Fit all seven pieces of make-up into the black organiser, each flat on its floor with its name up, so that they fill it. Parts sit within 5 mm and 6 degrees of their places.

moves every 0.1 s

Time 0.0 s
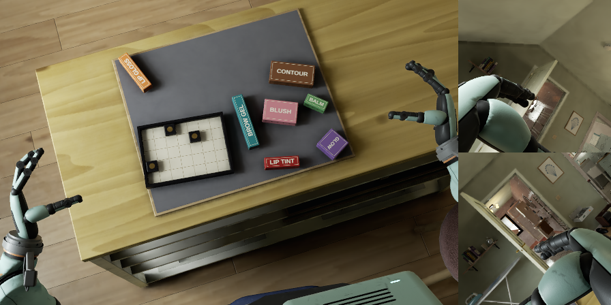C573 R574736352409493540540498592081t513490603i518589604m503590605e658706281 L427739314578488562561541432081t513510603i518411604m503411605e439807230

R501498499 L501498499
R501495498e497494500 L501495498e497495495
R501488497e492481499 L500489497e492484486
R500480497501500500500e488468498 L500481497501500500500e490473482
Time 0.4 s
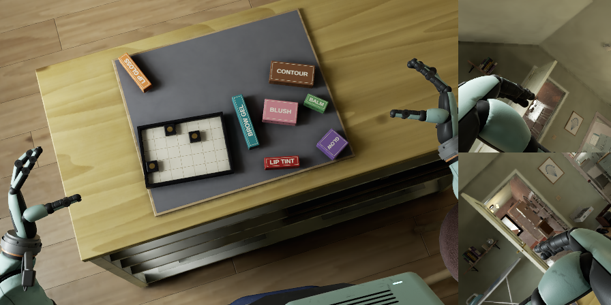C573 R574733351409493540540498592081t513490603i518589604m503590605e657703280 L427736313578488562561541432081t513510603i518411604m503411605e437804227

R500475497e487463497 L500475497e490468484
R501472498e488464495 L500472498e489467487
R501476499e490468497 L501476500e493472491
R501480500e490471500 L501480500e497475494
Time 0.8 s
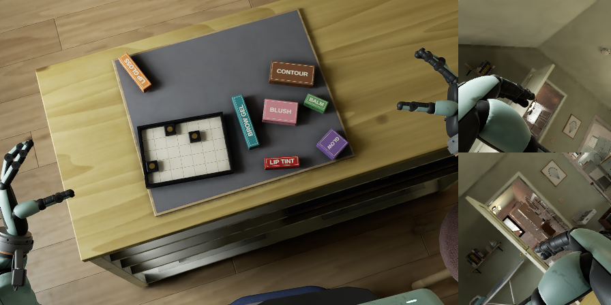C573 R574721351409492540540497592081t513490603i518589604m503590605e652688278 L427725313578488562561542432081t513510603i518411604m503411605e433790222

R501480501e491472500 L501480500e497475494
R501481500e491473500 L501480500e497476495
R501482499e492475500 L500481500e498477496
R500486500e492477504 L500486500e501480496
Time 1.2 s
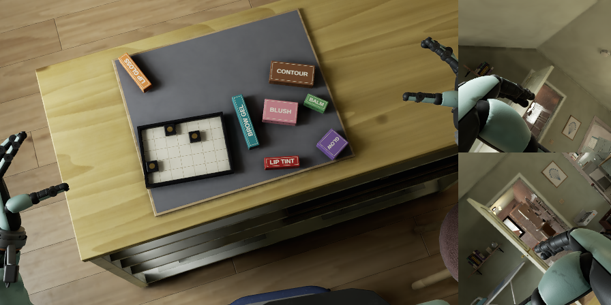C573 R574713351409492540540498592081t513490603i518589604m503590605e649676278 L427717313578488562561542432081t513510603i518411604m503411605e432779219

R500493500e492485505 L501493500499500500500e502487496
R501499500499500500500 L501499500e501495498
hold
hold
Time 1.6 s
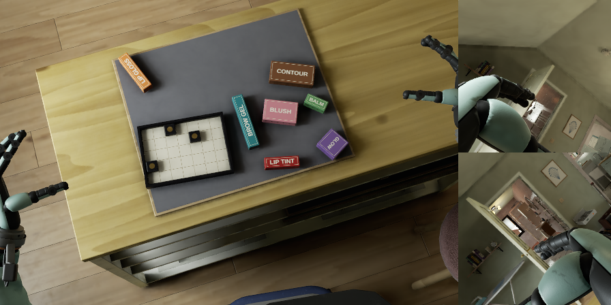C573 R574713352409493540540499592081t513490603i518589604m503590605e647672279 L427717314578488562561541432081t513510603i518411604m503411605e433776218

hold
hold
B504494491
B511482475
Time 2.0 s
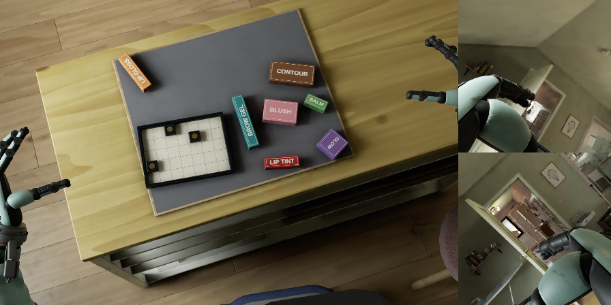C573 R576712351409493542542498591081t513490603i518589604m503590605e648672279 L429717316579487560559541431081t513510603i518411604m503411605e433776220

B518471459
L510496506 B522465451
B521466454
B516474466
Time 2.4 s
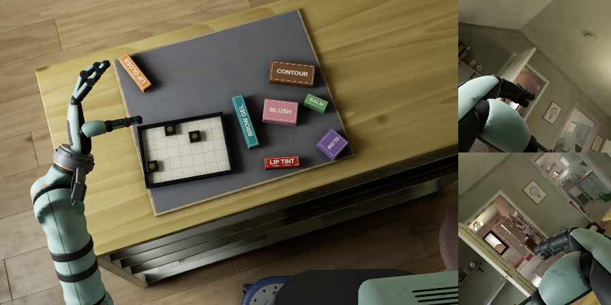C573 R610714360416492554554500584081t513490603i518589604m503590605e667672275 L459716345587489549549541423081t513510603i518411604m503411605e446776245

B508488483
R488492489
hold
hold
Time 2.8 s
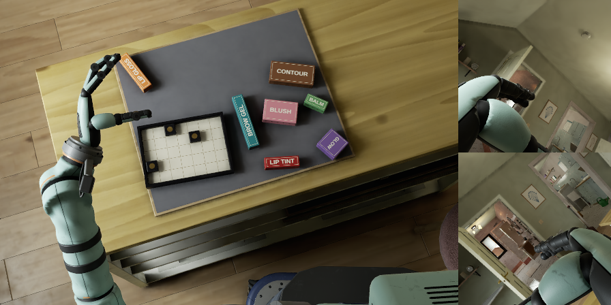C573 R610712357417493555555498583081t513490603i518589604m503590605e671671273 L460716345587488547548541423081t513510603i518411604m503411605e449776250

hold
hold
hold
hold
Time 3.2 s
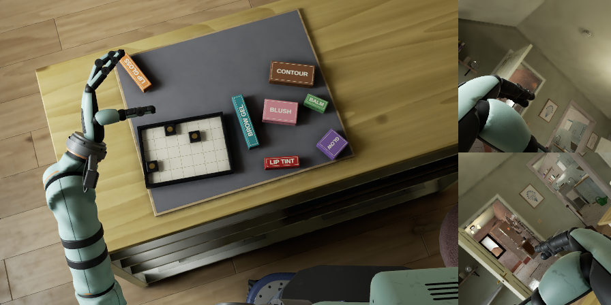C573 R612713359417493555555499583081t513490603i518589604m503590605e671672274 L461716347587489547548541422081t513510603i518411604m503411605e449776251

hold
hold
R498498498
Li499500500m500504500
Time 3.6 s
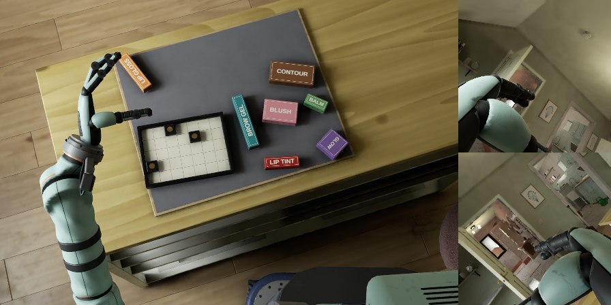C573 R611713357417493555555498583081t513490603i518589604m503590605e671672274 L460716345587488548548541422081t513510603i518411604m503411605e449776251

Li498500500m500524497
Li496500500m501545480
Li496500500m501545466
Lm501528462
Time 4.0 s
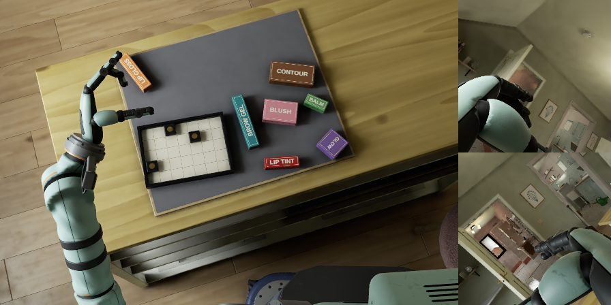C573 R611713358417493555555499583081t513490603i518589604m503590605e671672274 L460716346587488548548541422063t513510603i514411604m504458580e449776251

Lm500509477
Lm501502490
Lm501501496
L502499499t500498501i500502501
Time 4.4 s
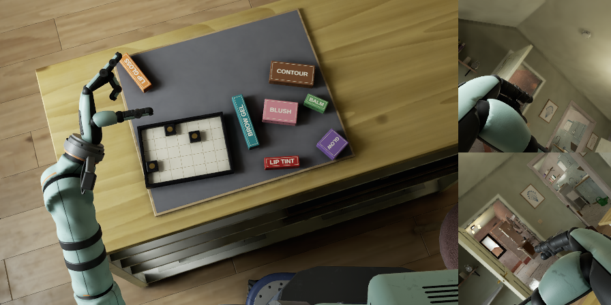C573 R611713358417493555555498583081t513490603i518589604m503590605e671672274 L460716346587488548548541422061t513511603i513412604m505463564e449776251

L505503499499500502500t500493501i500508501
L510509498497501504500t500488501i500512501
L518516497495502507500t500488501i500512500
L524524497493502510500i500511500
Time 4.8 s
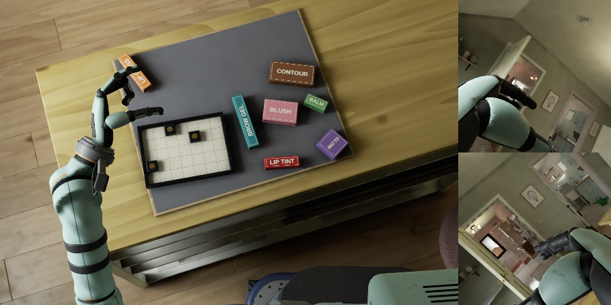C573 R611713358417493555555498583081t513490603i518589604m503590605e671672274 L466723346589498546543540419042t513498606i513426605m506464563e449776248

L529529497491502512500t500494499i500511500
L532533497490503513500t500497498i500505500
L533535497490503513500t500493499i500504500
L533535497490503513500t500498500
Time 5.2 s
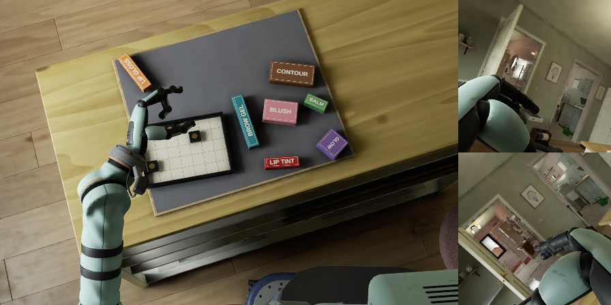C573 R611713358417493555555499583081t513490603i518589604m503590605e671672274 L480739345588522542533535412031t513492604i513433606m506464563e446773242

L533535498490503513500t500492500i500512499m500500499e495494497
L533535498490503514500t500499500i500502500m499500500e496496502
L533535497490504514500t500496500e497498505
L533536497490503513500t500497500
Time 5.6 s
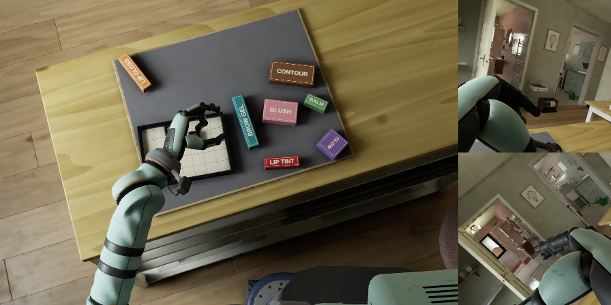C573 R611713358417493555555499583081t513490603i518589604m503590605e671672274 L495757344583545532522526406026t513488605i513437606m505464562e445772242

L533536498490503513500
L532536498491503513500
L531537498491503513500
L531537498490503512500e515514517
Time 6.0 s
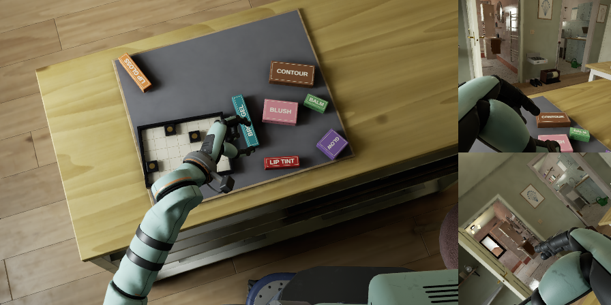C573 R611713358417493555555499583081t513490603i518589604m503590605e671672274 L508773343575562523515517403024t513486605i513436606m505464562e448775248

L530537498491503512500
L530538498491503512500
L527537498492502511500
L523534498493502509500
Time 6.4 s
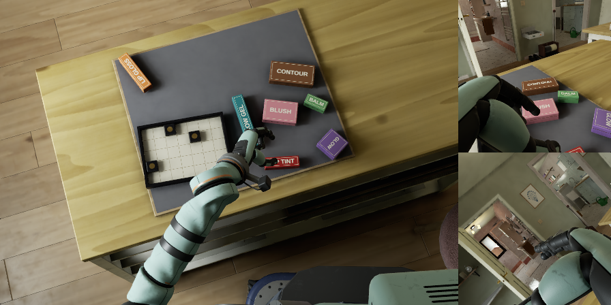C573 R611713358417493555555499583081t513490603i518589604m503590605e670672274 L520791343564576511509506401024t513486605i513436606m505464562e456782255

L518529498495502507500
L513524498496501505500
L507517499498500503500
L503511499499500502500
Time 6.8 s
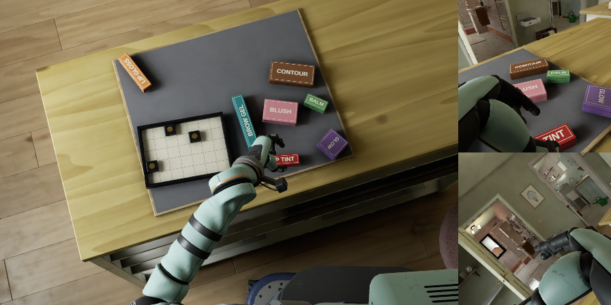C573 R611713358417493555555499583081t513490603i518589604m503590605e671672274 L526804342557582505507500400024t513486605i513436606m505464562e462785257

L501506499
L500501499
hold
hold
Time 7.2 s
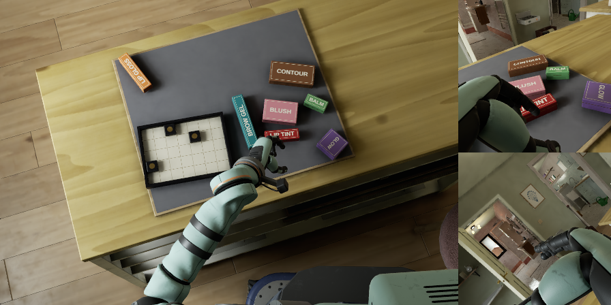C573 R611713358417493555555499583081t513490603i518589604m503590605e671672274 L527805342557582504507500400024t513486605i513436606m505464562e463786257

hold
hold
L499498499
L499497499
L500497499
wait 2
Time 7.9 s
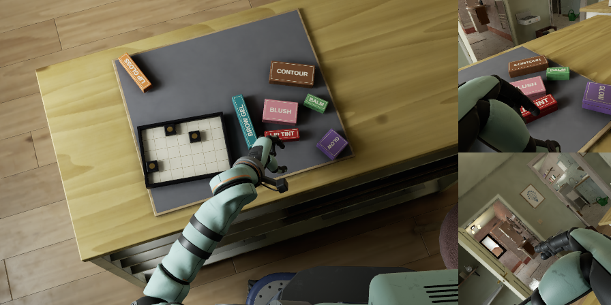C573 R611713358417493555555499583081t513490603i518589604m503590605e671672274 L527804342557582504507500400024t513486605i513436606m505464562e463786257

L499493502t500497500i500502500
L498487508t500495499i500505499
L495489518500499500500t501486497i501514497m501500498
L493495527t500496499i500504499m501500500
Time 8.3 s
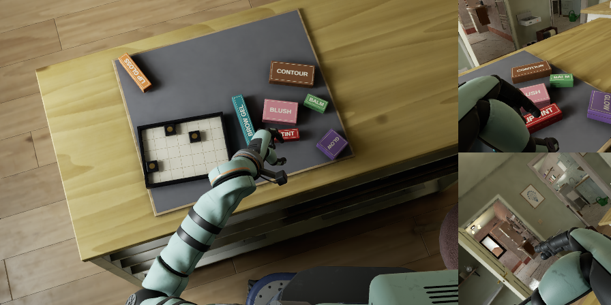C573 R611713358417493555555499583081t513490603i518589604m503590605e671672274 L526801347557582504508500400016t513481604i514442605m505464562e462784262

L493502527500499500500t499502501i499497501
L494507522m500500501
L497509512501499500500
L499508504t500502500
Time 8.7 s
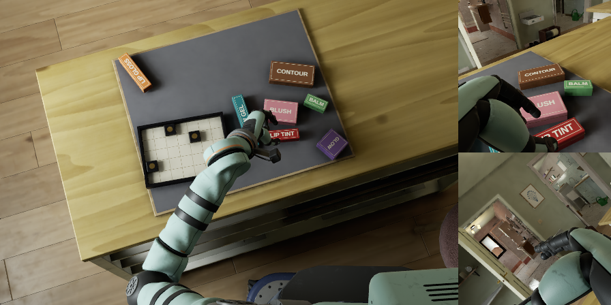C573 R611713358417493555555499583081t513490603i518589604m503590605e671672274 L523803356557582505509499400018t513482605i513439605m506464562e463783268

L499504500
hold
hold
L500499500
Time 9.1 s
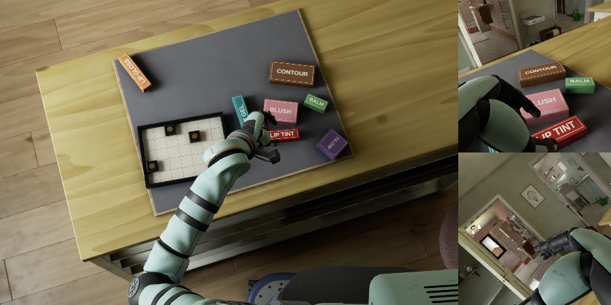C573 R611713358417493555555499583081t513490603i518589604m503590605e671672274 L523805357557582505509500400019t513483604i513439606m505464562e463784268

L500500500
L501503500
L501506499
L500509499
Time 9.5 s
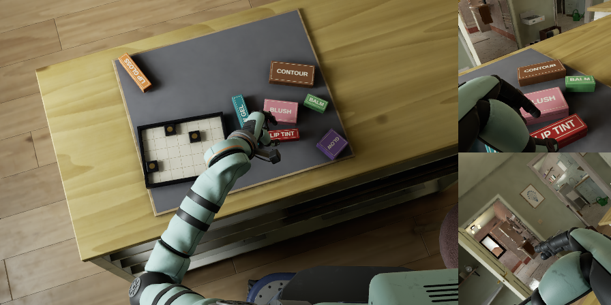C573 R611713358417493555555499583081t513490603i518589604m503590605e671672274 L523807357557582505509500400019t513483604i513439606m505464562e464784268

L499510499
L500509499
L500507499
L499504499
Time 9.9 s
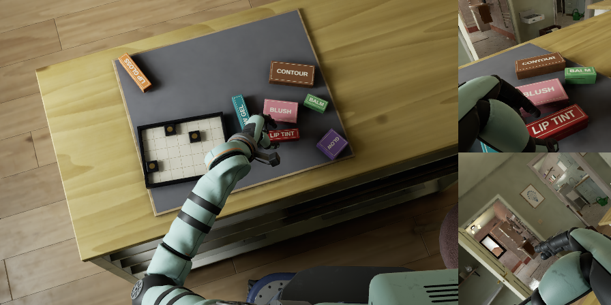C573 R611713358417493555555499583081t513490603i518589604m503590605e671672274 L523812357557582505509500400019t513483604i513439606m505464562e465785267

L499501499
hold
hold
Lt500495500i500506500
hold
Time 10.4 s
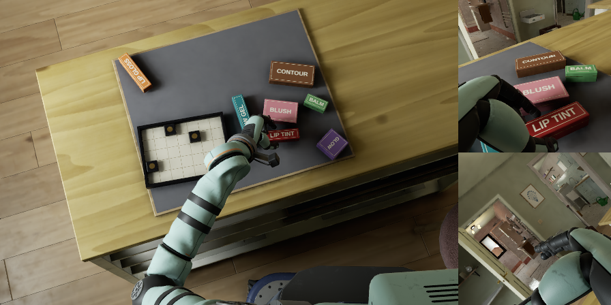C573 R611713358417493555555499583081t513490603i518589604m503590605e671672274 L523813357557582505509500400016t513481604i513441606m505464562e465785266

Lt500495500i500506500
Lt500496500i500506500
Lt500498500i500504499
Lt500493498i501508497m500500499
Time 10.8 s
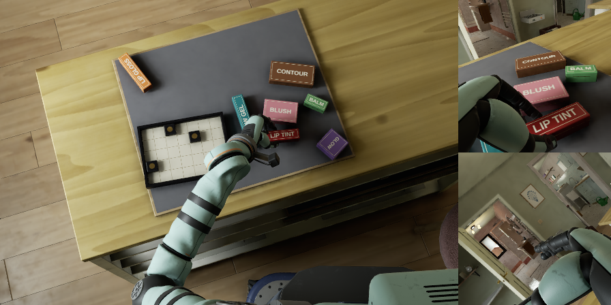C573 R611713358417493555555499583081t513490603i518589604m503590605e671672274 L523813357557582505509500400012t513479605i512445606m505464562e465785267

Lt501488497i502513496m500500497
Lt501486496i502513496
Lt501486496i502513496m500500497
Lm500500497
hold
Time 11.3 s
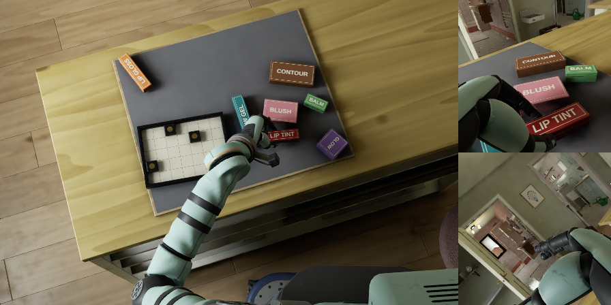C573 R611713358417493555555499583081t513490603i518589604m503590605e671672274 L523813357557582505509500400011t513478604i513446605m506463558e465785267

Lm500500497
hold
L500495499
L500488499m500500498
L496481498
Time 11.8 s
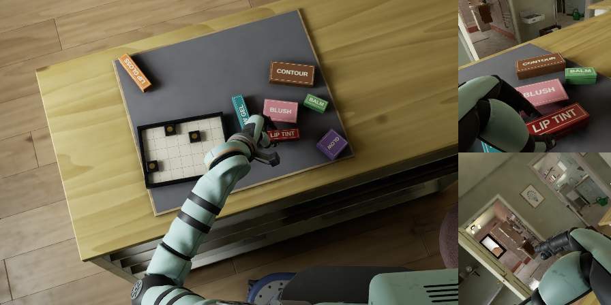C573 R611713358417493555555499583081t513490603i518589604m503590605e671672274 L523810357557582505509500400011t513478604i513446605m506463555e465785267

L488474496500499499500
L477473493m500499498e483491494
L464478490500498499500e476487487
L456484488e471483481
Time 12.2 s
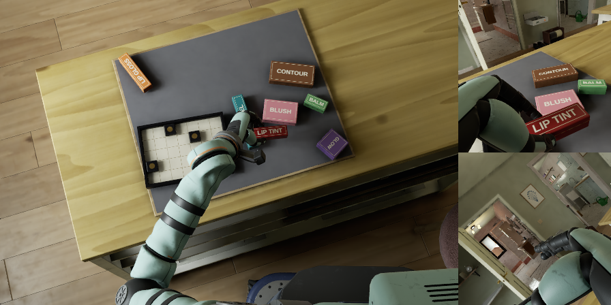C573 R611713358417493555555499583081t513490603i518589604m503590605e671672274 L513800355558581507511500401011t513478604i513446605m506462553e457780264

L454489487500498499500
L454494487500498499500
L453497487500498500500
L453499487500498500500
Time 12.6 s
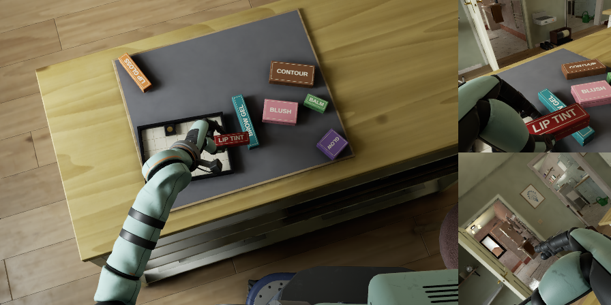C573 R611713358417493555555498583081t513490603i518589604m503590605e671672274 L495797350558581508514500401011t513478604i513446605m506462553e445771253

L454502486500498499500
L456505487500498499500e490488478
L460507489500498500500e495493482
L467509490500498500500
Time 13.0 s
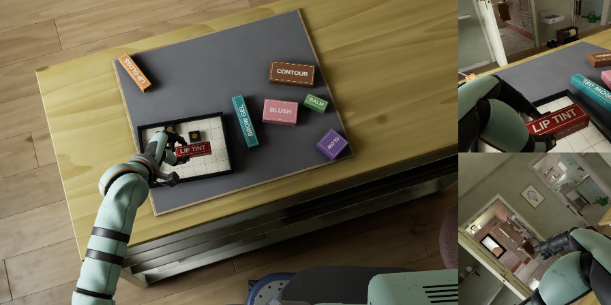C573 R611713358417493555555498583081t513490603i518589604m503590605e671672274 L473800344559580510517500402011t513478604i513446605m506462553e440765243

L476512492
L485512495
L493510497
L498506498
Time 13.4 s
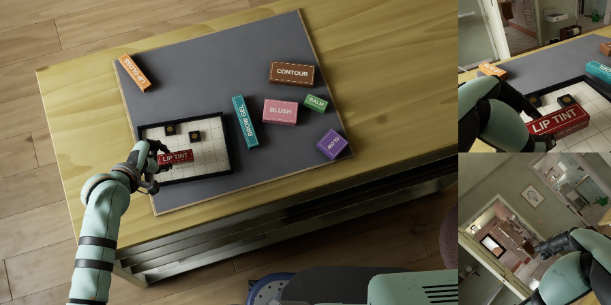C573 R611713358417493555555498583081t513490603i518589604m503590605e671672274 L465805341559580511518500402011t513478604i513446605m506462553e440766241

L500501499
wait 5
L501498499
hold
hold
hold
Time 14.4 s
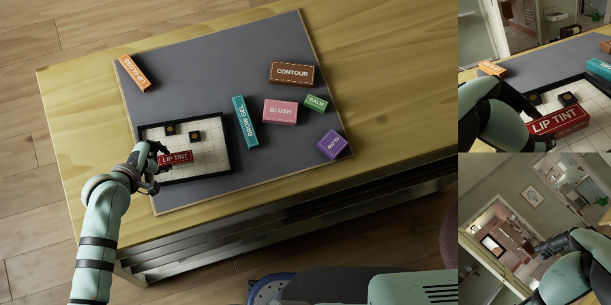C573 R611713358417493555555499583081t513490603i518589604m503590605e671672274 L465806341559580511518500402011t513478604i513446605m506462553e440766241

L500499499500500501500
L500501499
L501504499
L501505499
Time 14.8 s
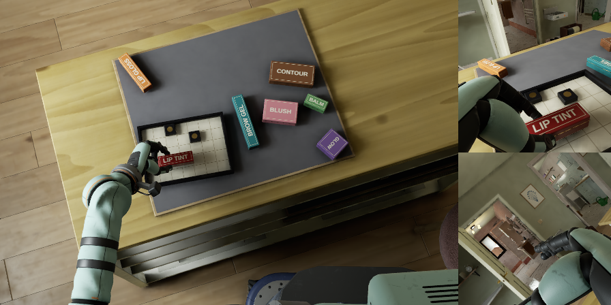C573 R611713358417493555555499583081t513490603i518589604m503590605e671672274 L465808341558580511518500402011t513478604i513446605m506462553e441767241

L500505499
L500505499
L500504499
L499502499
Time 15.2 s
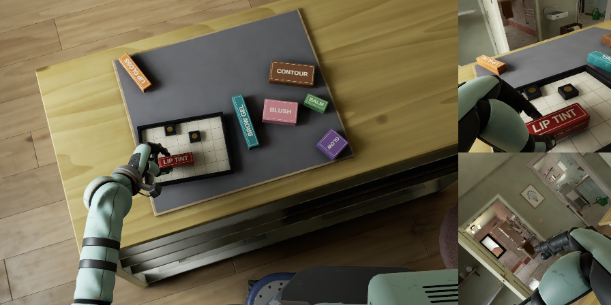C573 R611713358417493555555499583081t513490603i518589604m503590605e671672274 L465811341558580511518500402011t513478604i513446605m506462553e442768241

L499501499
hold
hold
hold
Lt500493498i501507498
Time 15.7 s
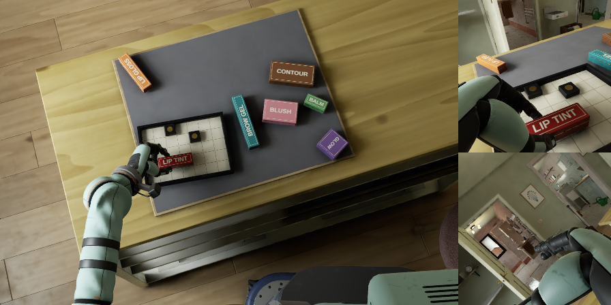C573 R611713358417493555555499583081t513490603i518589604m503590605e671672274 L464811341558581511518500402011t513478604i513446605m506462553e442768241

Lt499500500i500501500
Lt500501500i500499500
Lt500501500i500498500
Lt500502500i500498500
Lt500503500i500497500
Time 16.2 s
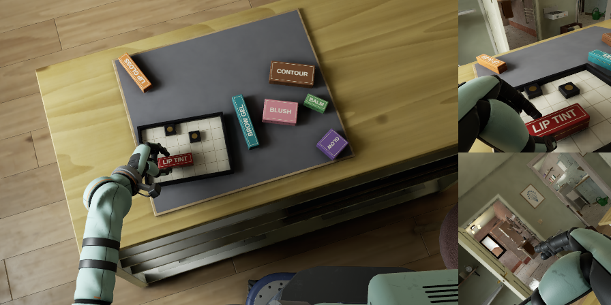C573 R611713358417493555555499583081t513490603i518589604m503590605e671672274 L464811341558581511518500402015t512480604i512443605m506462553e442768241

Lt500505500i500494500m500501504
Lt500503500i500495500m500500505
Lm500500506
Lm500500505
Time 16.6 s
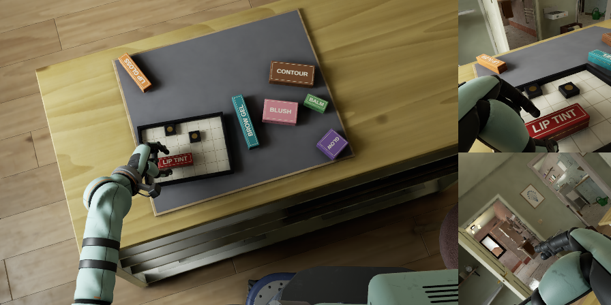C573 R611713358417493555555499583081t513490603i518589604m503590605e671672274 L464811341558581511518500402021t512484604i512438605m506463557e442768241

Lt501500500m500501504
Lm500501503
hold
hold
L500490499
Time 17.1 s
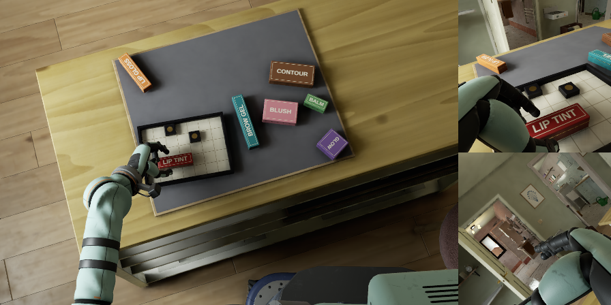C573 R611713358417493555555499583081t513490603i518589604m503590605e671672274 L464811341558581511518500402021t513484604i512438605m506464562e442768241

L500482500500500501500
L499479505500504505500
L497478512499507509500t500502500i500498500
L495482517499509512500
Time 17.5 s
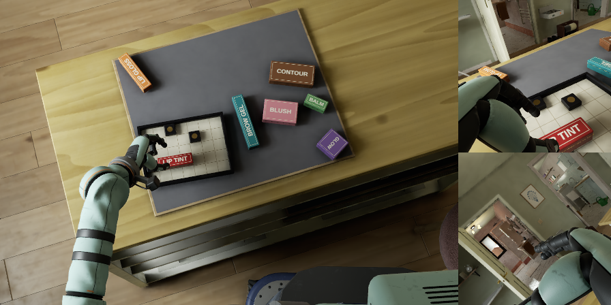C573 R611713358417493555555498583081t513490603i518589604m503590605e671672274 L463803344553585507513500401021t513484604i512437605m506464562e438763245

L495486520499511513500i500498500
L495489520499512514500
L495491519500512514500
L495492519501511514500
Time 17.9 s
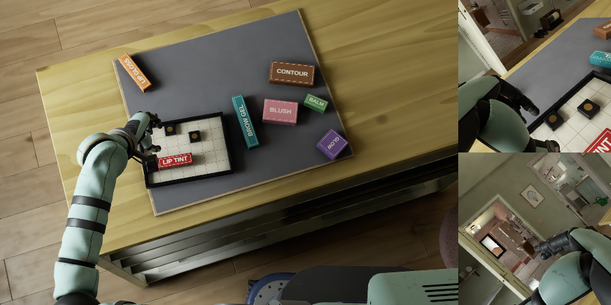C573 R611713358417493555555499583081t513490603i518589604m503590605e671672274 L460799353534594498495499400024t513486604i512436605m506464562e435757258

L495493519502511515500
L495494518503511514500
L495495518503511514500
L495496518504511514500e507502520
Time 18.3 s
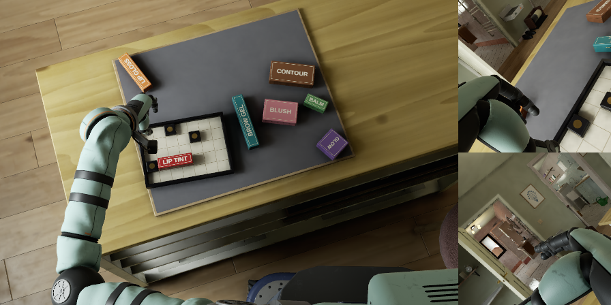C573 R611713358417493555555498583081t513490603i518589604m503590605e671672274 L457798362513599497478500402024t513486604i512436605m506464562e436755268

L495496518505512514500
L496497518505512514500
L495497518505511513500
L495498517506511513500
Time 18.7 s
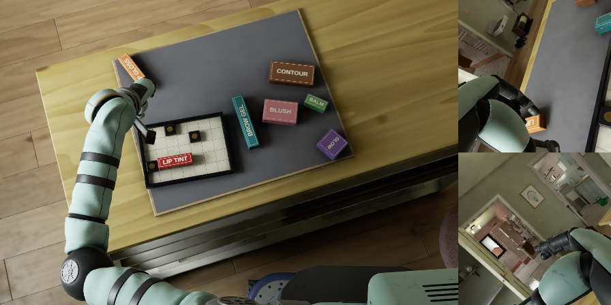C573 R611713358417493555555499583081t513490603i518589604m503590605e671672274 L454797370492600503461500408024t513486604i512436605m506464562e439756276

L495499517507511513500
L495500517507511512500
L495501517508511512500
L494501517509511512500
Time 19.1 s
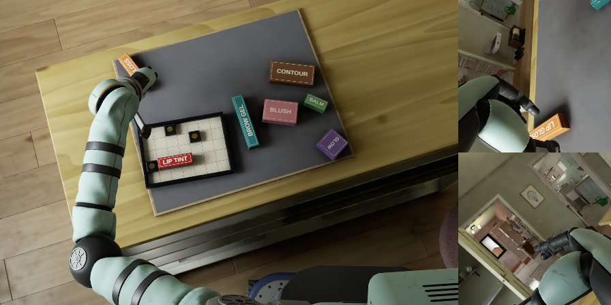C573 R611713358417493555555499583081t513490603i518589604m503590605e671672273 L451798379475595517445500416024t513486604i512436605m506464562e442757281

L494502516509511512500
L494503517509511511500
L494504517509511511500
L495505515509511510500
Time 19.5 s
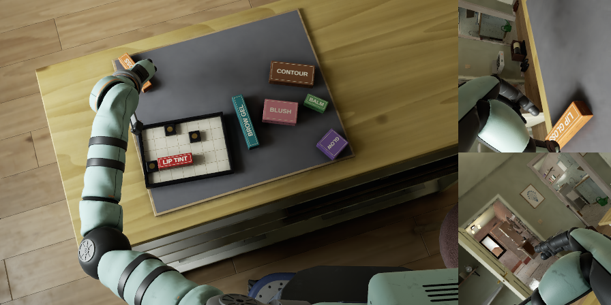C573 R611713358417493555555499583081t513490603i518589604m503590605e671672273 L447800388463586534431500427024t513486604i512436605m506464562e446759285

L494506513509510509500
L495507511508508507500
L496508509507506505500
L498508506505504503500
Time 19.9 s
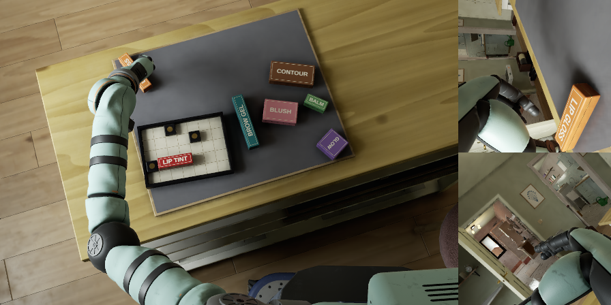C573 R611713358417493555555499583081t513490603i518589604m503590605e671672273 L445803394460577549423500437024t513486604i512436605m506464562e449761287

L499507503503503502500
L501504500
hold
hold
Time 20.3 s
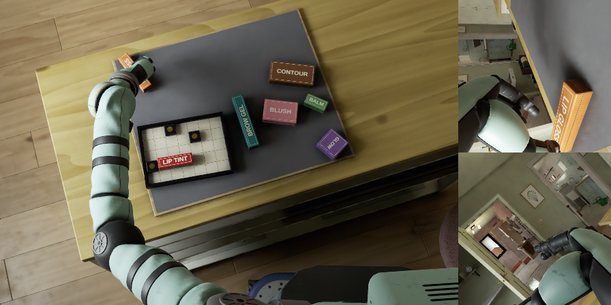C573 R611713358417493555555498583081t513490603i518589604m503590605e671672273 L444806395460575552421500439024t513486604i512436605m506464562e450762288

L500498499
hold
hold
L501502500500500501500
L501506500
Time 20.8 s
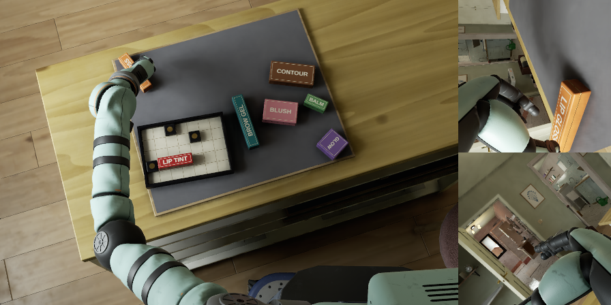C573 R611713358417493555555499583081t513490603i518589604m503590605e671672273 L444807395459575552421500439024t513486604i512436605m506464562e451762288

L500508500
L500510499
L501509499
L500506499
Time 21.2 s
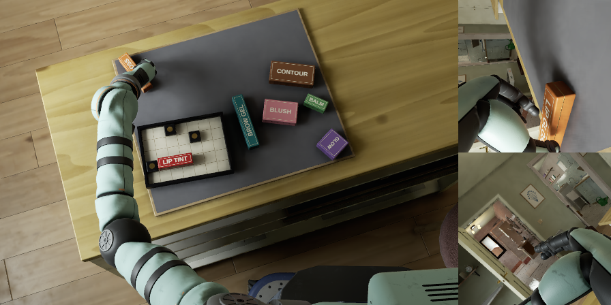C573 R611713358417493555555499583081t513490603i518589604m503590605e671672273 L444812395459575552421500439024t513486604i512436605m506464562e453764289

L500503499
hold
hold
Lt500497500i500503500
Lt500495500i500506500
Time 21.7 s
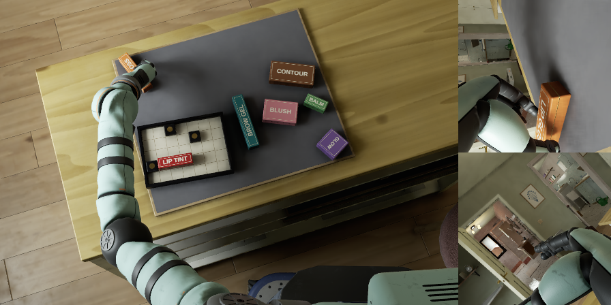C573 R611713358417493555555498583081t513490603i518589604m503590605e671672273 L444812395459575552421500439022t513484604i512437605m506464562e453764289

Lt500495500
Lt500496500i500506500
Lt500496500i500506500
Li500506500
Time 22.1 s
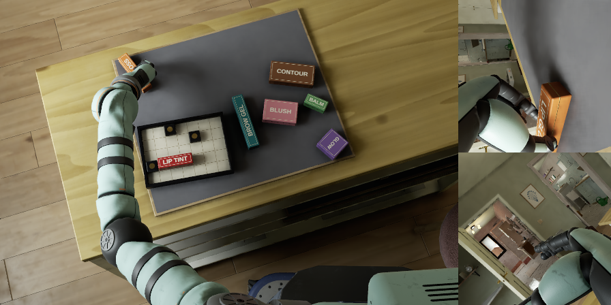C573 R611713358417493555555499583081t513490603i518589604m503590605e671672273 L444812395459575552421500439013t513480604i512444606m506464562e453764289

Lt500496500i501506500
Lt500498500i501504499
L500499499t500493498i501508497m500500499
Lt501488497i502513496m500500497
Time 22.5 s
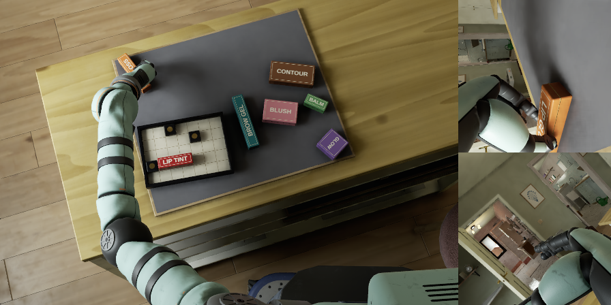C573 R611713358417493555555499583081t513490603i518589604m503590605e671672273 L444813395459575552421500439012t513479604i513446605m506464561e453764289

Lt501486496i502513496
Lt501486496i502513496m500500497
Li502513496m500500497
hold
Lm500500497
L501497499
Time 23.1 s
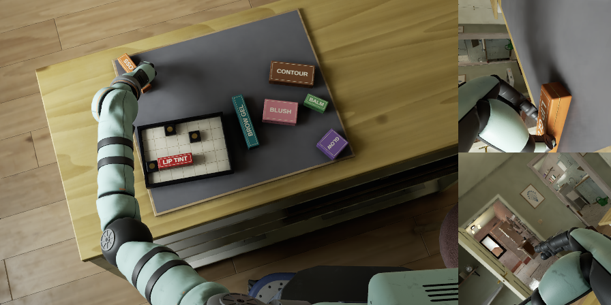C573 R611713358417493555555499583081t513490603i518589604m503590605e671672273 L444812395459575552421500439011t513478604i513446605m506464556e453764289

L501491499
L501483498500499500500t502487497m500500498
L506477494500495500500
L512474490500491500500
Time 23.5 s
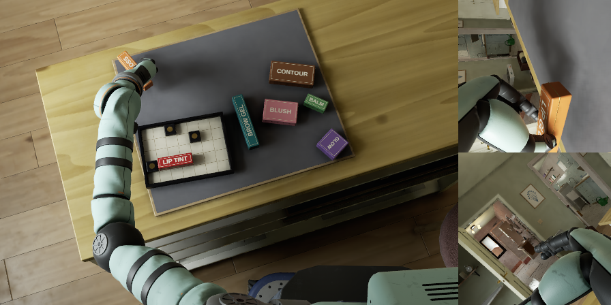C573 R611713358417493555555499583081t513490603i518589604m503590605e671672273 L446805394457575550424499435011t513478604i513446605m506464554e450763287

L517478486500487500500m500499499e497507486
L522484484500484500500e506517487
L523488484500482500500e513521490
L521491484500482500500
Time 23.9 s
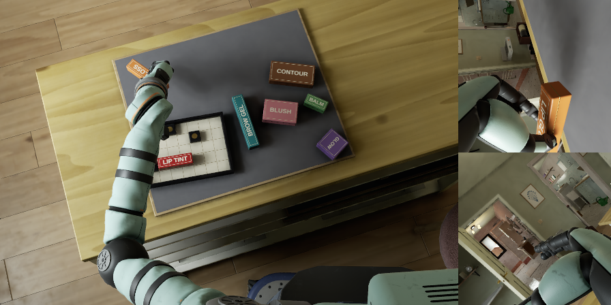C573 R611713358417493555555498583081t513490603i518589604m503590605e671672273 L455799387446575537442499418011t513478604i513446605m506463553e452769281

L521492484500482500500
L521494483500482500500
L521496483500482500500
L522498483500482500500
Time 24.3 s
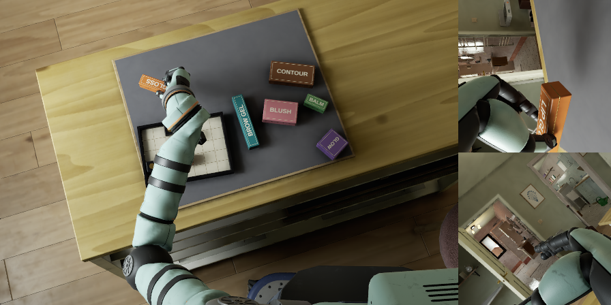C573 R611713358417493555555499583081t513490603i518589604m503590605e671672274 L464797379438575522467500406011t513478604i513446605m506463553e462778280

L522499483500482500500
L522500484500483500500
L522501484500483500500
L521503484499482500500
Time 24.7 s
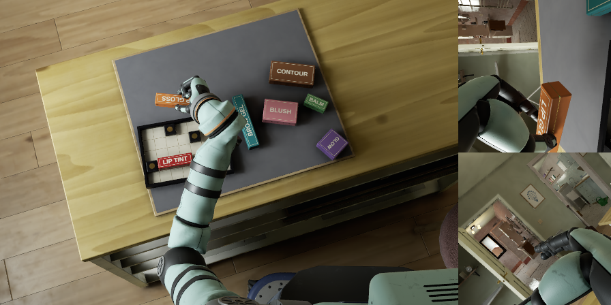C573 R611713358417493555555499583081t513490603i518589604m503590605e671672274 L473798372434575505493500400011t513478604i513446605m506463553e477785280

L520504485499483500500
L518506486500486501500
L515508488500488501500e518503501
L511508491499491500500e508500503
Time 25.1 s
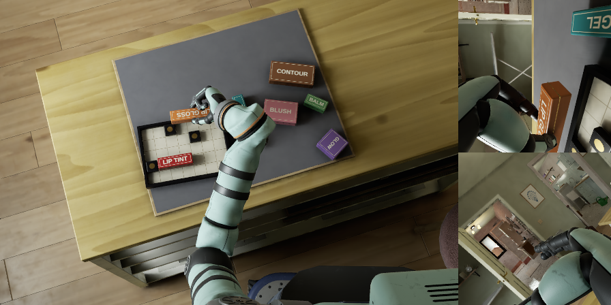C573 R612713358417493555555499583081t513490603i518589604m503590605e671672274 L480801366434575490514500401011t514478604i513446605m506463553e489789280

L507508494499494500500e503500502
L503509496500497500500e499500501
L501505498e498500500
Le499499501
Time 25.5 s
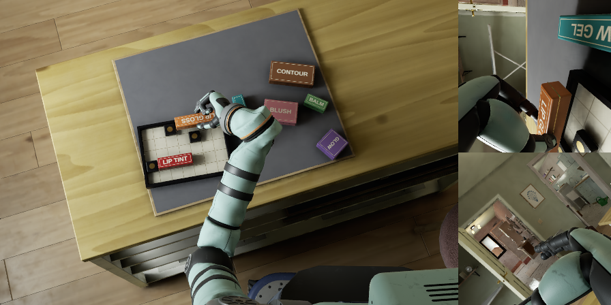C573 R611713358417493555555499583081t513490603i518589604m503590605e671672273 L482804365435575488518500402011t514478604i513446605m506463553e489789280

hold
hold
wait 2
L499499499500499500500
L498500499
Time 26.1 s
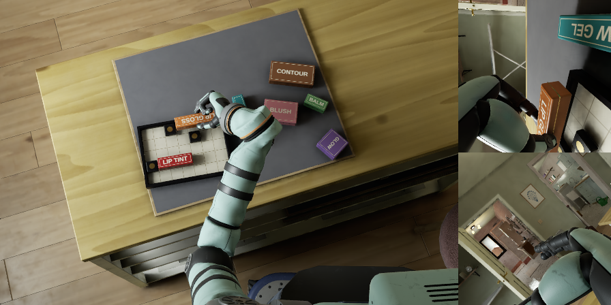C573 R611713358417493555555499583081t513490603i518589604m503590605e671672274 L482804365435575487519500402011t514478604i513446605m506463553e489789280

hold
hold
hold
L499499499500501500500
L499500498500502500500
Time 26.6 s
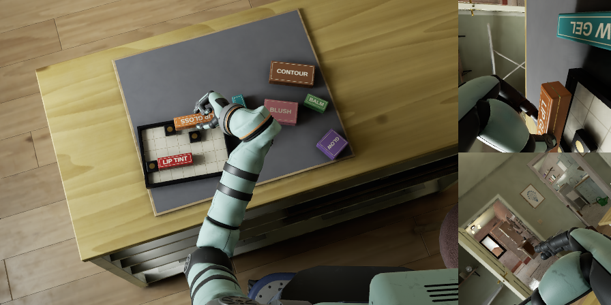C573 R611713358417493555555499583081t513490603i518589604m503590605e671672274 L481805364435575487519500402011t514478604i513446605m506463553e489789280

L500503498500502500500
L500505499
L500507499
L500508499
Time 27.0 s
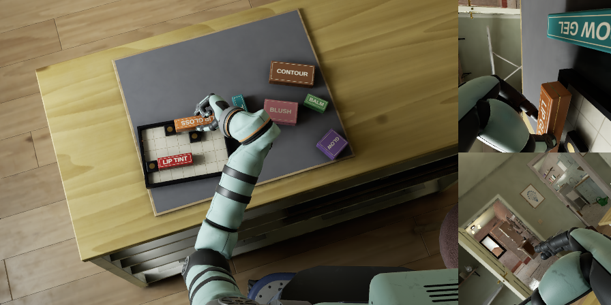C573 R611713358417493555555499583081t513490603i518589604m503590605e671672274 L482808364434575488517499401011t514478604i513446605m506463553e488789279

L499507500
L499506499
L500504499
L500501499
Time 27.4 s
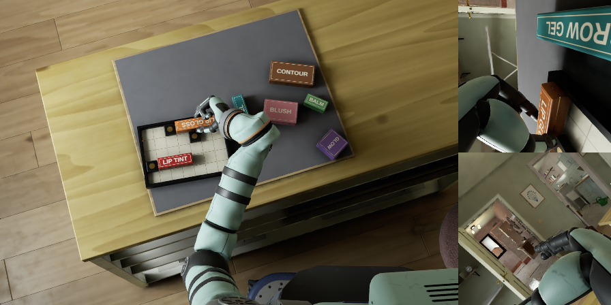C573 R611713358417493555555499583081t513490603i518589604m503590605e671672274 L482811364434575488517499401011t514478604i513446605m506463553e488789279

hold
L499499499
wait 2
Lt500490497i501510497
Lt500496499i500503499
Lt500501500i500499500
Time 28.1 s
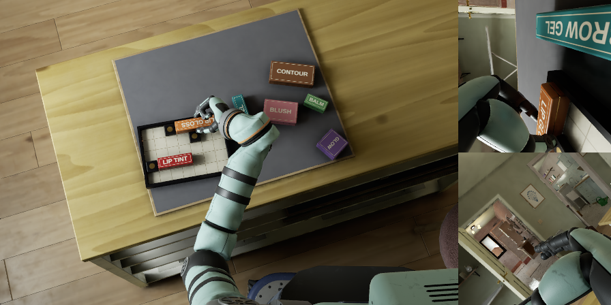C573 R611713358417493555555499583081t513490603i518589604m503590605e671672274 L481811364435575488517499401012t513479604i513445605m506463553e487789279

Lt500501500i500499500
Lt500502500i500499500
Lt500502500i500498500
Lt500506500i500493500m500500501
Lt500505500m500501505
Lt499502500i500496500m500500505
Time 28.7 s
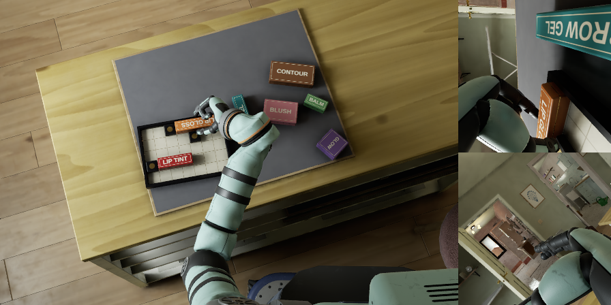C573 R611713358417493555555499583081t513490603i518589604m503590605e671672274 L481811364435575488517499401021t513484604i513439606m506463554e487789279

Lm499500505
Lt500499500m499500505
Lt500499500
Lm500500502
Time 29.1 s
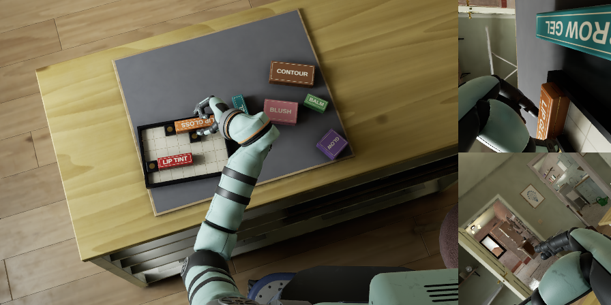C573 R611713358417493555555499583081t513490603i518589604m503590605e671672274 L481811364435575488517499401021t513484604i513438606m505464561e487789279

Lm500500501
Lm500500501
L500497499
L500491499
L501484500500500499500
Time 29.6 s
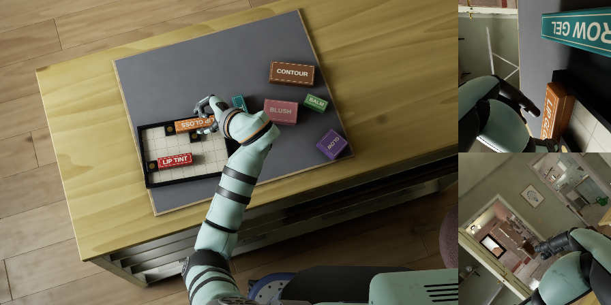C573 R611713358417493555555499583081t513490603i518589604m503590605e671672274 L482808364435575488517499401021t513484604i513438606m505464562e488789279

L506479504501501494500
L513477507502502489500t500502500i500498500e504495512
L518480510502503485500t500508500i500492500e501494514
L519485511502503483500t500513500i500487500e499493514
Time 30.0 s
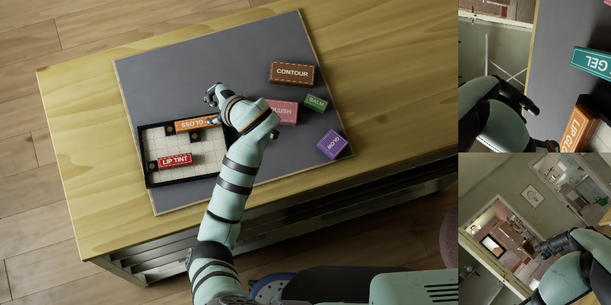C573 R611713358417493555555499583081t513490603i518589604m503590605e671672274 L488800369449586492513499401027t513488604i513433606m505464562e489787283

L520489512502503482500t500513500i500487500e501494512
L520491512502504482500t500509500e500493511
L520493512502504482500e496493511
L520494512502503482500e499494510
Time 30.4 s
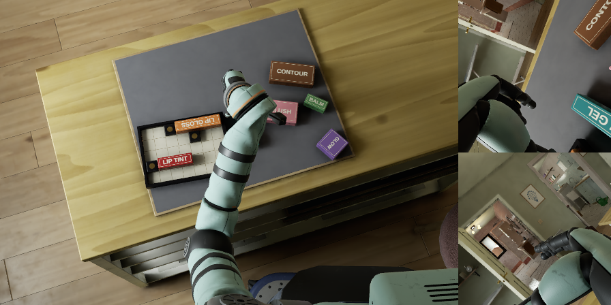C573 R611713358417493555555499583081t513490603i518589604m503590605e671672274 L498798375474596497508499400043t513498604i513423606m505464562e489784288

L520495512502503482500
L520496512501504482500
L520497512501504482500e501495508
L519498512501504482500e495494508
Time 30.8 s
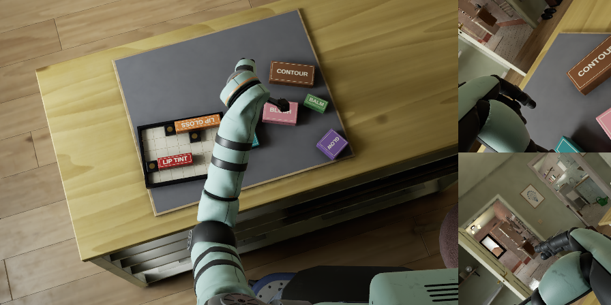C573 R611713358417493555555499583081t513490603i518589604m503590605e671672274 L509797381501600499502499400044t513499604i513423606m505464562e491782292

L518499512501503482500e493493508
L519500512500503481500
L520501512500504482500
L520502512500504482500
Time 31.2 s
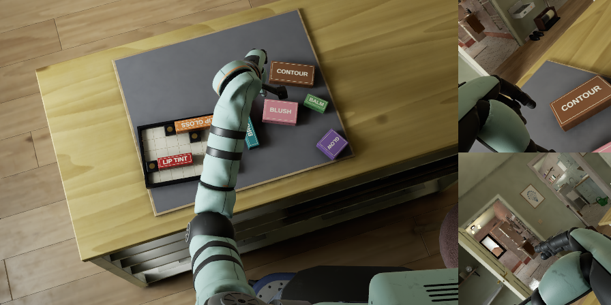C573 R611713358417493555555499583081t513490603i518589604m503590605e671672274 L519797387529596498496499400044t513499604i513423606m505464562e490780296

L520503512500503482500
L520505512499503482500e502494509
L519506512499503483500e498492510
L516508511499503484500e501492509
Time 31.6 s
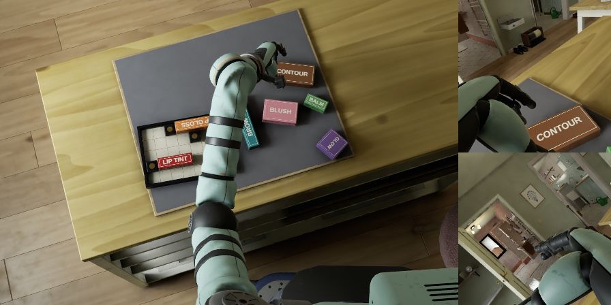C573 R611713358417493555555499583081t513490603i518589604m503590605e671672273 L527800392550586495492499400044t513499604i513423606m505464562e491777300

L514509508500502487500e505493508
L511510506500502490500e504494507
L507510503500501493500e501495506
L503509501500500497500e499497504
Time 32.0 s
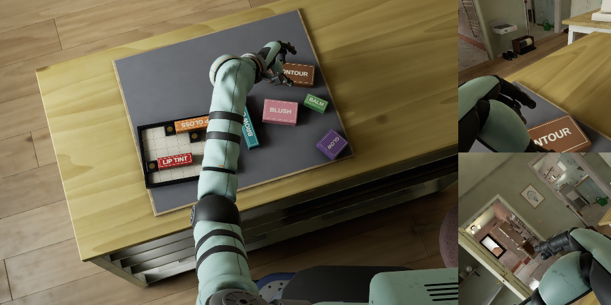C573 R611713358417493555555499583081t513490603i518589604m503590605e671672273 L533805395564577493489500401044t513499604i513423606m505464562e492774303

L501504500500500499500e499497503
hold
hold
L500502498
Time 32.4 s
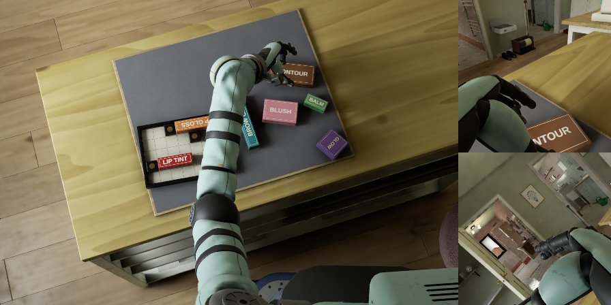C573 R611713358417493555555499583081t513490603i518589604m503590605e671672273 L533806395564576492489500401044t513499604i513423606m505464562e492774303

L500507498500501500500
L500509498
L499509499
L499509499
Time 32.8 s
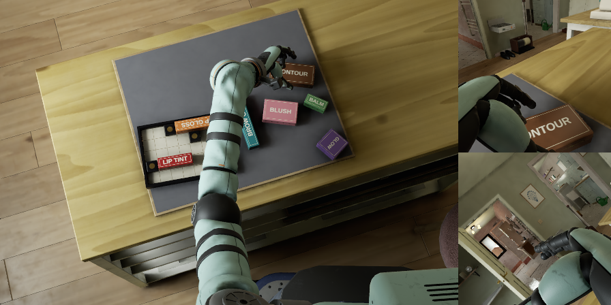C573 R611713358417493555555499583081t513490603i518589604m503590605e671672274 L533810395564576492488500401044t513499604i513423606m505464562e493774303

L500506499
L500503499
L499501499
hold
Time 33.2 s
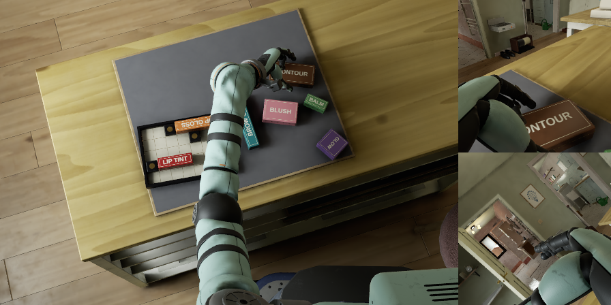C573 R611713358417493555555499583081t513490603i518589604m503590605e671672273 L533813395564576492488500401044t513499604i513423606m505464562e493774303

hold
Lt500497500i500501500
Lt500494500i500503500
hold
Lt500495500i500503500
Lt500496500i500503500
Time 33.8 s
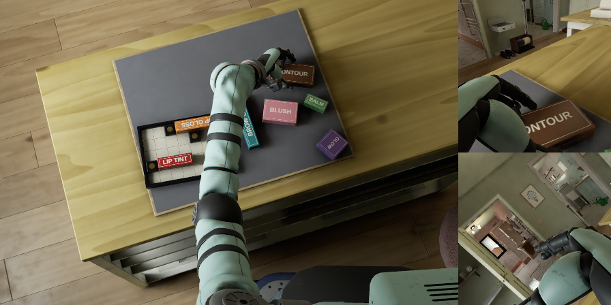C573 R611713358417493555555499583081t513490603i518589604m503590605e671672273 L533813395564576492488500401037t513493604i513425606m505464562e493774303

Li500503500
Lt500497500i500503500
Lt500496500i500503500
Lt500496500i500504500
L500498499t501500500i500499500
Lt500495500i500505500m500500499
Lt501490499i501510499m500500497
Lt501487499i501514499
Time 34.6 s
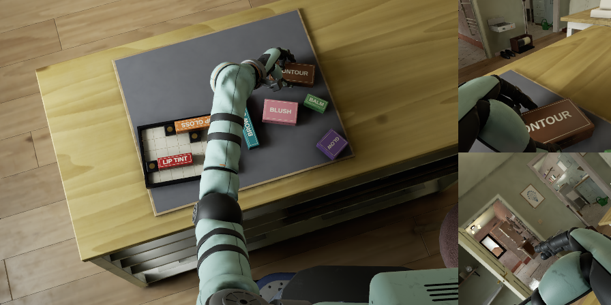C573 R611713358417493555555499583081t513490603i518589604m503590605e671672274 L533813395564576492488500401030t513489604i513430605m505463560e493774303

Lt501487498m500500497
Lt501485498i501514499m500500497
hold
Li501514498m500500497
L499497499
L499490499
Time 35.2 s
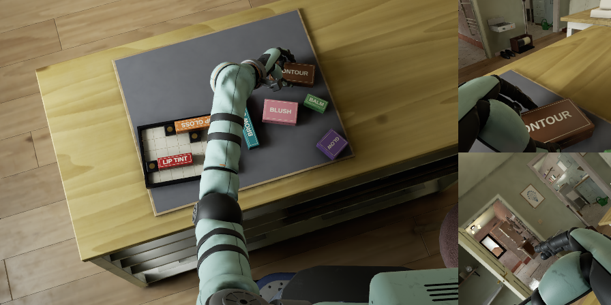C573 R611713358417493555555499583081t513490603i518589604m503590605e671672273 L533812395564576492488500401029t513488604i513431605m505463556e493774303

L499483498500499500500m500500498
L495478493500494500500
L491476488501489500500
L488479484501486500500m500499499
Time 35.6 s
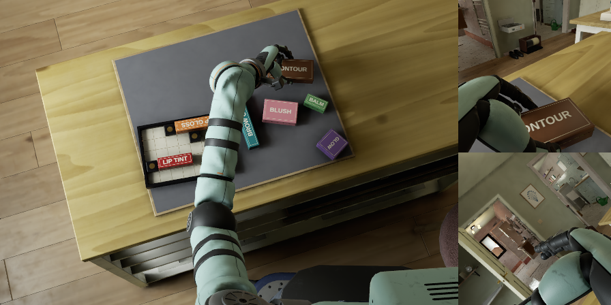C573 R611713358417493555555499583081t513490603i518589604m503590605e671672273 L531804393564577498497500400029t513488604i513431605m505463554e490778298

L486485482500483499500
L485490482500482499500
L485491483500482500500
L486493483500482500500e497512478
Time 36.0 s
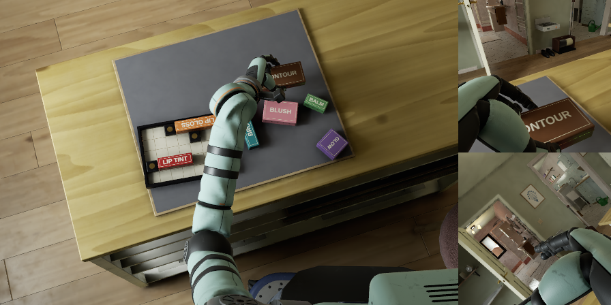C573 R611713358417493555555499583081t513490603i518589604m503590605e671672274 L525799386562577516524500403029t513488604i513431605m505462553e489786286

L486494482500482500500e492510479
L486495482500483499500e496509480
L486495482500482499500e499507481
L487496482500482500500e500506482
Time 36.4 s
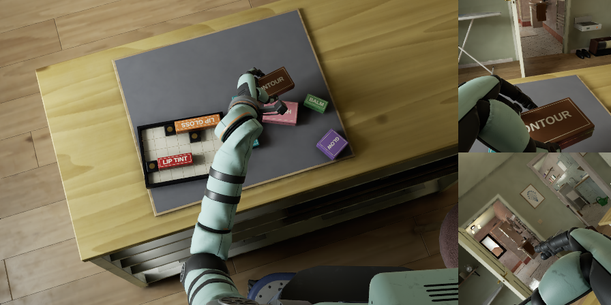C573 R611713358417493555555499583081t513490603i518589604m503590605e671672274 L518797379556576533550500413029t513488604i513431605m505462553e487790276

L487497482500482500500e501506484
L486497483499482500500e499505486
L486497483499482500500e498503488
L487498483500482500500e502504488
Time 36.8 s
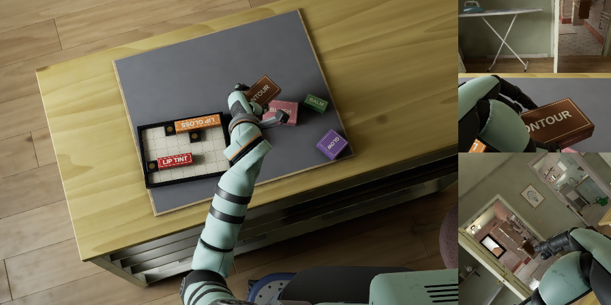C573 R611713358417493555555499583081t513490603i518589604m503590605e671672274 L512796372545576547572500431029t513488604i513431605m505462553e487792269

L487499483500482500500e502504490
L487500483500482500500e499502492
L486500483500482500500e503502492
L487500483499482500500e505502494
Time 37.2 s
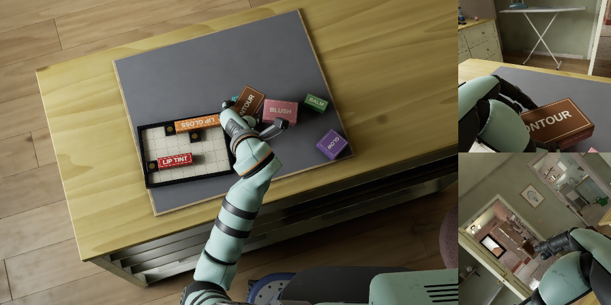C573 R611713358417493555555499583081t513490603i518589604m503590605e671672274 L506796364530576558588500453029t513488604i513431605m505462553e487794265

L487501484499482500500e503501496
L487502484499482500500e505502496
L487503484499482500500e513503494
L487504484500482500500e519504492
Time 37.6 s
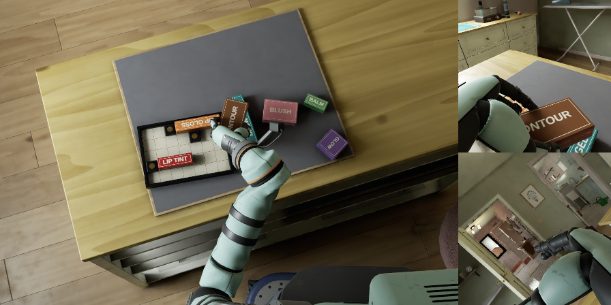C573 R611713358417493555555499583081t513490603i518589604m503590605e671672274 L499797358514576564598499480029t513488604i513431605m505462553e490795262

L487504484500482501500e521504492
L488505484499483501500e520503493
L489507486499484500500
L491508489500487500500
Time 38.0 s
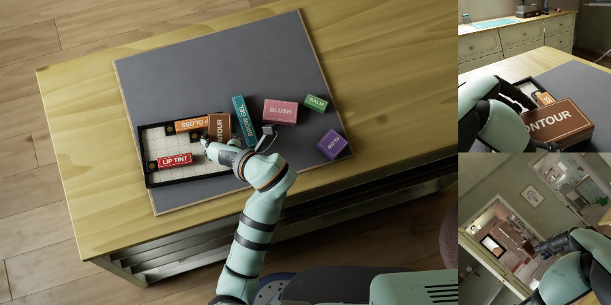C573 R612713358417493555555499583081t513490603i518589604m503590605e671672274 L493800351496576565600500506029t513488604i513431605m505462553e499796258

L493508491500490500500
L494509494500493500500
L496508496500496500500
L498505497
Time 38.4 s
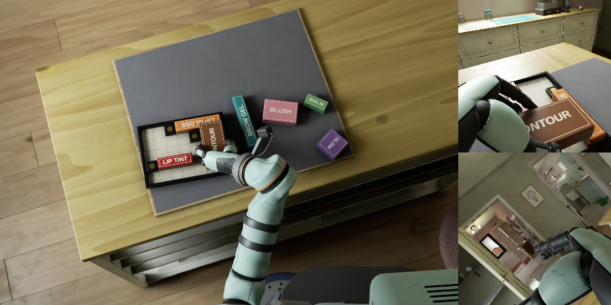C573 R611713358417493555555499583081t513490603i518589604m503590605e671672274 L491804348489576564599500517029t513488604i513431605m505462553e502796256

hold
hold
hold
L500499500
L500500500500500499500
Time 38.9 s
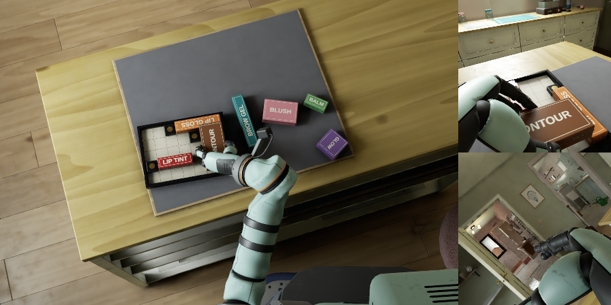C573 R611713358417493555555499583081t513490603i518589604m503590605e671672274 L491805348489576564598500517029t513488604i513431605m505462553e502796256

L500503499
L499505499
L499507499
L500508499
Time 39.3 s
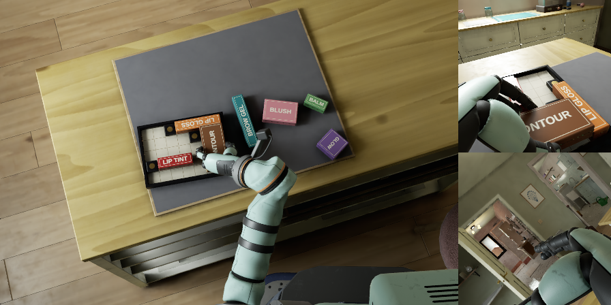C573 R611713358417493555555499583081t513490603i518589604m503590605e671672274 L491808348489576564598499517029t513488604i513431605m505462553e502796255

L500507499e494500499
L499505499t500485498m500500499
L499503499
L500502499
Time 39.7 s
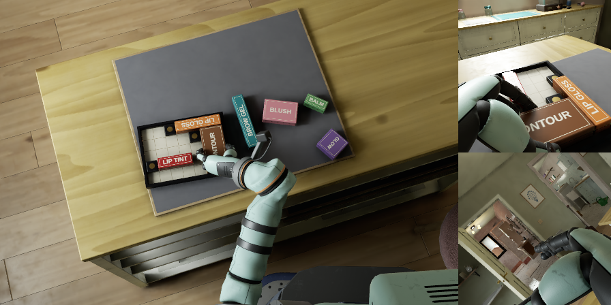C573 R611713358417493555555499583081t513490603i518589604m503590605e671672274 L491811348489576564598499517029t512488604i513431605m505462553e500796255

hold
hold
L499499500500499500500t500489498i501511499
Lt500496500i500504500
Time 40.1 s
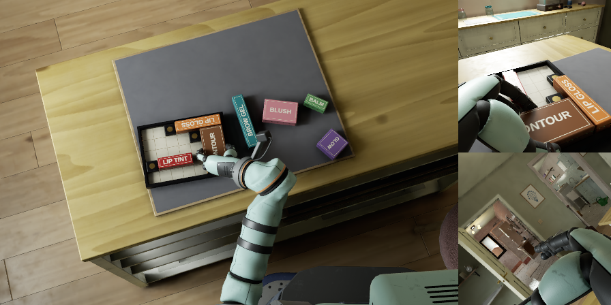C573 R611713358417493555555499583081t513490603i518589604m503590605e671672274 L491811348489576564598499518029t512488604i513430605m505462552e500796255

Lt500501500i500499500
L500499499t500501500i500499500
Lt500502500i500498500
Lt500502500i500498500
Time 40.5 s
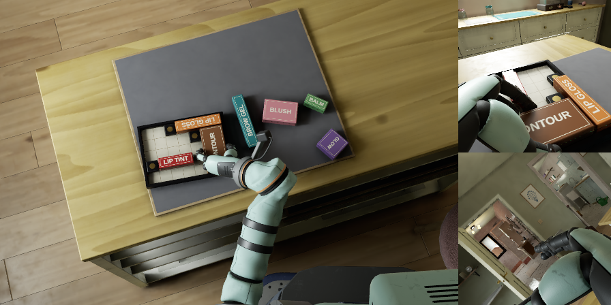C573 R611713358417493555555499583081t513490603i518589604m503590605e671672274 L491811348489576564598499518033t512490605i513428605m505462552e501796255

Lt500507500i500495500m500500502
Lt500506500i500496500m500500505
Li500499500m500501507
Lm500501506
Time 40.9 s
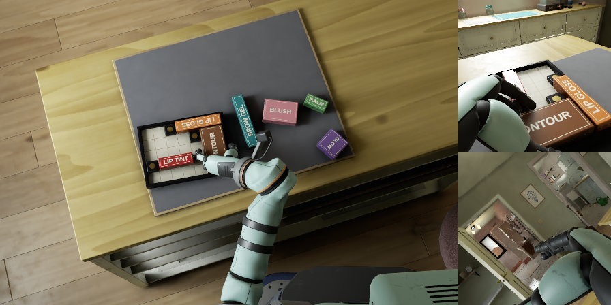C573 R611713358417493555555499583081t513490603i518589604m503590605e671672274 L491811348489576564598499518040t512496605i513425605m505463558e501796255

Lm500500505
Lm500500503
hold
Lm500500501
hold
L499497499
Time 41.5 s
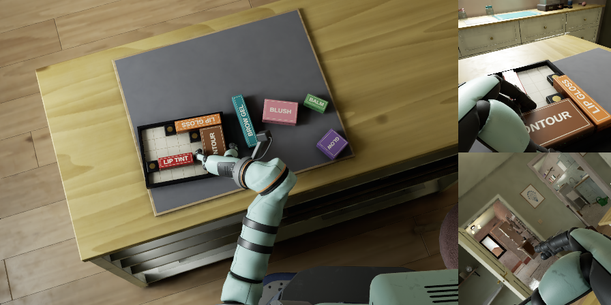C573 R611713358417493555555499583081t513490603i518589604m503590605e671672274 L491811348489576564598499518040t512497604i513425605m505463562e501796255

L499491499
L501484499500501500500
L510479500500505500500
L520476500500509500500t500502500i500497500
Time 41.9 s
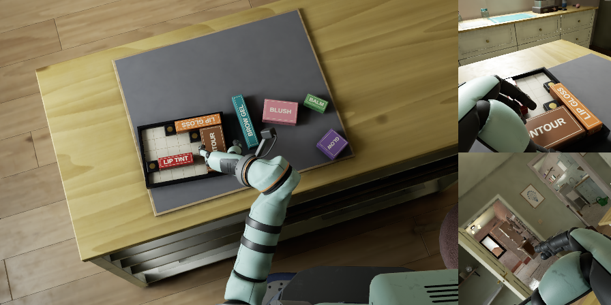C573 R611713358417493555555499583081t513490603i518589604m503590605e671672274 L494803349492576564599499513040t512497604i513425605m505463562e502796256

L529479500499513500500e504500504
L537484501498516500500i500498500e501500505
L539489502498517500500
L539492502499517500500
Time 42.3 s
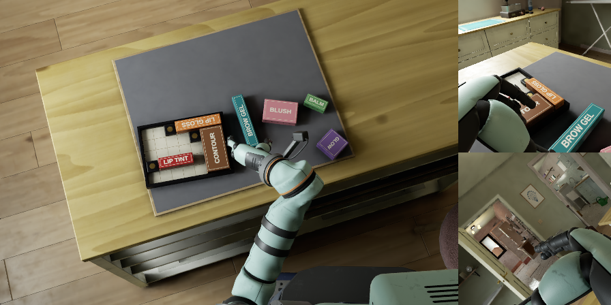C573 R612713358417493555555499583081t513490603i518589604m503590605e671672274 L509798349505578562600500492043t512498605i513423605m505463562e504796258

L539495502499518500500
L539496502499518500500e497499507
L539498501499517500500e496499510
L539500501499517500500
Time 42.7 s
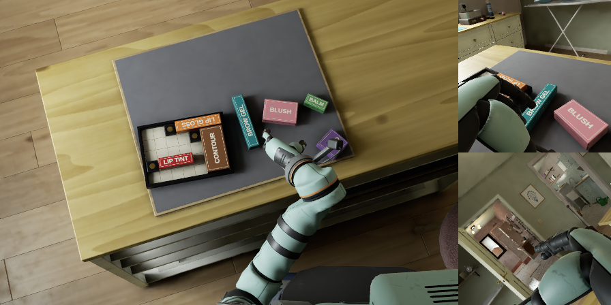C573 R612713358417493555555499583081t513490603i518589604m503590605e671672274 L528797350521579558594500466043t512499605i513423605m505463562e504796261

L539502502499518500500
L538503503499518500500
L535505502499516500500e497497514
L531507501499514501500e495496514
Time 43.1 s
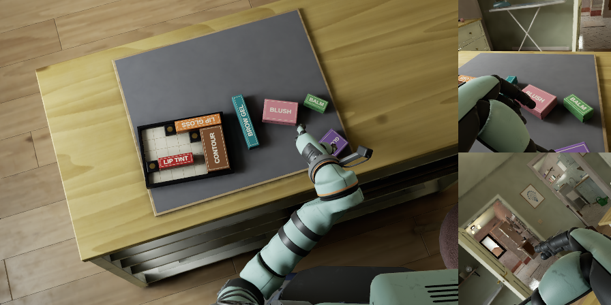C573 R612713358417493555555499583081t513490603i518589604m503590605e671672274 L547799352535580548581501441043t512499605i513423605m505463562e504795266

L526510501499512500500
L519512501499510500500
L511511500499506500500
L505509500
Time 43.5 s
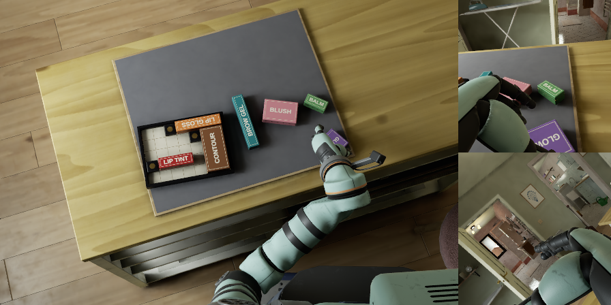C573 R612713358417493555555499583081t513490603i518589604m503590605e671672274 L555805352539582543573500432043t512499605i513423605m505463562e503794269

L501504500500501499500
L499500499
hold
hold
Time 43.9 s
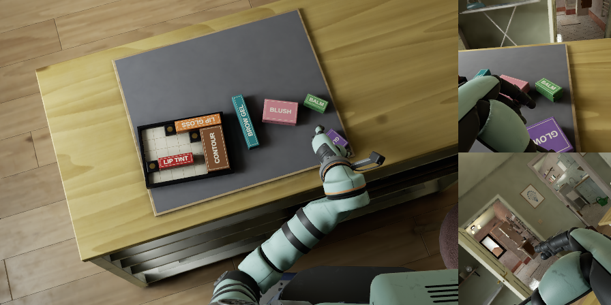C573 R612713358417493555555499583081t513490603i518589604m503590605e671672274 L555805352540581542573500431043t512499605i513423605m505463562e502794269

L499503499
L499507499
L499509499
L499510499
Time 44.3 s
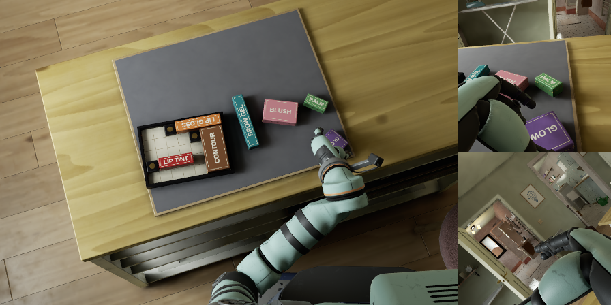C573 R612713358417493555555499583081t513490603i518589604m503590605e671672274 L555809352540581542573500431043t512499605i513423605m505463562e501794269

L499509499e495500502
L499507499e495500503
L499504500
hold
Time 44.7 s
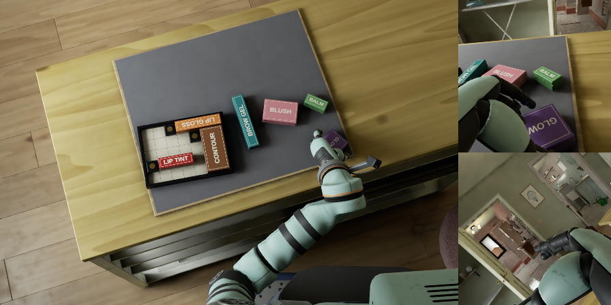C573 R612713358417493555555499583081t513490603i518589604m503590605e671672274 L555812352540581542573500431043t512499605i513423605m505463562e500794270

L499499499
Lt500498500i500503500
Lt500496500i500505500
Lt500496500i500505500
Lt500496500i500505500
Lt500496500i500505500
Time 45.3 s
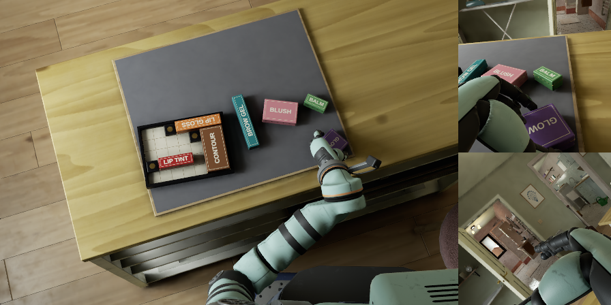C573 R612713358417493555555499583081t513490603i518589604m503590605e671672274 L555813352540581542573500431036t512494604i513429605m505463562e500794270

Li500505500
Lt500497500i500505500
Lt500496500i500502500
Li501504500
Lt501491499i501509499m500500498
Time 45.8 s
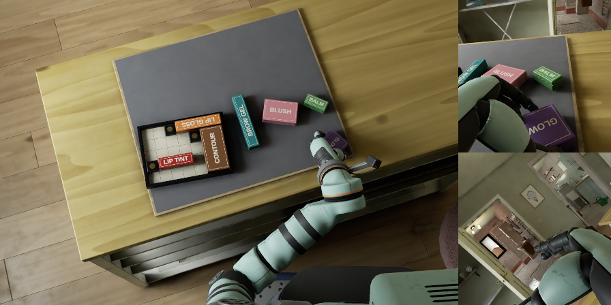C573 R612713358417493555555499583081t513490603i518589604m503590605e671672274 L555812352540581542573500431032t512492605i513432605m505463562e500794270

Lt501487499i501514498m500500497
hold
Lt501485499i501515498m500500497
hold
Lm500500497
L499498499
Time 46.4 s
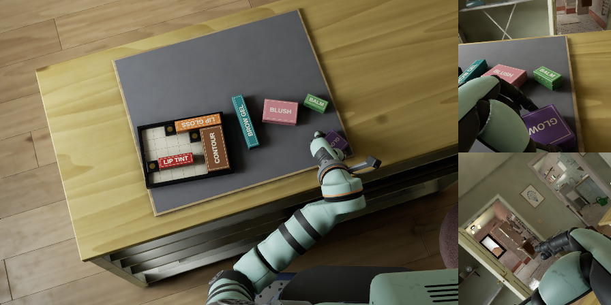C573 R612713358417493555555499583081t513490603i518589604m503590605e671672274 L555812352540581542573500431030t512491605i512433605m505463557e500794270

L499491499
L498484499501499500500m500500498
L489477499501496500500
L478474498500493500500
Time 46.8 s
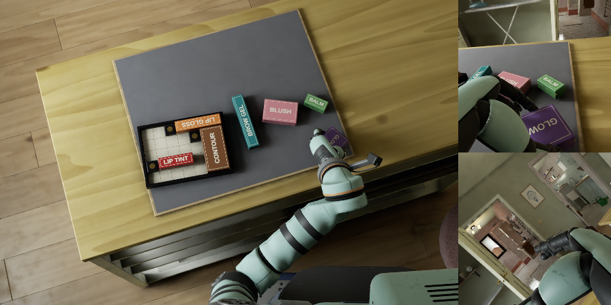C573 R612713358417493555555499583081t513490603i518589604m503590605e671672274 L553806352539581544575500433030t512491605i512433605m505463555e501794269

L466477498500490500500m500499498e500501492
L456481498500486500500e496502491
L452486498500484500500e496502490
L451490498500484501500
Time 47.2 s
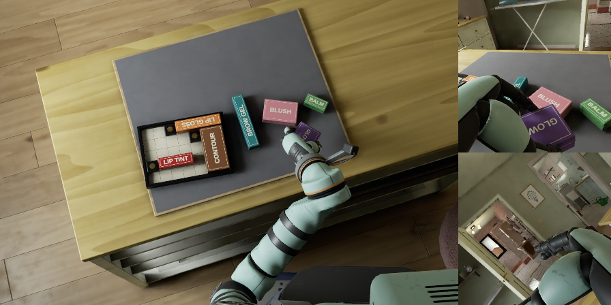C573 R612713358417493555555499583081t513490603i518589604m503590605e671672274 L535798352531581550586499449031t512491605i512433605m505462553e500795264

L451492498500484501500
L450494498500484500500e495502493
L450496499501484500500e493501495
L450497499501484501500e494500496
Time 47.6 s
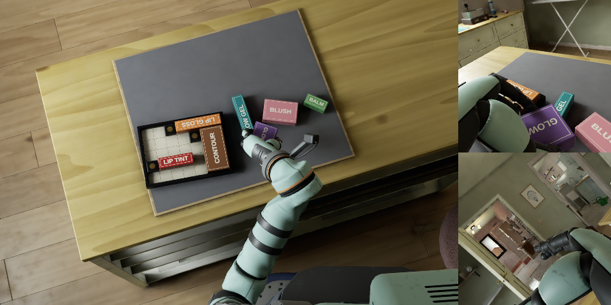C573 R612713358417493555555499583081t513490603i518589604m503590605e671672274 L513796351518581556595499470031t512491605i512433605m505462553e499796260

L450498498500483501500e494500498
L450500498500483500500e494500500
L450502499500484500500e494500500
L451503499500485501500e493499502
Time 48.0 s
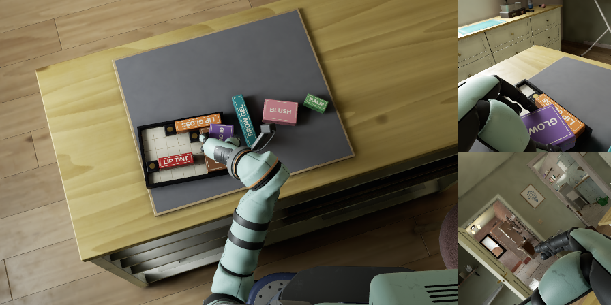C573 R611713358417493555555499583081t513490603i518589604m503590605e671672274 L491797351504581558600499494031t512491605i512433605m505462553e496796260

L455505499500485501500e492499502
L460507499501486500500e492499503
L468509499501489500500e492499502
L476510499500492500500
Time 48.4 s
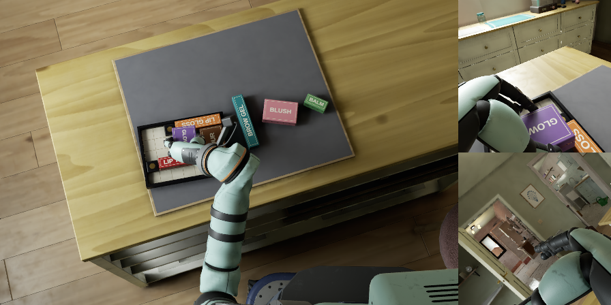C573 R611713358417493555555499583081t513490603i518589604m503590605e671672274 L473800351492581558599499514031t512491605i512433605m505462553e492795261

L485510499
L493508499500498501500
L497504498
hold
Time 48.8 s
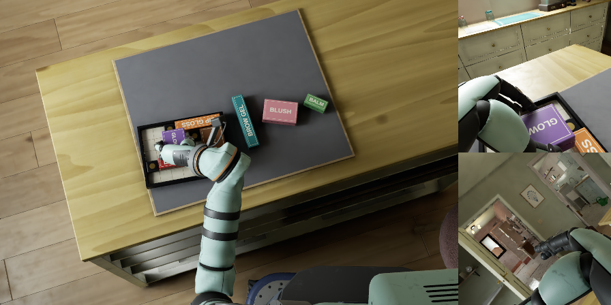C573 R611713358417493555555499583081t513490603i518589604m503590605e671672274 L469804351489581558598500519031t512491605i512433605m505462553e491795260

hold
hold
L501499500500500499500
L501500501
L500502501
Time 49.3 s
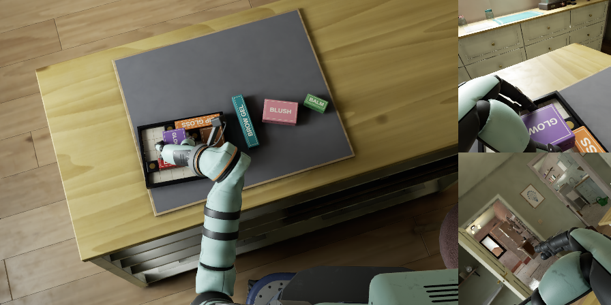C573 R611713358417493555555499583081t513490603i518589604m503590605e671672274 L469805351489581558598499519031t512491605i512433605m505462553e491795260

L500505500501501500500
L500507499
L500508498
L501507499
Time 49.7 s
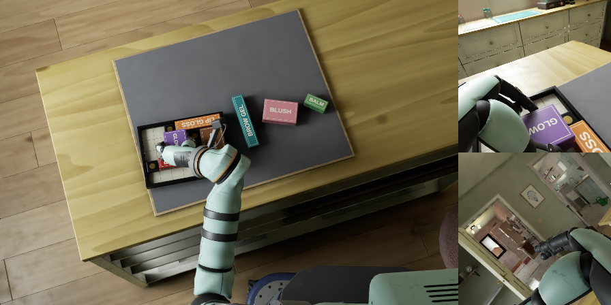C573 R611713358417493555555499583081t513490603i518589604m503590605e671672274 L469808351490581558598499518031t512491605i512433605m505462553e490795259

L501505500
L502503499
L502501499500499500500
hold
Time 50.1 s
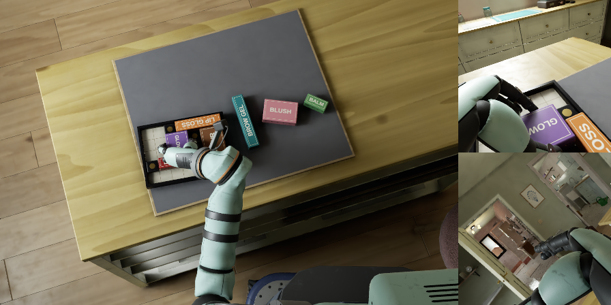C573 R611713358417493555555499583081t513490603i518589604m503590605e671672274 L470810351490581558598499518031t512491605i512433605m505462553e491795259

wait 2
L499499499t500493499i501508499
Lt500499500i500501500
Lt500501500i500499500
Lt500501500i500498500
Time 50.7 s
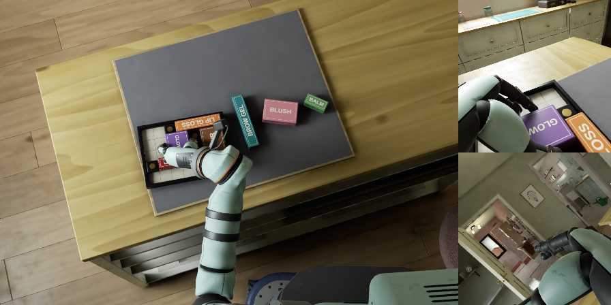C573 R611713358417493555555499583081t513490603i518589604m503590605e671672274 L470810351489581558598499519033t512493605i512432605m505462553e491795259

Lt500502500i500498500
Lt500503500i500497500
Lt500505500i500494500m500501503
Lt500503500m500501506
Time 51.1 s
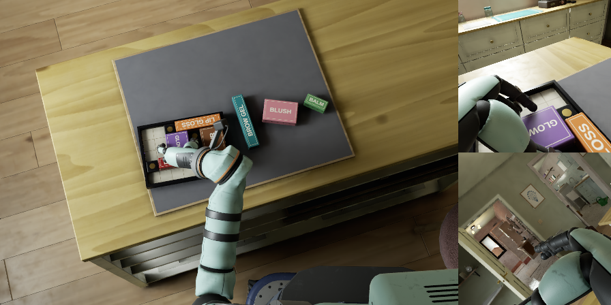C573 R611713358417493555555499583081t513490603i518589604m503590605e671672274 L470810351489581558598499519039t512496605i512427605m505463555e491795259

Lt501501500m500501506
Lm500500505
Lm500500504
hold
hold
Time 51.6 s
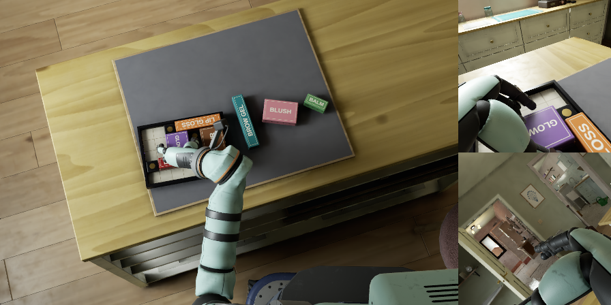C573 R611713358417493555555499583081t513490603i518589604m503590605e671672274 L470810351489581558598499519040t513496605i512425605m505464561e491795259

L500491499e498499503
L502483499500501500500
L513478503500503500500
L526476508500506500500t500503500i501498500
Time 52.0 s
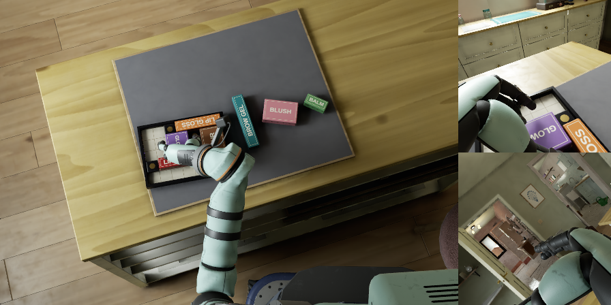C573 R611713358417493555555498583081t513490603i518589604m503590605e671672274 L473804352491581558599499517040t513496605i512425605m505464562e492795261

L537480512501509500500e514499514
L544485514501511500500t500502500i500498500e513498514
L547489515501511500500e514497514
L548492515501511500500e514497514
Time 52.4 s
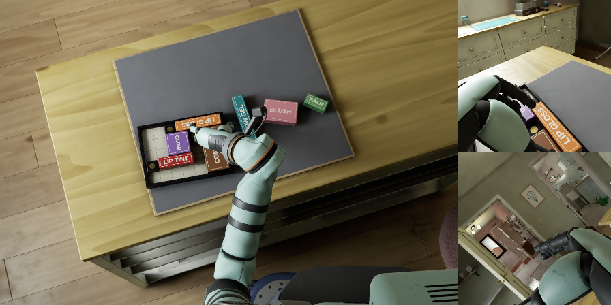C573 R612713358417493555555499583081t513490603i518589604m503590605e671672274 L492798359499580560600500502043t513499605i513423605m505464562e499794267

L548495515501512500500e513497514
L548497515501512499500e512496514
L548498515501512499500e512494515
L548499515501512499500e511494516
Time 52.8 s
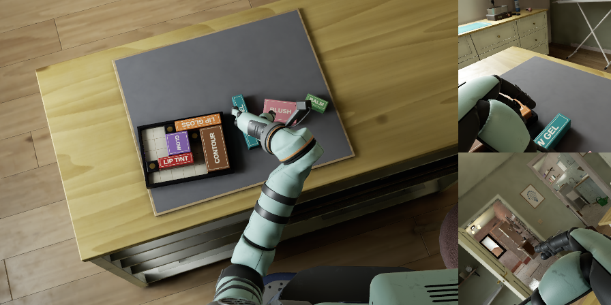C573 R612713358417493555555499583081t513490603i518589604m503590605e671672274 L514797366510579560599500484043t513499605i513423605m505464562e505792274

L548502515501512499500e511493517
L547504515501512499500e511493517
L544506514501511499500e505491520
L540508512500510499500e500490521
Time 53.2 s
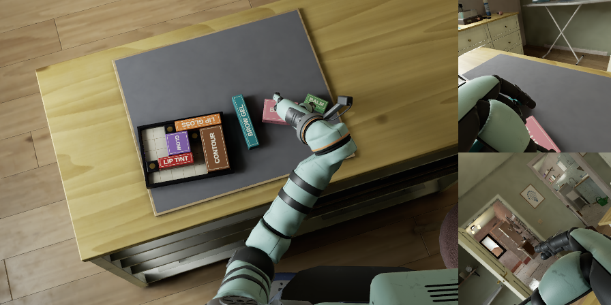C573 R612713358417493555555499583081t513490603i518589604m503590605e671672274 L536799373520579558594500467043t513499605i513423605m505464562e509789282

L531510509500508499500e500491517
L522511507501506499500
L513511504500504500500
L506509501500502500500
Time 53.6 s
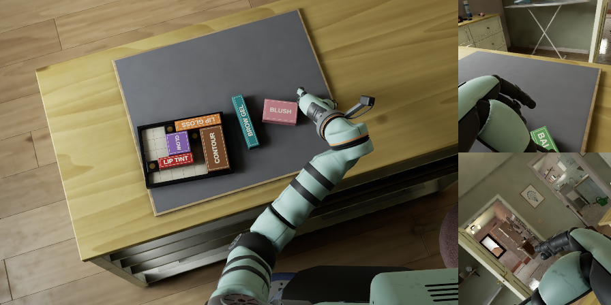C573 R612713358417493555555499583081t513490603i518589604m503590605e671672274 L547804377525579556591500459043t513499605i513423605m505464562e510786287

L501504500500501499500
hold
hold
L498503499
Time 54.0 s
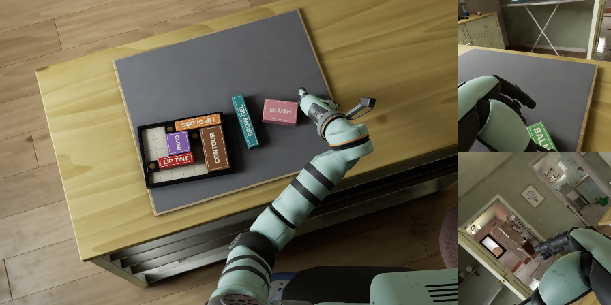C573 R612713358417493555555499583081t513490603i518589604m503590605e671672274 L548805377526579556591500458043t513499605i513423605m505464562e510786287

L498508499501500500500
L499510499
L499510499
L499509499
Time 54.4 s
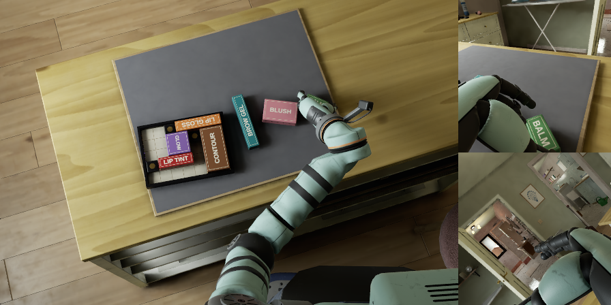C573 R612713358417493555555499583081t513490603i518589604m503590605e671672274 L547810377526578557591500458043t513499605i513423605m505464562e509786286

L499506499
L499504499
hold
L499499499
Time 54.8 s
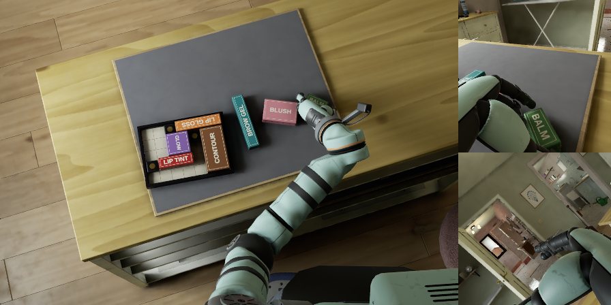C573 R612713358417493555555499583081t513490603i518589604m503590605e671672274 L547813377526578557591500458043t513499605i513423605m505464562e509786286

Lt500498500i500503500
Lt500496500i500506500
hold
Lt500496500i500505500
Lt500497500i500505500
Lt500497500i500505500
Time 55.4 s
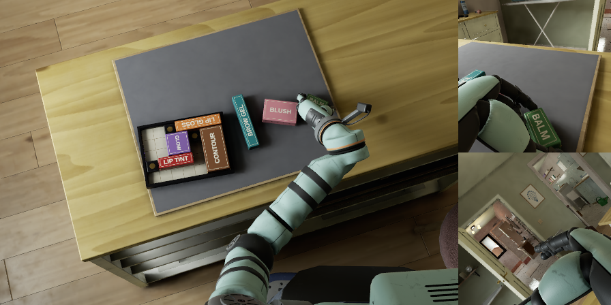C573 R612713358417493555555499583081t513490603i518589604m503590605e671672274 L547813377526578557591500458035t513494605i513430605m505464562e509786286

Lt500497500i500505500
Lt500497500i500505500
Lt500497500
Lt500491499i501509499m500500498
Lt501486499i502513498m500500497
hold
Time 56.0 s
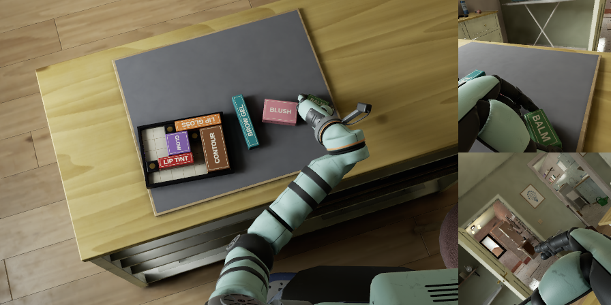C573 R612713358417493555555499583081t513490603i518589604m503590605e671672274 L547813377526578557591500458031t513492604i513434605m505463560e509786286

Lt501485499i501515498m500500497
hold
Lm500500497
L499497499
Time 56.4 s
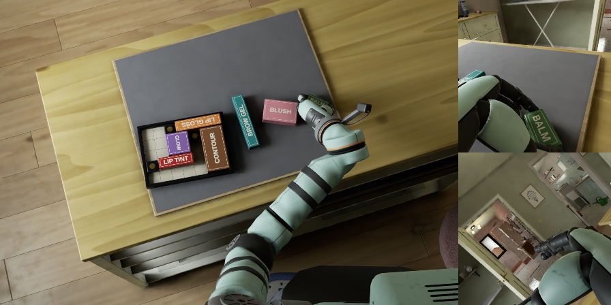C573 R612713358417493555555499583081t513490603i518589604m503590605e671672274 L547813377526578557591500458031t513492605i513434605m505463557e509786286

L499491499
L498484498500501500500m500500498e498499502
L490477495500504500500e488502499
L479472492500508500500e477505494
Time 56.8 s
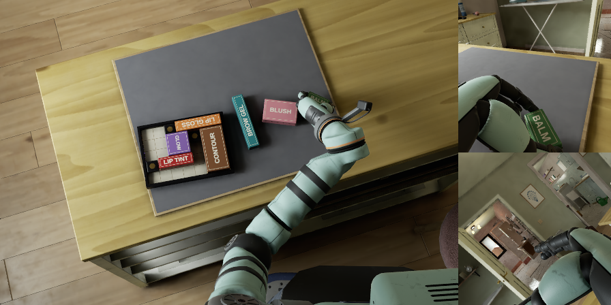C573 R612713358417493555555499583081t513490603i518589604m503590605e671672274 L546806376528578556589500455031t513492605i513434605m505463555e506787286

L467475487500512500500m500499498e461506489
L458481483500515500500e447504484
L454487481500517500500e439499482
L455491481500518500500e436492480
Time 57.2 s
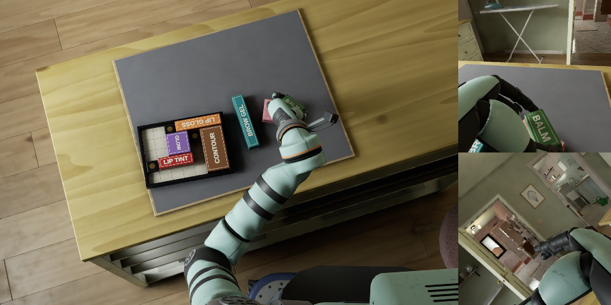C573 R611713358417493555555499583081t513490603i518589604m503590605e671672274 L530798369539578548577500437031t513492605i513434605m505462553e485788279

L455493482500518500500e435485479
L455495482500518500500e435476477
L455497481499518500500e436469475
L455498481499518500500e440461474
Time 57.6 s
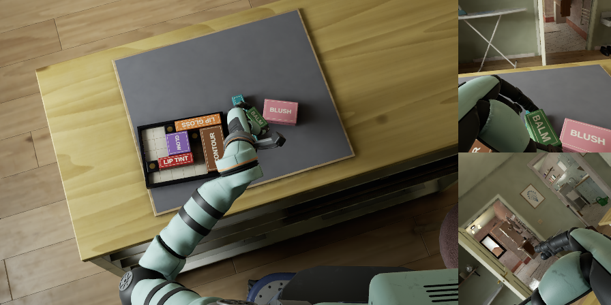C573 R611713358417493555555499583081t513490603i518589604m503590605e671672274 L513796362550578537560500420031t513492605i513434605m505462553e456779268

L456501481500518500500e446455474
L456503482500517499500
L459505483500516499500
L464506485500515500500
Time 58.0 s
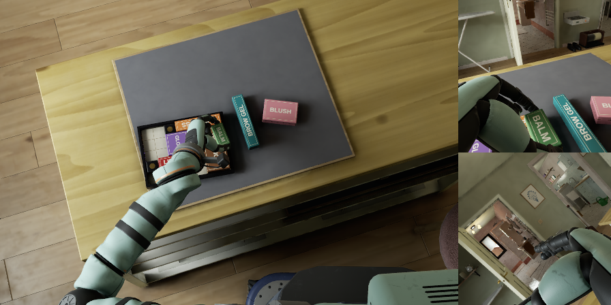C573 R611713358417493555555498583081t513490603i518589604m503590605e671672274 L494798353558578522536500407031t513492605i513434605m505462553e435758257

L471509488500512500500
L478511491500509500500
L486510494500506500500
L493508497
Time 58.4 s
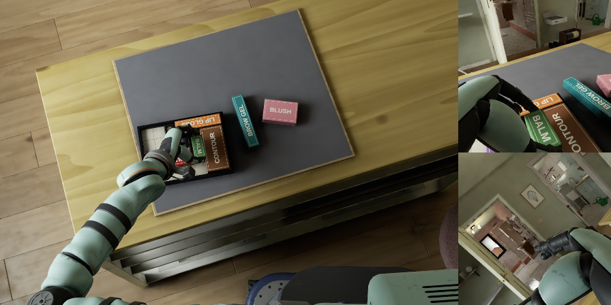C573 R611713358417493555555499583081t513490603i518589604m503590605e671672274 L481803348561578512520500402031t513492605i513434605m505462553e429743258

hold
L501500498
hold
hold
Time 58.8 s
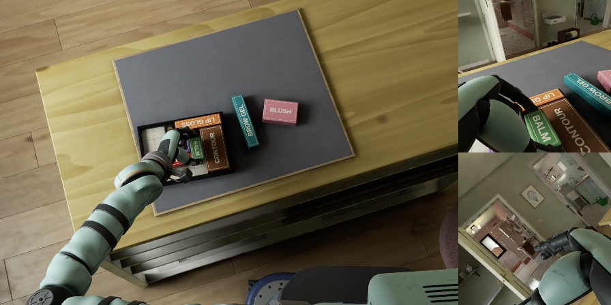C573 R611713358417493555555498583081t513490603i518589604m503590605e671672274 L481804347561578512519500402031t513492605i513434605m505462553e429743258

hold
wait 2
L502498499
hold
hold
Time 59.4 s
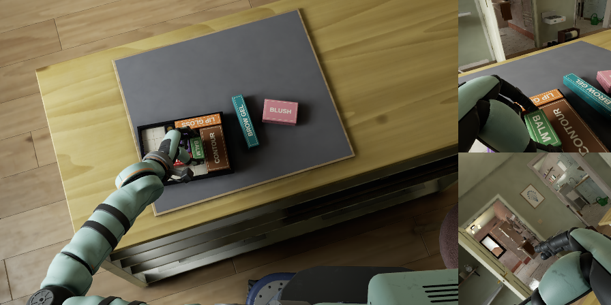C573 R611713358417493555555498583081t513490603i518589604m503590605e671672274 L481804347561578512519500402031t513492605i513434605m505462553e429743258

hold
L501499499
L500501499501501501500
L500503499
L500505499
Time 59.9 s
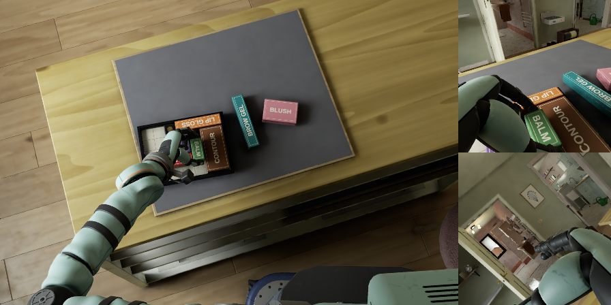C573 R611713358417493555555499583081t513490603i518589604m503590605e671672274 L481805347560579512518500402031t513492605i513434605m505462553e429744258

L501507499
L501508499
L500507499
L500506500500499500500
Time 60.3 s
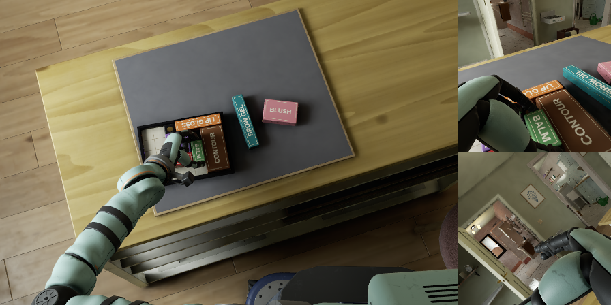C573 R611713358417493555555499583081t513490603i518589604m503590605e671672274 L481810348561579512518501402031t513492605i513434605m505462553e430746258

L500504501
L500501501
L500499500
hold
L500499499
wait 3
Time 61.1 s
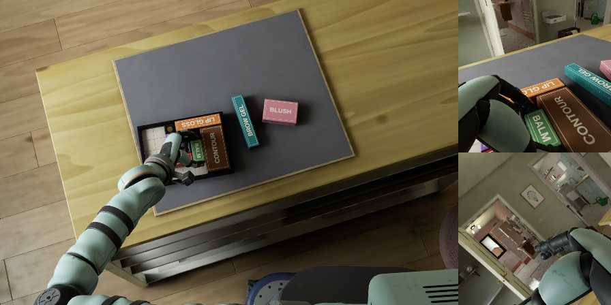C573 R611713358417493555555498583081t513490603i518589604m503590605e671672274 L481811348560579512519501402031t513492605i513434605m505462553e431748258

hold
L500499499
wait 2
Lt500492499i500507499
Lt500501500i500501500
Li500499500
Lt500501500i500498500
Lt500501500i500497500
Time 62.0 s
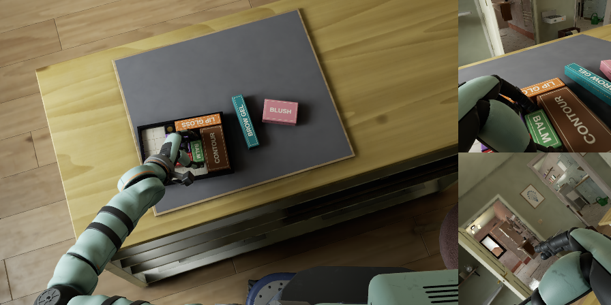C573 R611713358417493555555498583081t513490603i518589604m503590605e671672274 L481811348560579512519501402034t513494605i513433605m505462553e431748258

Lt500502500i500497500
Lt500505500i500491500m500501503
Lt500504500i499490500m500501506
Lt500501500i499490499m500501506
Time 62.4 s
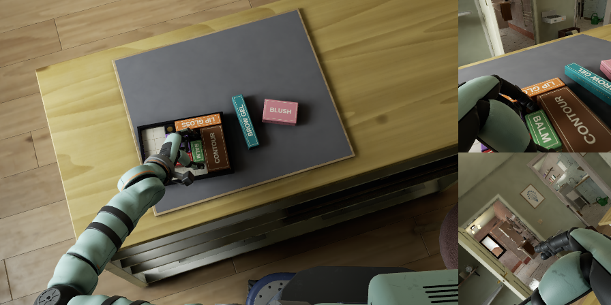C573 R611713358417493555555498583081t513490603i518589604m503590605e671672274 L481811348560579512519501402042t513498605i513424606m505464557e431748258

Lt500499500m500500505
Lt500498500i500498500m500500504
Li500503500
hold
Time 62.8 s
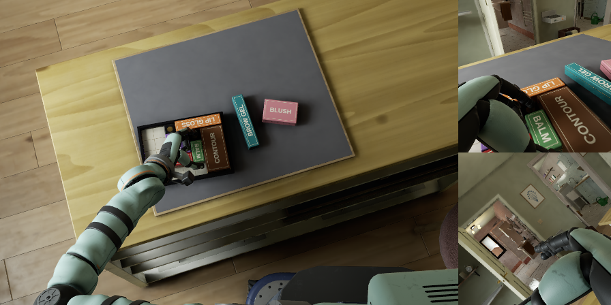C573 R611713358417493555555499583081t513490603i518589604m503590605e671672274 L481811348560579512519500402042t513497605i512421605m505464561e431748258

Li500504500
hold
L500494499
L500487499
L502483501500502502500
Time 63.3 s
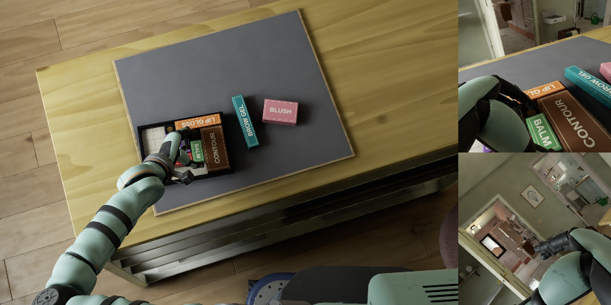C573 R611713358417493555555499583081t513490603i518589604m503590605e671672274 L481809348560579512519501402040t513496605i512425605m505464562e430746258

L505482504499506506500
L507484507499510509500t500496500i500506500
L508487509499512511500t500490500
L508490510499513512500i500506500
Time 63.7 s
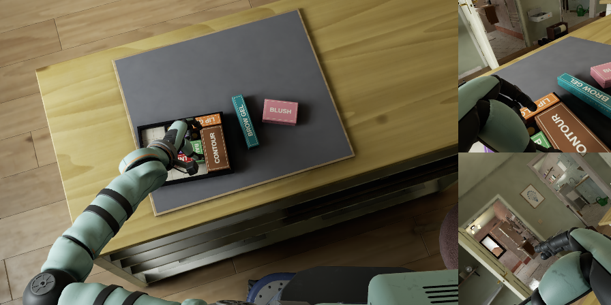C573 R611713358417493555555499583081t513490603i518589604m503590605e671672274 L483803351551586504506501400034t513493605i512429605m505464562e430740265

L509491509500513511500t500497500i500506500
L509493509501513511500t500498500
L509494509501513512500t500501500i500502500
L509494509502513512500t501494500i501506500m500500499
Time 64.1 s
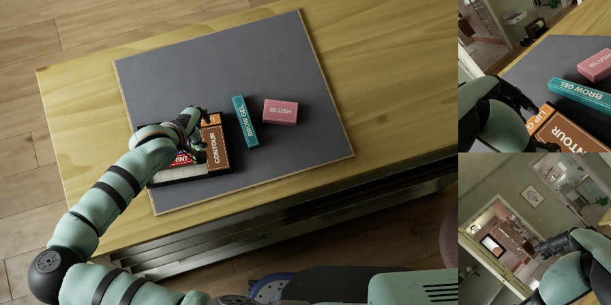C573 R611713358417493555555499583081t513490603i518589604m503590605e671672274 L486801355537593496488501401027t513488605i512435605m505464562e432738274

L509495508503513512500t500501500i500501500m500500501
L509496508503513512500t500495499i500505499m500499500
L509496509504513511500t499500500i500498500m500500501
L509496509504513511500t500499500
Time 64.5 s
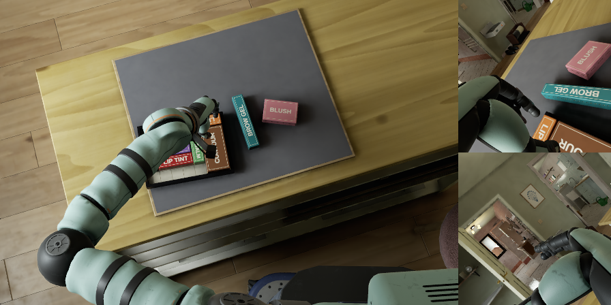C573 R611713358417493555555499583081t513490603i518589604m503590605e671672274 L489799360516599495465501406022t513485604i513438605m505463562e434739281

L509497508505513511500t500501500
L509497508506513510500
L508498507506513510500
L508498507506513510500
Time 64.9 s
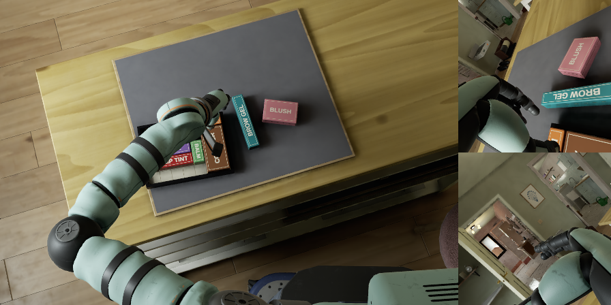C573 R611713358417493555555499583081t513490603i518589604m503590605e671672274 L493799364499600501447500415024t512486604i513436605m505464563e438740286

L509498507507513510500
L509499507508512509500
L508499507508512509500
L508500507508513508500
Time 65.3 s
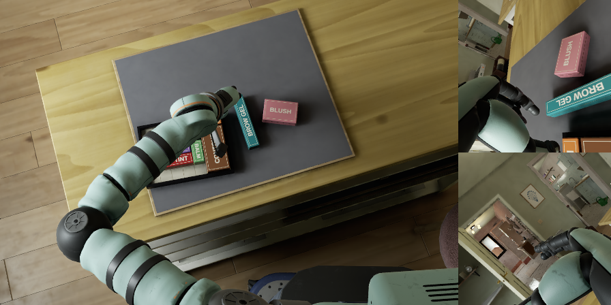C573 R611713358417493555555499583081t513490603i518589604m503590605e671672274 L496799368486598514431500427024t512486604i513436605m505464563e440742290

L508500507509513508500
L508500507509513508500
L507501506509513507500
L507502507510513506500
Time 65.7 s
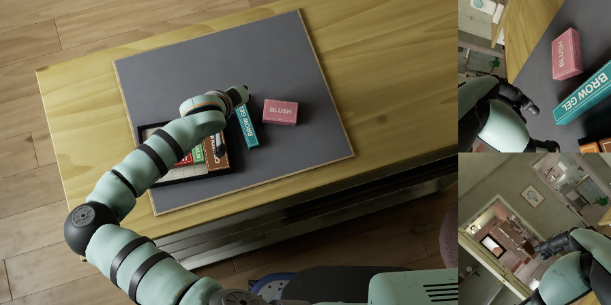C573 R611713358417493555555499583081t513490603i518589604m503590605e671672273 L499800372479593530418500443024t512486604i513436605m505464563e442744292

L507503507511513506500
L507504506510512505500
L506504505509511505500
L505504505509510504500
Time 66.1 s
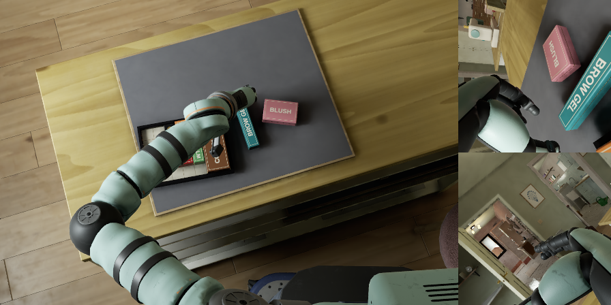C573 R611713358417493555555499583081t513490603i518589604m503590605e671672273 L502802376478585548409500460024t512486604i513436605m505464563e444746293

L504505504507508502500
L503506502505506502500
L502506501504504501500
L501504500502502500500
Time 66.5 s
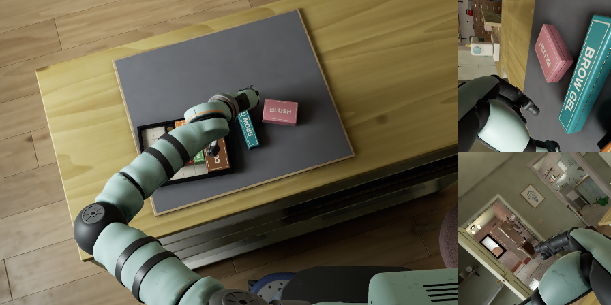C573 R611713358417493555555499583081t513490603i518589604m503590605e671672273 L503805378481580557405500469024t512486604i513436605m505464563e445748293

hold
L500499499
hold
L501499499
L501501499
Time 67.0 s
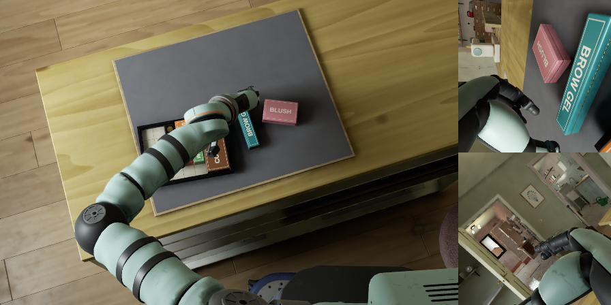C573 R611713358417493555555499583081t513490603i518589604m503590605e671672273 L504806378482580558405500469024t512486604i513436605m505464563e445749293

L500505499
L500508499501501501500
L500510499
L500510499500500500500
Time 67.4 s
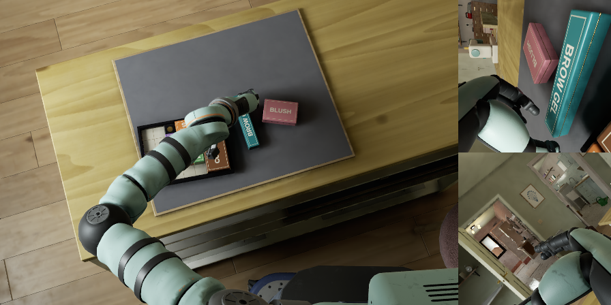C573 R611713358417493555555499583081t513490603i518589604m503590605e671672273 L503810378481579558405500470024t512486604i513436605m505464563e446751293

L501507499
L501505499
L500502499
L500500499
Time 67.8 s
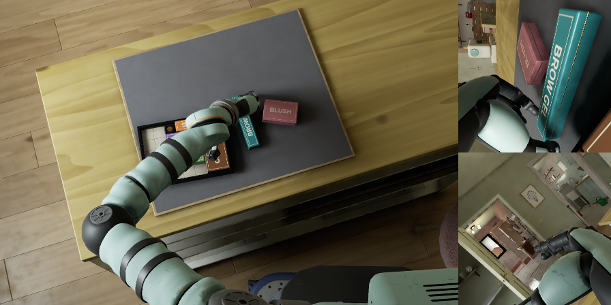C573 R611713358417493555555499583081t513490603i518589604m503590605e671672273 L504813378482579558405500470024t512486604i513436605m505464563e447752293

Lt500497500i500502500
Lt500495500i500504500
Lt500495500i500504500
Lt500496500i500504500
Lt500496500i500504500
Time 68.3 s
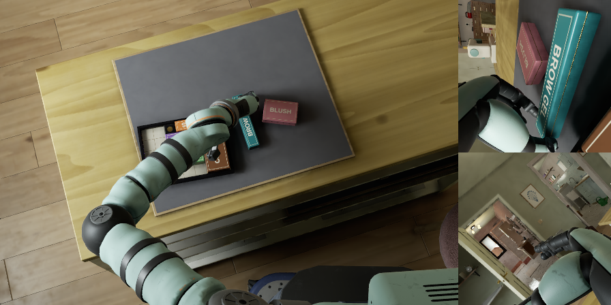C573 R611713358417493555555499583081t513490603i518589604m503590605e671672273 L504813378482579558405500470017t513481604i513439605m505464563e447752293

Li500504500
Lt500496500i500504500
Lt500496500i500504500
Lt500498500i500502500
Lt500495499i500505499m500500499
Lt501489497i501511497m500500497
Lt501485495i502516495
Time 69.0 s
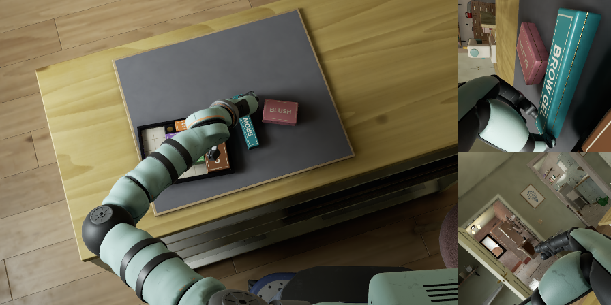C573 R611713358417493555555499583081t513490603i518589604m503590605e671672273 L504813378482579558405500470011t513477604i513444605m505464561e447752293

Lm500500497
Lt501484495i502516495m500500497
hold
Lm500500497
Li503516495
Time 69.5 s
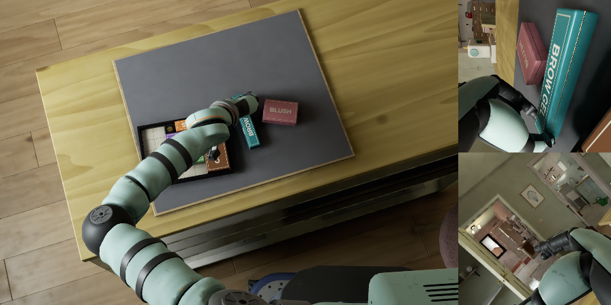C573 R611713358417493555555499583081t513490603i518589604m503590605e671672273 L504813378482579558405500470010t513476604i512445605m505463557e447752293

L500497499
L500490499m500500498
L499482498500499500500
L495475494500495500500
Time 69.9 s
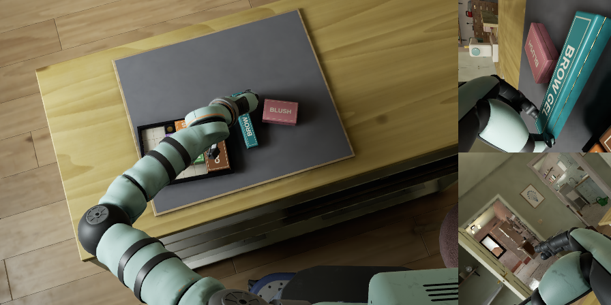C573 R611713358417493555555499583081t513490603i518589604m503590605e671672273 L503808378481579557405500468010t512476604i513445605m505463554e446751293

L490471489500491500500m500499498
L485476484499486500500
L482482481499483499500
L481487480499482499500
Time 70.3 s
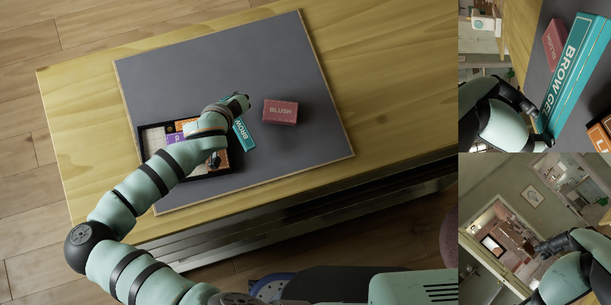C573 R611713358417493555555498583081t513490603i518589604m503590605e671672273 L496798371469580551414500448010t512476604i513445605m505462553e441750285

L481490480499481499500
L481492481499481499500
L481494481499481499500
L480495480499481499500
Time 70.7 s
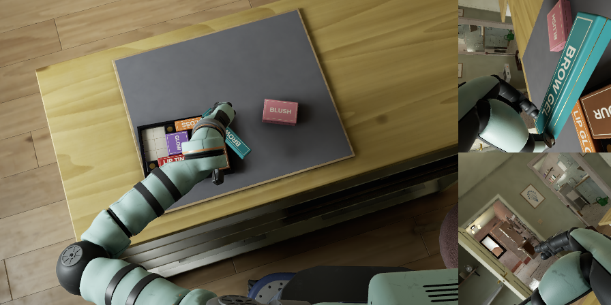C573 R611713358417493555555499583081t513490603i518589604m503590605e671672274 L487796362458582539433501426010t512476604i513445605m505462553e438752277

L480495480499482499500
L481496480499482499500
L480498481499481499500
L480499481499481500500
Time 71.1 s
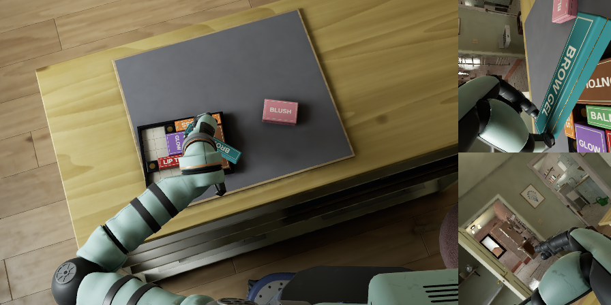C573 R611713358417493555555498583081t513490603i518589604m503590605e671672274 L477795353450583525457501410010t512476604i513445605m505462553e436754270

L481499480499481500500
L481500480499482499500
L480501481499482499500t503485496
L480502481500481499500
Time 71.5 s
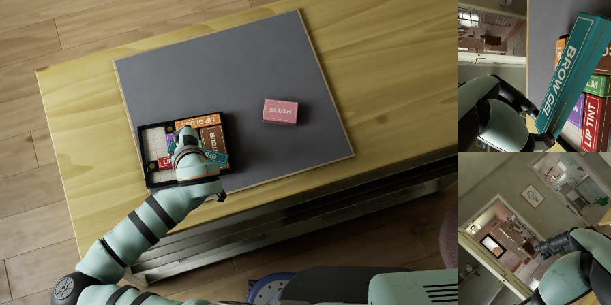C573 R611713358417493555555499583081t513490603i518589604m503590605e671672274 L468795344447584509484500401010t513476604i513445605m505462553e436756265

L480504481500481499500
L481505482500483499500
L483506483500484499500e501505490
L486508485499486499500
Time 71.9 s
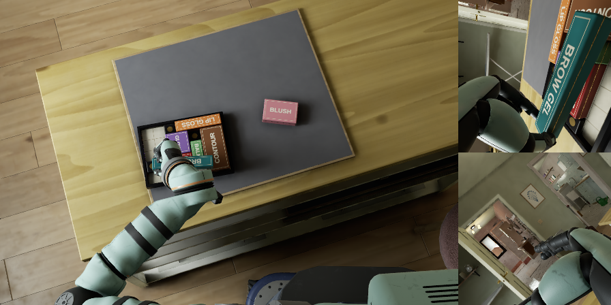C573 R611713358417493555555498583081t513490603i518589604m503590605e671672274 L461798337448585497507501400011t513476604i513445605m505462553e436759259

L489509489500489499500
L493509493500493500500
L496509495
L498505497500499500500
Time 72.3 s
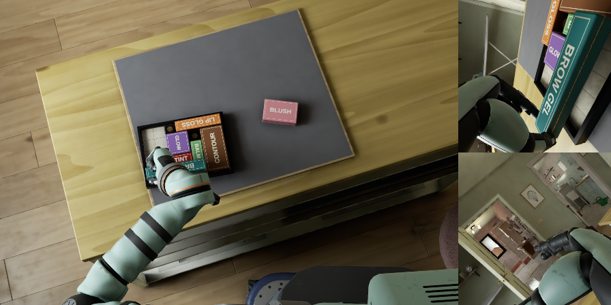C573 R611713358417493555555499583081t513490603i518589604m503590605e671672274 L457803333449585490518500402011t513476604i513445605m505462553e437761256

hold
hold
hold
L501499500
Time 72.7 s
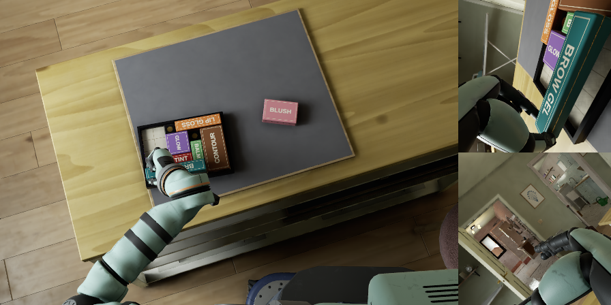C573 R611713358417493555555499583081t513490603i518589604m503590605e671672274 L457803333449586490519500402011t513476604i513445605m505462553e437761256

L500500500
L500503500
L500506499
L501508499
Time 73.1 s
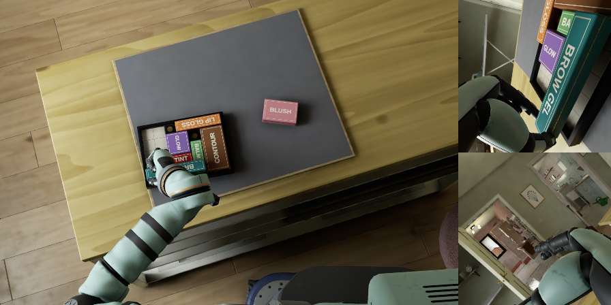C573 R611713358417493555555499583081t513490603i518589604m503590605e671672274 L457806333449586490519500402011t513476604i513445605m505462553e438762256

L501509499
L500508499
L500506499
L501504499
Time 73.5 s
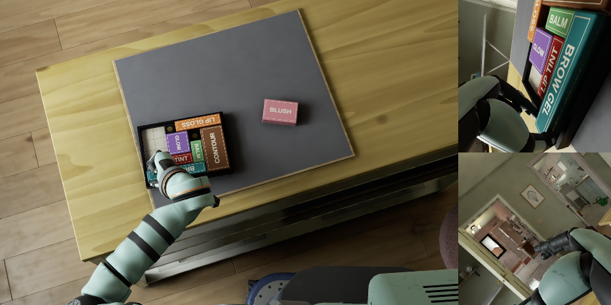C573 R611713358417493555555499583081t513490603i518589604m503590605e671672274 L457810333449585490519500402011t513476604i513445605m505462553e438763256

L501502499
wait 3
Lt500492498i501508498
Lt499500500i500501500
Lt500501500i500499500
Lt500501500i500498500
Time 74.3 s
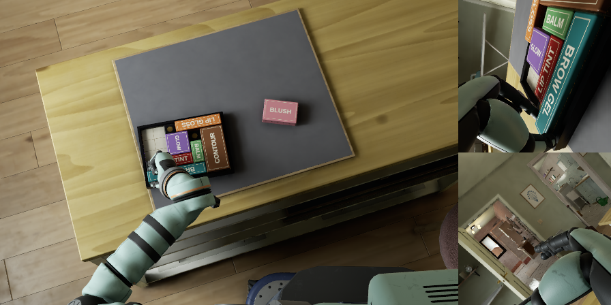C573 R611713358417493555555499583081t513490603i518589604m503590605e671672274 L457810333449586490519500402013t513478605i513444606m505462553e439763256

Lt500502500i500498500
Lt500503500i500498500
Lt500505500i500496500m500501504
Lm500501506
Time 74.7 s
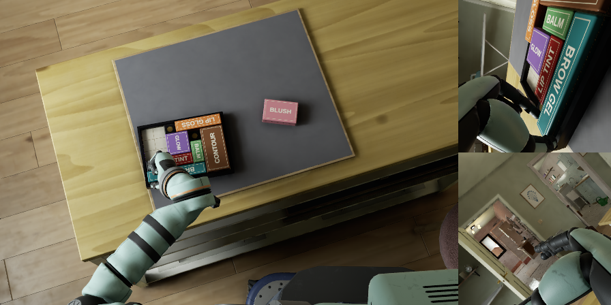C573 R611713358417493555555499583081t513490603i518589604m503590605e671672274 L457810333449586490519500402017t513481605i513441605m505463553e439763256

Lm500501507
Lm500500505
Lm500500504
hold
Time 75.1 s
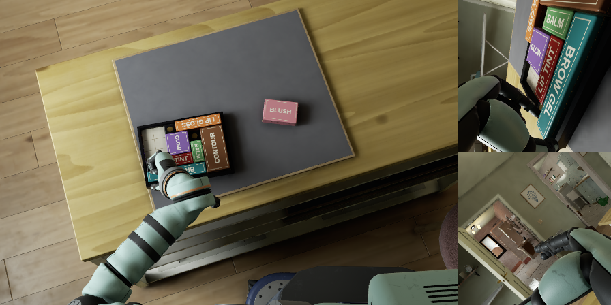C573 R611713358417493555555499583081t513490603i518589604m503590605e671672274 L457810333449586490519500402020t513483604i513438605m505464561e439763256

hold
L500491499
L502483500501500499500
L510479504501501495500
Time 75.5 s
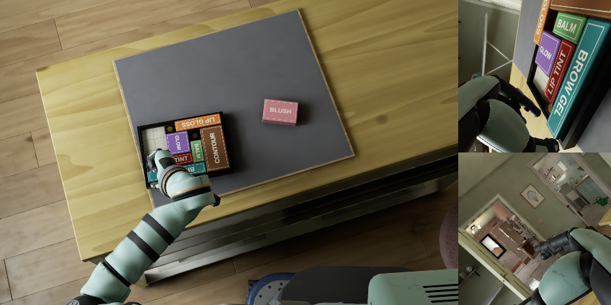C573 R611713358417493555555498583081t513490603i518589604m503590605e671672274 L458806334451587491519501402020t513483604i513438605m505464562e438763256

L520477509502502491500t500503500i500497500e500498511
L529480514502503487500t500508500i500492500
L534485516502504485500t500513500i500487500
L536488517503505484500t500513500i500487500
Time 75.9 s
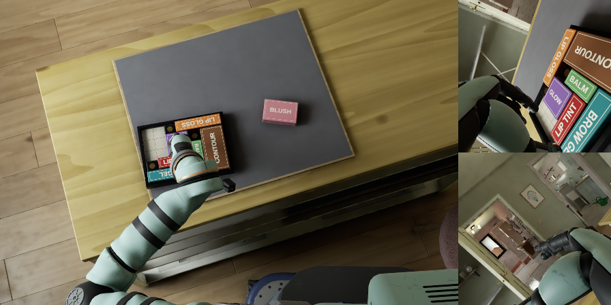C573 R611713358417493555555499583081t513490603i518589604m503590605e671672274 L472799341469595496513500401034t513492605i513428606m505464562e440764262

L536491517502505483500
L535493517502505482500
L535494517502504482500
L535496517501504483500
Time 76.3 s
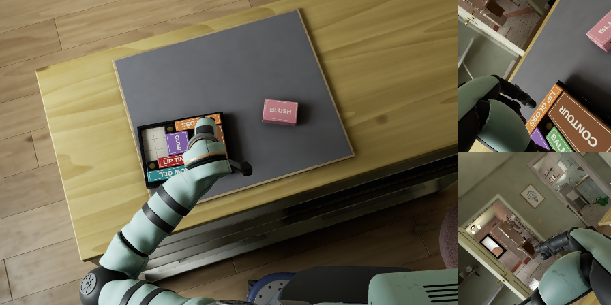C573 R611713358417493555555499583081t513490603i518589604m503590605e671672274 L489797349495600500507500400044t513499605i513422606m505464562e445768269

L536497517501505483500
L536498517501505483500
L536500517501504483500
L535501518501504483500
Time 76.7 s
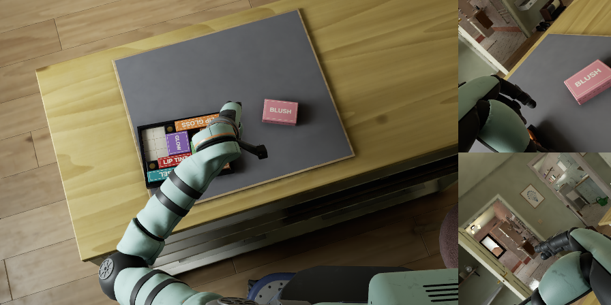C573 R611713358417493555555499583081t513490603i518589604m503590605e671672274 L503796356517599500501500400044t513499605i513422606m505464562e452772276

L535502518500505483500
L536503517500505482500
L535505517500504483500
L532507516499504484500
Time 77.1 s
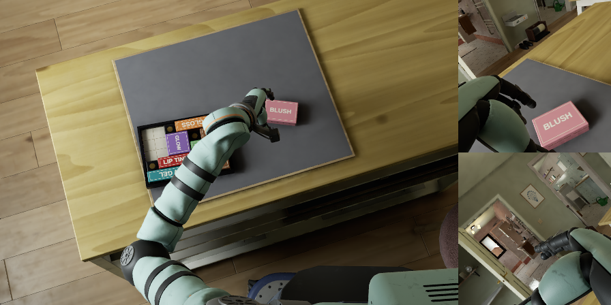C573 R611713358417493555555499583081t513490603i518589604m503590605e671672273 L522798366545589497493500400044t513499605i513422606m505464562e461776282

L529509515499503486500
L524511512500502489500
L518511508500502491500
L511511505500502494500
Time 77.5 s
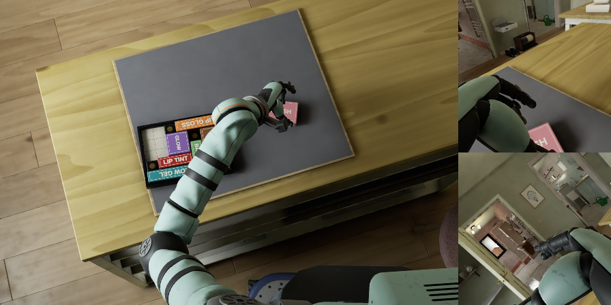C573 R611713358417493555555499583081t513490603i518589604m503590605e671672273 L532803371558581493489500401044t513499605i513422606m505464562e468779286

L505509502500501497500
L501504500
L500500499
hold
hold
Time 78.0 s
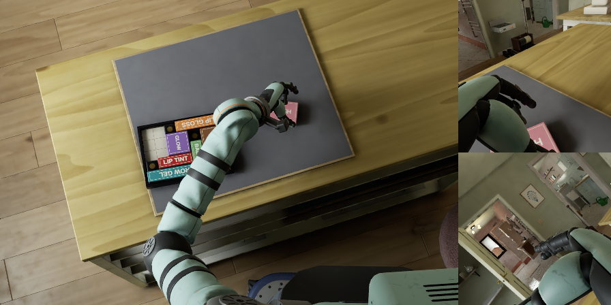C573 R611713358417493555555499583081t513490603i518589604m503590605e671672273 L533805371559580493488500401044t513499605i513422606m505464562e470780286

L500503498
L501508498
L501510498
L500511498
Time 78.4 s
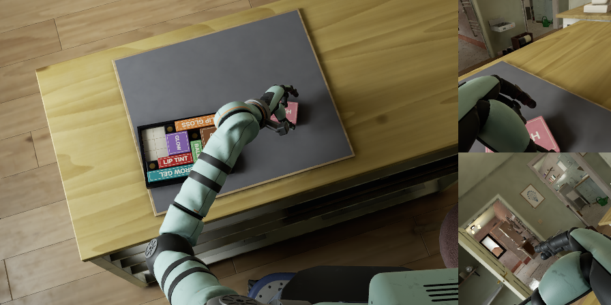C573 R611713358417493555555499583081t513490603i518589604m503590605e671672273 L534809371559580493488500401044t513499605i513422606m505464562e471780285

L500509499
L499507499
L499504499
hold
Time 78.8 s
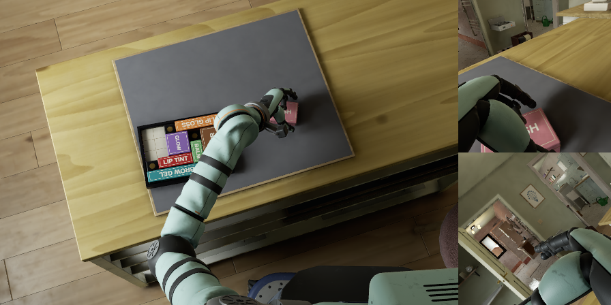C573 R611713358417493555555499583081t513490603i518589604m503590605e671672273 L534813371560580493488500401044t513499605i513422606m505464562e472781284

L500499499
Lt500497500i500502500
Lt500495500i500504500
hold
Lt500496500i500504500
Lt500497500i500504500
Lt500497500i500504500
Lt500496500i499504500
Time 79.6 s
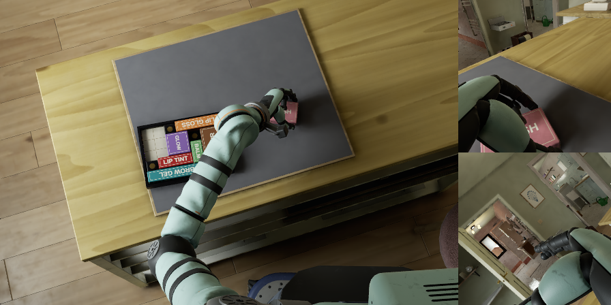C573 R611713358417493555555499583081t513490603i518589604m503590605e671672273 L534813371559580493488500401034t513493604i513429606m505464562e472781284

Li499504500
Lt500496500i500504500
Lt500498500i500503500
Lt501492499i501508499m500500498
Lt501486498i501514498m500500497
Lt501485498i501514498
Lt501483498i502516498m500500497
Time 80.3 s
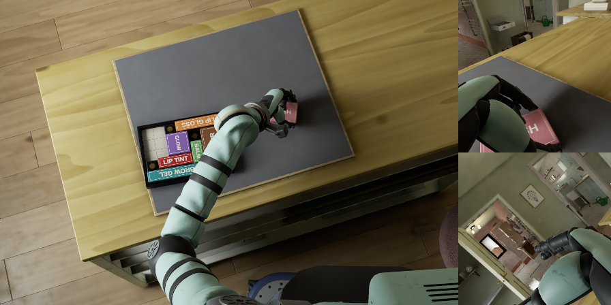C573 R611713358417493555555499583081t513490603i518589604m503590605e671672273 L534813371559580493488500401030t513490604i513432605m505464560e472781284

Lm500500497
Li501516498
Lm500500497
hold
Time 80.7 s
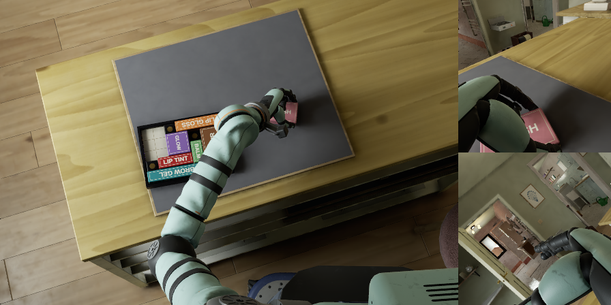C573 R611713358417493555555499583081t513490603i518589604m503590605e671672273 L534813371559580493488500401029t513490604i513432605m505464556e472781284

hold
Lm500500498
L499498499
hold
Lt500484498m500499499
hold
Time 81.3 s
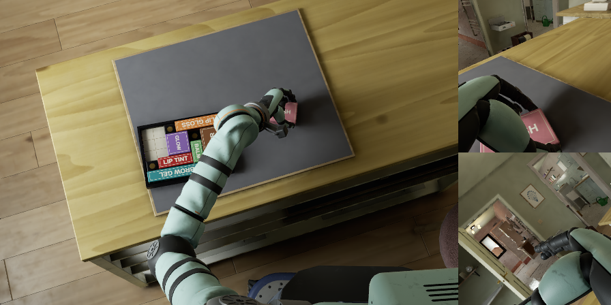C573 R611713358417493555555499583081t513490603i518589604m503590605e671672273 L534813371559580493488500401030t512490604i512432605m505463553e472781284

hold
L500490499
L498482499500499500500
L492476498500495500500
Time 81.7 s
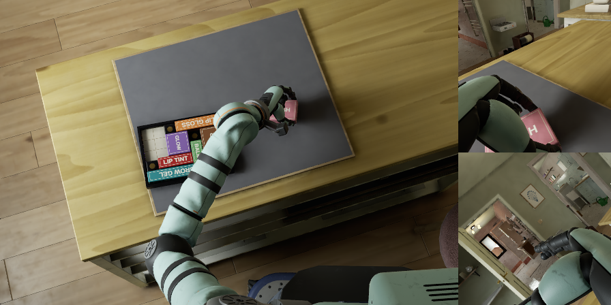C573 R611713358417493555555499583081t513490603i518589604m503590605e671672273 L533809371559580494489500401030t512490604i512432605m505463553e471781285

L485473496500490500500
L479477495500486500500
L475484494500483500500
L474488494500482500500e500508481
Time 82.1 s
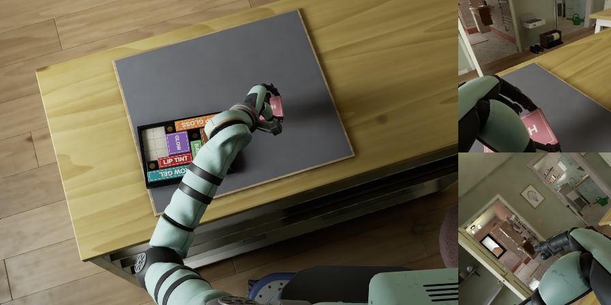C573 R611713358417493555555499583081t513490603i518589604m503590605e671672273 L523799369559580508513500401030t512490604i512432605m505463553e467781279

L474491494500482501500
L474493494500481501500
L474494494500481501500
L475494494499482501500
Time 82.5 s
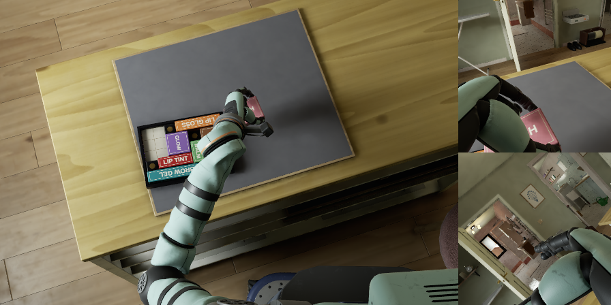C573 R611713358417493555555499583081t513490603i518589604m503590605e671672274 L511797367554581524540500409030t512490604i512432605m505463553e468785271

L475495494499482501500
L474496495500482501500
L474497494500481501500
L475498494499481501500
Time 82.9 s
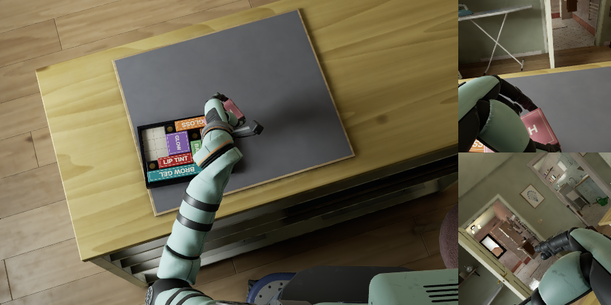C573 R611713358417493555555499583081t513490603i518589604m503590605e671672274 L499795365544581537565500424030t512490604i512432605m505463553e471788266

L476498495499482501500
L475498495499482501500
L475499494499481501500
L475500494500481501500e511505498
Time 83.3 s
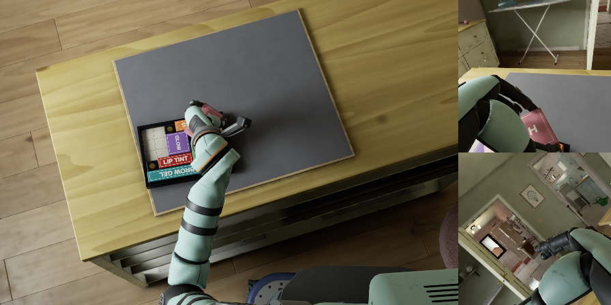C573 R611713358417493555555499583081t513490603i518589604m503590605e671672274 L487795364532582548584500445030t512490604i512432605m505463553e477791264

L475500495500482501500
L476500495499482501500
L476500495499481500500
L476501496499481500500
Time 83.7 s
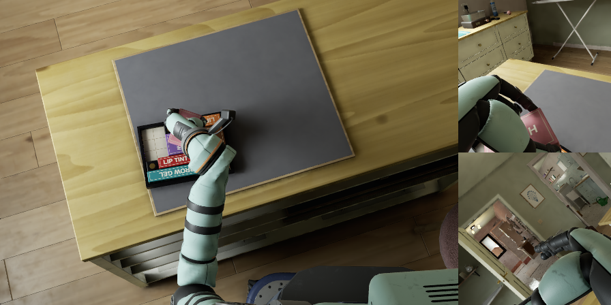C573 R611713358417493555555499583081t513490603i518589604m503590605e671672274 L476795362517582554596500471030t512490604i512432605m505463553e482793264

L475502496499482501500e510501507
L475504495499482501500e504499507
L476504495499482500500e499497508
L477505496499482500500e500497508
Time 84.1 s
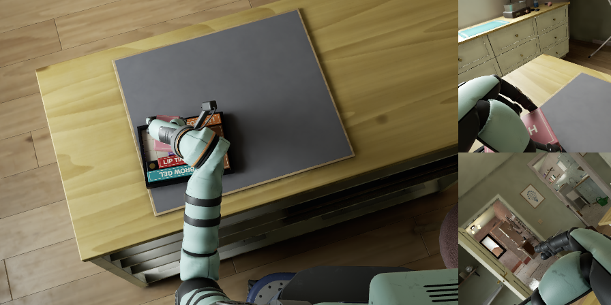C573 R611713358417493555555499583081t513490603i518589604m503590605e671672274 L464798360501583556600499498030t512490604i512432605m505463553e484792267

L478506496499484501500e504499508
L482507496499487501500e505500507
L486508497499489500500e504500505
L491508498500493500500
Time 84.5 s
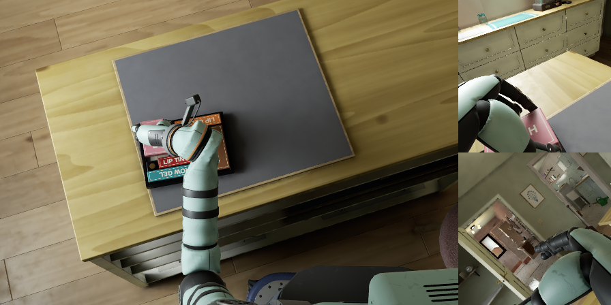C573 R611713358417493555555499583081t513490603i518589604m503590605e671672274 L457802359491584554599500517030t512490604i512432605m505463553e486792270

L495507498500496500500
L497504498
hold
hold
hold
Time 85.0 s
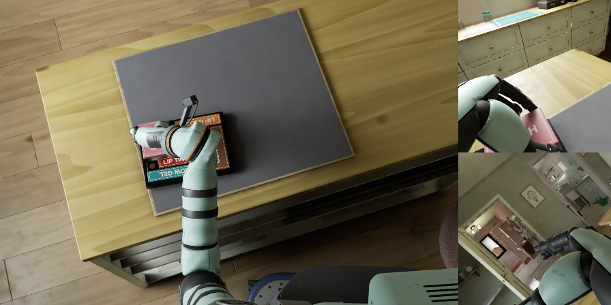C573 R611713358417493555555499583081t513490603i518589604m503590605e671672274 L455804359489584554598500520030t512490604i512432605m505463553e486792269

L500499501495500500500
L500499503490500499500
L500502502493500499500
L500506500
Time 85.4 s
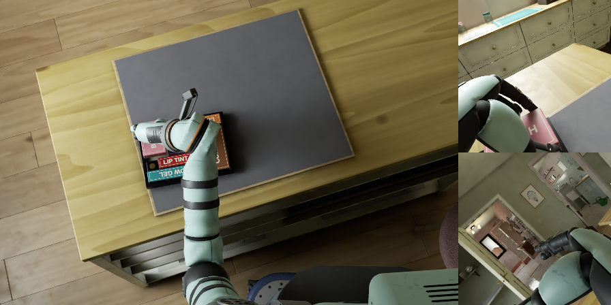C573 R611713358417493555555499583081t513490603i518589604m503590605e671672274 L456805360490588546598501520030t512490604i512432605m505463553e488791274

L500508498
L500508498
L500507499
L500506499
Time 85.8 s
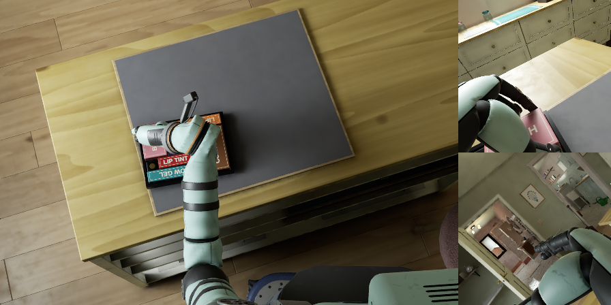C573 R611713358417493555555498583081t513490603i518589604m503590605e671672273 L455808360490588546598501520030t512490604i512432605m505463553e487792272

L500504499
L500502499
hold
hold
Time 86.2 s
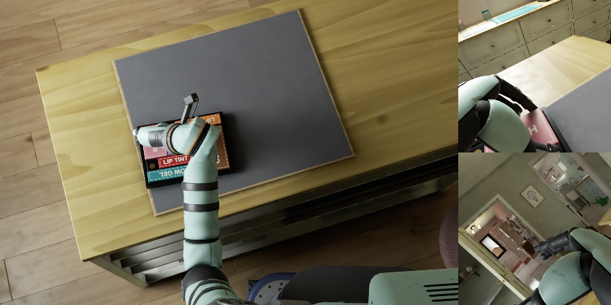C573 R611713358417493555555499583081t513490603i518589604m503590605e671672274 L456810360490588546598501519030t512490604i512432605m505463553e487792272

hold
Lt501492499i501508499
Lt499500500i500500501
Lt500501500i500499500
Lt500502500i500499500
Lt500502500i500499500
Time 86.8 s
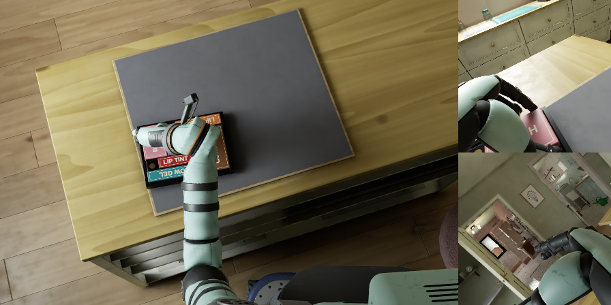C573 R611713358417493555555499583081t513490603i518589604m503590605e671672274 L456811360490588546598501520033t512491604i512430606m505463553e487792272

Lt500503500i500498500
Lt500506500i500495500m500501503
Lt500504500m500500505
Lm500500505
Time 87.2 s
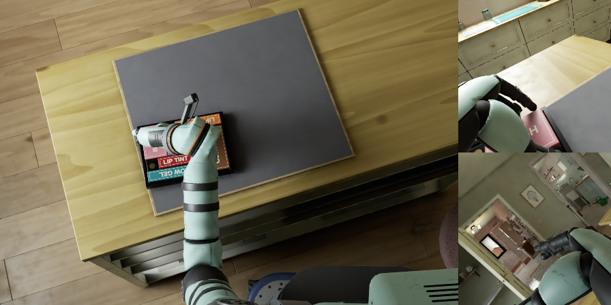C573 R611713358417493555555499583081t513490603i518589604m503590605e671672274 L456810360490588546598501519039t512496604i512426606m505463555e487792272

Lm500500505
Lm500500505
hold
Lm500500502
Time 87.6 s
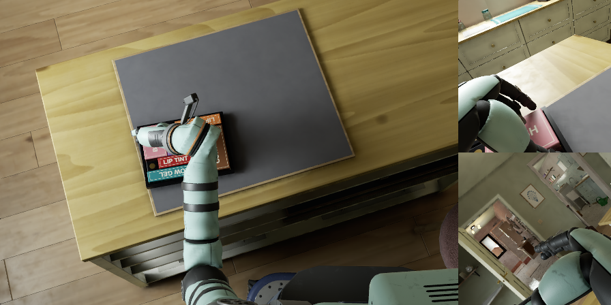C573 R611713358417493555555499583081t513490603i518589604m503590605e671672274 L456810360490588546598501519040t512497604i512425606m505463562e487792272

Li501500500
hold
L500495499
L500488499e499498504
L500479499e499498506
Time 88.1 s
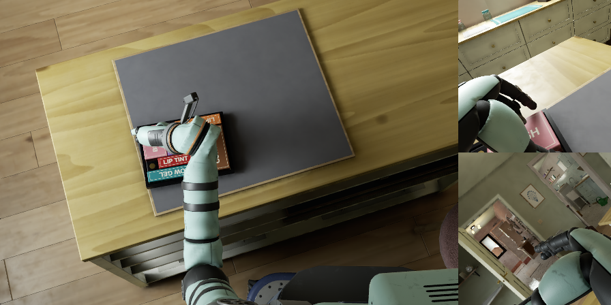C573 R611713358417493555555499583081t513490603i518589604m503590605e671672274 L456808360490588546598501519040t512497604i513425606m505463562e487791272

L500469497500502500500e495497506
L503463494501507500500e491498502
L506461491502512500500e491499495
L507467489503514500500t501501500i500499500e492501491
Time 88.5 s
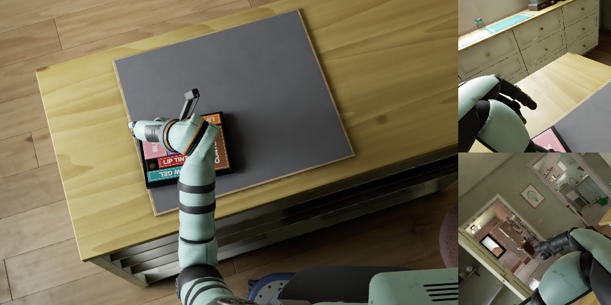C573 R611713358417493555555499583081t513490603i518589604m503590605e671672274 L457793357495588548600500509040t512497604i513425606m505463562e484791272

L507476488503514500500e491501488
L505485489502512500500
L504490492502510500500t500501500
L503493495501508500500
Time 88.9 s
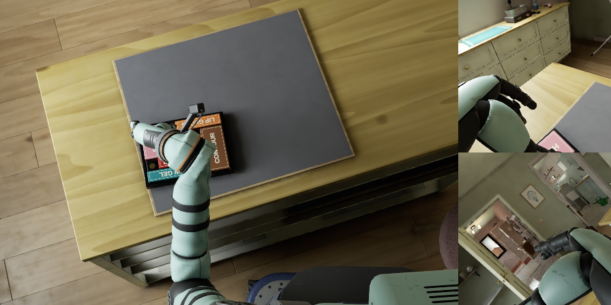C573 R611713358417493555555498583081t513490603i518589604m503590605e671672274 L460786353504586551600501490041t513498604i513424606m505463562e481791267

L502495496501505499500
L502497497501503499500
L501498498
hold
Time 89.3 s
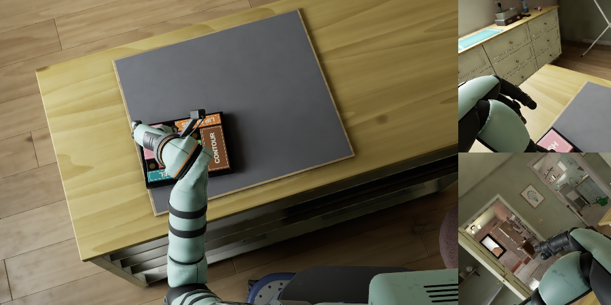C573 R611713358417493555555499583081t513490603i518589604m503590605e671672274 L461785352508585552599500485042t513498604i513424606m505463562e480791265

hold
L494498495t500506500i500493500
L486496490t500511499i500488498
L477494484t500511499i500489498e486498488
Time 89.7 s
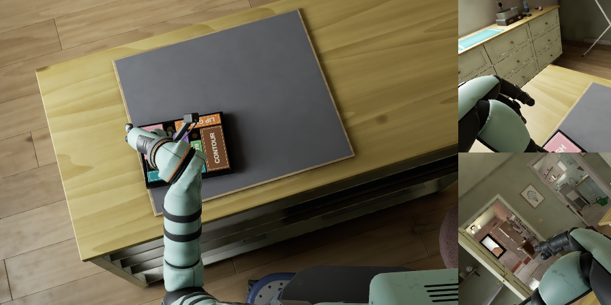C573 R611713358417493555555499583081t513490603i518589604m503590605e671672274 L457784350508585552599500485054t513505604i513416605m505463562e478791264

L470492478e482497483
L464491474e481496480
L460489472i500499500e479494478
L462490473e480493479
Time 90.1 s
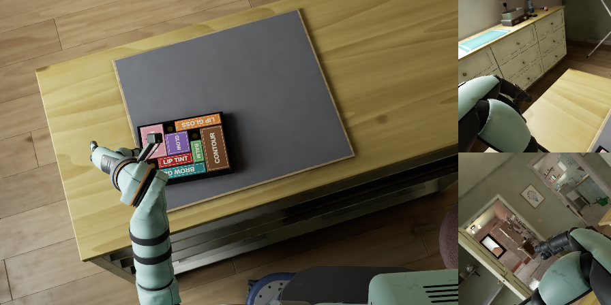C573 R611713358417493555555498583081t513490603i518589604m503590605e671672274 L441780338508585552599500485061t513510603i513411604m505463562e470790255

L465491476e483493480
L471492480e486493484
L478493484
L484495488
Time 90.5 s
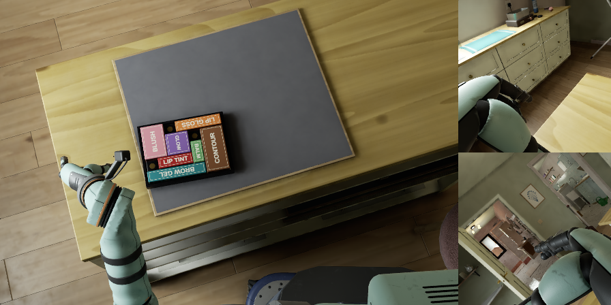C573 R611713358417493555555498583081t513490603i518589604m503590605e671672274 L430778331508585552599500485061t513510603i513411604m505463562e463787247

L490496492
L495498495
hold
hold
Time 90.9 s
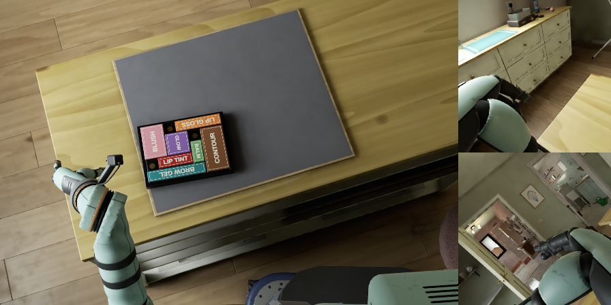C573 R611713358417493555555499583081t513490603i518589604m503590605e671672274 L427777329508585552599500485061t513510603i513411604m505463562e462786245

hold
hold
hold
hold
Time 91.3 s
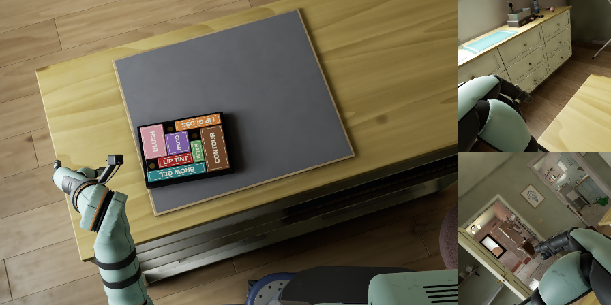C573 R611713358417493555555499583081t513490603i518589604m503590605e671672274 L427777329508585552599500485061t513510603i513411604m505463562e462786245

hold
hold
hold
hold
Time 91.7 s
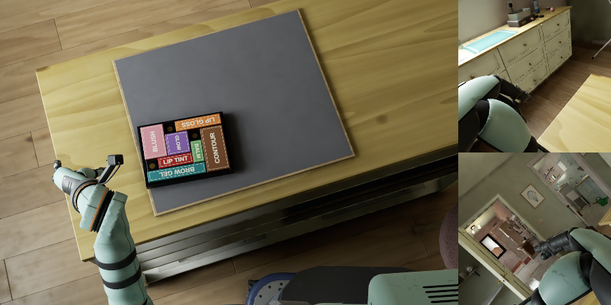C573 R611713358417493555555499583081t513490603i518589604m503590605e671672274 L427777329508585552599500485061t513510603i513411604m505463562e462786245

done
